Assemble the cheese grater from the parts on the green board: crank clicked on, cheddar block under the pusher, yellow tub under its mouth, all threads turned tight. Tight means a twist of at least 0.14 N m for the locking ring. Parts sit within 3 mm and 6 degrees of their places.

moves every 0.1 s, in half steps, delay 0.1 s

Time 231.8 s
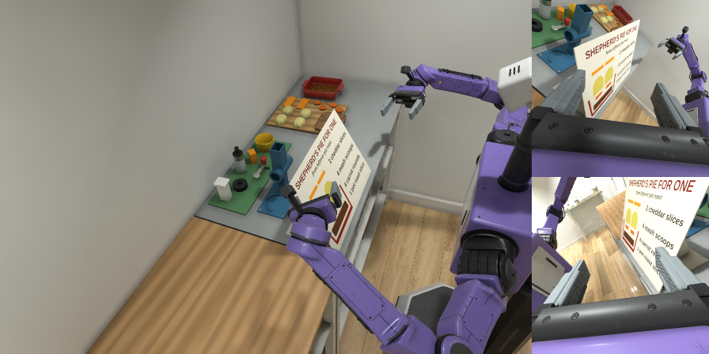C543 R590688514439520424427522565094e702699534 L511665405515536592592461501094e560686309

hold
R500498500 L500496500
R500490500e500488500 L500488500e500488500
R500476500e500476500 L500476500e500476500
R500462500e500460500 L500464500e500462500
R502450499e500454500 L502452499e500454500
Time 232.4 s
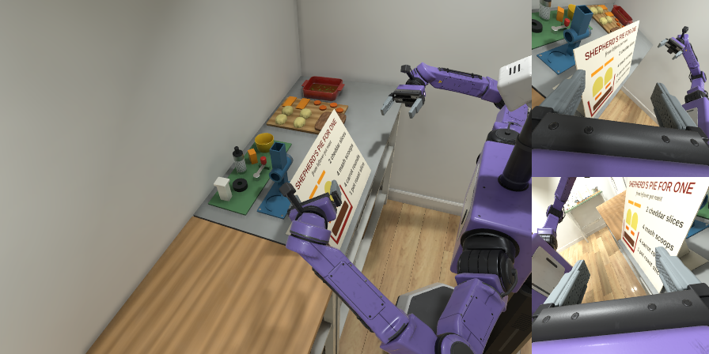C543 R590686514439520424427522565094e702698534 L511663405515536592592461501094e560684309

R500440500e498450501 L502440499e499446503
R500440500e498452501 L500440500e499446503
R500444500e498452501 L500444500e499448503
R500452500e500454500 L500450500e500452500
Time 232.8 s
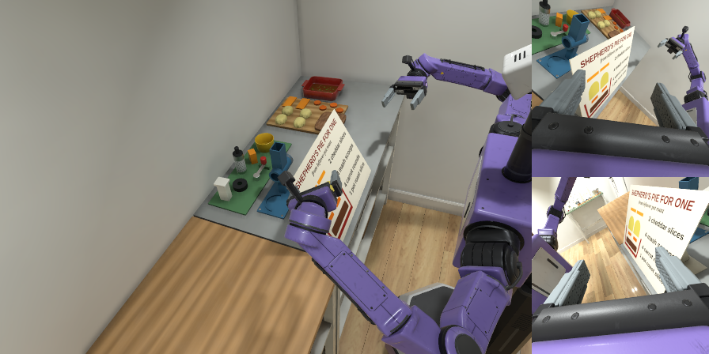C543 R590677514439520424427522565094e701690534 L511654405515536592592461500094e560675309

R500450500e500452500 L500450500e500450500
R500452500e500450500 L500452500e500450500
R500452500e500450500 L500452500e500452500
R500454500e500452500 L500454500e500454500
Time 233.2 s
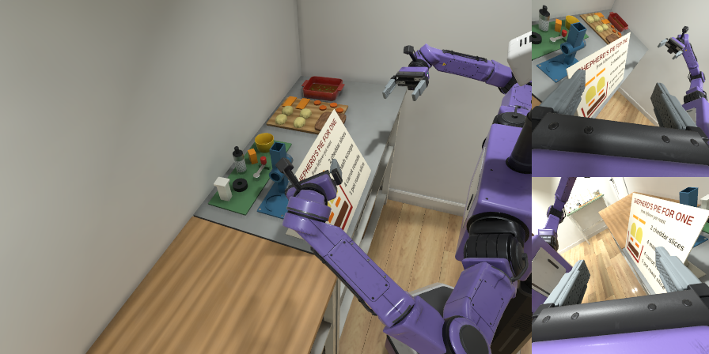C543 R590669514439520424427522565094e701681534 L511645405515536592592461500094e560667309

R500452500e500454500 L500454500e500454500
R500452500e500454500 L500454500e500454500
R500454500e500454500 L500452500e500454500
R500454500e500454500 L500452500e500454500
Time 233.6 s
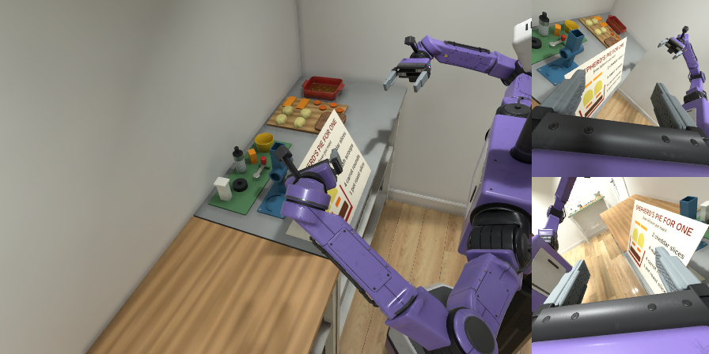C543 R590661514439520424427522565094e701673534 L511638405515536592592461500094e560659309

R500456500e502454499 L500454500e500454500
R500456500e502454499 L500456500e500454500
R502454499e500454500 L500454500e500454500
R502454499e500454500 L500454500e500454500
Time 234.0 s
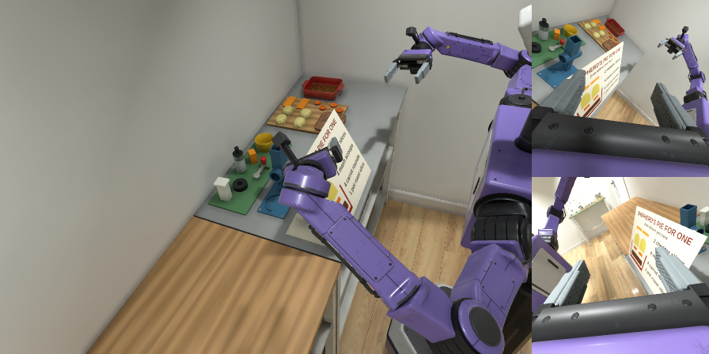C543 R590653514439520424427522565094e701666534 L511630405515536592592461501094e560651309

R500454500e500454500 L500454500e500454500
R500454500e500454500 L500456500e500454500
R500454500e500454500 L500454500e500454500
R500456500e500454500 L500456500e499456498
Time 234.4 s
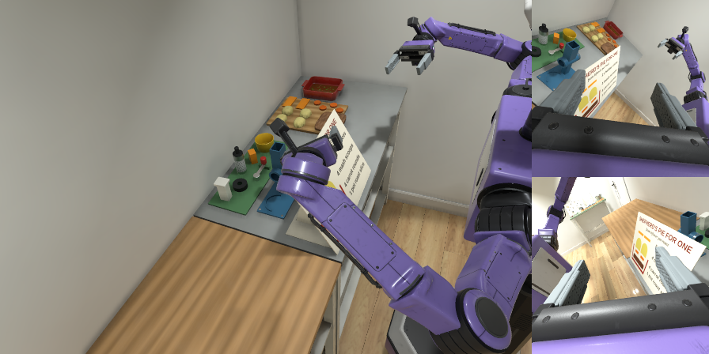C543 R590645514439520424427522565094e701658534 L511622405515536592592461501094e560644309

R500460500e504450498 L502460499e501456497
R500468500e504456498 L502468499e502464495
R500482500e504470498 Le503476497
hold
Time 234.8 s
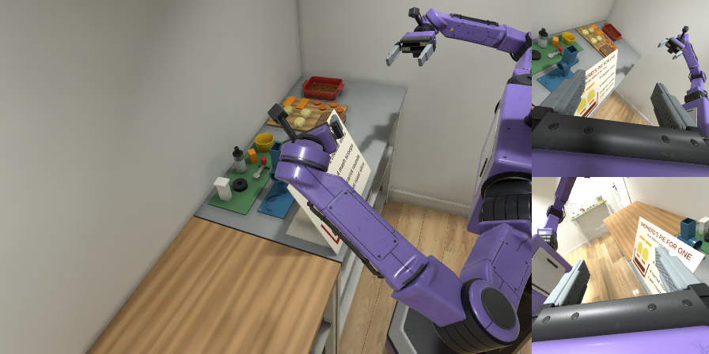C543 R590638514439520424427522565094e702650534 L511615405515536592592461500094e560636309

R500498500
hold
hold
L500498500
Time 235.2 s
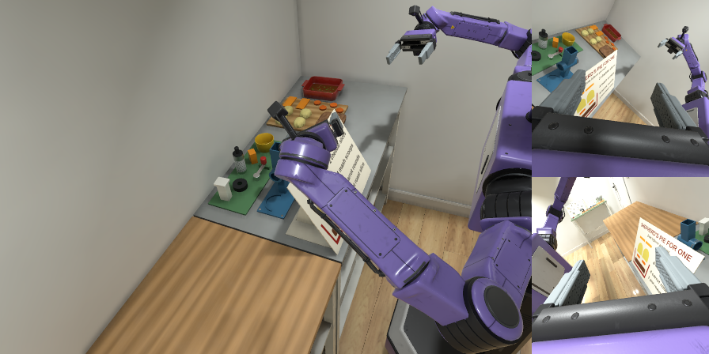C543 R590637514439520424427522565094e702648534 L511614405515536592592461501094e560635309

hold
B500500502
B500500514
B500500532
R498498496 B500500549
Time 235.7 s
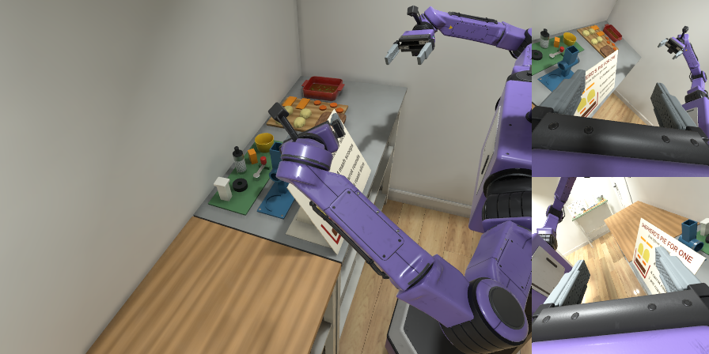C543 R588637513440520422425522563094e700648534 L511614402513537592592461503094e561635308

L499500492 B500500557
R498498495 B500500556
B500500545
B500500526
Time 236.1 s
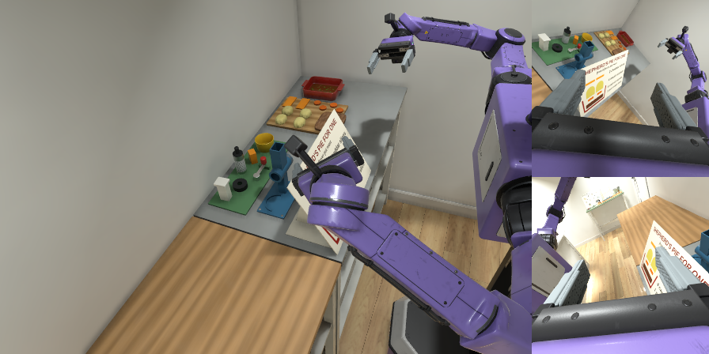C543 R572637501453521414416522551094e681648541 L514614379498536593590461517094e578635295

L503498507 B501500512
R503502507 L502498510 B504500512
B509500525
R497500497 L495502498 B515500540
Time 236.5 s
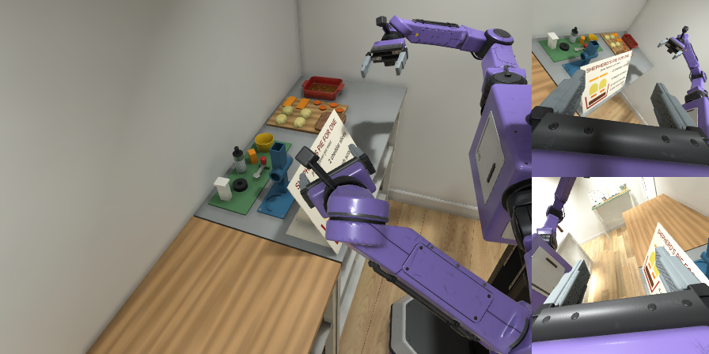C543 R567637498458520412414521546094e672648542 L515614374494536593589461522094e584635292

L492504492 B519501552
B523501563
B525502570
R499500498 L502498499 B527502575
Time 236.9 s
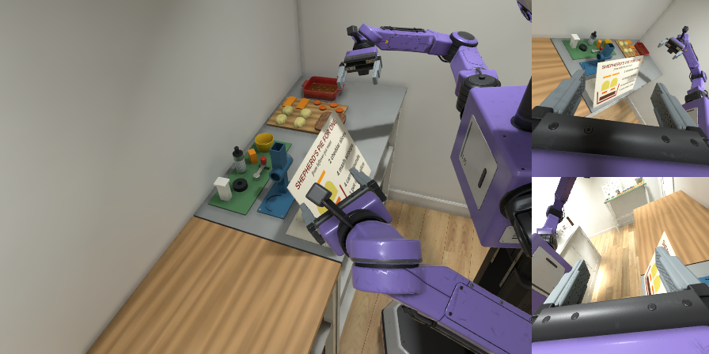C543 R546637485472520406408522532094e646648546 L513614354479536591585461535094e594635285

L504498498 B528502578
B529502577
B528502576
B525502570
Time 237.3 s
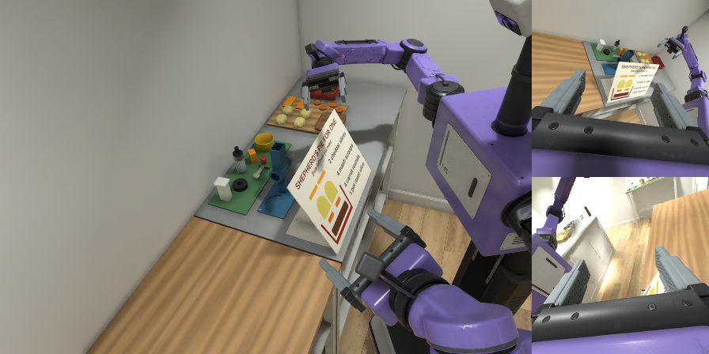C543 R520637462494520402403522511094e605648544 L518614327459536584575461553094e611635278

B522501562
B519501551
R504498505 L504496505 B515501540
R502498505 L500498504 B510501528
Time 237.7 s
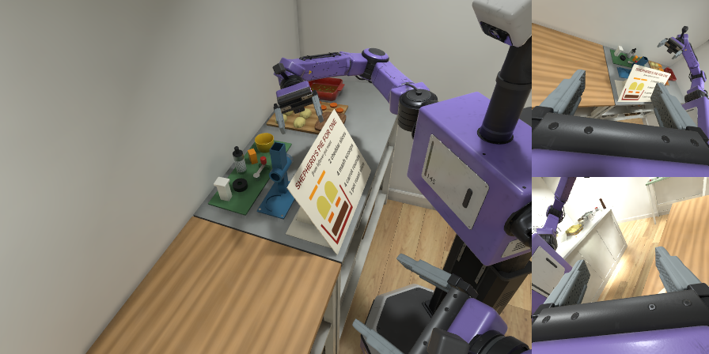C543 R504637440511520403403522494094e571648535 L525614307446536576565461565094e627635275

B505500513
R502498505 L500500504
hold
hold
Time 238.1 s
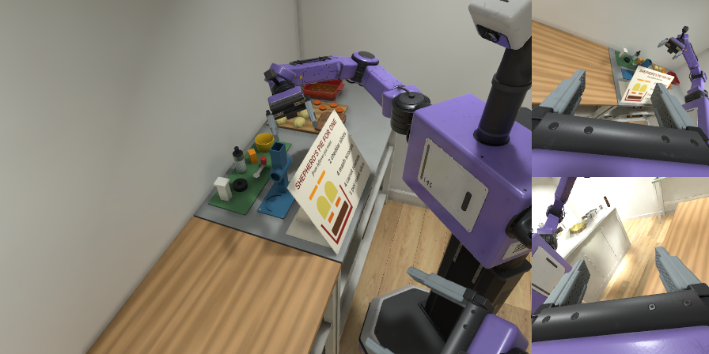C543 R501637436514520403403522490094e562648532 L527614304443536574562461568094e631635275

hold
hold
hold
hold
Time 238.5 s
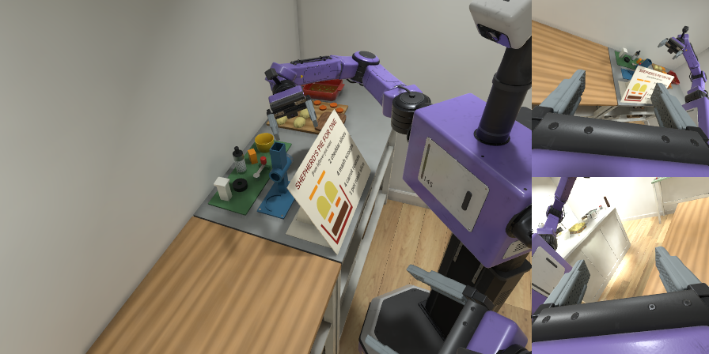C543 R501637436514520403403522491094e563648532 L527614304443536574562461568094e631635275

hold
R485516515512494508500
R468534532524488515500
R453548543534484522500
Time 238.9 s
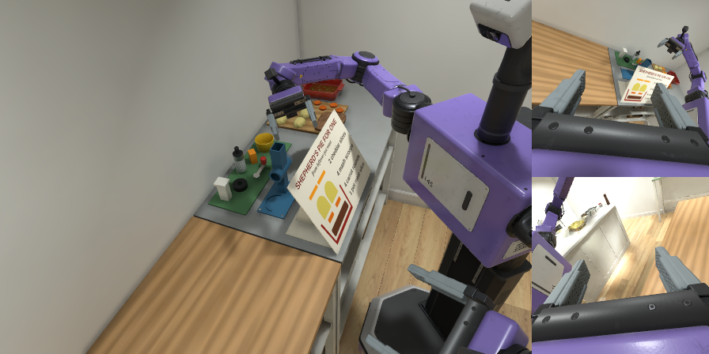C543 R500638437515524404403520490094e562648532 L527614304443536574562461568094e631635275

R449552549538484522460
R451552552538484522460
R453550556538484522460
R453552558539484524486
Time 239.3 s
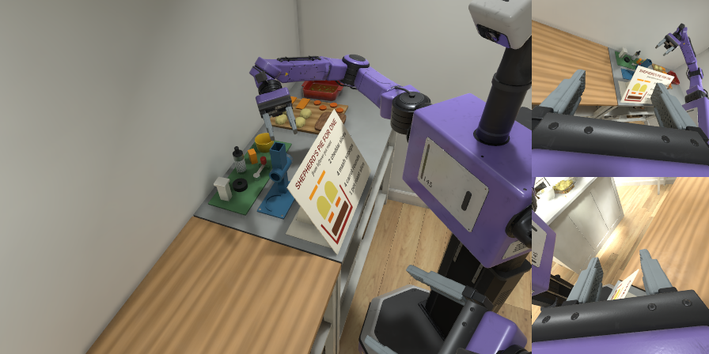C543 R492647446519545413402510483054e554648529 L527614304443536574562461568094e631635275

R452552559539484524500
R452554560539482524500
R452556565539482524500
R452556569539482524500
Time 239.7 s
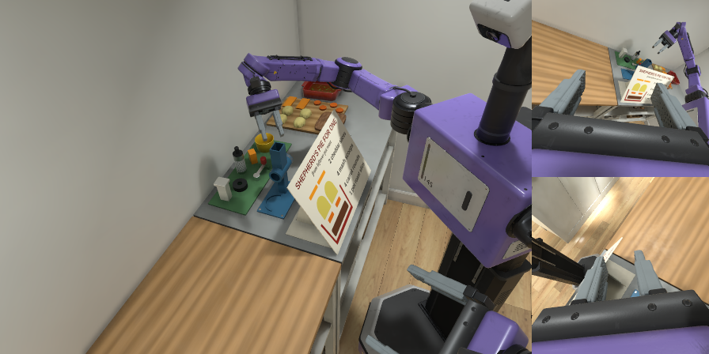C543 R484656456520566427403501475040e547648525 L527614304443536574562461568094e631635275

R453556571539484524500
R454556573539484524500
R452556576539484524500
R451554578539482524500
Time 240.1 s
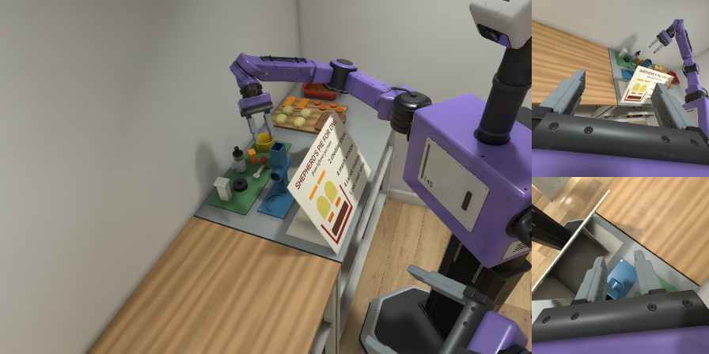C543 R476666468516582446407494465040e543648523 L527614304443536574562461568094e631635275

R452556580539482524500
R453556582539482524500e489510496
R453558582539484524500
R454558584539484524500
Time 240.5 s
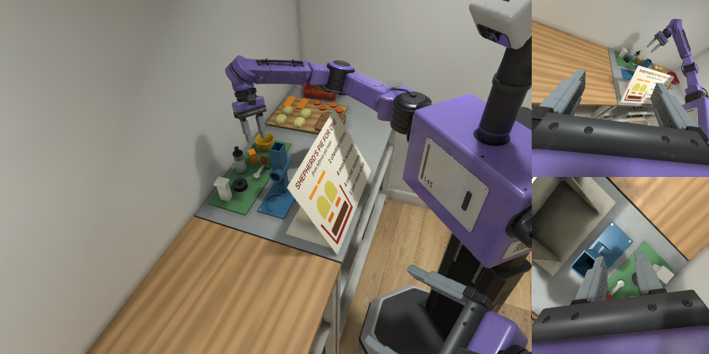C543 R468675481508594467412491454040e541648521 L527614304443536574562461568094e631635275

R454558584539484524500
R455558586539482524500
R455558586539482524500
R454560584539482524500
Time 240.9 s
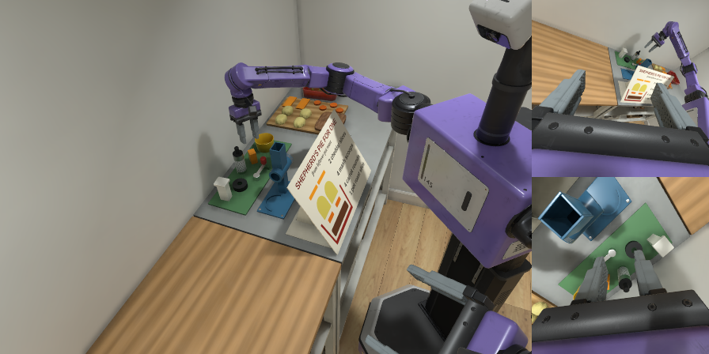C543 R460685495497599488418491443040e540650521 L527614304443536574562461568094e631635275

R453560582537482525500
R455562581537482525500
R456562578538482527500
R457560571537484525500
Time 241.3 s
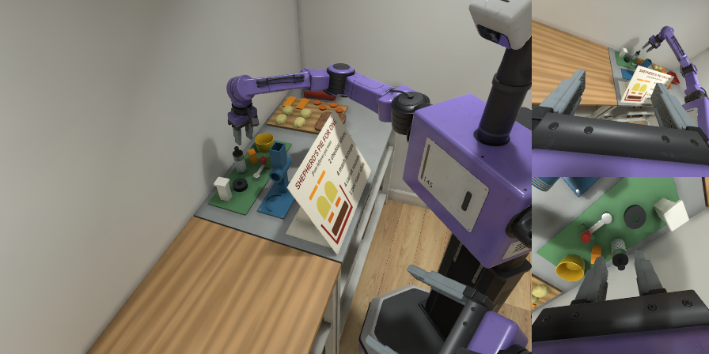C543 R452695509484598509425494434040e542652522 L527614304443536574562461568094e631635275

R462558563536484523500
R468546547529486520500
R479534531522490514500
R488518516511494510500
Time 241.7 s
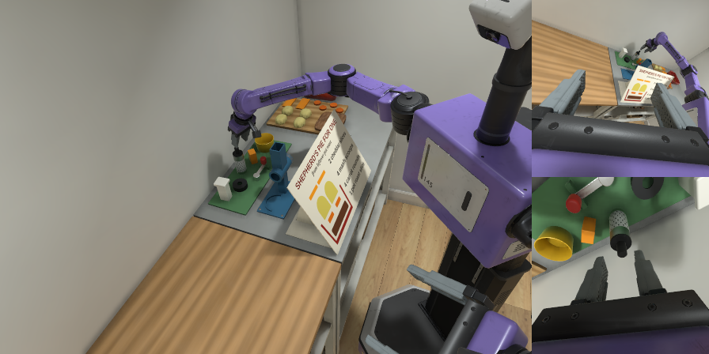C543 R446704519471592526432499427040e544653523 L527614304443536574562461568094e631635275

hold
hold
hold
R486524508
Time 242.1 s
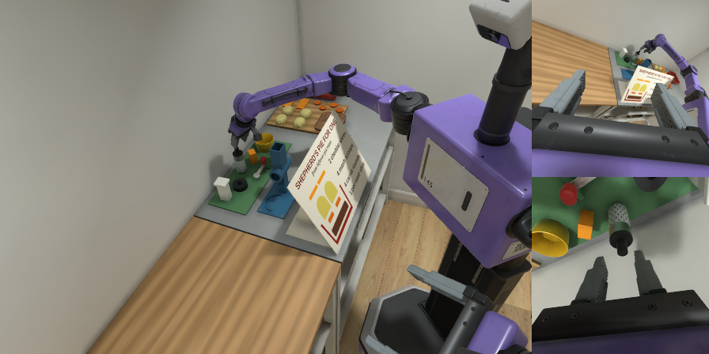C543 R445706521468590528433499426040e544653524 L527614304443536574562461568094e631635275

R474548516502500499500e477518484
R469562520e476524480
R475556518
R483540512
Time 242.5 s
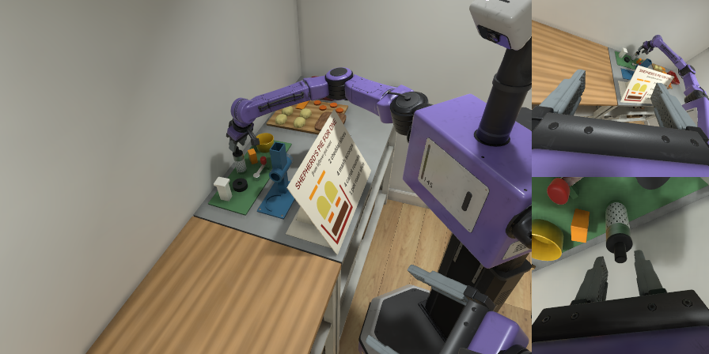C543 R441713523468590529433500426040e542656522 L527614304443536574562461568094e631635275

R492526508
hold
hold
hold
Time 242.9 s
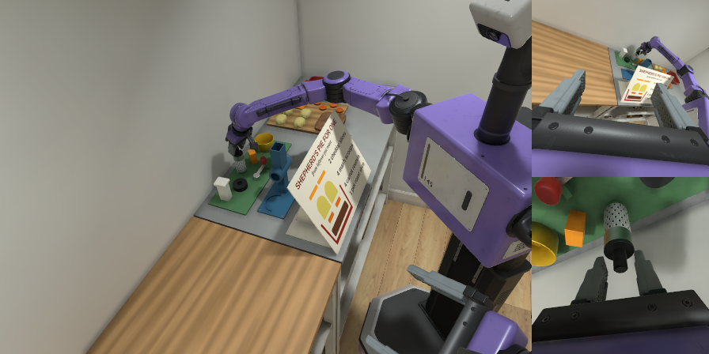C543 R440717524468590529433500426040e540657520 L527614304443536574562461568094e631635275

R500500500500500500469
hold
R500500500
hold
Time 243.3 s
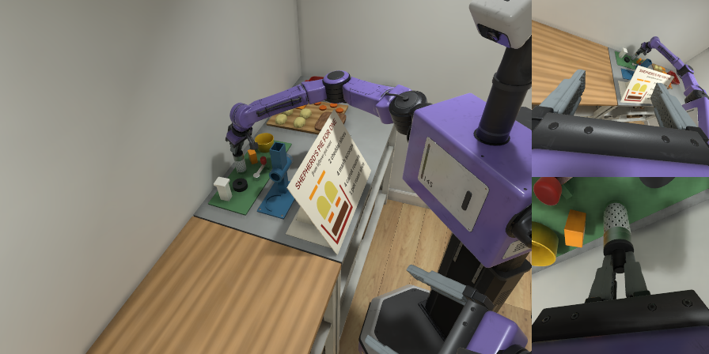C543 R440718524468590529433500426017e540657520 L527614304443536574562461568094e631635275

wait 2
R502470499496500502500
R504442500492502501500
R513426505482506504500
R526434508469510503500
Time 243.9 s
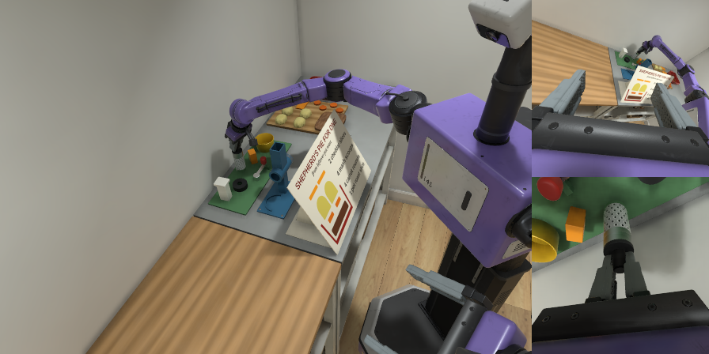C543 R440712524468591527433498426017e541656521 L527614304443536574562461568094e631635275

R538446512460512504500
R547458518457512506500
R555468526455512507500
R563478529455512507500
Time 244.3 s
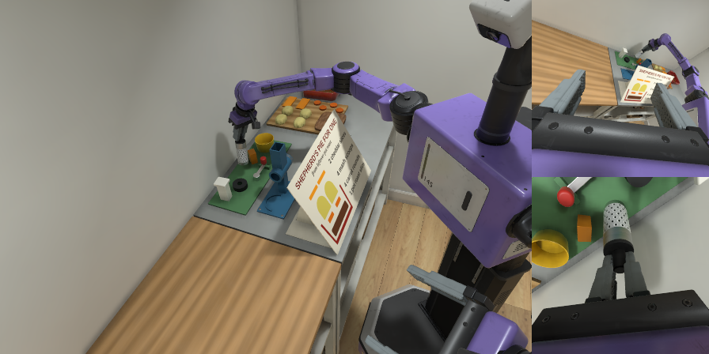C543 R446703527466594509428480433017e547652525 L527614304443536574562461568094e631635275

R569486533455514507500
R575494532455514507500
R578500533455514507500
R580504532454514505500
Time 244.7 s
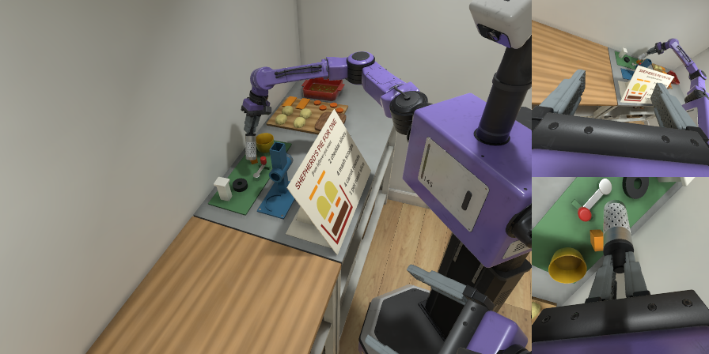C543 R458701532462592487425461446017e560648531 L527614304443536574562461568094e631635275

R581508530454514505500
R580514528455512507500e574484509
R581518525455512507500
R580520524455514507500
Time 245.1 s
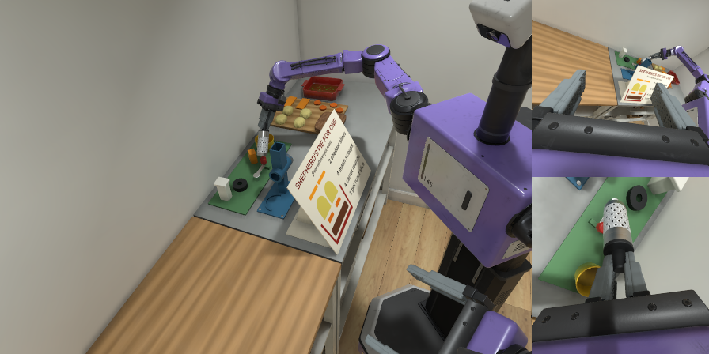C543 R471703537457584467423447464017e574645534 L527614304443536574562461568094e631635275

R580522517455514507500
R577526512455514507500
R572528505455512507500
R568528501455512507500
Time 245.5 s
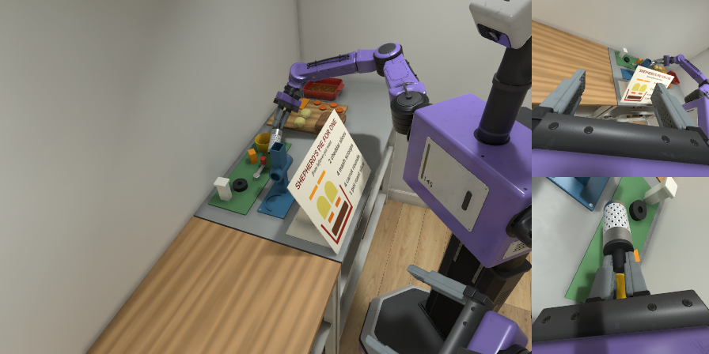C543 R484707539450572451423437486017e585645534 L527614304443536574562461568094e631635275

R564530491454514505500
R561530484454514505500
R555530476455514507500
R550530469457512506500
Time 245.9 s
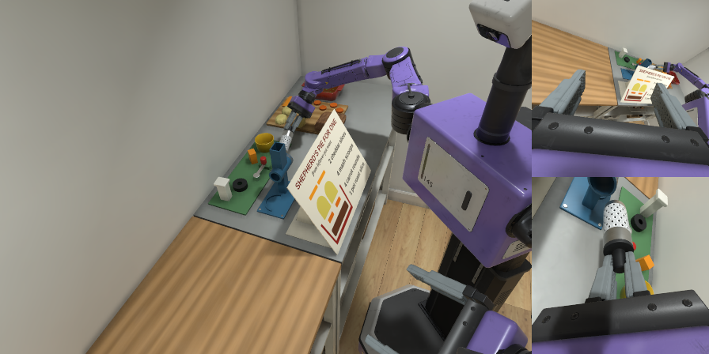C543 R495712538444555438425434509017e593650534 L527614304443536574562461568094e631635275

R541528464459512507500
R531524462465510505500
R518518466473508503500
R508510473
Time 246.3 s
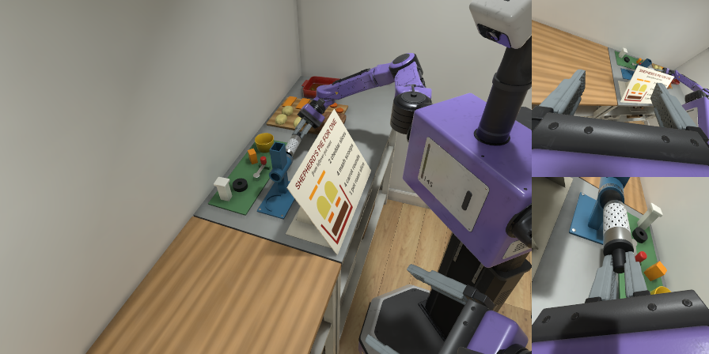C543 R502716532437537432429436529017e599655532 L527614304443536574562461568094e631635275

R503504481492502501500
R500502491
hold
hold
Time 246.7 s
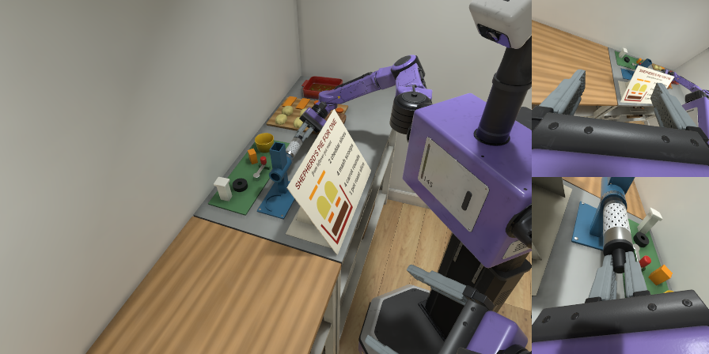C543 R502717529436534431430437534017e601657532 L527614304443536574562461568094e631635275

hold
R499500498
R497500493
R497500488500498500500
R496500486
R494500487
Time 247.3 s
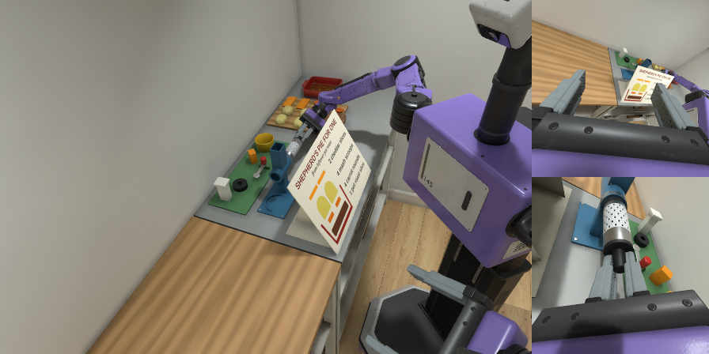C543 R502717528436534431430437534017e601657532 L527614304443536574562461568094e631635275

R494500487
R495500489
hold
hold
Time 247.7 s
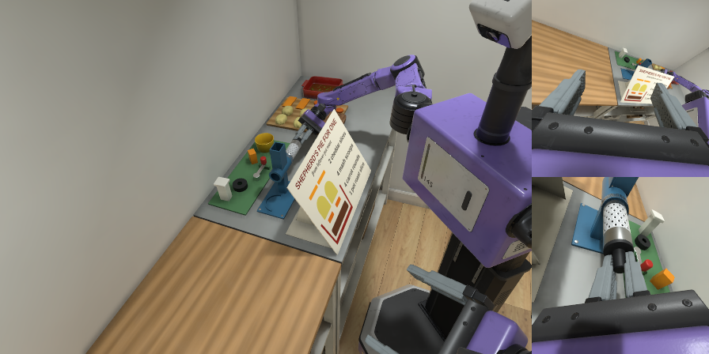C543 R501718526437534430430437533017e601657532 L527614304443536574562461568094e631635275

hold
hold
R490498478
R478498455
R469498435
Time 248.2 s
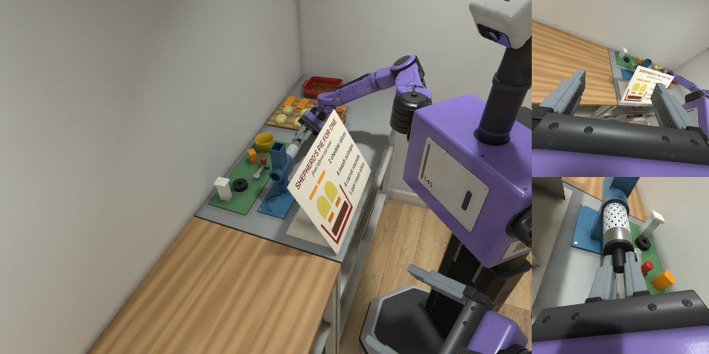C543 R500718524437534430430437533017e601657532 L527614304443536574562461568094e631635275

R467500431
R467500431
R469500435
R474498441
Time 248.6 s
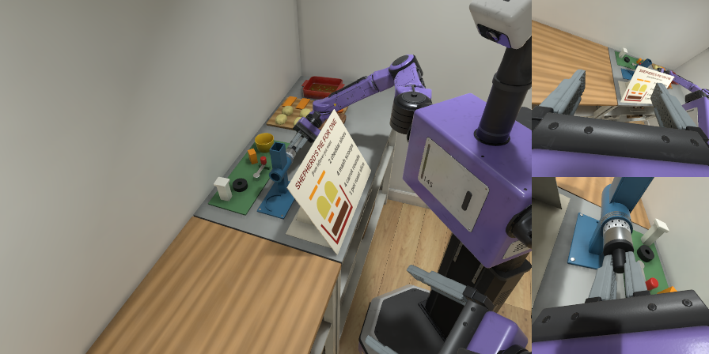C543 R494718513437534430430437533017e599657532 L527614304443536574562461568094e631635275

R479498452
R485498465
R489500476
hold
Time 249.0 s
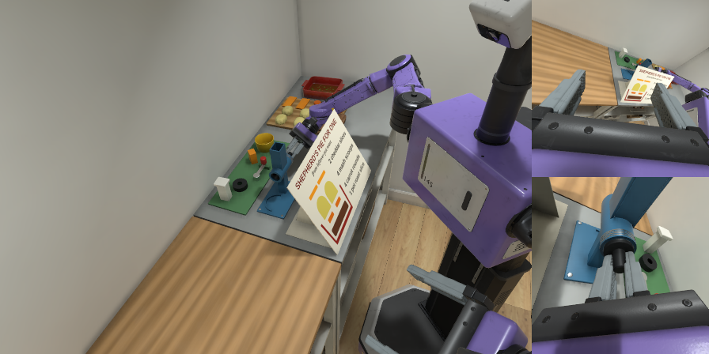C543 R491718505437534430430437533017e597657533 L527614304443536574562461568094e631635275

hold
hold
hold
hold
R499498498500500500520
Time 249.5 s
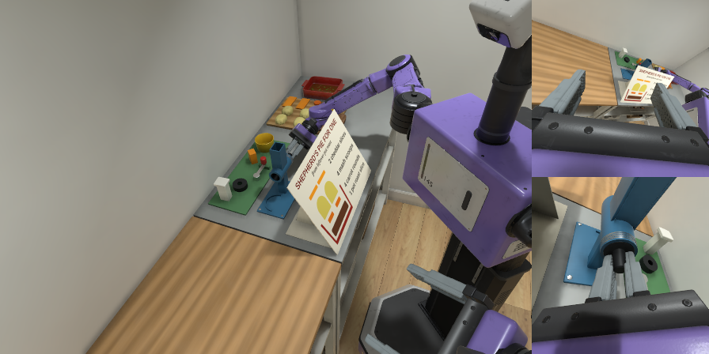C543 R490718504437534430430437533017e597657533 L527614304443536574562461568094e631635275

hold
hold
hold
hold
hold
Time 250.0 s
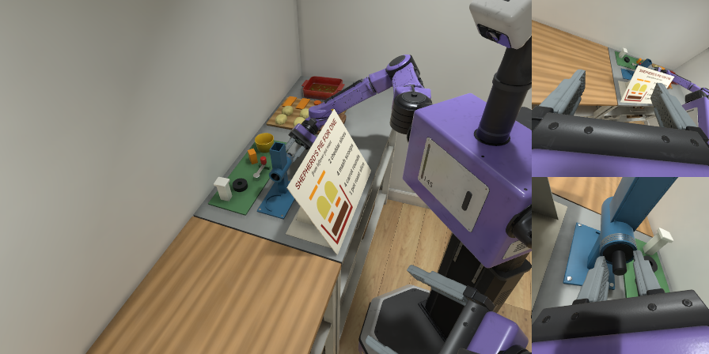C543 R490717504437534430430437533037e597657533 L527614304443536574562461568094e631635275

R500500500
R502498505
R522486534
R532474567502500499536
R500478583503500497500
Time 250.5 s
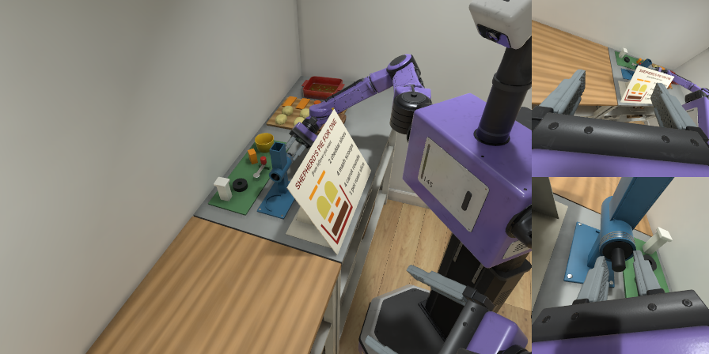C543 R492716507437534430430437533037e598657533 L527614304443536574562461568094e631635275

R448490580506500493500
R399506562509502490500
R372518546513504485500
R363524527520504480500
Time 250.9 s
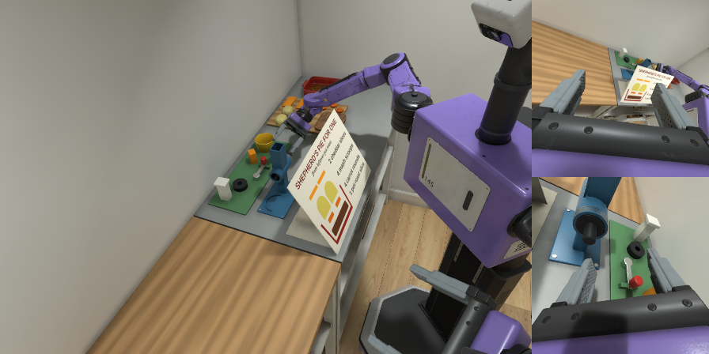C543 R484715520438539432427439531073e591655534 L527614304443536574562461568094e631635275

R365528511524504476500
R373530495528506470500
R383534482532508468500
R395534474533508466500
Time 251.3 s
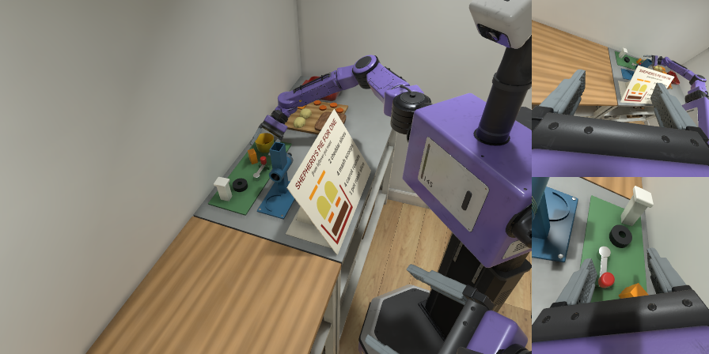C543 R462720522444556439419446525073e568654533 L527614304443536574562461568094e631635275

R406534470533508466500
R422532467535508465500
R436530463535508465500
R448528462536508467500
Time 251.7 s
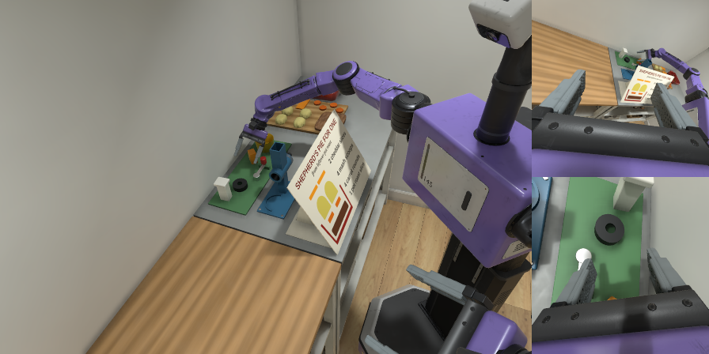C543 R447726517456576453411460519073e550654527 L527614304443536574562461568094e631635275

R459528461535506465500
R469524459533506466500
R478524460533506466500
R488520457534506468500
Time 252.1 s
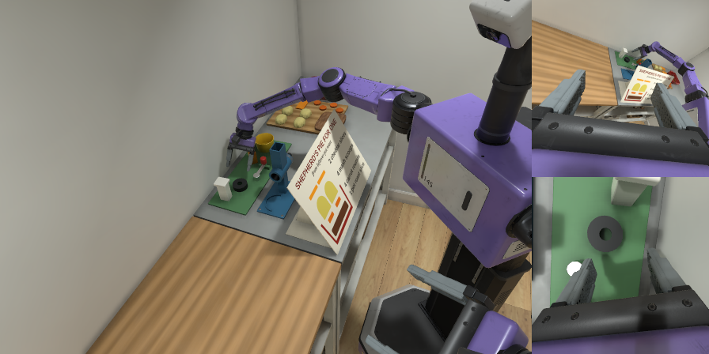C543 R440730510471591470404475516073e537654518 L527614304443536574562461568094e631635275

R497520458536506467500
R504516459533506466500
R510514463532506468500
R509510470525504473500
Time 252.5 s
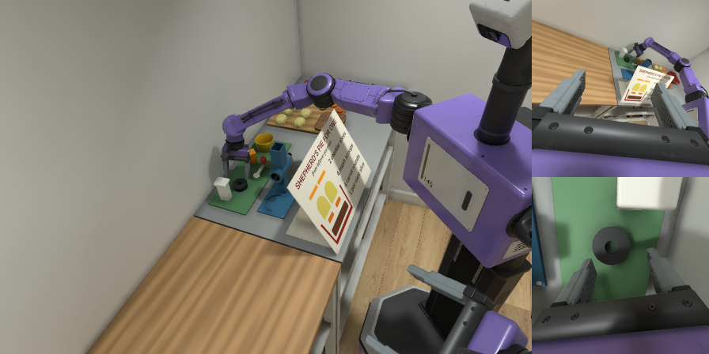C543 R440734503490599489402491516073e526652508 L527614304443536574562461568094e631635275

R508508479519504483500
R506504489
R505502496505502496500
hold
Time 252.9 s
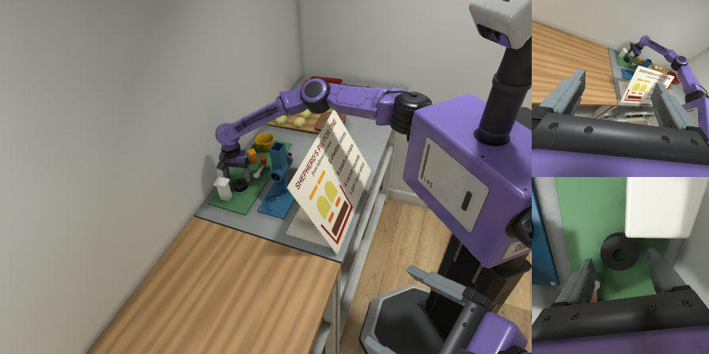C543 R441735500499600500402499518073e521652501 L527614304443536574562461568094e631635275

R500500500
hold
hold
hold
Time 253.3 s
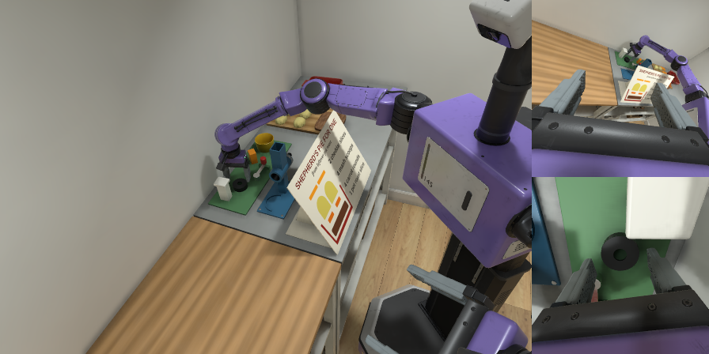C543 R441735500500600500402500518073e520652500 L527614304443536574562461568094e631635275

R500522500
R501542502
R501550502
R501544502
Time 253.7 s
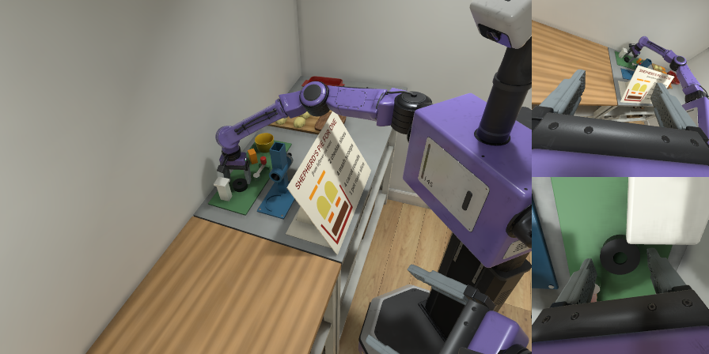C543 R441739500500600500402500518073e520654499 L527614304443536574562461568094e631635275

R500530500
R500518500
R500508500
hold
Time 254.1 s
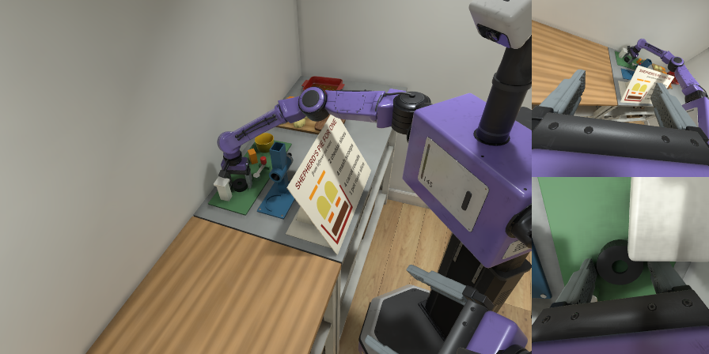C543 R441744500500600500402500518073e519657497 L527614304443536574562461568094e631635275

hold
R500500500500500500476
hold
hold
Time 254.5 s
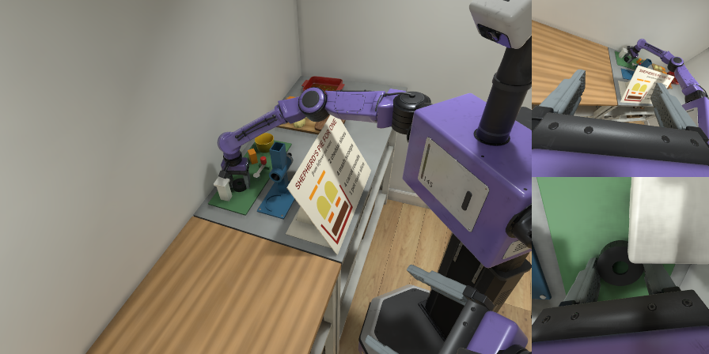C543 R441744500500600500402500518058e519657496 L527614304443536574562461568094e631635275

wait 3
R503468501496498502500
R507434506493498505500
R521406519483498512500e558448588
R539398533471496517500e589460612
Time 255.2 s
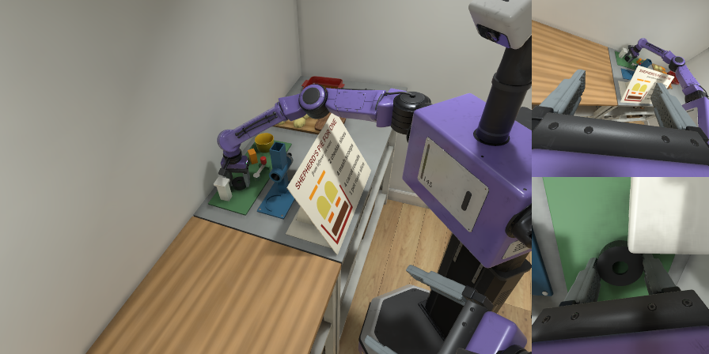C543 R441740500499600499401499517058e520654499 L527614304443536574562461568094e631635275

R552402543462496523500
R559410548457494526500
R563424549457494526500
R567434547457494526500
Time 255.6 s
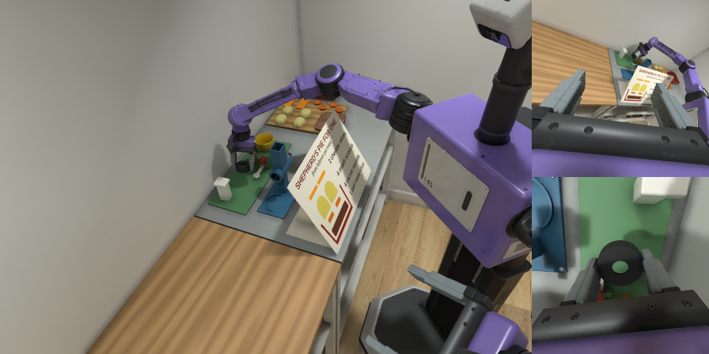C543 R448724506487597481402490516058e537649518 L527614304443536574562461568094e631635275

R570444544457494526500
R573452542457494526500
R573462542457492526500
R574470539457492526500
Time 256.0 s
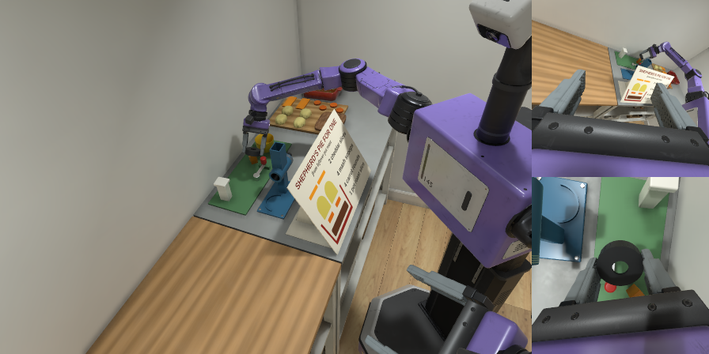C543 R460713514474587457404479517058e557654530 L527614304443536574562461568094e631635275

R574480533457494526500
R572486529457494526500
R571492521457494526500
R569498518457494528500
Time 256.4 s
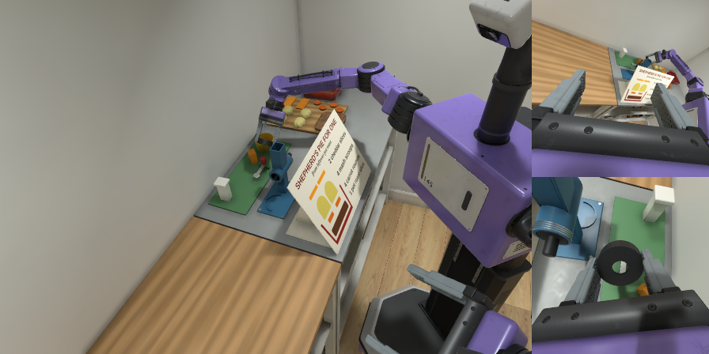C543 R472709519464569437407469519058e572660533 L527614304443536574562461568094e631635275

R567504508457494528500
R564510500457494528500
R559514489457492526500
R553518481457492526500
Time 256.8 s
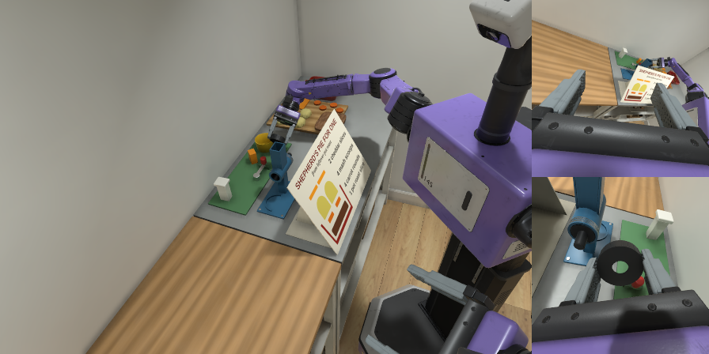C543 R483710521457545422412460525058e583667533 L527614304443536574562461568094e631635275

R546520471459494527500
R540524463459494527500
R532524453462494523500
R522522446468494521500
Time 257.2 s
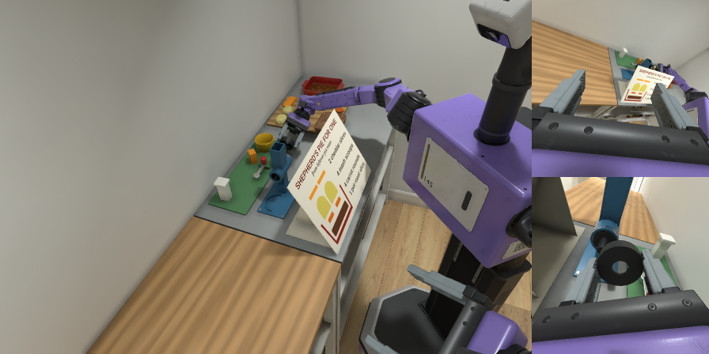C543 R492713517455518412418454533058e587676530 L527614304443536574562461568094e631635275

R507514451480498513500
R496508460
R493502475e504512494
hold
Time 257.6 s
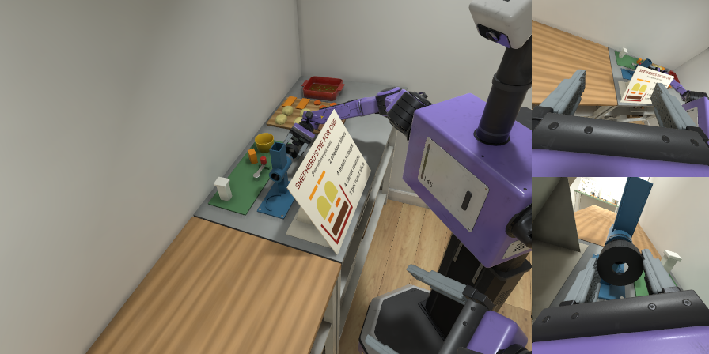C543 R494716509456500410421451538058e588683527 L527614304443536574562461568094e631635275

hold
hold
hold
R499500498
R498500495
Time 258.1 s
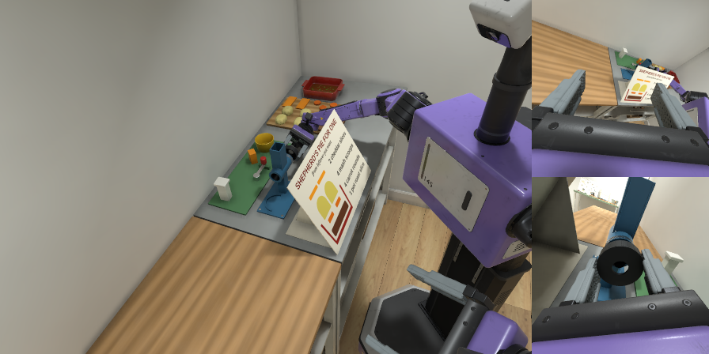C543 R493716508456500410421451538058e589683526 L527614304443536574562461568094e631635275

R496500491
R494500487500498500500
R494500487
R494500487
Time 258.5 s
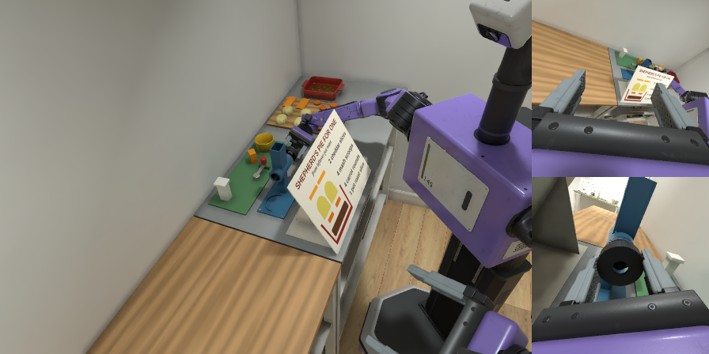C543 R493716506457500410421451538058e588684526 L527614304443536574562461568094e631635275

R495500489
R495500489
R495500489
R494500487
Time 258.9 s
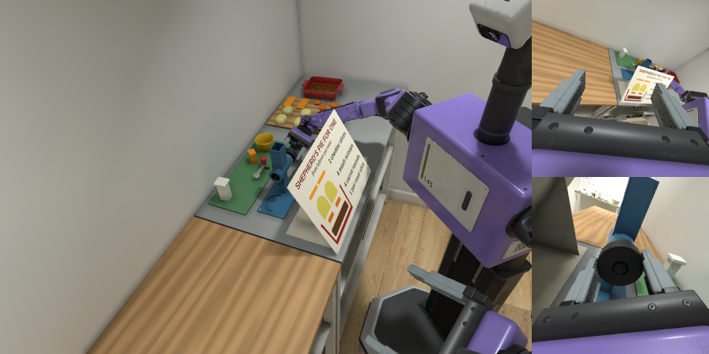C543 R492716504457500410421451537058e588684526 L527614304443536574562461568094e631635275

R494500487
R494500487
R495500489
R495500489
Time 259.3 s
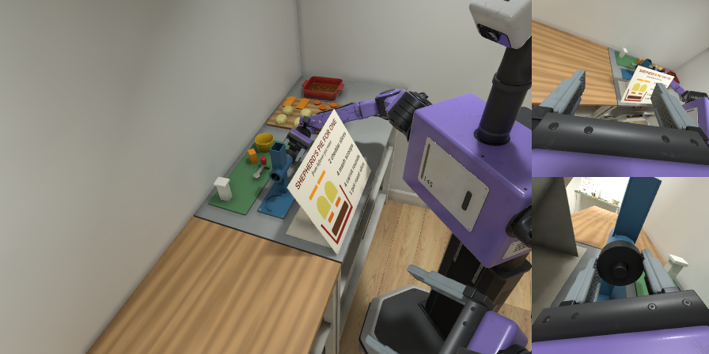C543 R491716502457500410421451537058e588684526 L527614304443536574562461568094e631635275

R496500491
hold
R498500496500500500500
hold
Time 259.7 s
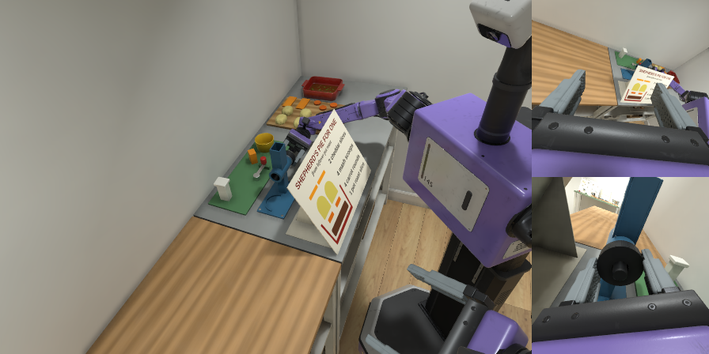C543 R490716501457500410421451538058e588684526 L527614304443536574562461568094e631635275

hold
R498498496483500466500e498490505
R499498498467500429500
R499498498453500403500
R498498496449502394500
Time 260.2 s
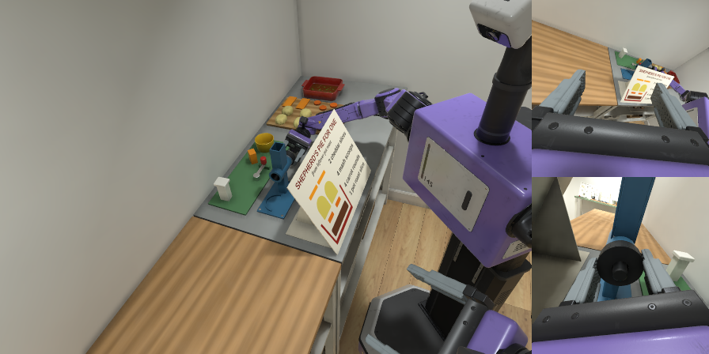C543 R490716501457500410415467541058e587682527 L527614304443536574562461568094e631635275

R498498496448502392500e480452520
R498498496448502392500
R498498496448502392500
R498500496449502394500
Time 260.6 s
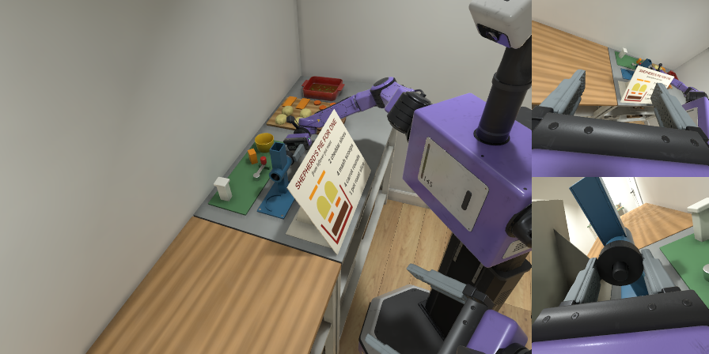C543 R490716501457500410415535540058e584674531 L527614304443536574562461568094e631635275

R497500497449500394500
R497500497453500398500
R497500497465500426500
hold
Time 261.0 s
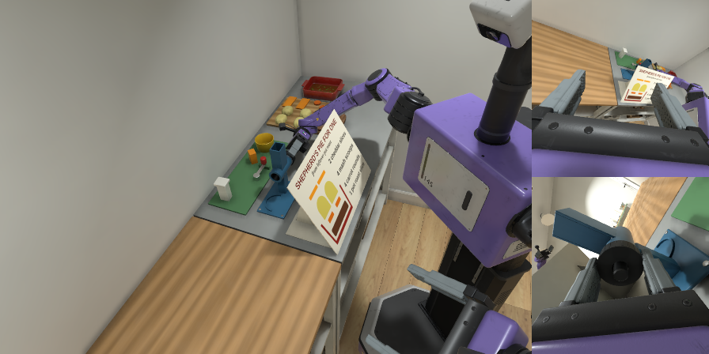C543 R490716501457500410454586522058e580667533 L527614304443536574562461568094e631635275

hold
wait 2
R499500498
hold
hold
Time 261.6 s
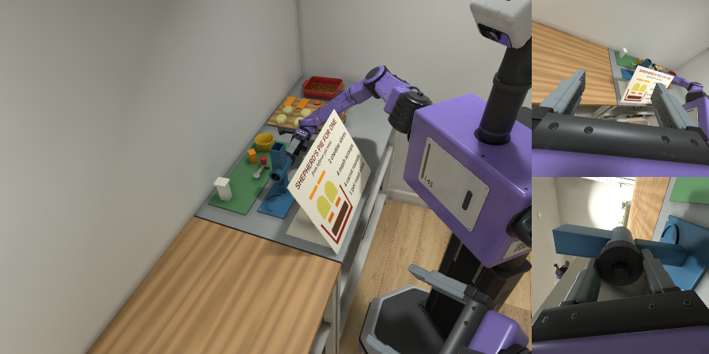C543 R490716501457500410470594514058e578665533 L527614304443536574562461568094e631635275

hold
R497500499500500500510
R497500499500500500509
hold
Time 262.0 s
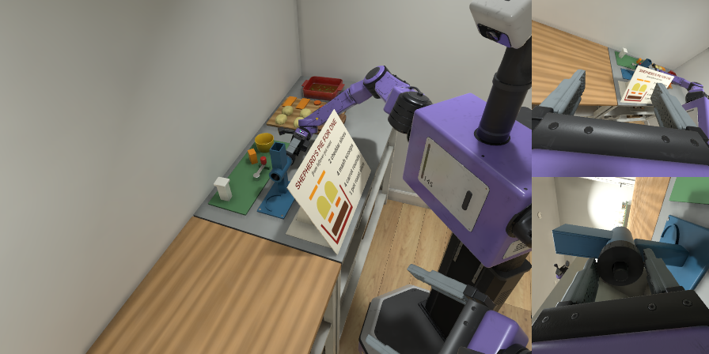C543 R490716501457500410470594514068e578665533 L527614304443536574562461568094e631635275

R500500500
R503500501502500504500
R503500501516500532500
R501500502535500570500
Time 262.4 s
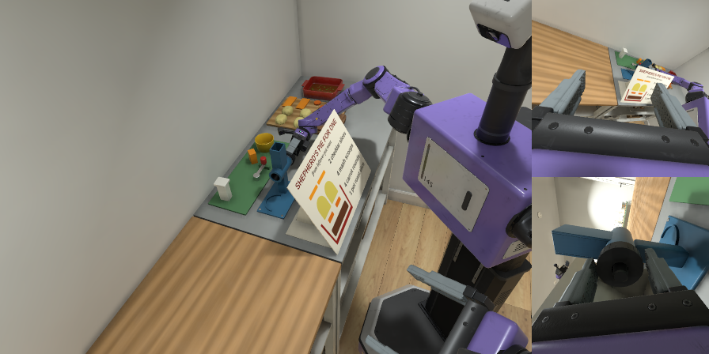C543 R490716500457500410469594515067e578665533 L527614304443536574562461568094e631635275

R498500501549500601500
R498500501555500615500
R500500500558500621500e531546486
R503500501558500621500
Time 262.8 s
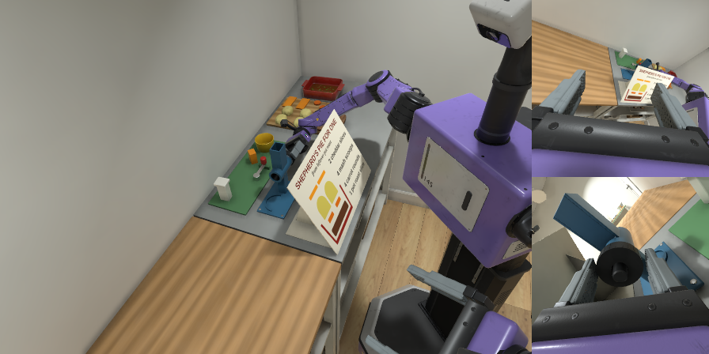C543 R490716501457500410425556536067e581669532 L527614304443536574562461568094e631635275

R503500501558500621500
R500500500560500620500e525556478
R500500500560500620500
R500500500558500621500
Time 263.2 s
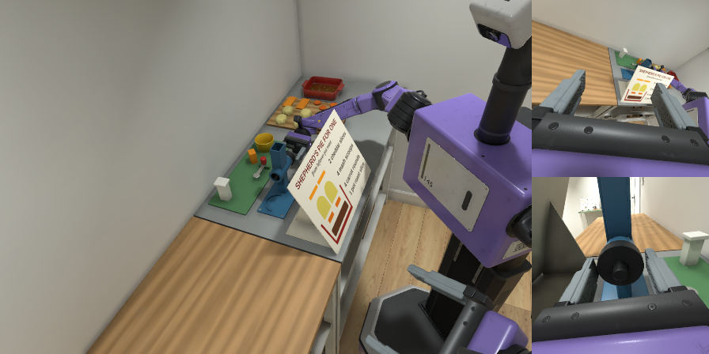C543 R490716501457500410412481542067e586677529 L527614304443536574562461568094e631635275

R500500500558500621500e514562468
R500500500558500621500
R500500500560500620500e507548471
R500500500560500620500e503528481
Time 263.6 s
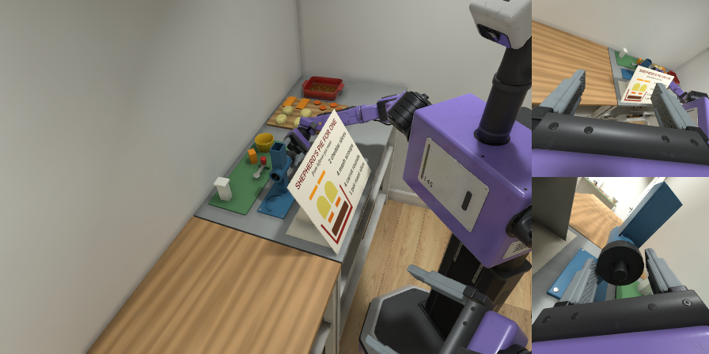C543 R490716501457500410450417524067e589688524 L527614304443536574562461568094e631635275

R500500500560500620500e500512491
R500500500558498621500e498504496
R500500500558498621500e498500501
R500500500558500621500e499498503
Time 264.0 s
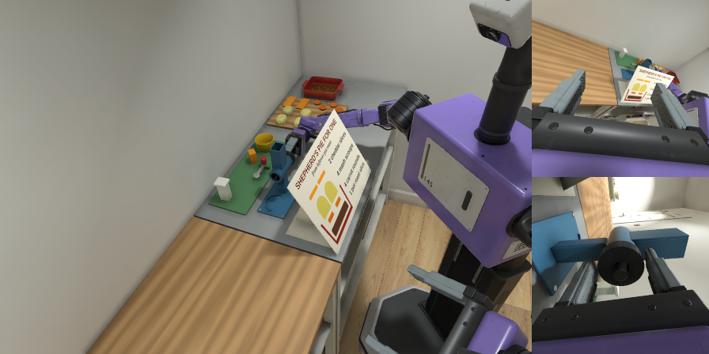C543 R490716501457500410518402491067e589692521 L527614304443536574562461568094e631635275

R500500500558500621500e501498502
R500498500558500621500e503498501
R500498500560500620500e500500500
R500498500560500620500e500500500
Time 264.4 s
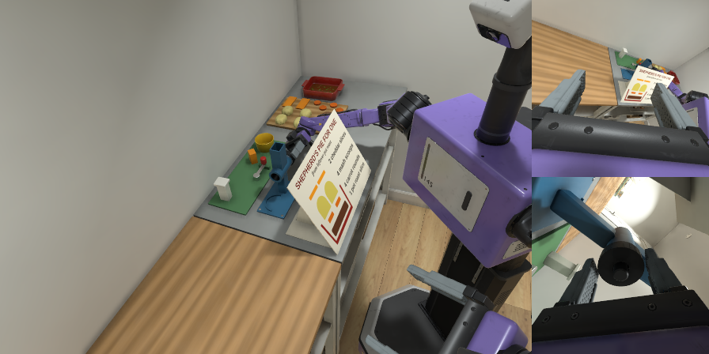C543 R490716501457500410575445464067e589691522 L527614304443536574562461568094e631635275

R500500500560500620500e500500500
R500500500558500621500e500500500
R500500500559500623500e501500502
R500500500559500623500e501498502
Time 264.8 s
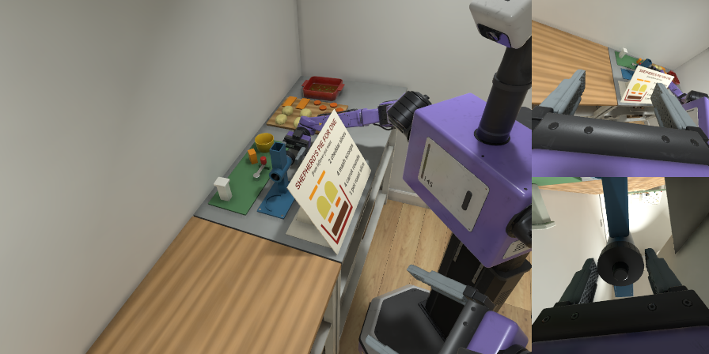C543 R490716501457501410588520458067e589692522 L527614304443536574562461568094e631635275

R500500500558500621500e501498502
R500500500558500621500
R500500500558500621500e500520485
R500500500557500619500
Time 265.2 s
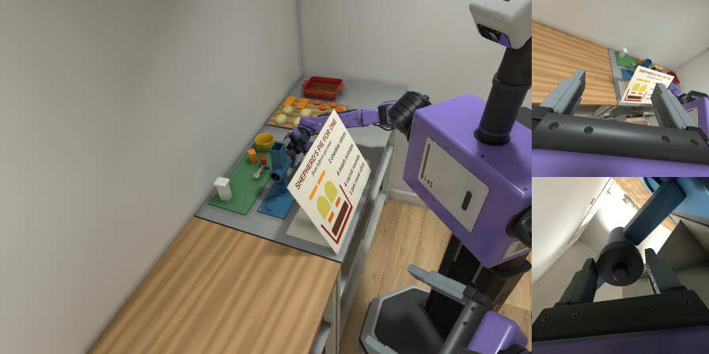C543 R490716501457500410549584477067e589692521 L527614304443536574562461568094e631635275

R500500500543500588500
R500500500524500550500
R500500500
R500500500502500504482
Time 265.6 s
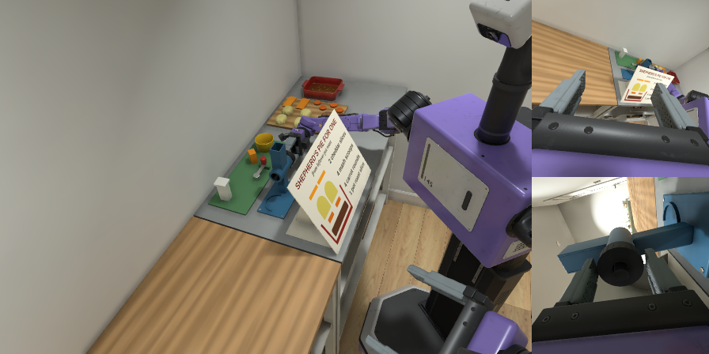C543 R490716501457500410504600498067e589697518 L527614304443536574562461568094e631635275

hold
hold
hold
R500500500499500498500
R500500500485500467500
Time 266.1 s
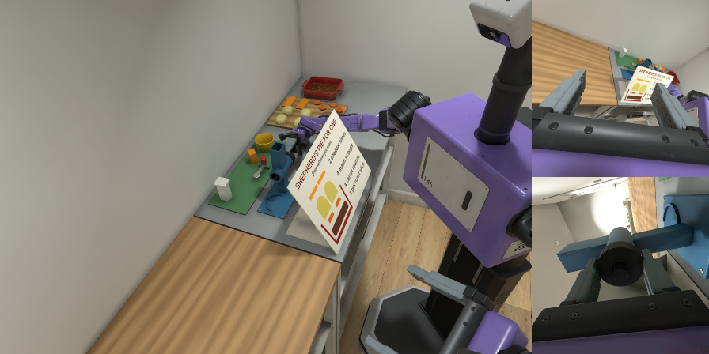C543 R490716501457500410503600499058e589697518 L527614304443536574562461568094e631635275

R500500500467500429500
R500500500450500397500
R500500500444500383500
R499500498442500379500
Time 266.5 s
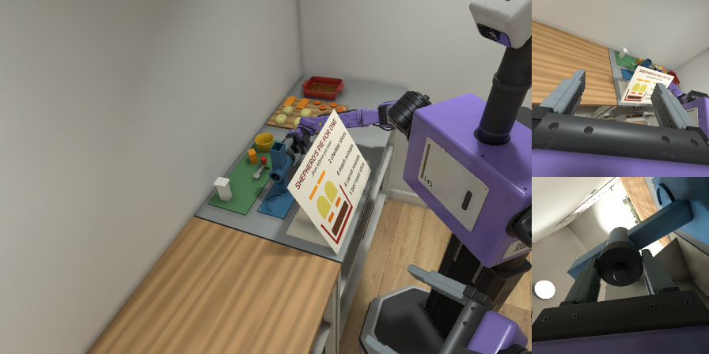C543 R490716501457500410542589480058e589692521 L527614304443536574562461568094e631635275

R499500498442500379500
R499500498442500379500
R499500498442500379500
R499500498442500379500
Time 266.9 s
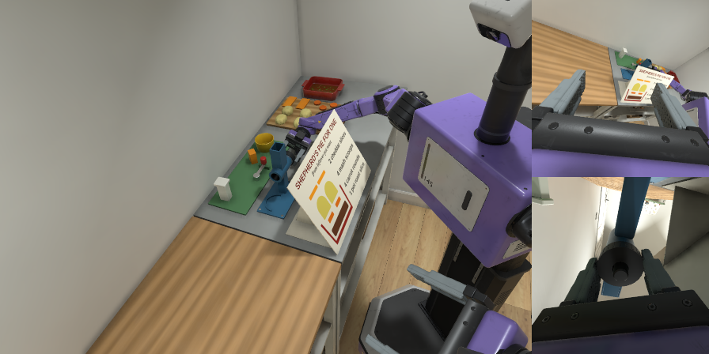C543 R490716501457500410586529459058e587681528 L527614304443536574562461568094e631635275

R499500498442500379500
R499500498441500377500
R499500498441500377500
R497500499441500377500
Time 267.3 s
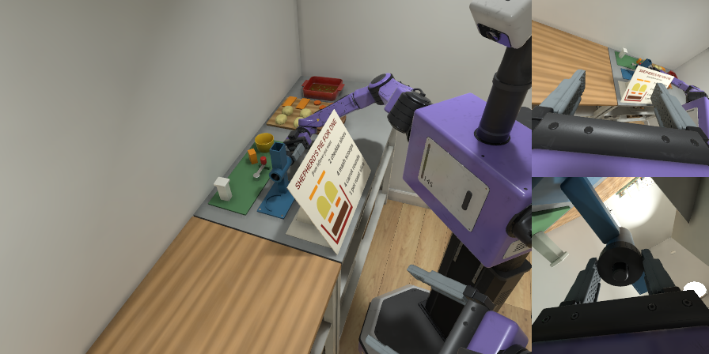C543 R490716500457500410579452462058e583671531 L527614304443536574562461568094e631635275

R497500499442500379500
R497500499442500379500
R497500499442500379500
R497500499442500379500
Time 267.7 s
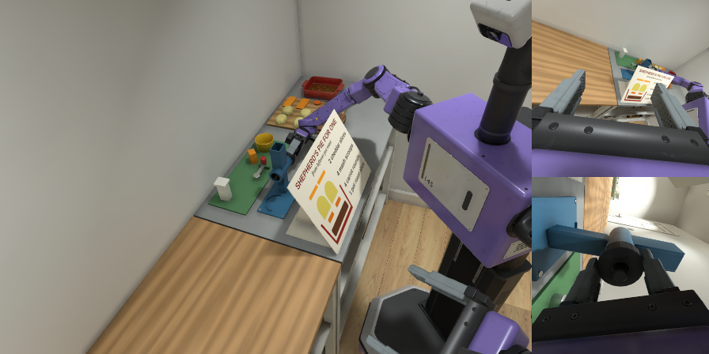C543 R490716500457500410525404488058e578664533 L527614304443536574562461568094e631635275

R497500499442500379500
R497500499442500379500
R497502499442500379500
R497502499441500377500
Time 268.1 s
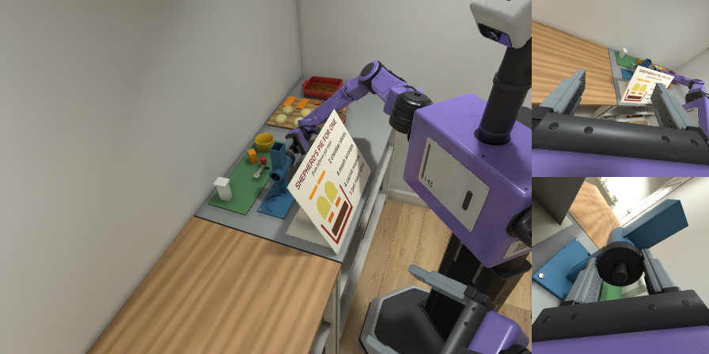C543 R490716500457500410456413521058e574660533 L527614304443536574562461568094e631635275

R497502499441500377500
R497502499441500377500
R497502499442500379500
R497502499442500379500
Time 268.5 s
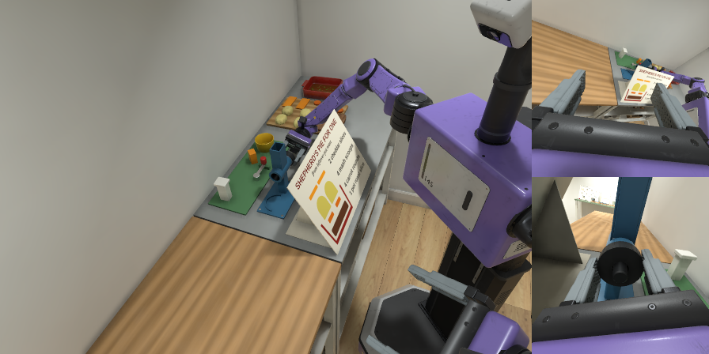C543 R490716500457500410413474542058e572658533 L527614304443536574562461568094e631635275

R499502498442500379500
R499502498442500379500
R499502498442500379500
R499502498442500379500
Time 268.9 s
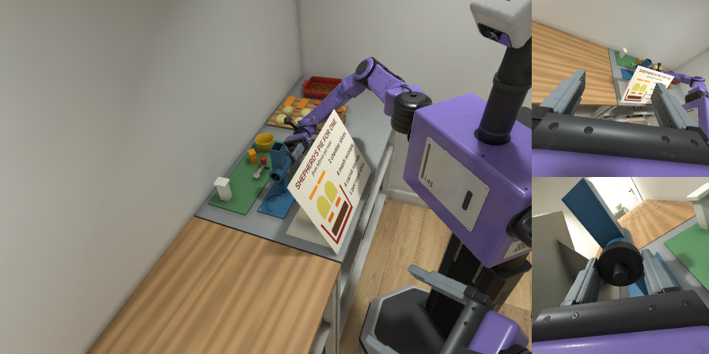C543 R490716500457500410422550538058e570656533 L527614304443536574562461568094e631635275

R499502498443500381500
R499502498458500409500
R499502498475500448500
hold
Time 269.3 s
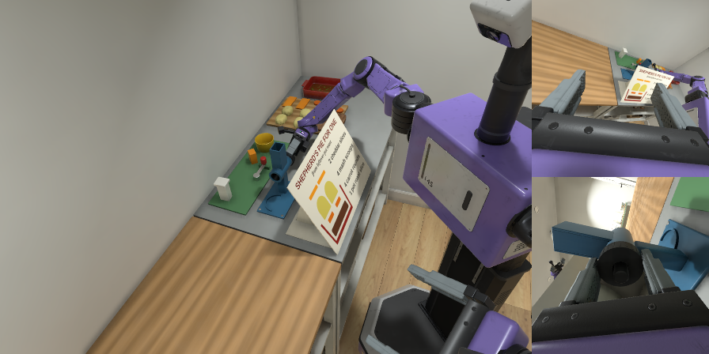C543 R490716500456500410469594515058e569655533 L527614304443536574562461568094e631635275

hold
hold
hold
R498500501500500500500
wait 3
R498500501500500500500
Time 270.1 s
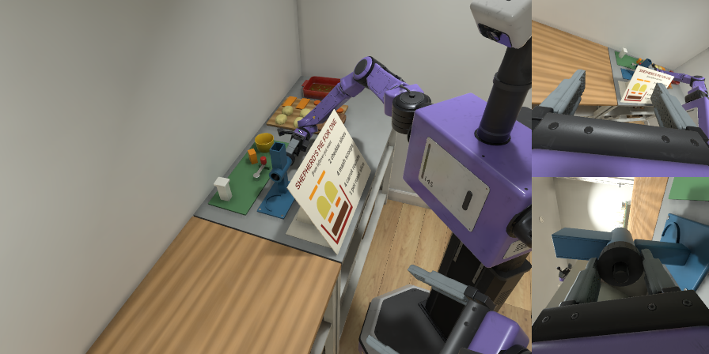C543 R490716500456500410475596512058e569655533 L527614304443536574562461568094e631635275

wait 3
R498500501501500502510
R498500501501500502509
hold
R500500500
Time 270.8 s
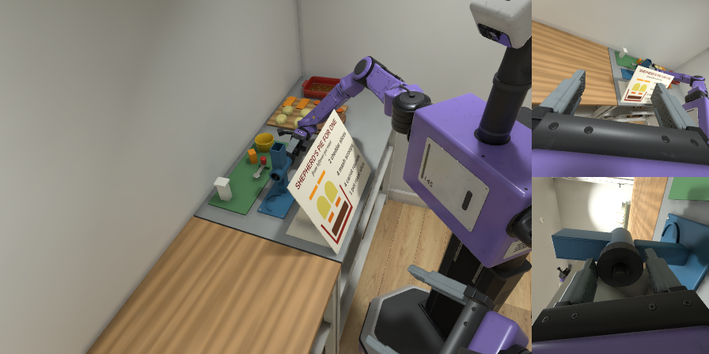C543 R490716500456500410475596512067e569655533 L527614304443536574562461568094e631635275

R502500499502500505500
R502500499520500539500
R502500499538500577500
R502500499552500608500
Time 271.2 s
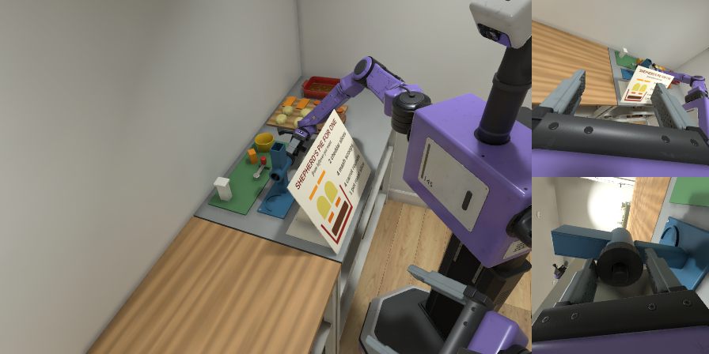C543 R490716500456500410464592518067e569655533 L527614304443536574562461568094e631635275

R502500499556500617500
R500500500558500621500
R500500500560500620500
R500500500560500620500
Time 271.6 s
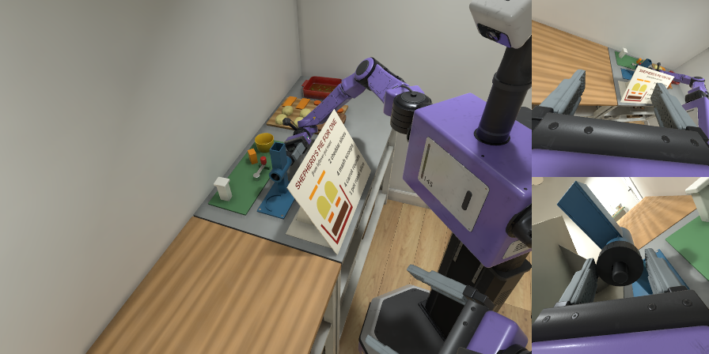C543 R490716500456500410417539540067e571656533 L527614304443536574562461568094e631635275

R500500500560500620500
R500500500558498621500
R500500500559498623500
R500500500559498623500e506512499
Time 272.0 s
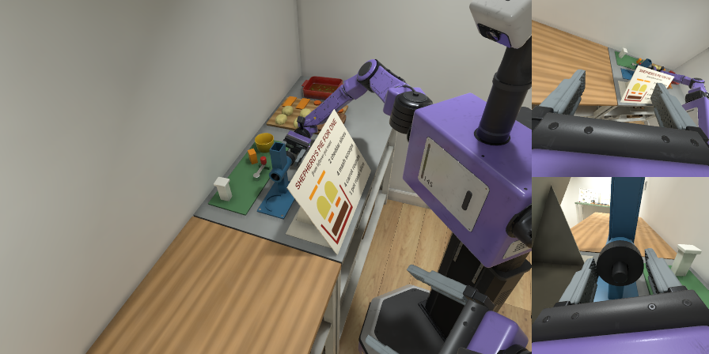C543 R490716500457500410416463540067e573658533 L527614304443536574562461568094e631635275

R502500499558500621500
R502500499558500621500
R500500500560500620500
R500498500560500620500
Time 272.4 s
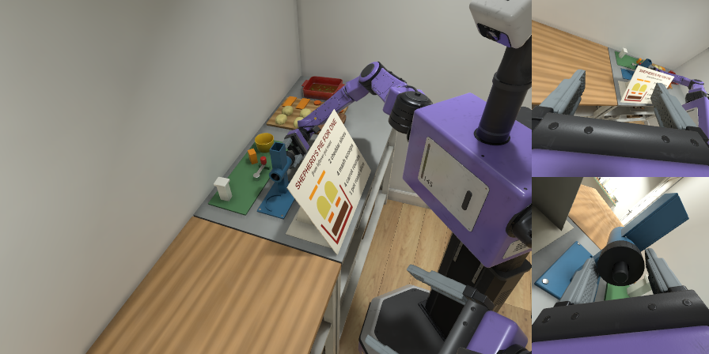C543 R490716500457500410465408517067e575661533 L527614304443536574562461568094e631635275

R500500500560500620500
R500500500558500621500
R500500500558500621500
R500500500558500621500
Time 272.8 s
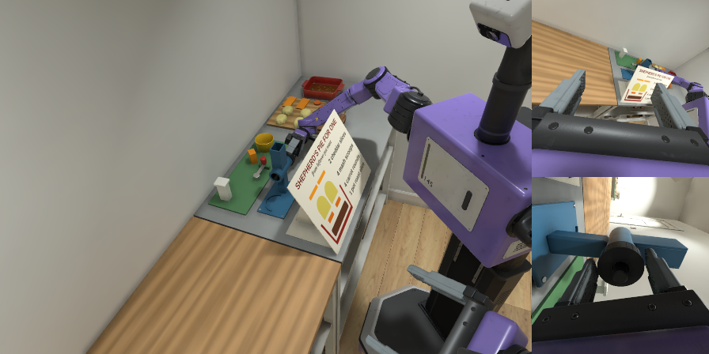C543 R490716500457500410534408483067e579665533 L527614304443536574562461568094e631635275

R501500502560500620500
R501500502560500620500
R500500500560500620500
R500500500558500621500
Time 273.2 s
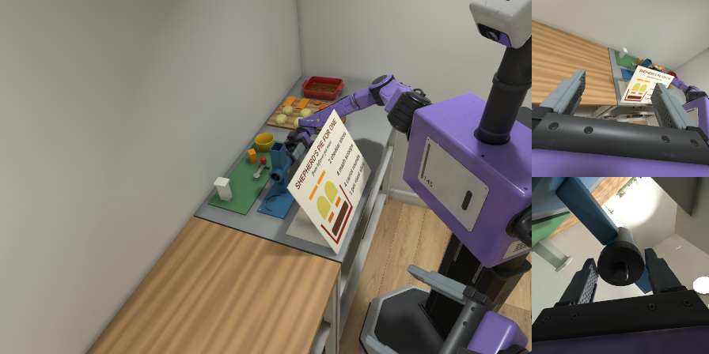C543 R490716500457501410583462460067e583672531 L527614304443536574562461568094e631635275

R500500500558500621500
R500500500558500621500
R500500500560500620500
R500500500560500620500
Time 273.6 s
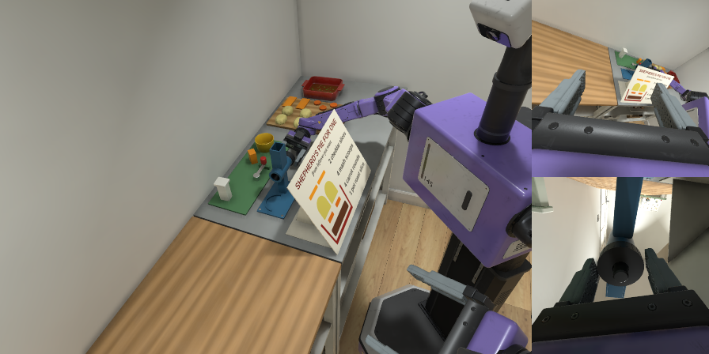C543 R490716500457500410583539460067e587682527 L527614304443536574562461568094e631635275

R500500500560500620500
R500500500558500621500
R500500500556500617500e500564456
R500500500540500585500
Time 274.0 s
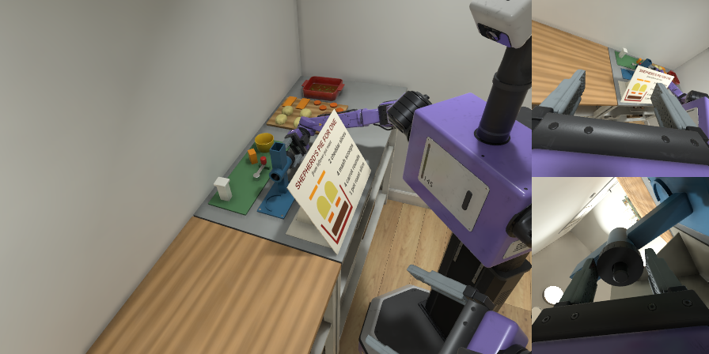C543 R490716500456500410534593484067e589692521 L527614304443536574562461568094e631635275

R500500500523500547500
hold
R500500500502500504482
hold
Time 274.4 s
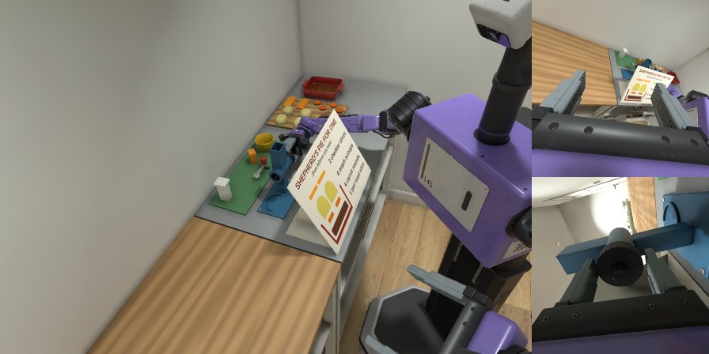C543 R490716500456500410505600498067e589698517 L527614304443536574562461568094e631635275

hold
hold
R500500500498500495500
R500500500481500462500
R500500500464500424500
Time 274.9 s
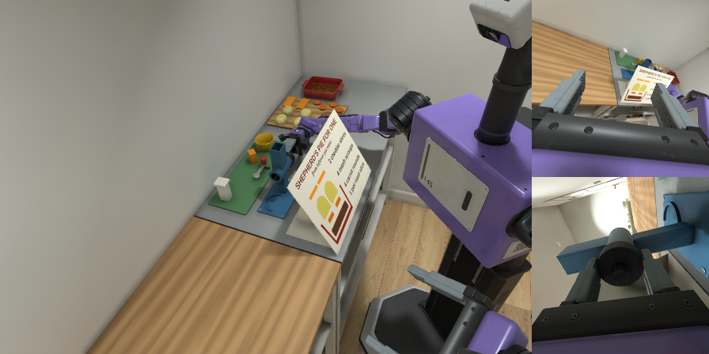C543 R490716500456500410507600497058e589697517 L527614304443536574562461568094e631635275

R500500500449500394500
R500500500443500381500
R500500500441500377500e490440537
R500500500441500377500
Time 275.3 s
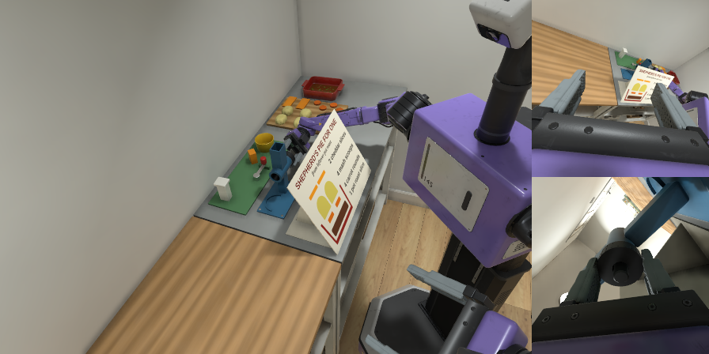C543 R490716500457501410561574471058e589689523 L527614304443536574562461568094e631635275

R500500500441500377500
R500500500441500377500
R499500498441500377500
R499500498441502377500
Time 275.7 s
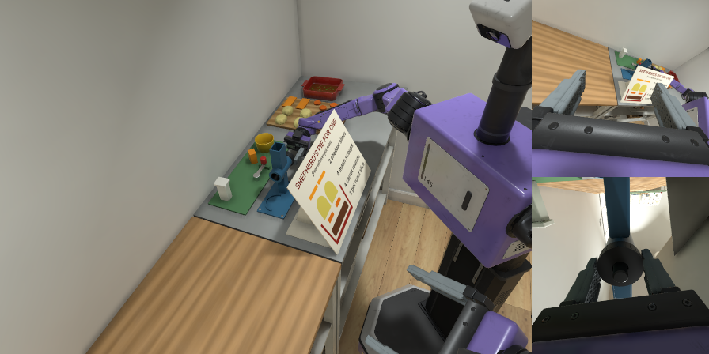C543 R490716500457500410590504457058e586679528 L527614304443536574562461568094e631635275

R499500498441502377500
R497500499441500377500
R497500499441502377500
R497500499441502377500
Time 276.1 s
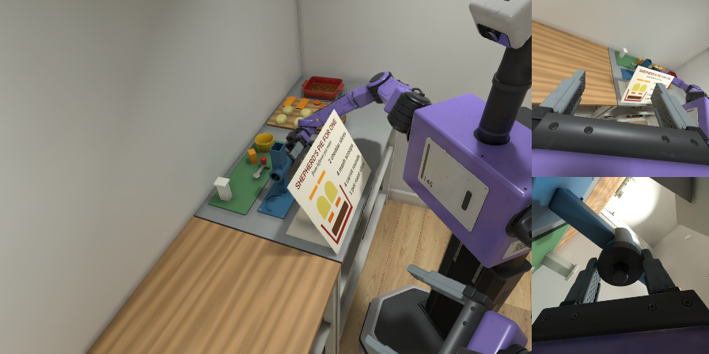C543 R490716500457500410565431469058e582670532 L527614304443536574562461568094e631635275

R497500499441500377500
R497500499441500375500
R497500499441500377500
R497500499441500377500
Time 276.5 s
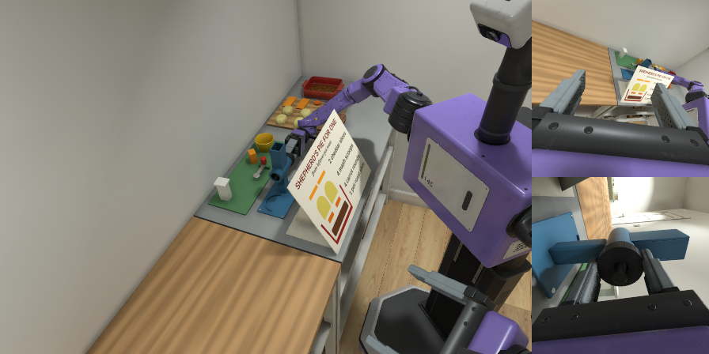C543 R490716500457500410500400500058e577663533 L527614304443536574562461568094e631635275

R497500499441500377500
R497502499441500377500
R497502499441500375500
R497502499441500377500
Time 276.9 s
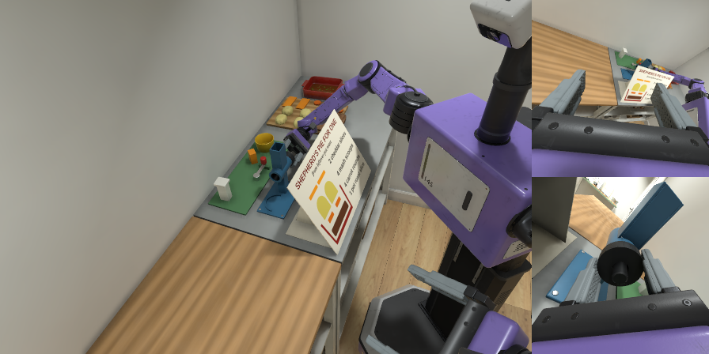C543 R490716500457500410436430531058e573660533 L527614304443536574562461568094e631635275

R497502499441500377500
R497502499441500377500
R497502499441500375500
R499502498441500375500
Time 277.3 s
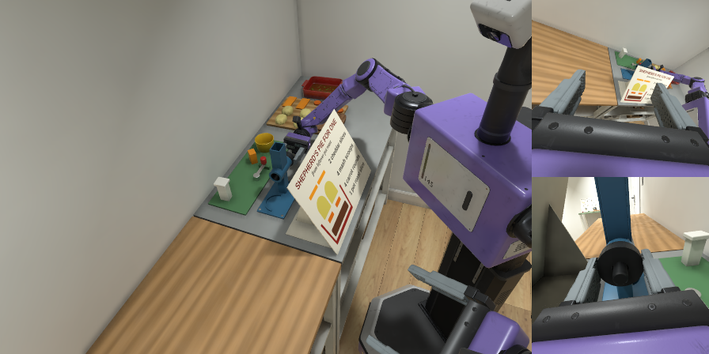C543 R490716500457500410410503543058e571657533 L527614304443536574562461568094e631635275

R499502498441500377500
R499502498441500377500
R499502498441500377500
R499502498443500381500
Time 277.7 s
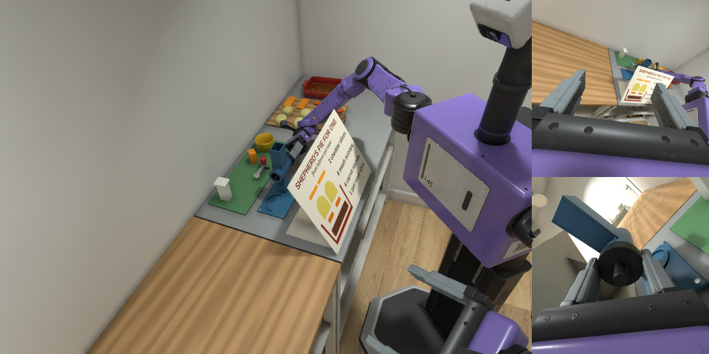C543 R490716500456500410439574529058e570656533 L527614304443536574562461568094e631635275

R499502498459500413500
R499502498476500451500
hold
hold
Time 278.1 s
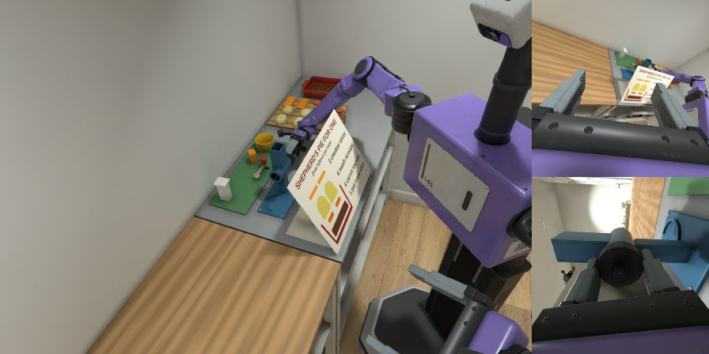C543 R490716499456500410481598509058e569655533 L527614304443536574562461568094e631635275

hold
hold
R498500501500500500500
hold
hold
hold
R498500501500500500500
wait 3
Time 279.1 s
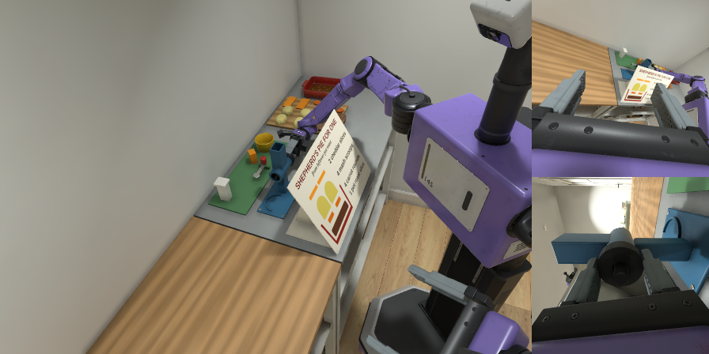C543 R490716499456500410483598508058e569655533 L527614304443536574562461568094e631635275

R498500501501500502510
R498500501501500502509
R500500500504500509500
R502500499521500543500
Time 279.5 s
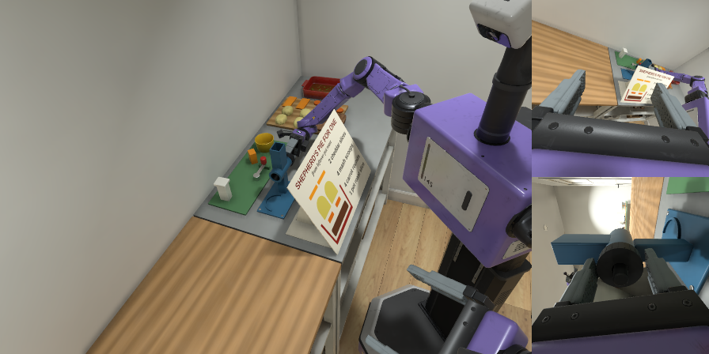C543 R489716500456500410483598509067e569655533 L527614304443536574562461568094e631635275

R502500499540500581500
R502500499552498608500
R502500499557498619500
R500500500558498621500
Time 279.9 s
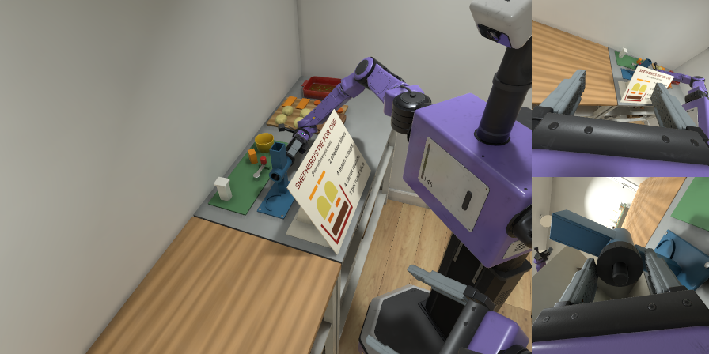C543 R489716499457500410442577528067e570656533 L527614304443536574562461568094e631635275

R500500500558500621500
R500500500558500621500
R502500499558500621500
R500500500558500621500
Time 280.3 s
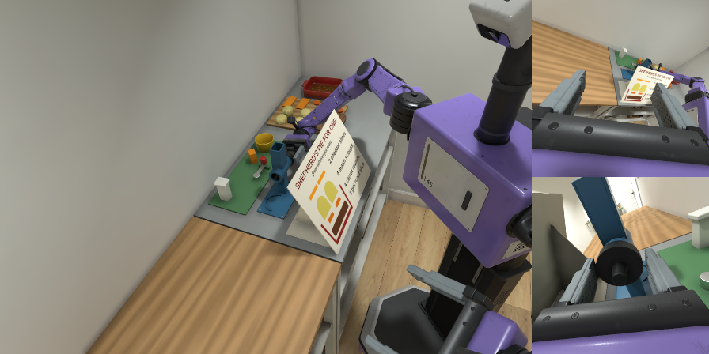C543 R489716499457500410410509543067e571658533 L527614304443536574562461568094e631635275

R500500500558500621500
R500500500558500621500
R500500500560500622500
R500500500560500622500e515514500
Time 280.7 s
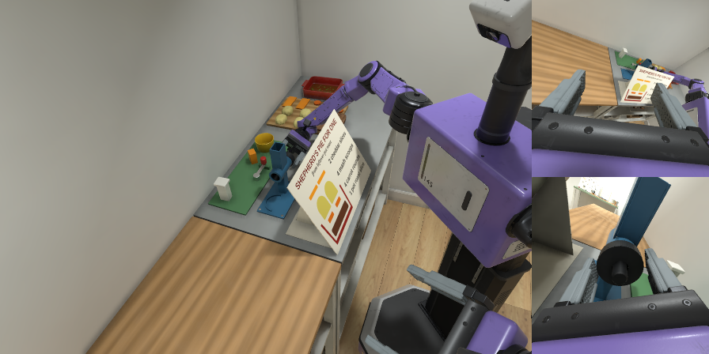C543 R489716499457500410431436533067e574660533 L527614304443536574562461568094e631635275

R500500500558500621500
R500500500558500621500
R500500500558500621500
R501500502560500620500
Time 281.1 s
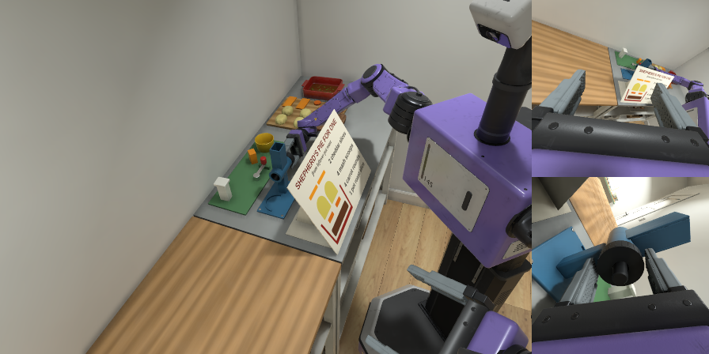C543 R489716499457500410493400503067e576663533 L527614304443536574562461568094e631635275

R500498500560500620500
R500500500560500620500
R500500500558500621500
R500500500558500621500
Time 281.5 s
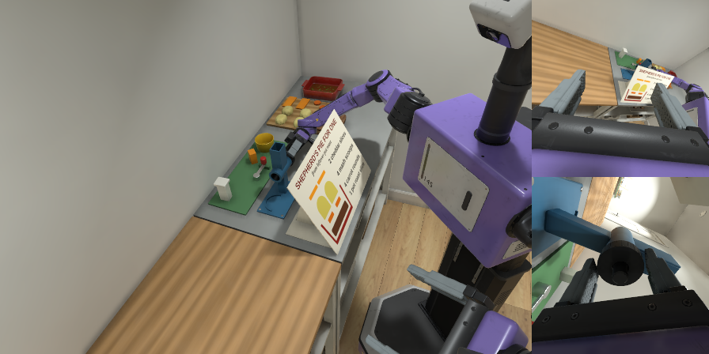C543 R489716499457500410559424471067e581669532 L527614304443536574562461568094e631635275

R500500500560500620500
R500500500560500620500
R500500500560500620500
R500500500558500621500e521564469
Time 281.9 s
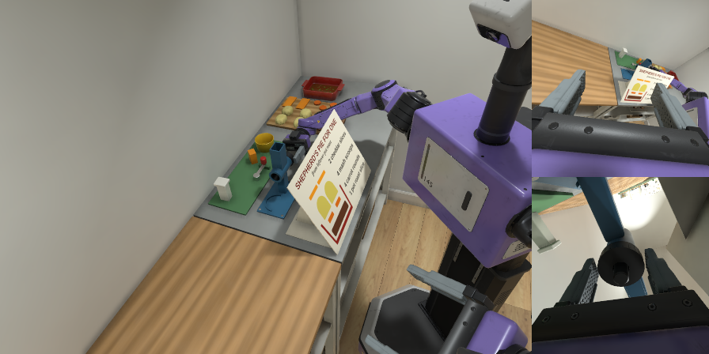C543 R489716499457501410590493457067e585677530 L527614304443536574562461568094e631635275

R500500500558500621500
R500500500558500621500
R500500500560500620500e510552467
R500500500560500620500e505544472
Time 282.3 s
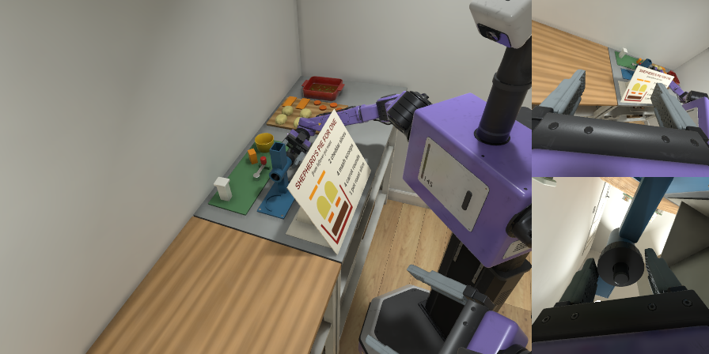C543 R489716499457500410568566467067e588687524 L527614304443536574562461568094e631635275

R500500500555500614500
R500500500538500582500
R500500500521500543500
hold
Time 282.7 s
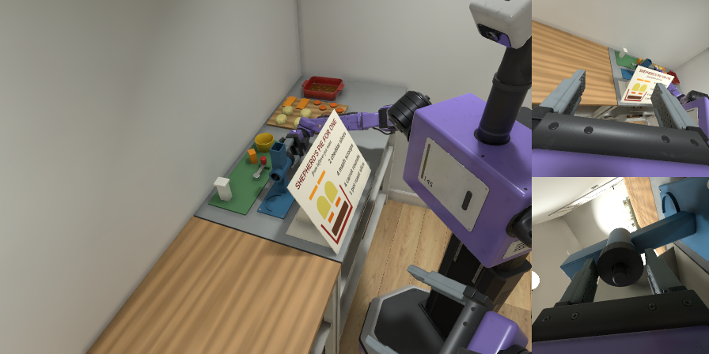C543 R489716499456500410517598492067e589695519 L527614304443536574562461568094e631635275

R500500500502500504482
hold
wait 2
R500500500497500493500
R500500500480500459500
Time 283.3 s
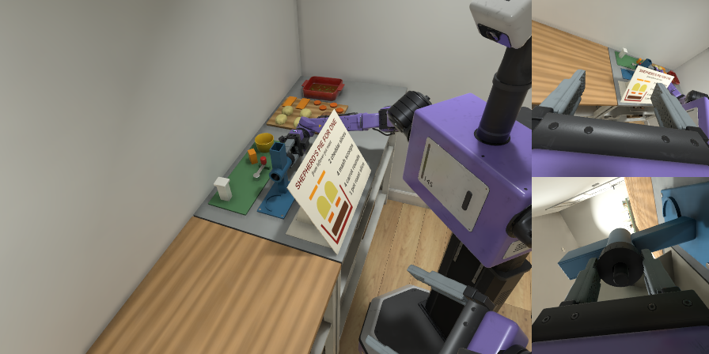C543 R489716499456501410514599494058e589696519 L527614304443536574562461568094e631635275

R500500500460500419500
R500500500447500390500
R500500500442500379500
R500500500441500377500
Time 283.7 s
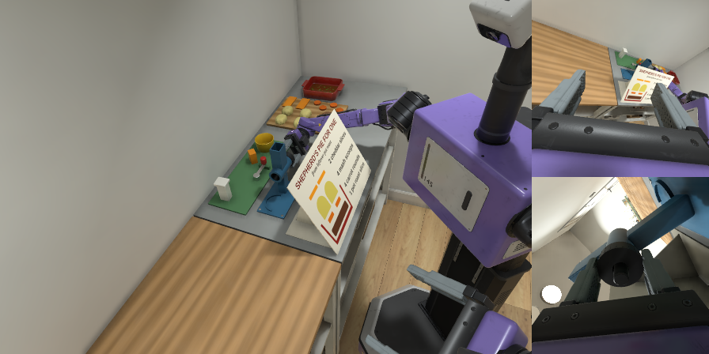C543 R489716499457501410548585478058e589690523 L527614304443536574562461568094e631635275

R500500500441502375500
R500500500441502375500
R500498500441502375500
R500498500441502375500
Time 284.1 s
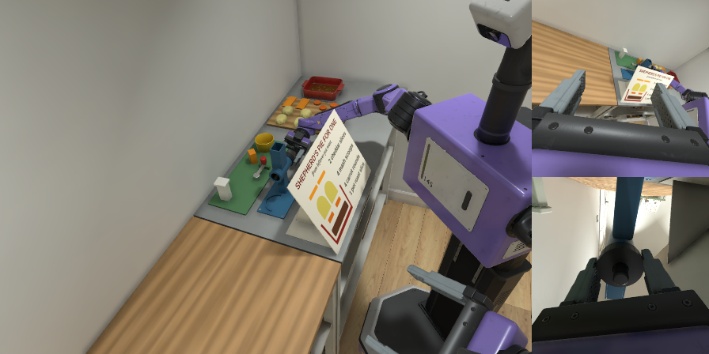C543 R489716499457501410588521458058e586679529 L527614304443536574562461568094e631635275

R498498501441502375500
R498498501441502375500
R498500501441502377500
R498500501441502377500
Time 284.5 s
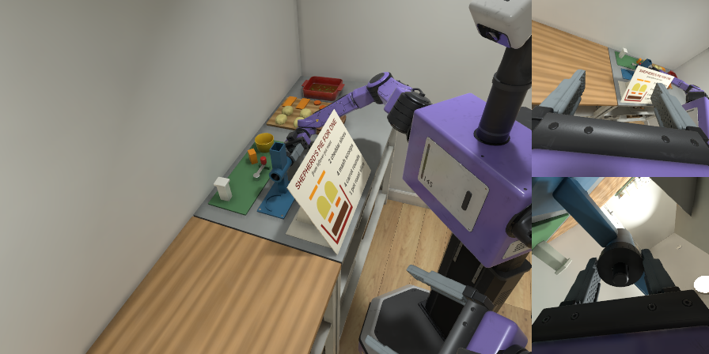C543 R490716499457500410574443465058e581669532 L527614304443536574562461568094e631635275

R498500501441502375500
R498500501441502375500
R498500501442500375500
R498500501442500375500
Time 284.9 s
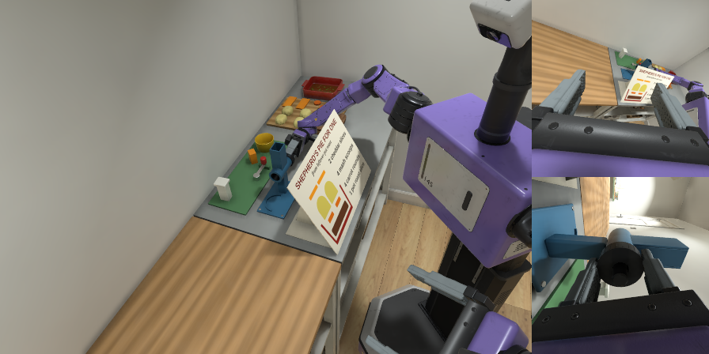C543 R490716499457500410514401494058e576663533 L527614304443536574562461568094e631635275

R498502501442500375500
R498502501442500375500
R498502501441500375500
R498502501441500375500
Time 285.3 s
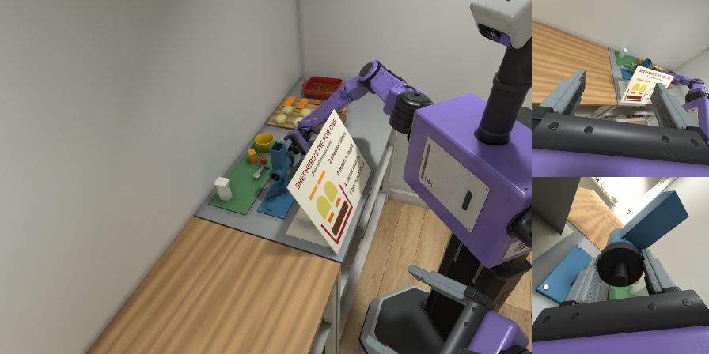C543 R490716499457500410446420527058e573659533 L527614304443536574562461568094e631635275

R498502501446500382500
R498502501461500417500
R498502501480500454500
hold
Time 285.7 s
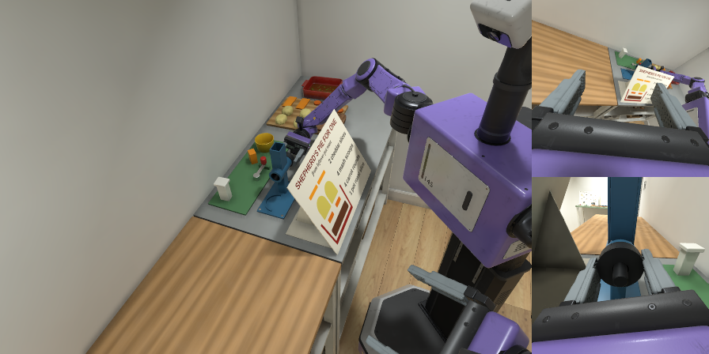C543 R489716499456500410411482543058e571657533 L527614304443536574562461568094e631635275

hold
hold
hold
R500502500493500484500
R498502501484500463500
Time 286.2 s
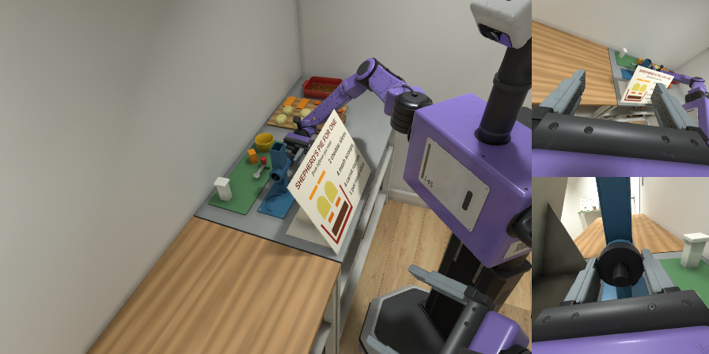C543 R489716499456500410410490544058e571657533 L527614304443536574562461568094e631635275

R500502500476498450500
R500502500473500444500
R500502500473500444500
R500502500474498446500
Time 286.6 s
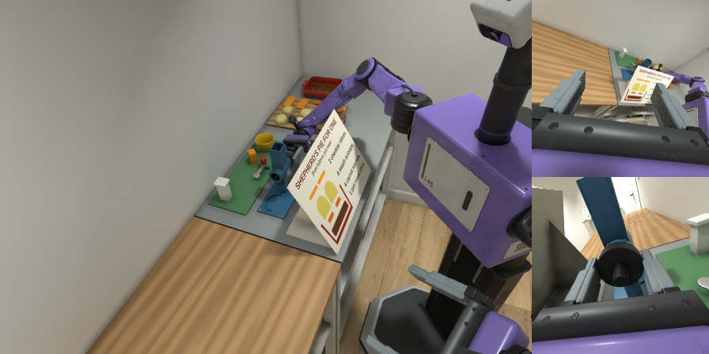C543 R489716499456500410411517543058e571657533 L527614304443536574562461568094e631635275

R500502500483498462500
hold
R500502500497500493500
hold
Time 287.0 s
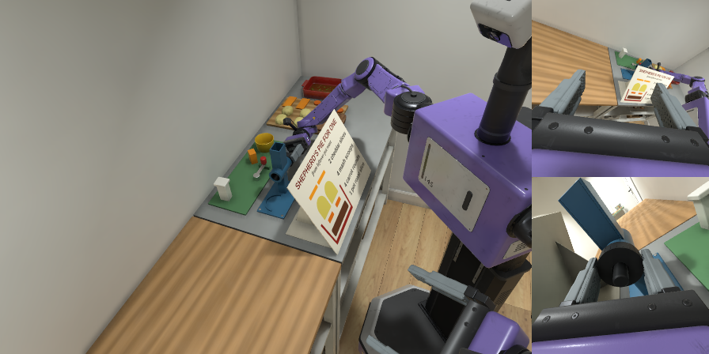C543 R489716499456500410419543540058e570656533 L527614304443536574562461568094e631635275

hold
hold
R500502500500498500512
hold
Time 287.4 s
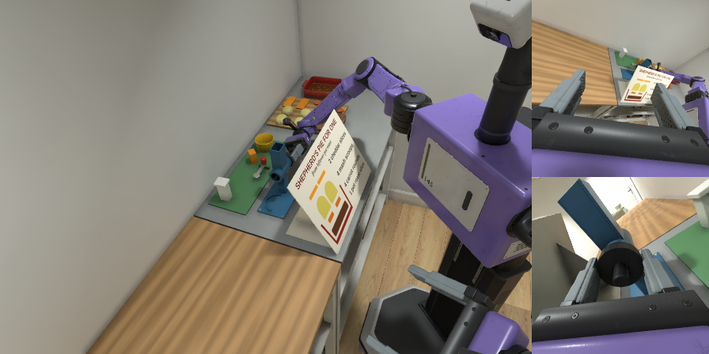C543 R489716499456500410419544540061e570656533 L527614304443536574562461568094e631635275

R500502500500500500500
hold
hold
hold
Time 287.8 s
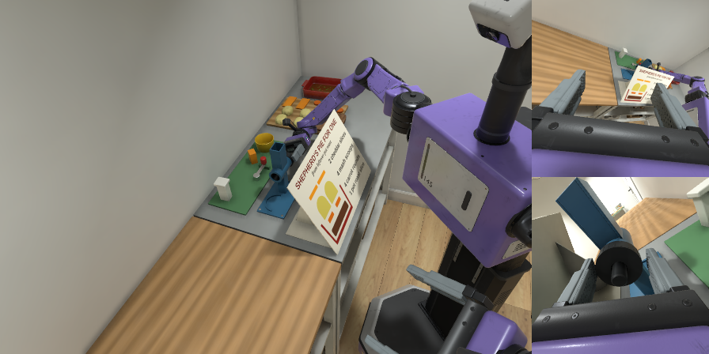C543 R489716499456500410419544539070e570656533 L527614304443536574562461568094e631635275

hold
hold
R513500540504498498500
R525500576510498498472
R520500594522494495500
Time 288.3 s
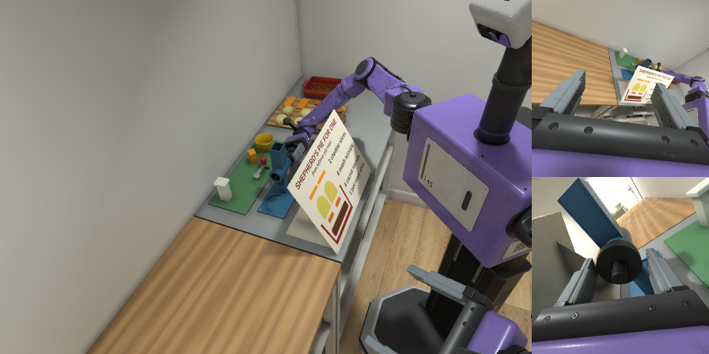C543 R490716502457501410419544539067e570656533 L527614304443536574562461568094e631635275

R498504590534496492500
R476506559540490491500
R461508535544490491500
R454506516546490491500
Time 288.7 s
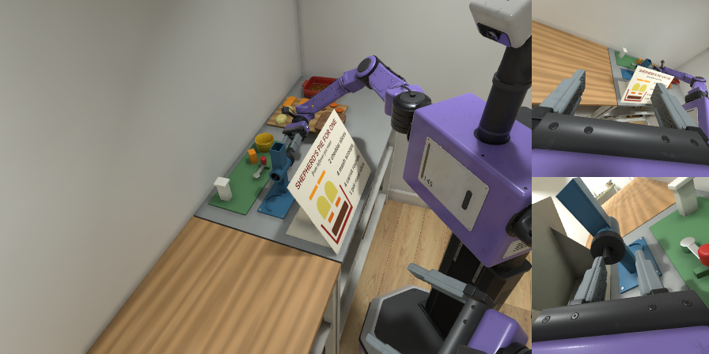C543 R490717515461520410419539544042e571655533 L527614305443536574562461568094e631635275

R451506504546490491500
R450508500544490491500
R448510497544490491500
R447514495544490491500
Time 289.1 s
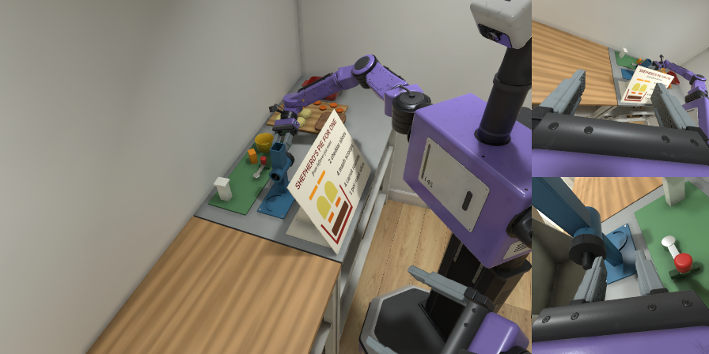C543 R482718516468544416418532548042e568654533 L527614304443536574562461568094e631635275

R448514490544490491500
R450514487544490491500
R452514486544492491500
R457516486546492491500
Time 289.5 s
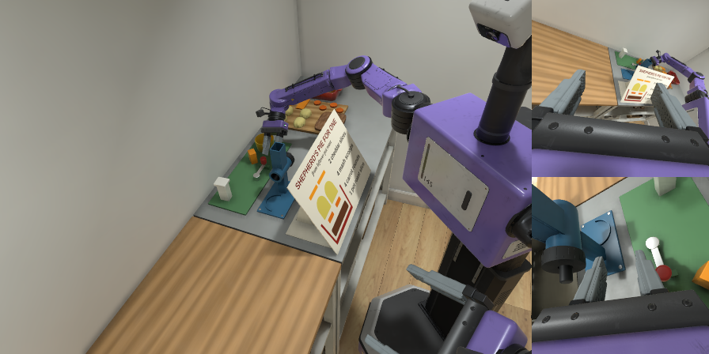C543 R473721514476566429416524549042e562653531 L527614304443536574562461568094e631635275

R457518486546492491500
R459520487546490491500
R462522488544490491500
R467524489544490491500
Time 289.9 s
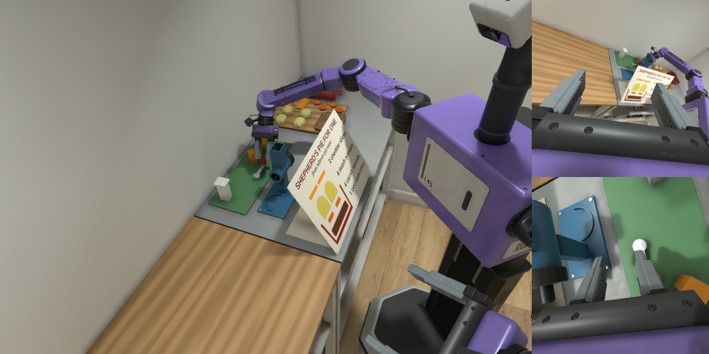C543 R466724512484584447415515550042e555653529 L527614304443536574562461568094e631635275

R469522490544490491500
R472522491544490491500
R474524492544490491500
R480526494544490491500
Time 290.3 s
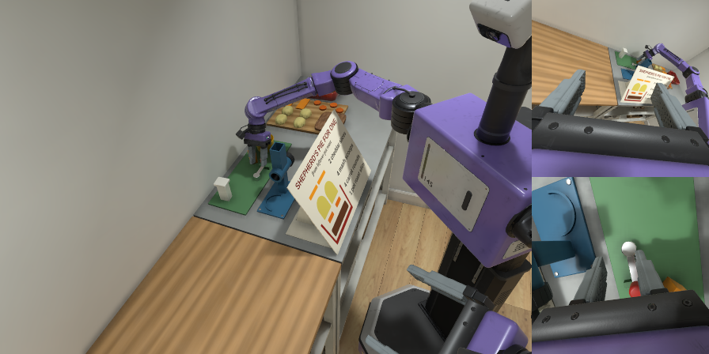C543 R461728510491595470412507548042e548653526 L527614304443536574562461568094e631635275

R482524495542490490500
R488518497534492494500
R492512497524496496500
R497506499
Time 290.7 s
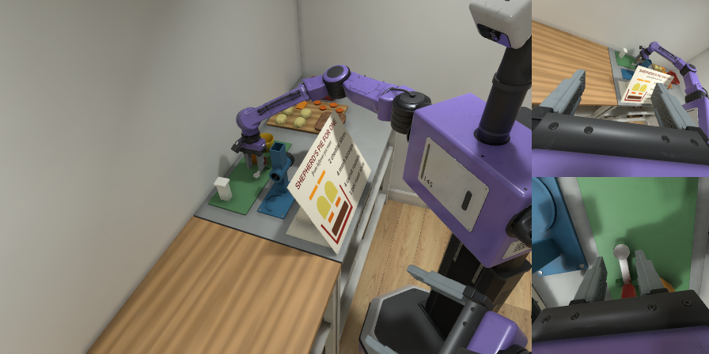C543 R458731509497600491410501544042e541653521 L527614304443536574562461568094e631635275

hold
R501502502502500499500
hold
hold
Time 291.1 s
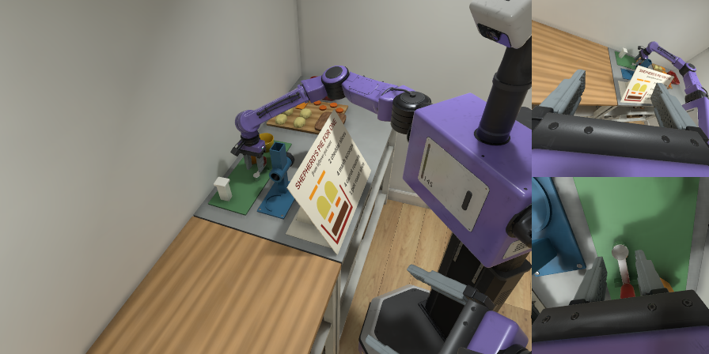C543 R458732509498600495410500544042e539653520 L527614304443536574562461568094e631635275

hold
R499526498
R499552498
R499564498
R499556498e486520489
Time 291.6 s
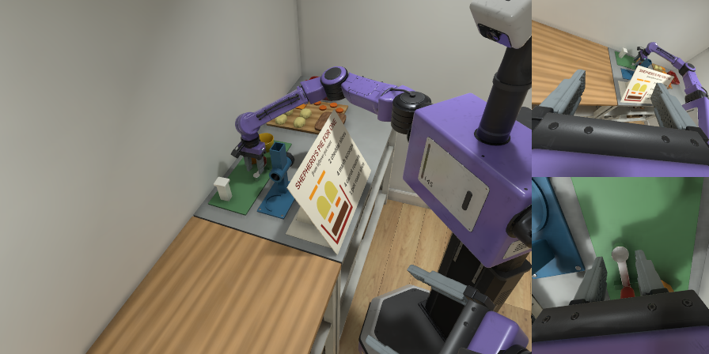C543 R458736509498600495410500544042e538654519 L527614304443536574562461568094e631635275

R500540500
R500526500
R500512500
hold
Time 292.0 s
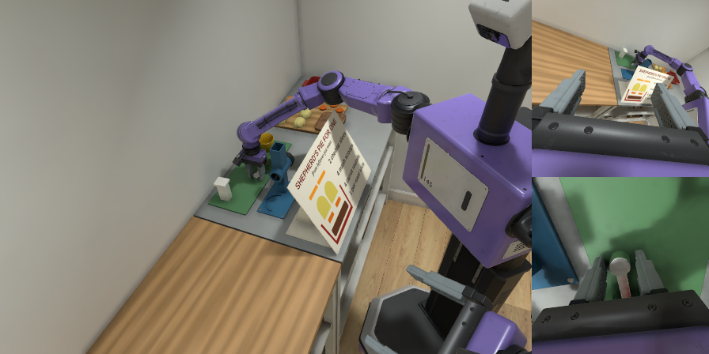C543 R458744509498600495410500544042e536657518 L527614304443536574562461568094e631635275

hold
R500500500500498500476
hold
hold
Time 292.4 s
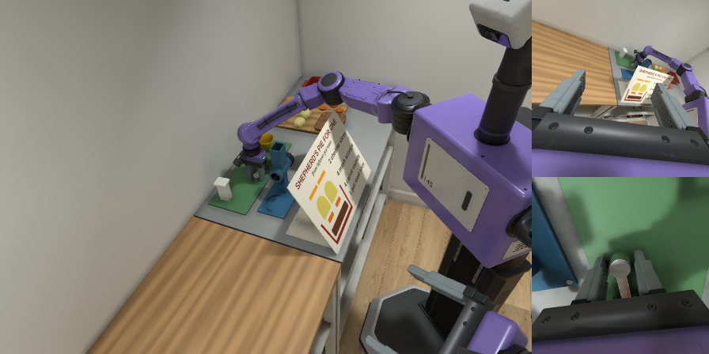C543 R458744509498600495410500543027e536657518 L527614304443536574562461568094e631635275

hold
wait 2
R502468499498500501500
R504440500493500503500
R511424506483500510500
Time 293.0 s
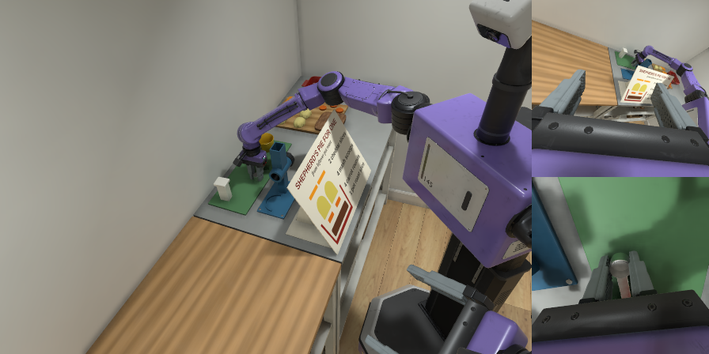C543 R458744509498600495410500543027e536657518 L527614304443536574562461568094e631635275

R520430511469502514500
R531442517460500518500
R538452521456500519500
R543460523457500521500
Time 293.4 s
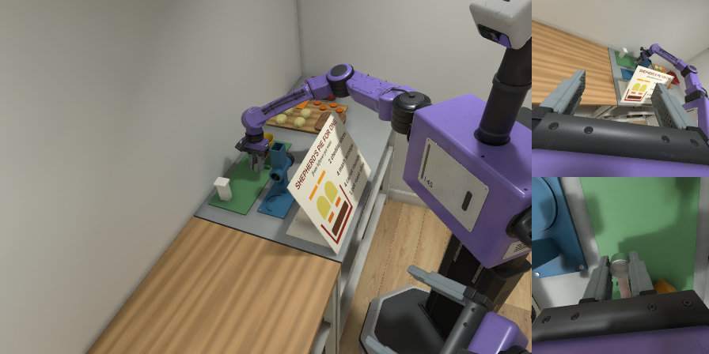C543 R460732510491598481410500543027e546654524 L527614304443536574562461568094e631635275

R546464521455500522500
R550470519455500522500
R554474518454500520500
R554478518456500519500
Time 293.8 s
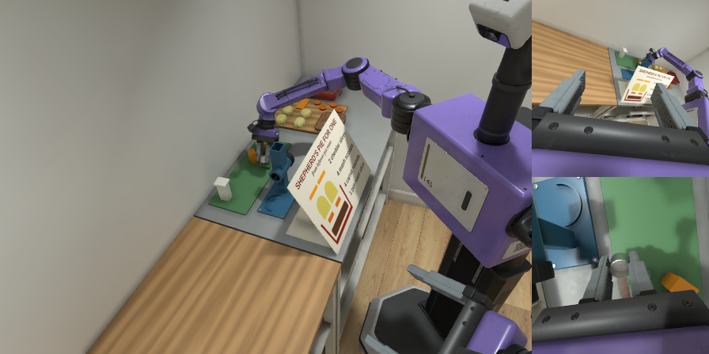C543 R468725514479588457410499543027e560653531 L527614304443536574562461568094e631635275

R553480516454500520500
R552482514455500522500
R551484510455500522500e543504507
R549486507457500521500
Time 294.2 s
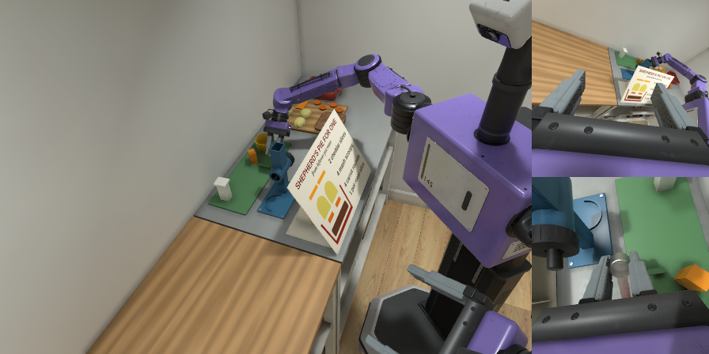C543 R477722516469571437410500543027e570653533 L527614304443536574562461568094e631635275

R545486504456500519500
R544486500457500521500
R540488497457500521500
R539488494457500521500
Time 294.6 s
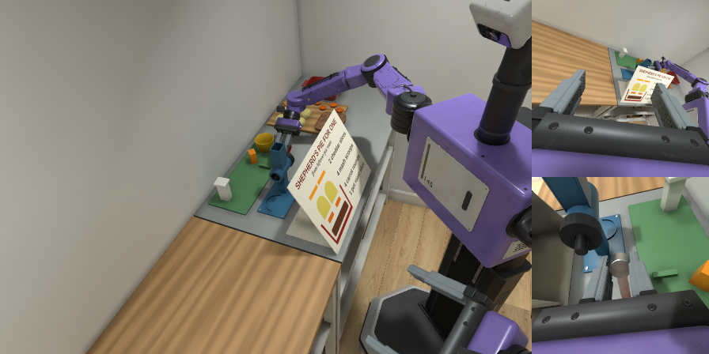C543 R485719517462549421410500544027e576655534 L527614304443536574562461568094e631635275

R537488490455500522500
R533488485455498522500
R529490483457500521500
R524490481460500518500
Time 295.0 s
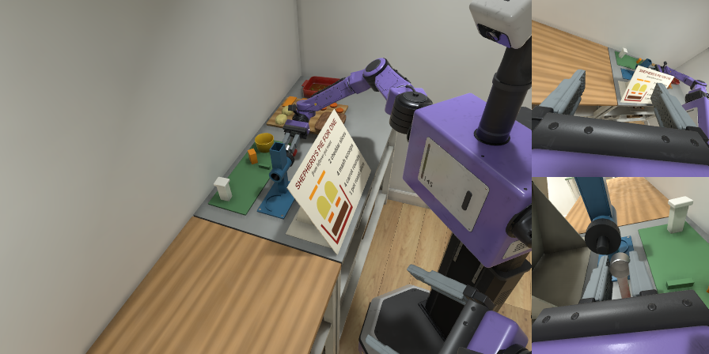C543 R491718516457522412410500544027e578659534 L527614304443536574562461568094e631635275

R520492480465500515500
R511492480475498513500
R505494481484498509500
hold
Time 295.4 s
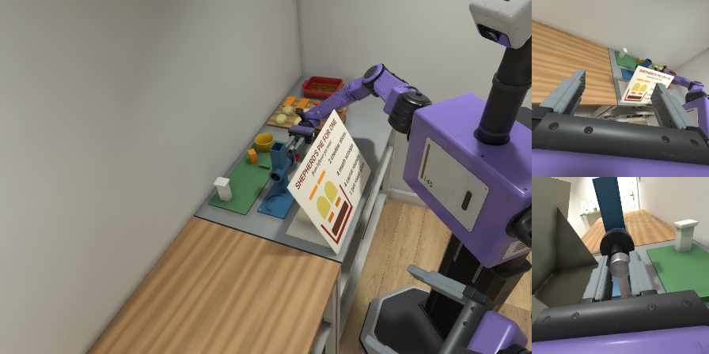C543 R495716512456499410410500544027e577664533 L527614304443536574562461568094e631635275

R499500492496500502500
R499500498
hold
hold
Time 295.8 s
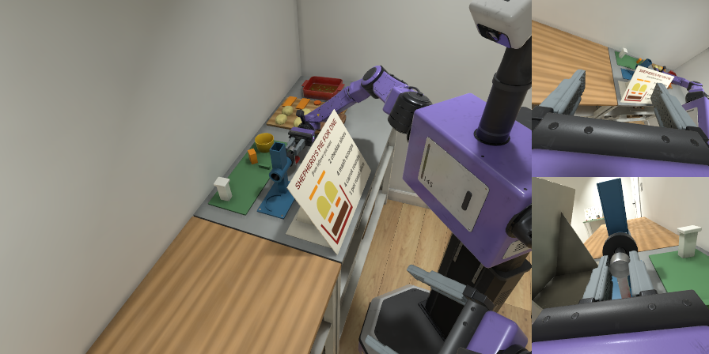C543 R495716511457495410410499543027e577665533 L527614304443536574562461568094e631635275

R499500498
R499500494501500497500
R498500490
R497500488
R495498489
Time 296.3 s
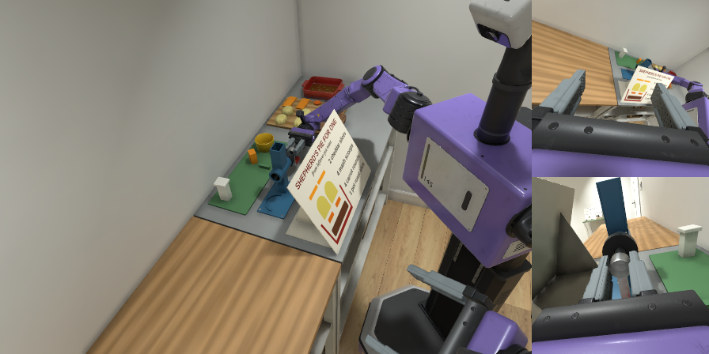C543 R495716510457495410410500543027e577664533 L527614304443536574562461568094e631635275

R495500489
R495500489
R495500489
R494500487
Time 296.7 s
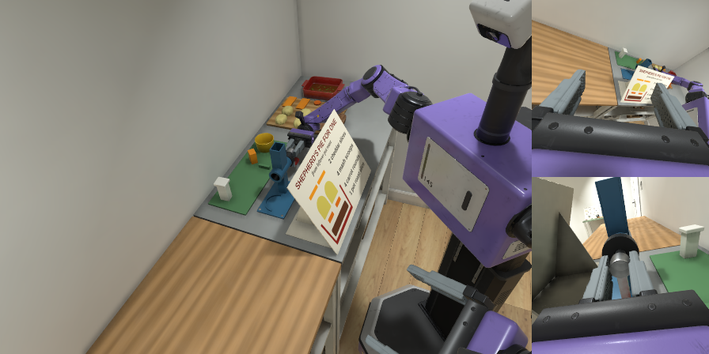C543 R494716508457495410410500543027e577664533 L527614304443536574562461568094e631635275

R494500487
R495500489
R495498489
R496498491
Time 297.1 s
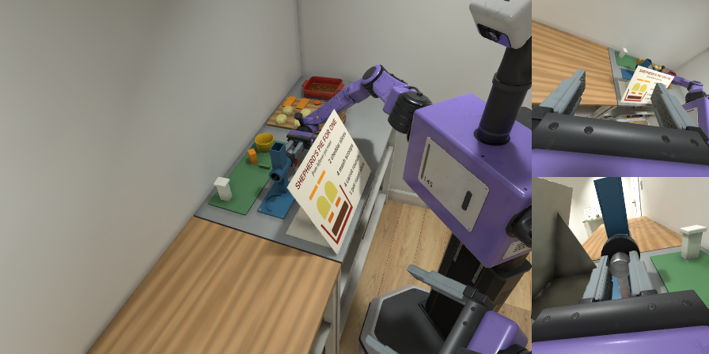C543 R493716506457495410410500543027e576664533 L527614304443536574562461568094e631635275

hold
hold
hold
hold
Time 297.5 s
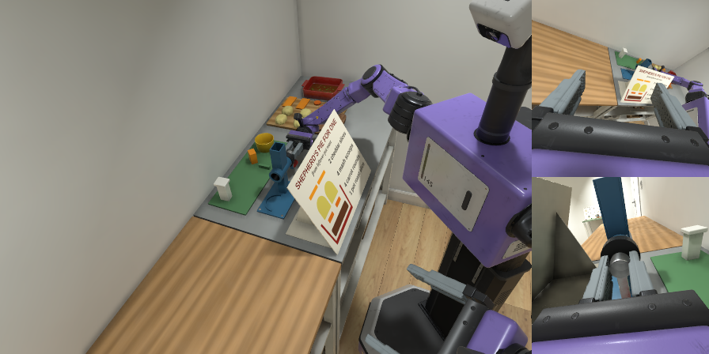C543 R492716505457496410410500543027e576664533 L527614304443536574562461568094e631635275

R499500498500500500513
hold
hold
hold
R504500509502500499500
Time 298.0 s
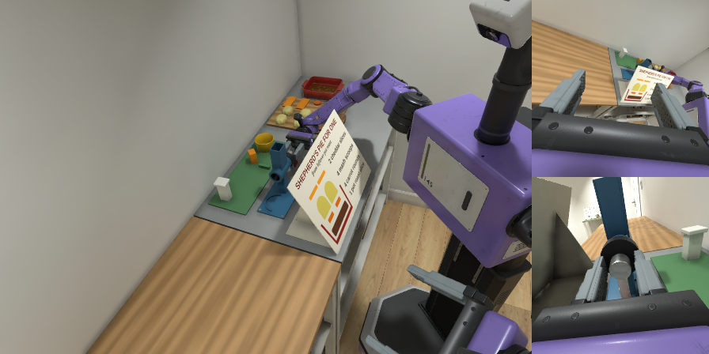C543 R492716505457496410410500543040e576664533 L527614304443536574562461568094e631635275

R512502523505500498500
R516502532507500497500
R516502530
R510500522504500498500
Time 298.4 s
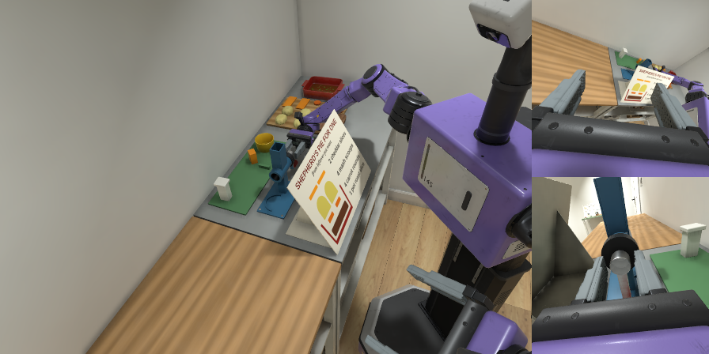C543 R494716508457498410410500543040e577663533 L527614304443536574562461568094e631635275

hold
hold
hold
R500500500500500500468
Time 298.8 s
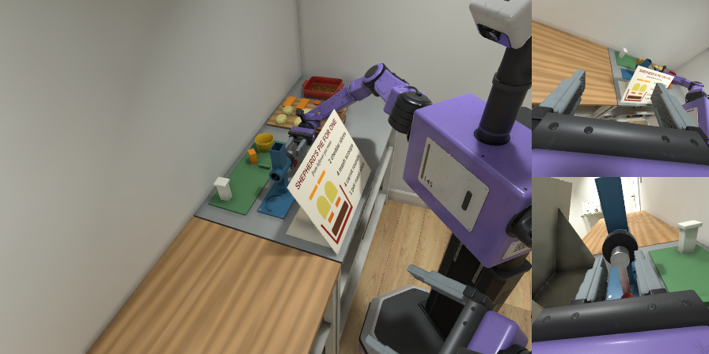C543 R495716510457500410410500543040e578663533 L527614304443536574562461568094e631635275

hold
hold
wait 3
R498500496
R497500493
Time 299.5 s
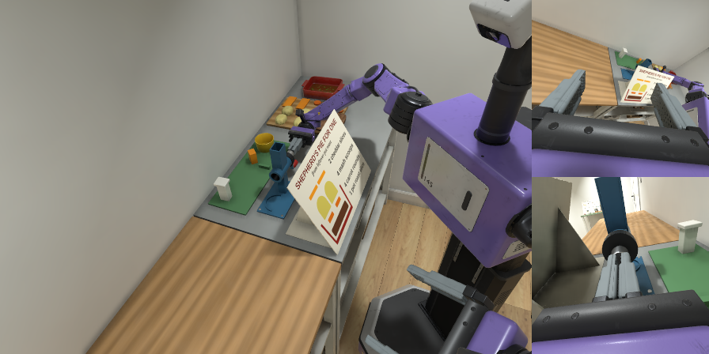C543 R495716510457500410410500543006e578663533 L527614304443536574562461568094e631635275

R494500487
R494500485
R493500484
R491500480
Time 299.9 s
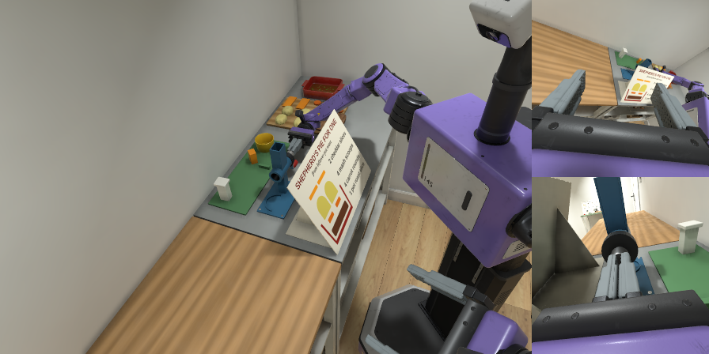C543 R494716509456500410410500544006e578663533 L527614304443536574562461568094e631635275

R491500475
R488500473
R487500471 L496504491
R486500469
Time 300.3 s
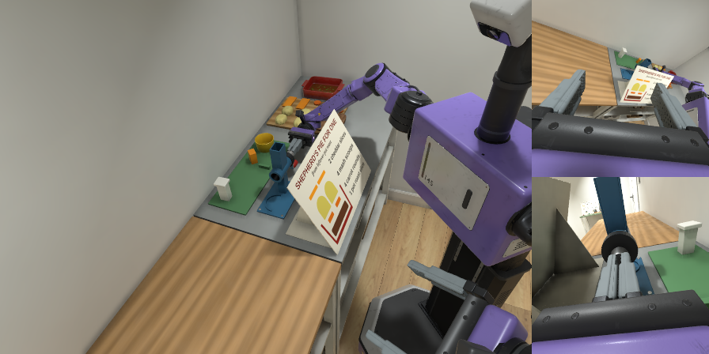C543 R494716509456499410410500544006e578663533 L527614305443537574563461568094e631635275

R486500469
R485500467 L495504489
hold
hold
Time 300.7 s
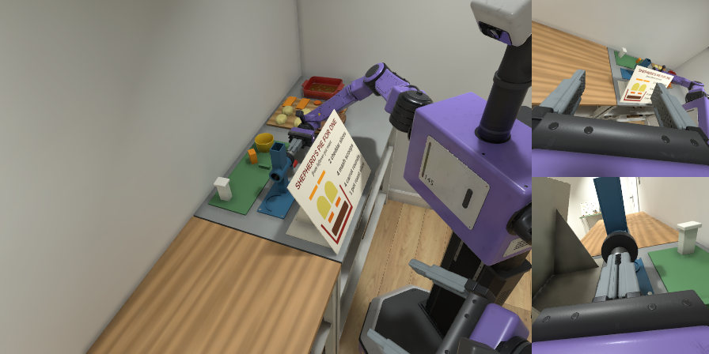C543 R494716509456499410410500544006e578663533 L528613306443537574563461568094e631635275

hold
hold
R507500510506496504500 B500500500
R517502528510492509500
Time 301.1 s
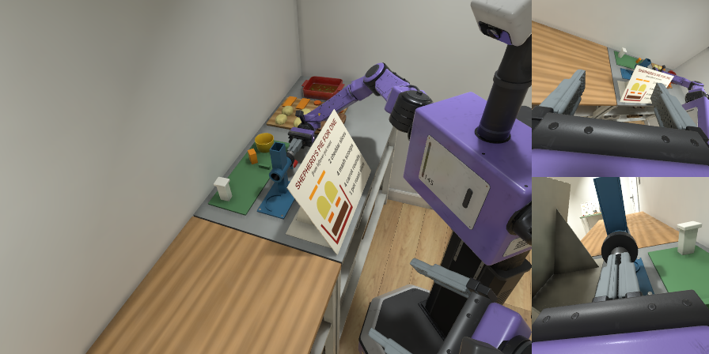C543 R494716509456499410410500544006e578663533 L528613306443537574562461568094e631635275

R518502531518486516500 L493506488
R518504525525480522500 L497502499
R514504518529476526500
R509504511530476528540 L500498509
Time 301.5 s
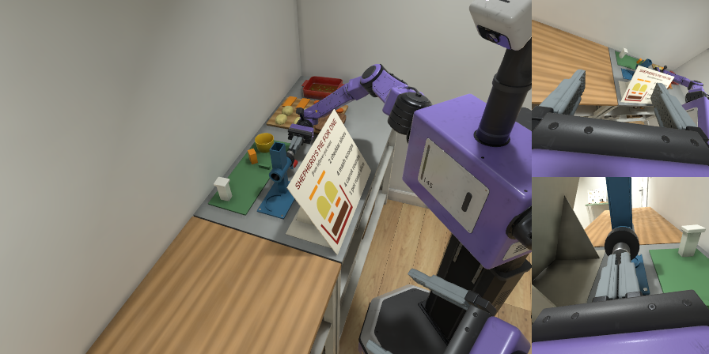C543 R496716512464506407407487535006e576663533 L527614303443536574562461568094e631635275

R504504505532474527540
R499502498533474529536
R497502497533474529500 L500502496
R494502501532474527500 L504500498
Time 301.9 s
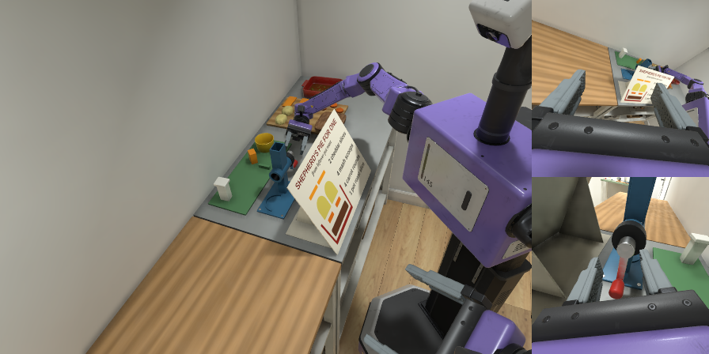C543 R497717514476518405407466517053e573661533 L526614304443536574562461568094e631635275

R491502504532474527500
R489502505532472527500 L503498501
R487500506532474527500
R487500506532474527500
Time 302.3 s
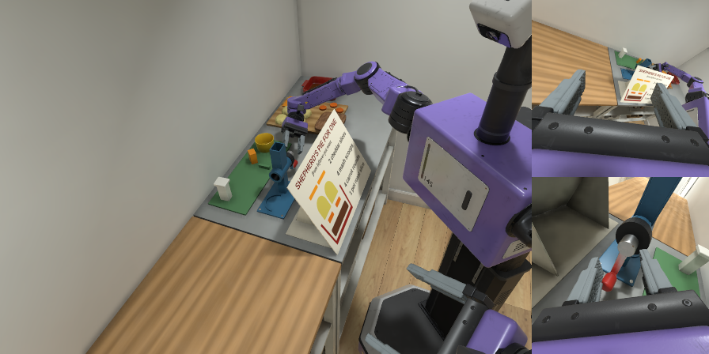C543 R496718515486532406413450496053e570660533 L527614304443536574562461568094e631635275

R486500508532474527500 L501500497
R484500509532474527500
R481500511532474527500
R479500512532474527500
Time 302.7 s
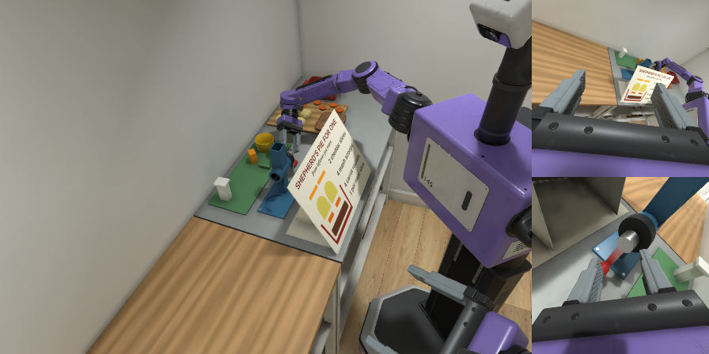C543 R494717516493548412425440473053e568659533 L527614304443536574562461568094e631635275

R477500512533474529500
R478500514533474529500
R476500515532474527500
R472500517532474527500
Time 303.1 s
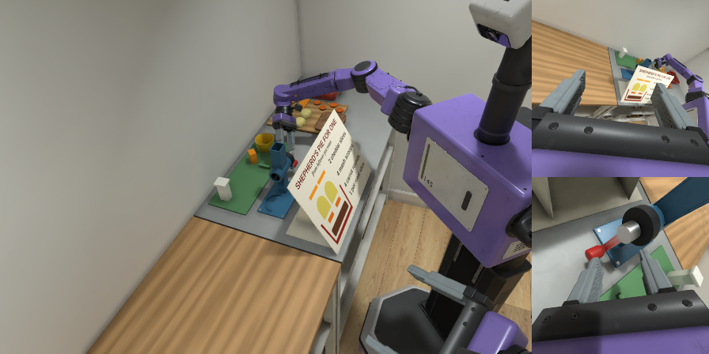C543 R490718518497563422441436451053e566658532 L527614304443536574562461568094e631635275

R470500516532474527500
R466500517531474530500
R465500520532476527500
R463500521532476527500
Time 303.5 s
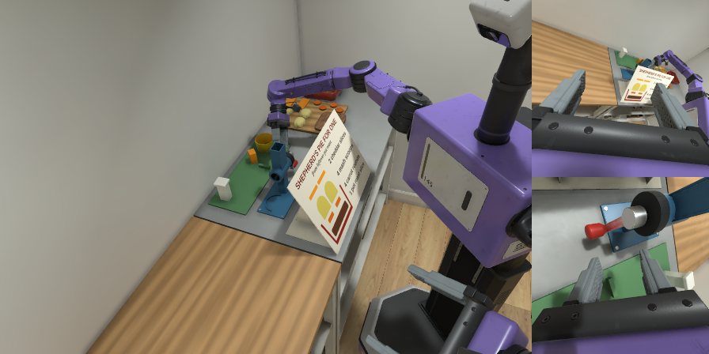C543 R485718521497575434461438431053e564657532 L527614304443536574562461568094e631635275

R463502521532476527500
R461504521533474529500
R460504522533474529500
R458504523533474529500
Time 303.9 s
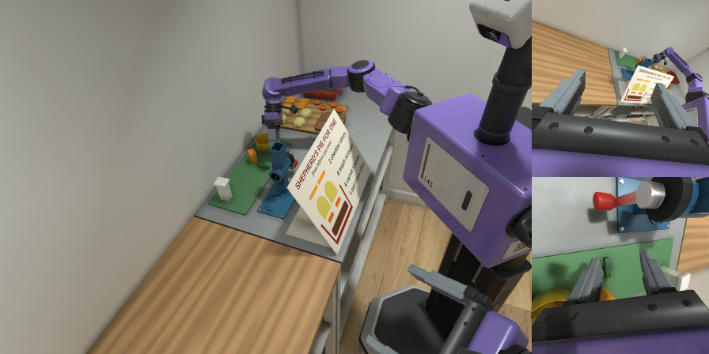C543 R478718525492585448482448417053e563656531 L527614304443536574562461568094e631635275

R456504524532474527500
R454506525532476527500
R452508525533476529500
R452512525533474529500
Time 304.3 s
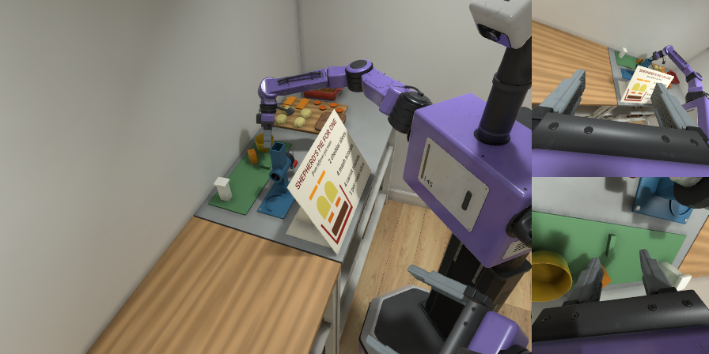C543 R471719529484592463503463407053e560655531 L527614304443536574562461568094e631635275

R451514528533474529500
R451518528532474527500
R449520529530476528500
R451522528529478526500
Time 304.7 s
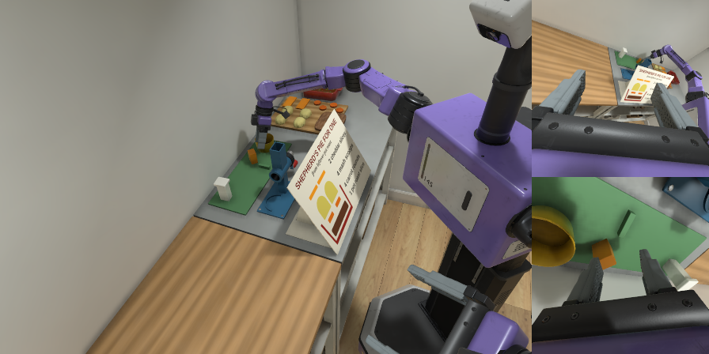C543 R462721533473594477522483404053e558655530 L527614304443536574562461568094e631635275

R462520523523482523500
R472514517518488516500
R487508510
R493504505504498505500
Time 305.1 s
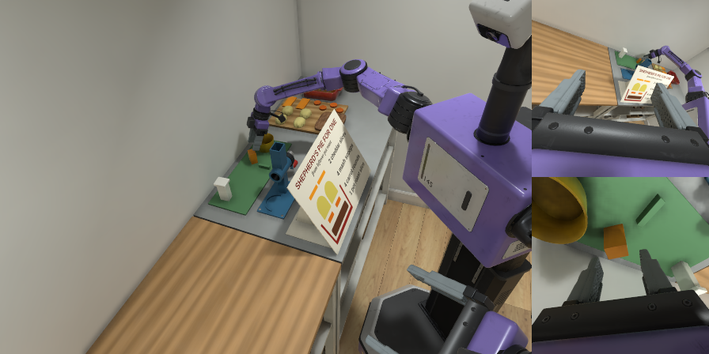C543 R456724537464592486533499406053e556654529 L527614304443536574562461568094e631635275

hold
R500500500
hold
hold
R492520497
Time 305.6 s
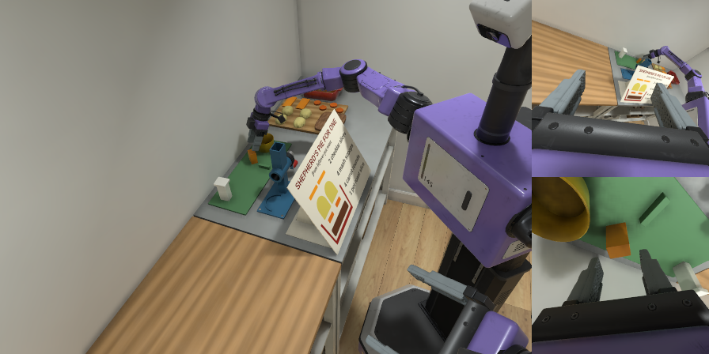C543 R455725537463592487534500406053e556654529 L527614304443536574562461568094e631635275

R485538496
R482548495
R483540497
R488528497
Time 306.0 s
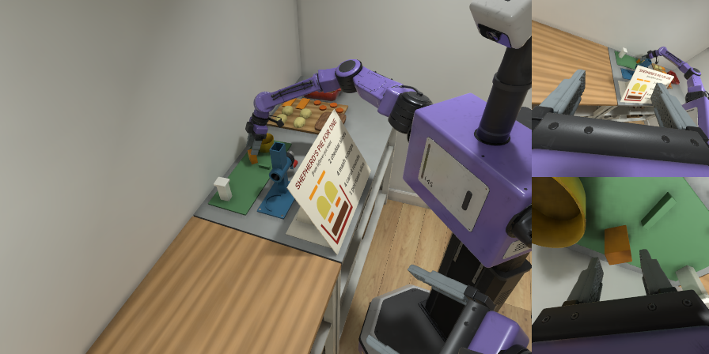C543 R453730536463592487534500406053e552653528 L527614304443536574562461568094e631635275

R492518497
hold
hold
hold
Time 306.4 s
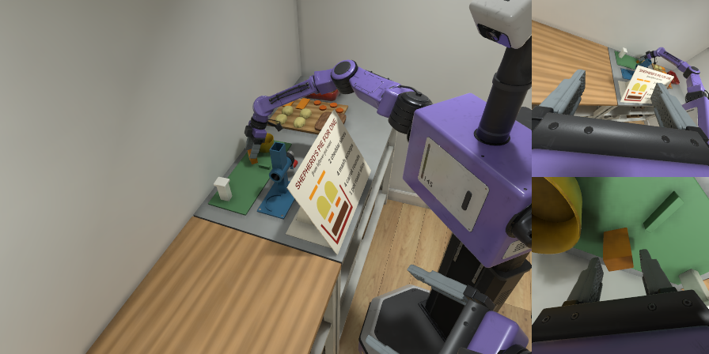C543 R452733536463592487534500406053e549652526 L527614304443536574562461568094e631635275

R500500500500500500477
hold
hold
hold
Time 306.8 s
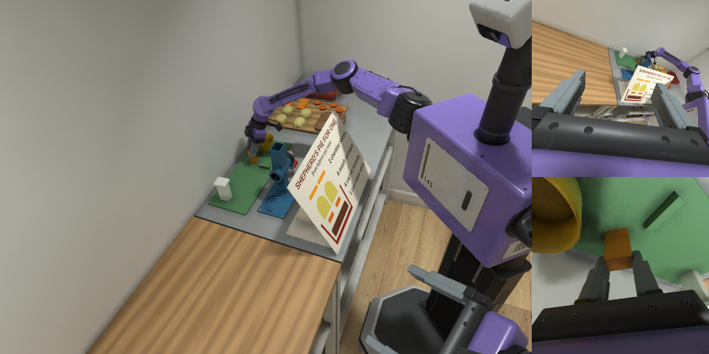C543 R452734536463592487534500406034e549652526 L527614304443536574562461568094e631635275

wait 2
R502470499
R504440498500502500500
R510406498500512500500
R522388495499524498500
R530378489499532498500
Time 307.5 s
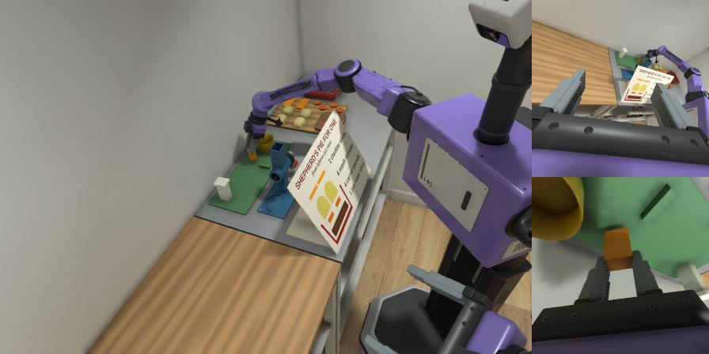C543 R452726536463592487532500405034e553653528 L527614304443536574562461568094e631635275

R538376481500536500500
R542380471500538500500
R545384458500538500500
R548390446499536498500
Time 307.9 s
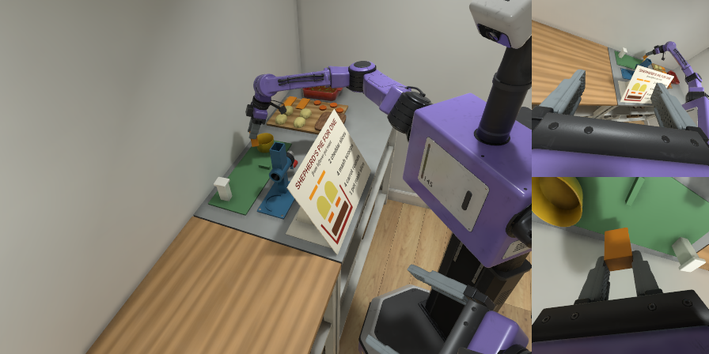C543 R458706533461592495513500401034e563657532 L527614304443536574562461567094e631635275

R551398436501534497500
R553406426499534498500
R553414417499534498500
R554426409499532498500
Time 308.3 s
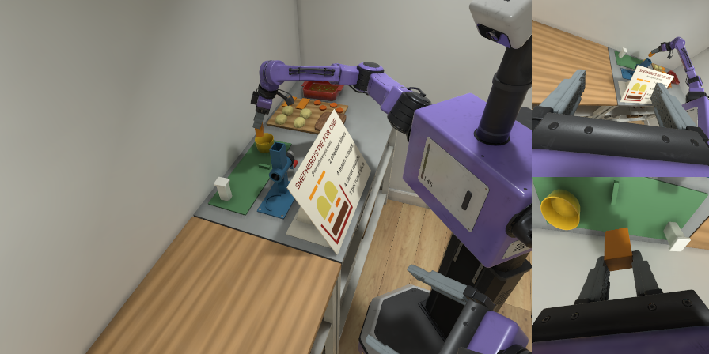C543 R466688523461592503492500400034e568659533 L527614304443536574562461568094e631635275

R554436400499532498500
R553450393499532498500
R551462388499532498500
R546480392499528498500
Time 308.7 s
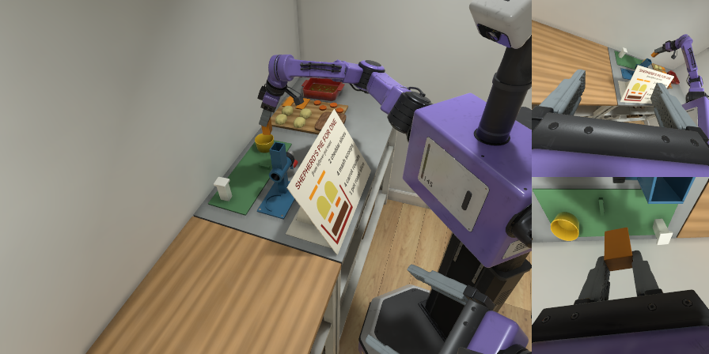C543 R475676507462592510473500404034e568657533 L527614304443536574562461568094e631635275

R538496402499524498500
R525512428499518498500
R513518455500512500500
R504516479
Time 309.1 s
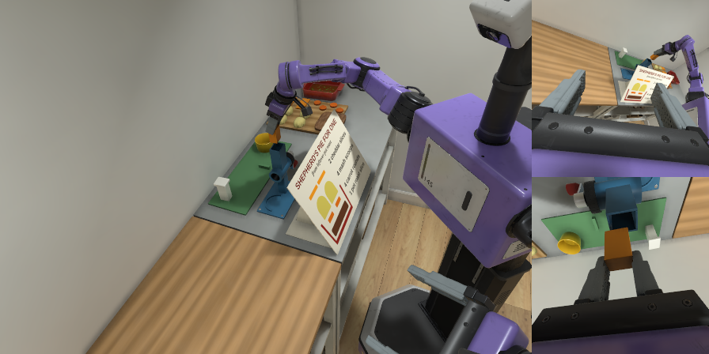C543 R482674491464592516459500409034e563653532 L527614304443536574562461568094e631635275

R501508493
hold
hold
hold
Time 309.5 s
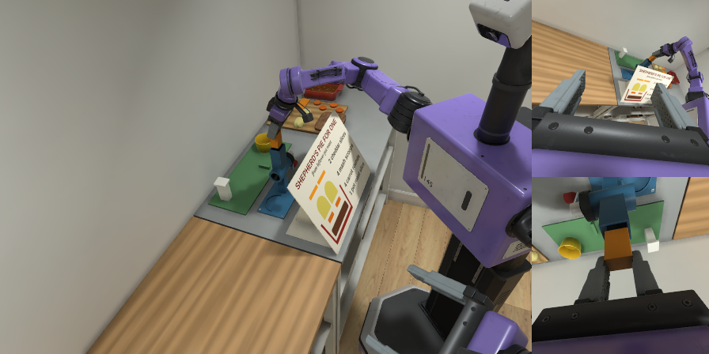C543 R483676489464592517457500410034e562653531 L527614304443536574562461568094e631635275

R500500500
R500504500
R501508502502500499500
R501512502
R500514500
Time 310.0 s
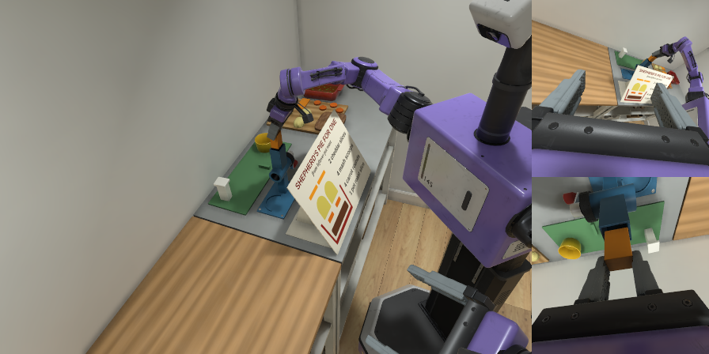C543 R483677489465592517457500410034e562653532 L527614304443536574562461568094e631635275

R500514500
R500514500
R500514500
R500514500
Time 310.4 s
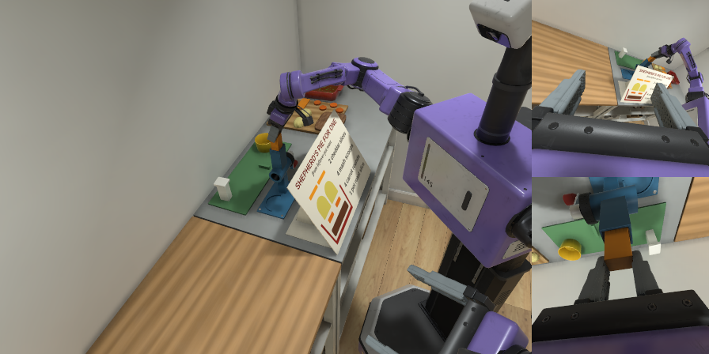C543 R482679489465592518457501410034e562653532 L527614304443536574562461568094e631635275

R500512500
R500512500
R500512500
R502514499
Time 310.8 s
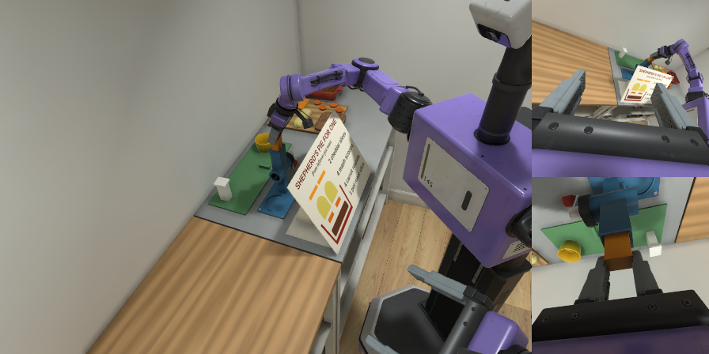C543 R482682489465592518457501410034e563654532 L527614304443536574562461568094e631635275

R500514500
R500514500
R500512500
R502512499
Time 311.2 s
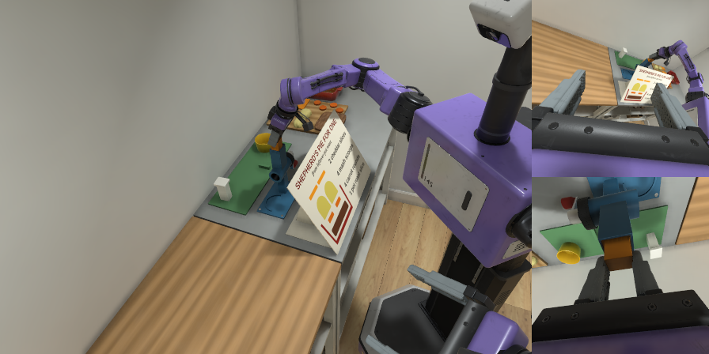C543 R482684489465592518457501410034e563654532 L527614304443536574562461568094e631635275

R500512500
R500514500
R500514500
R500512500
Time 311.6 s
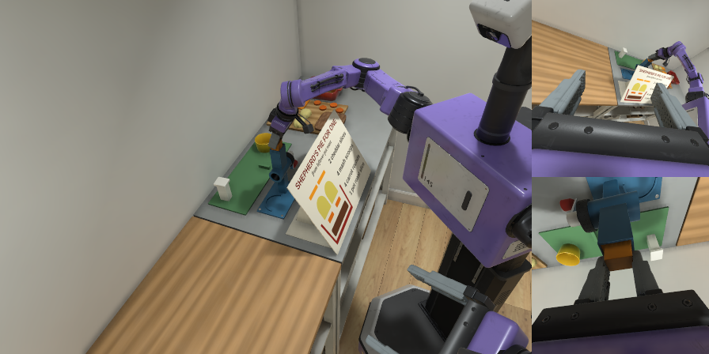C543 R482686489465592517457500410034e564654532 L527614304443536574562461568094e631635275

R500508500
hold
R502502499
hold
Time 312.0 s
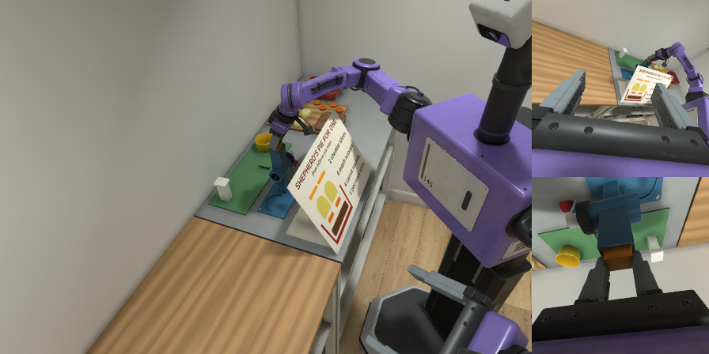C543 R482688489465592518457501410034e564655532 L527614304443536574562461568094e631635275

hold
hold
R500500500500500500514
hold
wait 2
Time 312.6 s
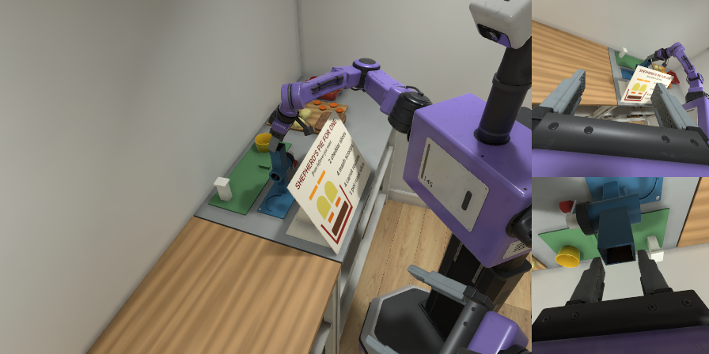C543 R482688488465592518457500410048e564655532 L527614304443536574562461568094e631635275

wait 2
R479484492500498500513
R455474483500494500500
R421484476
R398508477500494500500
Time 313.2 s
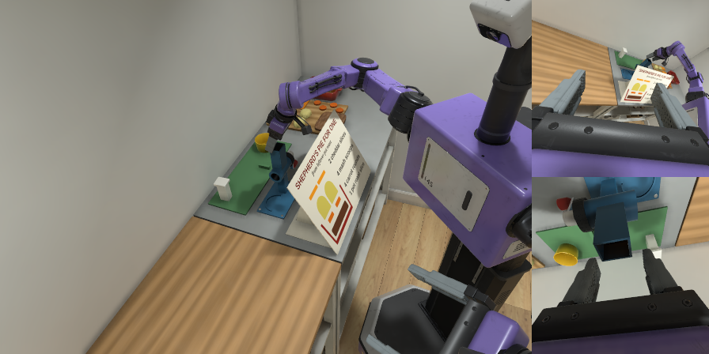C543 R480686488465592517458501409061e561653531 L527614304443536574562461568094e631635275

R385534483501494502500
R386550489
R390562494499496503500
R394570497499496503500
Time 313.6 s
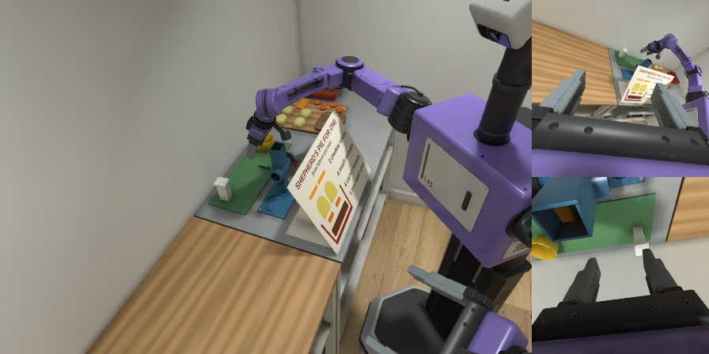C543 R462689484465592516461501408061e548648526 L527614304443536574562461568094e631635275

R397576500
R400580502
R408584504500498504500
R415580505e442518449
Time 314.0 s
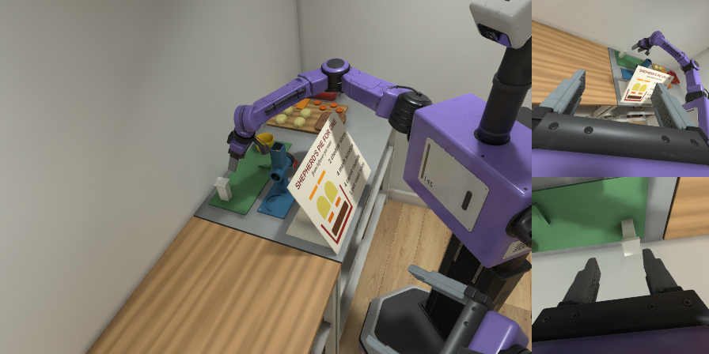C543 R444702484464592515462501408061e536646518 L527614304443536574562461568094e631635275

R434568505
R454548505499498503500
R475526502
hold
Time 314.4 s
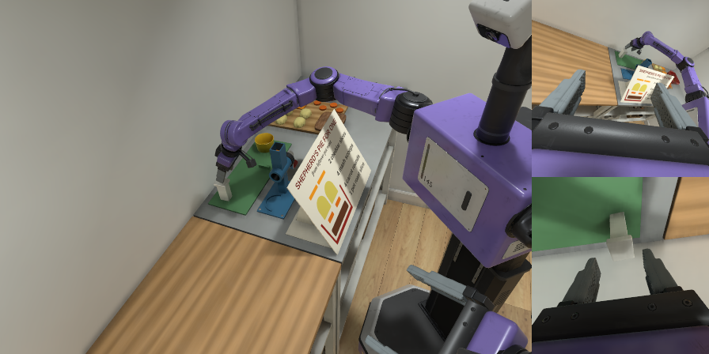C543 R432714484463592515462500407061e528648510 L527614304443536574562461568094e631635275

hold
hold
hold
hold
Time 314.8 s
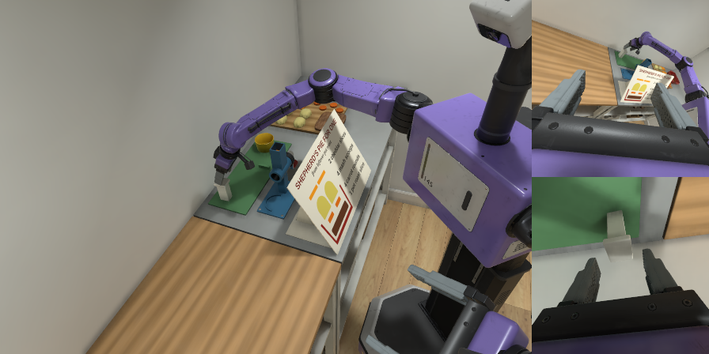C543 R431715484463592514463500407061e527649509 L527614304443536574562461568094e631635275

R489524505
R480546509
R477558512502500499500
R480550509
R485536506
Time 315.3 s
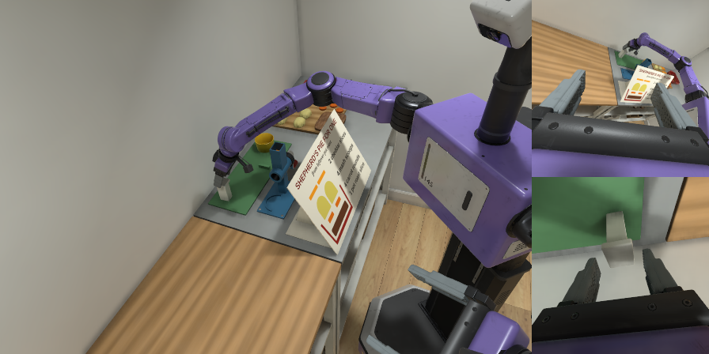C543 R428721485463592515463500407061e525650506 L527614304443536574562461568094e631635275

R493522503
R497510503
hold
hold
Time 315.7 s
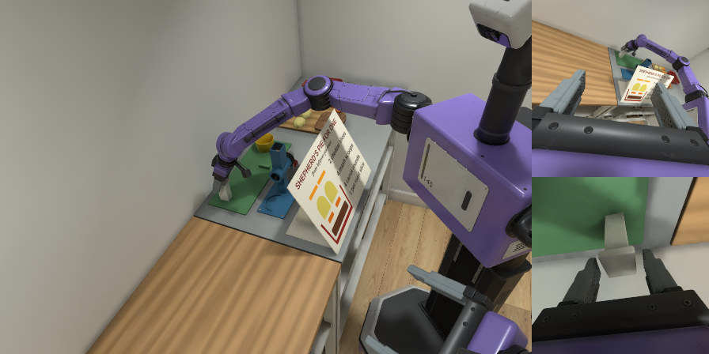C543 R426726486463592515463500407061e523652504 L527614304443536574562461568094e631635275

R500500500500500500472
hold
R500500500
hold
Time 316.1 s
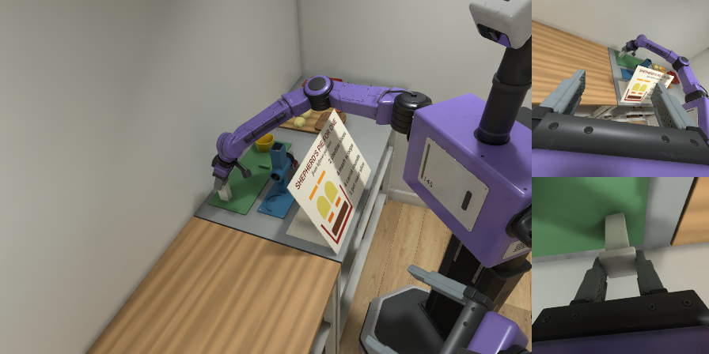C543 R426726486463592515463500407041e523652504 L527614304443536574562461568094e631635275

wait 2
R499470498500498500490
R501442497500494500500
R503424497500482500500
R507426495500468500500
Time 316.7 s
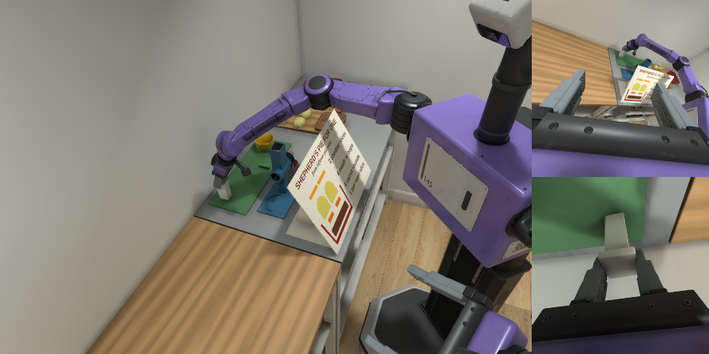C543 R426722486463592515464500407041e524651505 L527614304443536574562461568094e631635275

R512432493500458500500e525494533
R518434492500454500500e531492535
R525432491500454500500e534496537
R531426491500454500500e536492537
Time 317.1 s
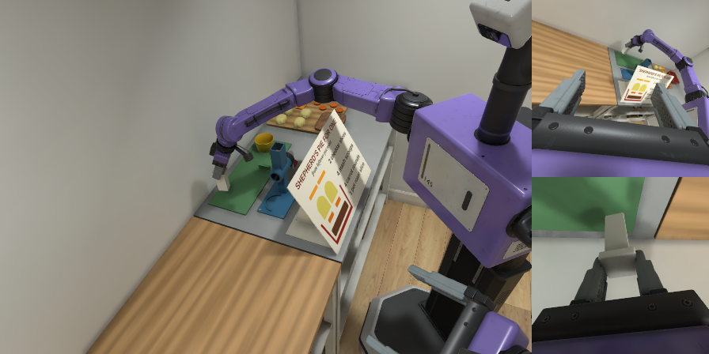C543 R428710485460592507484500401041e528648510 L527614304443536574562461567094e631635275

R540420491500454500500e538488536
R547418492500454500500e540490537
R554416494500454500500
R559416496499454498500
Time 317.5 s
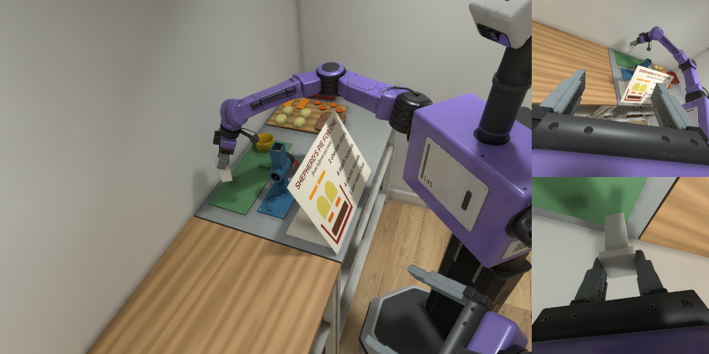C543 R434697484460591496511501401041e535647516 L527614304443536574562461567094e631635274

R565416498499454498500
R569416498499454498500
R576418499499454498500
R581420499499454498500
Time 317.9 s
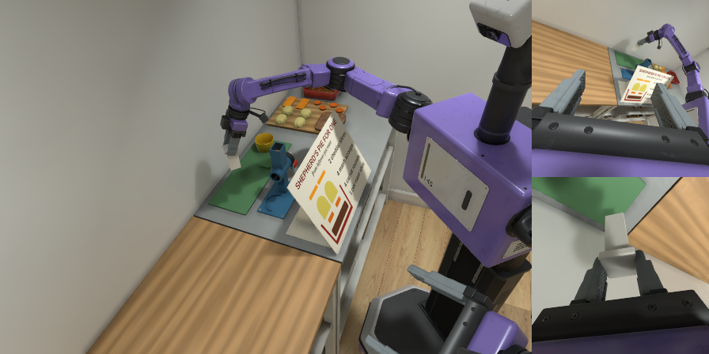C543 R444683483462591485537501407041e542646522 L527614304443536574562461567094e631635274

R586426501499452498500
R587432503500452500500
R589442504500452500500
R590452506499454498500
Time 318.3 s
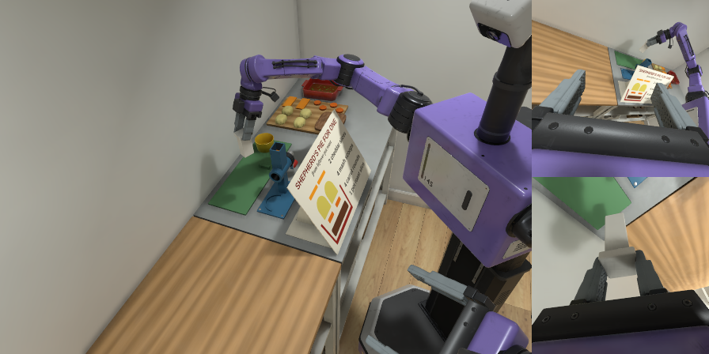C543 R458670483467591476561501421041e550647527 L527614304443536574562461567094e631635274

R589468509501454497500
R588484511501454497500
R578502514501456497500
R567516512499462498500
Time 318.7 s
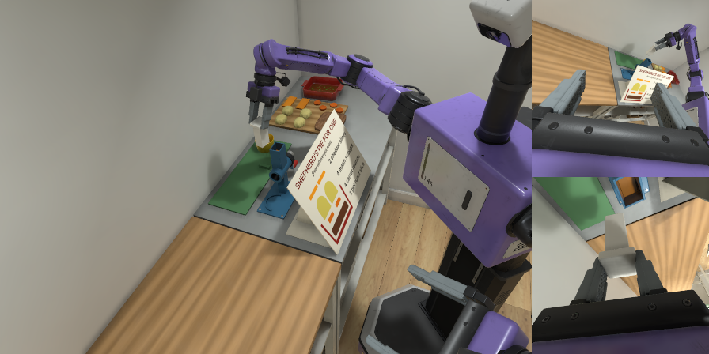C543 R473664485475591468580501440041e558650530 L527614304443536574562461567094e631635274

R546526510499472498500
R528526505499482498500
R514520502
hold
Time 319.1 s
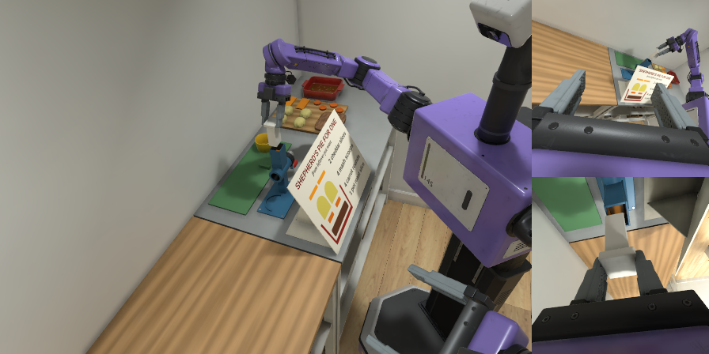C543 R483667487482591464590501456041e564653532 L527614304443536574562461568094e631635274

hold
hold
hold
R500502500
R500506500
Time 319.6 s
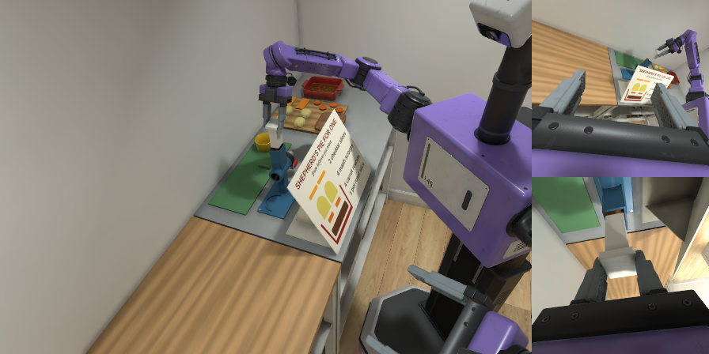C543 R483668487483592464590500457041e565654532 L527614304443536574562461568094e631635274

R500510500
R500512500
R500514500
R500514500
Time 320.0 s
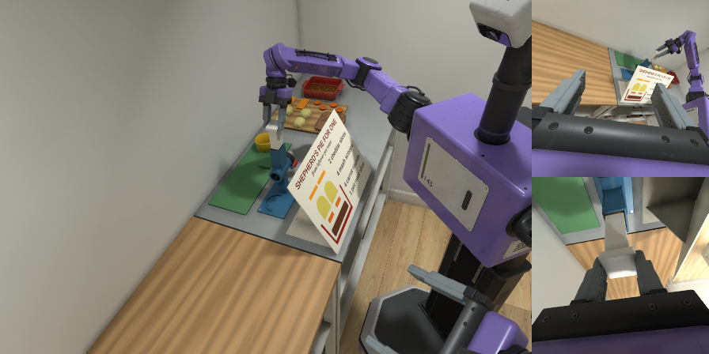C543 R483670487483592464590500457041e565654532 L527614304443536574562461568094e631635274

R500514500
R500514500
R500514500
R502514499
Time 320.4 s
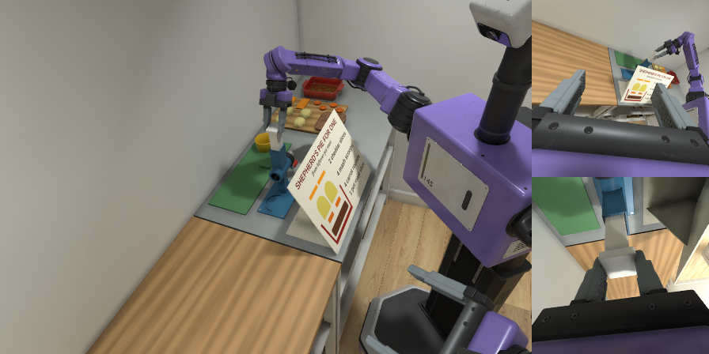C543 R483673487483592464590500457041e566654532 L527614304443536574562461568094e631635274

R502514499
R500514500
R500514500
R500514500
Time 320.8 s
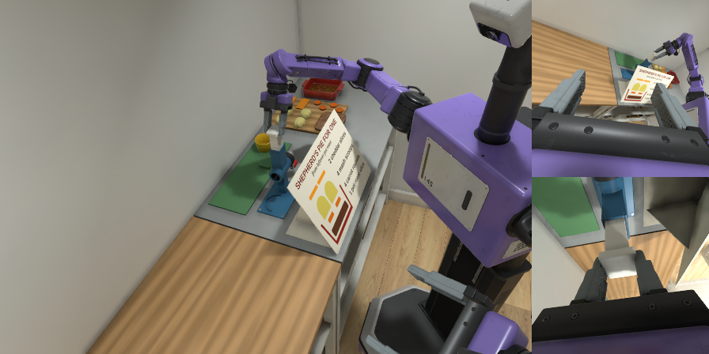C543 R483675487483591464590500457041e567655533 L527614304443536574562461568094e631635274

R500514500
R500514500
R500510500
hold
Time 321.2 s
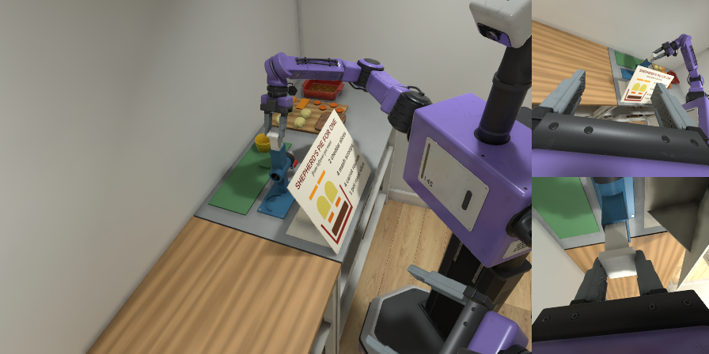C543 R483678486483592464590500457041e567655533 L527614304443536574562461568094e631635274

hold
hold
R501502502500500500514
hold
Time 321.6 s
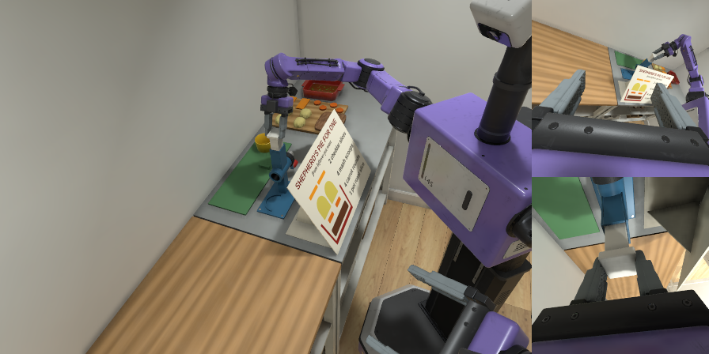C543 R483678486483592464590500457041e567656533 L527614304443536574562461568094e631635274

hold
hold
hold
hold
R507464521503498501500
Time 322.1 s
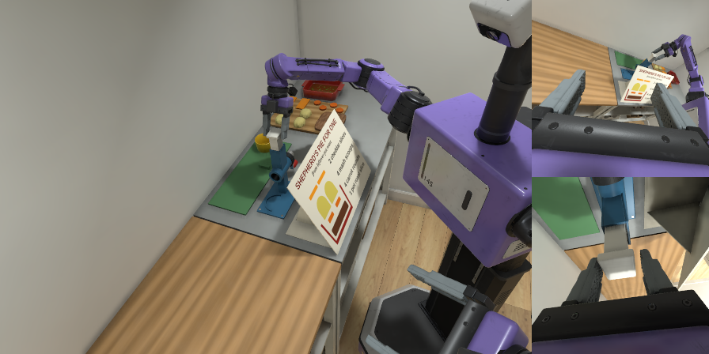C543 R483678487483592464590500457055e568656533 L527614304443536574562461568094e631635274

R514432546507492501500
R517428573513482501500
R516452587521472502475
R514480590525464502500
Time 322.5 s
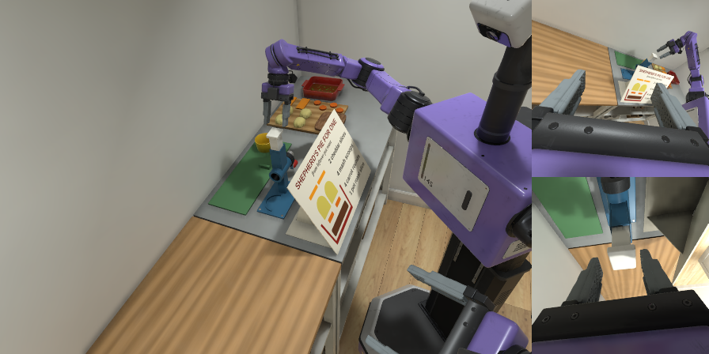C543 R486669495484593467593502462050e567655533 L527614304443536574562461568094e631635274

R510496587525462502500
R506510583527460501500
R504520579528462503500
R502532574528460503500
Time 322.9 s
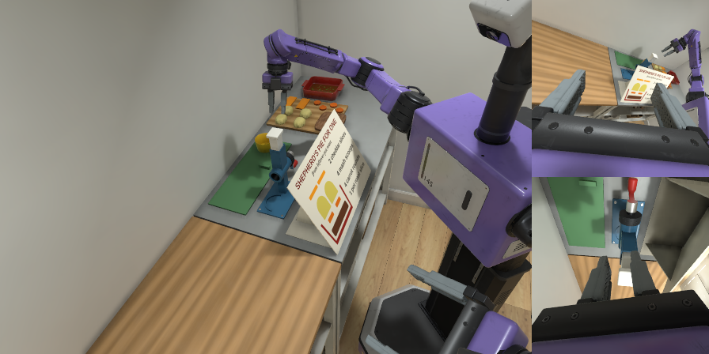C543 R487668509489597477598508484030e567654533 L527614304443536574562461568094e631635274

R500540570528462503500
R496548565528462503500
R493552562528462503500
R489560559528462503500
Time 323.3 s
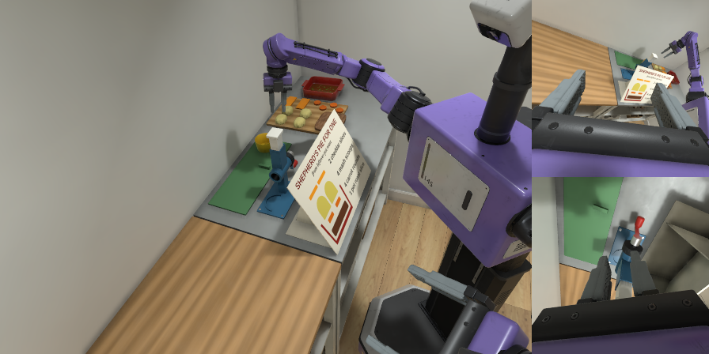C543 R487675521490599491599510508030e568656533 L527614304443536574562461568094e631635274

R484564557528462503500
R480572553528462503500
R474576551528462503500
R471580548528462505500
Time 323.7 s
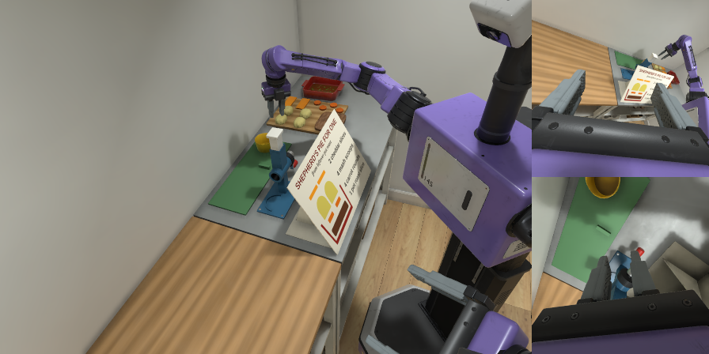C543 R484686530490599504594508532030e569659533 L527614304443536574562461568094e631635274

R466584546527462506500
R460586544527460506500
R453590543527460506500
R448592540528462505500
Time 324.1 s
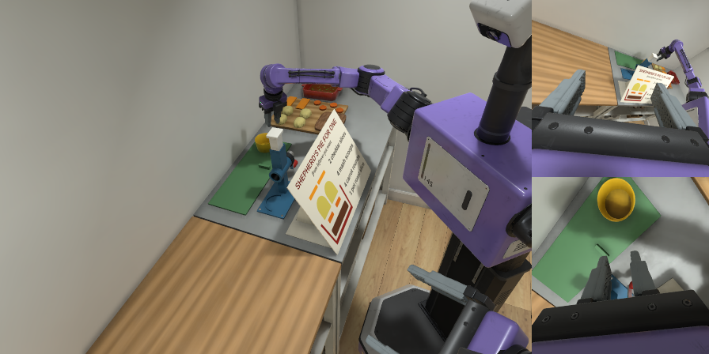C543 R478701538486598516585504553030e569661532 L527614304443536574562461568094e631635274

R443592538528462505500
R439592536527462506500
R440586533524464505500
R450570526519472505500
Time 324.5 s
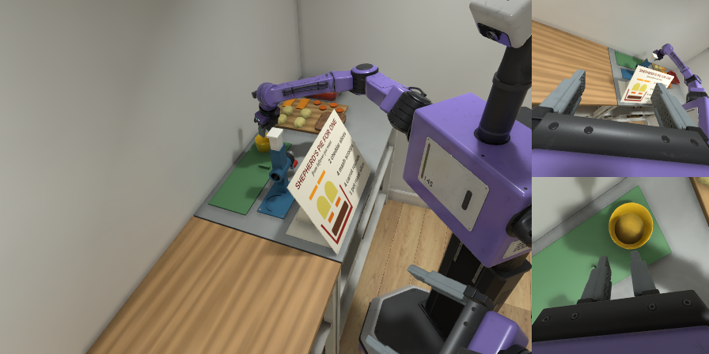C543 R469716545479594527571495570030e565660532 L527614304443536574562461568094e631635274

R462550519515480504500
R478526510
R488510503503494503500
hold
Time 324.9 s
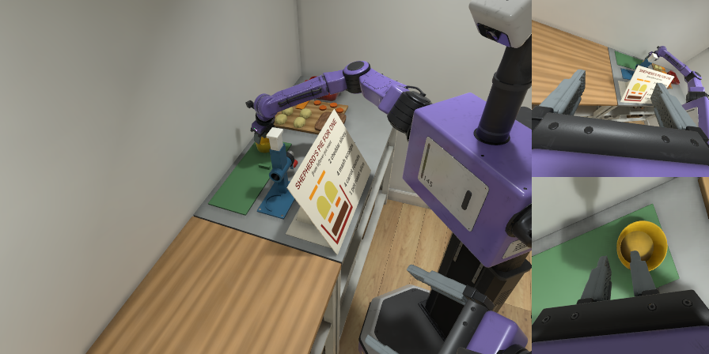C543 R463725548475591532563490577030e559656530 L527614304443536574562461568094e631635274

hold
hold
hold
R494526507
R488548516
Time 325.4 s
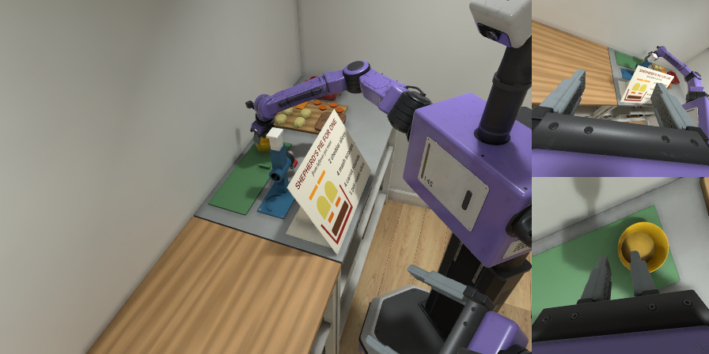C543 R462725548474591532562490578030e559656530 L527614304443536574562461568094e631635274

R485560520
R485552520
R489536514
R493522510
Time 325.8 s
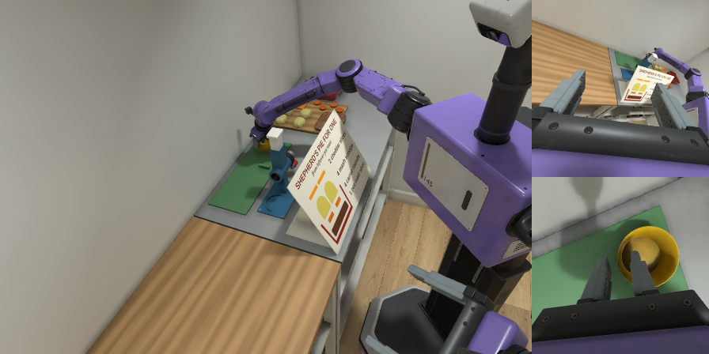C543 R460734551474591532562490578030e553653528 L527614304443536574562461568094e631635274

R497510503
hold
hold
R501500502500500500470
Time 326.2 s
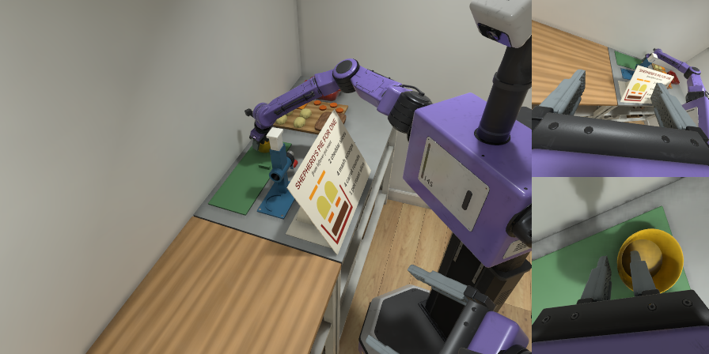C543 R459736552474591532562490578030e550652527 L527614304443536574562461568094e631635274

hold
hold
hold
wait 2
R496466491500502500500
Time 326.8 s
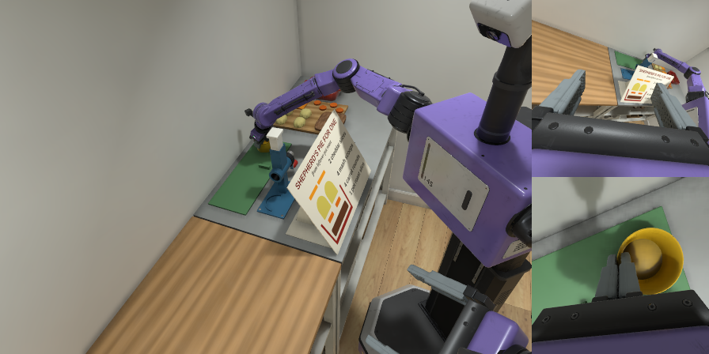C543 R459736552474591532562490578006e550652527 L527614304443536574562461568094e631635274

R493434479500504500500
R479410452500506500500
R467410429500510500500
R452424405500512500500
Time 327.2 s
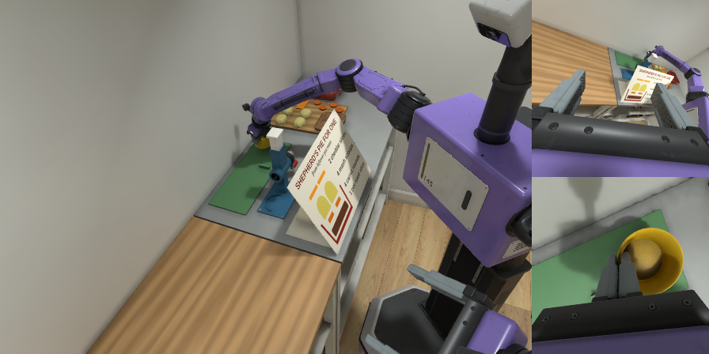C543 R458726548474591532564491576006e552653528 L527614304443536574562461568094e631635274

R442442392500514500500
R438462383500514500500e421456450
R440478380500514500500e419458440
R447494375500512500500e418470433
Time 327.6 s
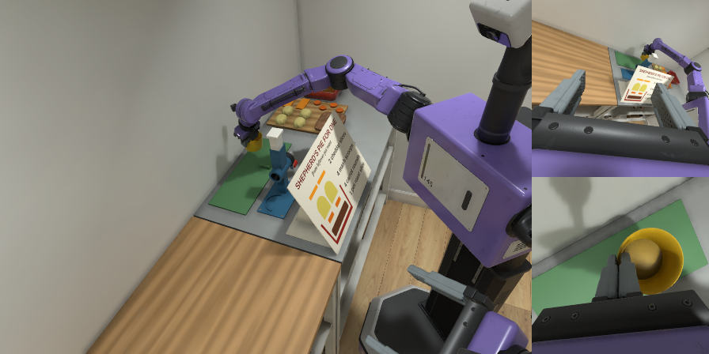C543 R448717530477591535570491571006e543646523 L527614304443536574562461568094e631635274

R454504372500514500500
R466516369500514500500
R479522367500516500500
R498530367500516500500
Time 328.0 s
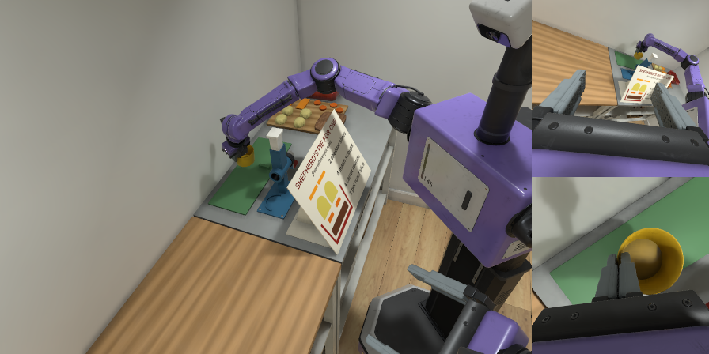C543 R441717508480591537576490565006e530641511 L527614304443536574562461568094e631635275

R518536372499518498500
R543540380498518501500e473494459
R565540390498518501500e484496474
R587540405500516500500e496494491
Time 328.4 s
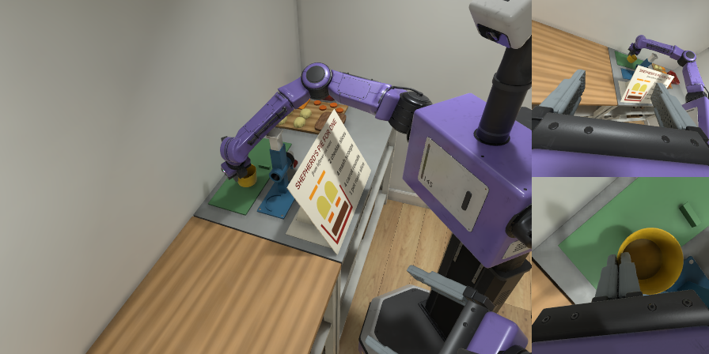C543 R444724487484591539582491557006e522639500 L527614304443536574562461568094e631635275

R600536419499516498500
R605530436499514498500
R598526450499512498500
R574522470
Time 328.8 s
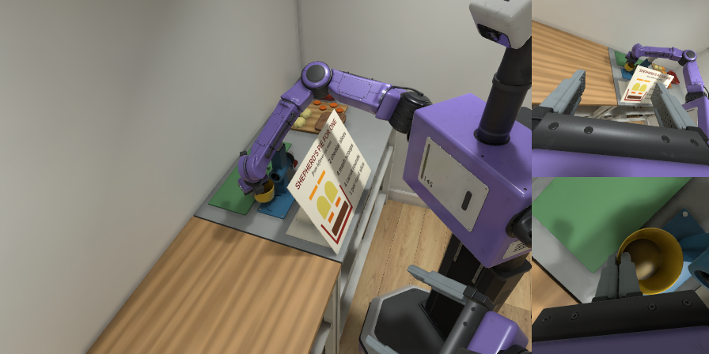C543 R460730473487591540587491549006e521637499 L527614304443536574562461568094e631635275

R546520484
R522514495499502498500
hold
hold
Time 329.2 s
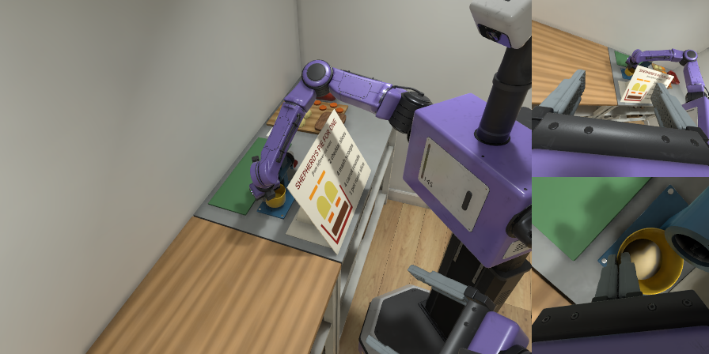C543 R468733470489591540588490547006e522636499 L527614304443536574562461568094e631635275

R500500500
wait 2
R500502500
R499506498503500501500
R499510498
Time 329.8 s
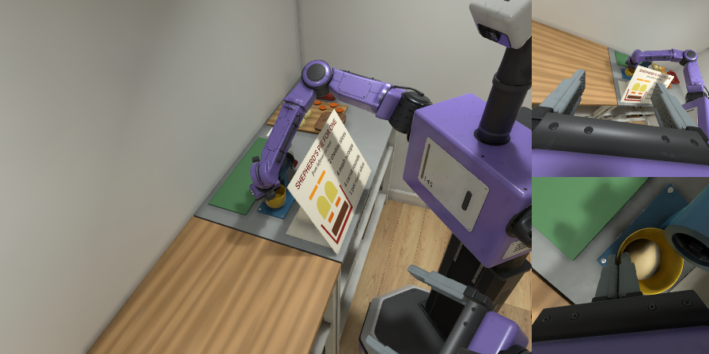C543 R468733470489591540588490547006e522637499 L527614304443536574562461568094e631635275

R501510497
R502512499
R502512499
R500512500
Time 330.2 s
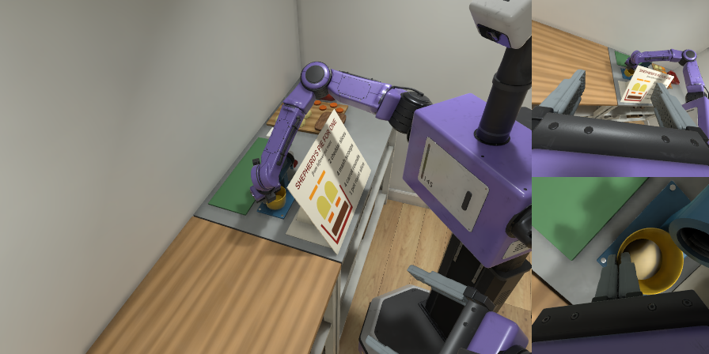C543 R468735470488591541588490547006e521637498 L527614304443536574562461568094e631635275

hold
hold
hold
R500500500500500500514
hold
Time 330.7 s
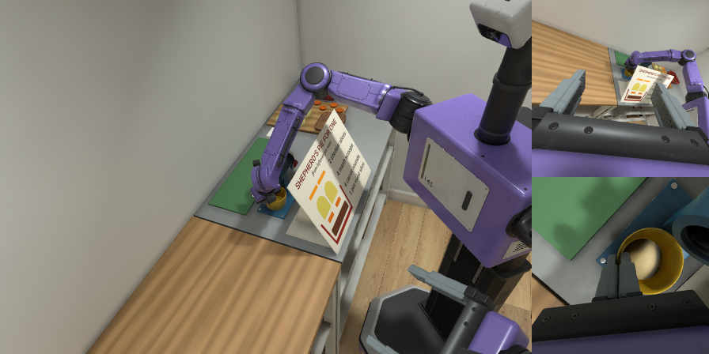C543 R468736470488591541588490547006e520637497 L527614304443536574562461568094e631635275

hold
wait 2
R501500502
Re502504505
hold
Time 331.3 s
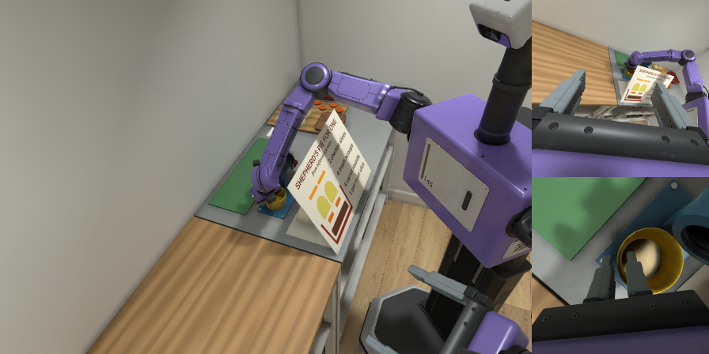C543 R468736470489591541588490547020e520637497 L527614304443536574562461568094e631635275

R500500500
hold
R500494496
R503466483
R503432466
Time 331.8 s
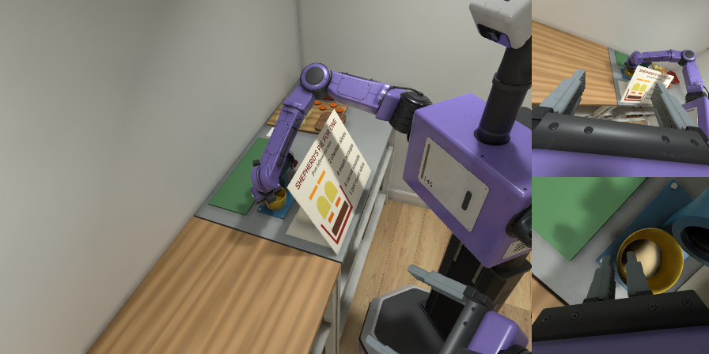C543 R468736470489591541588490547020e521638498 L527614304443536574562461568094e631635275

R491412449497498503500e506464493
R475408439493496505500e499468483
R461412432490494507500e497472479
R452414431488492507540e495470474
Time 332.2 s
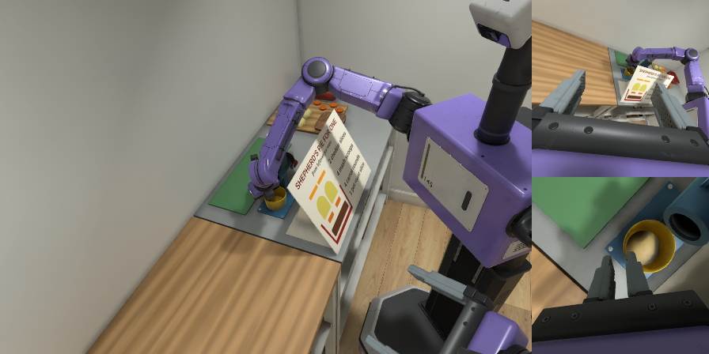C543 R467724463487591539588492548020e521633497 L527614304443536574562461568094e631635275

R450416430486490508540e497474477
R449418429483486512540e498478481
R452424425480484513520e499484487
R457434423479482516500e500488489
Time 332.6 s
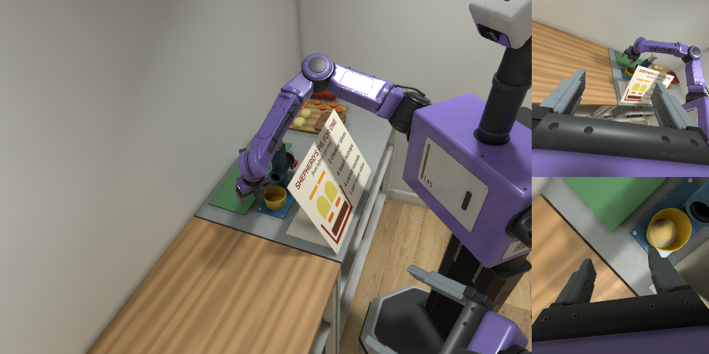C543 R459709451480593531585500553078e521628493 L527614304443536574562461568094e631635275

R468452433480486513500
R479470448485490511500
R489486470
hold
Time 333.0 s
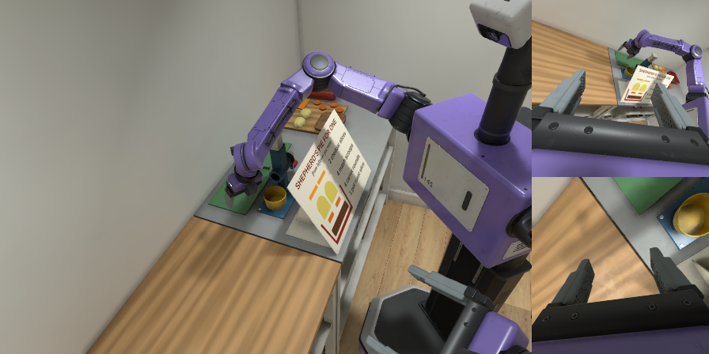C543 R453700439471594519580513559080e521626491 L527614304443536574562461568094e631635275

R498498496498498501500
hold
hold
hold
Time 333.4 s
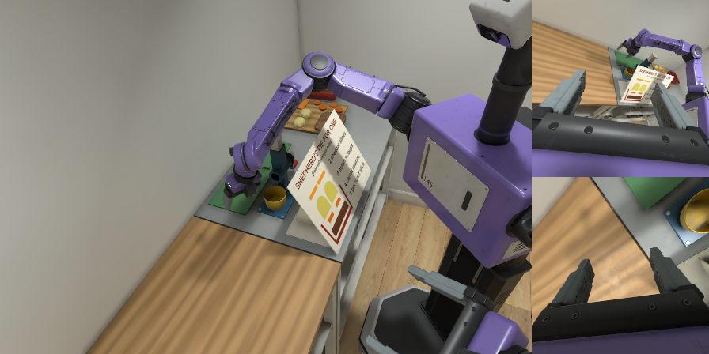C543 R452699437470594517579515560080e520626491 L527614304443536574562461568094e631635275

hold
hold
hold
hold
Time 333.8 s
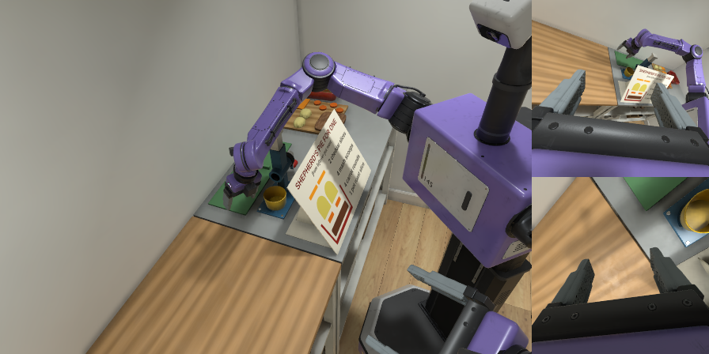C543 R452699437470594516578515560080e520626491 L527614304443536574562461568094e631635275

hold
hold
hold
hold
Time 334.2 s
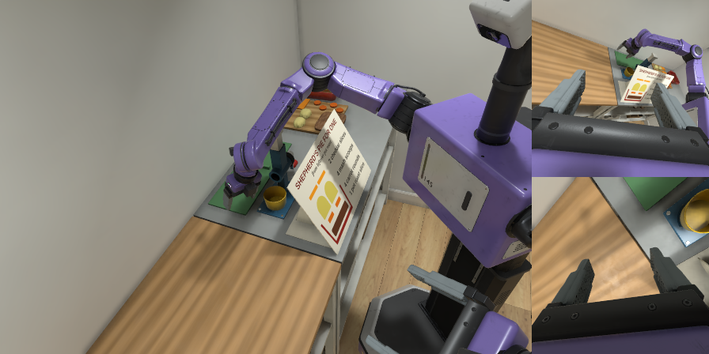C543 R452699437470594516578515560080e520626491 L527614304443536574562461568094e631635275

done
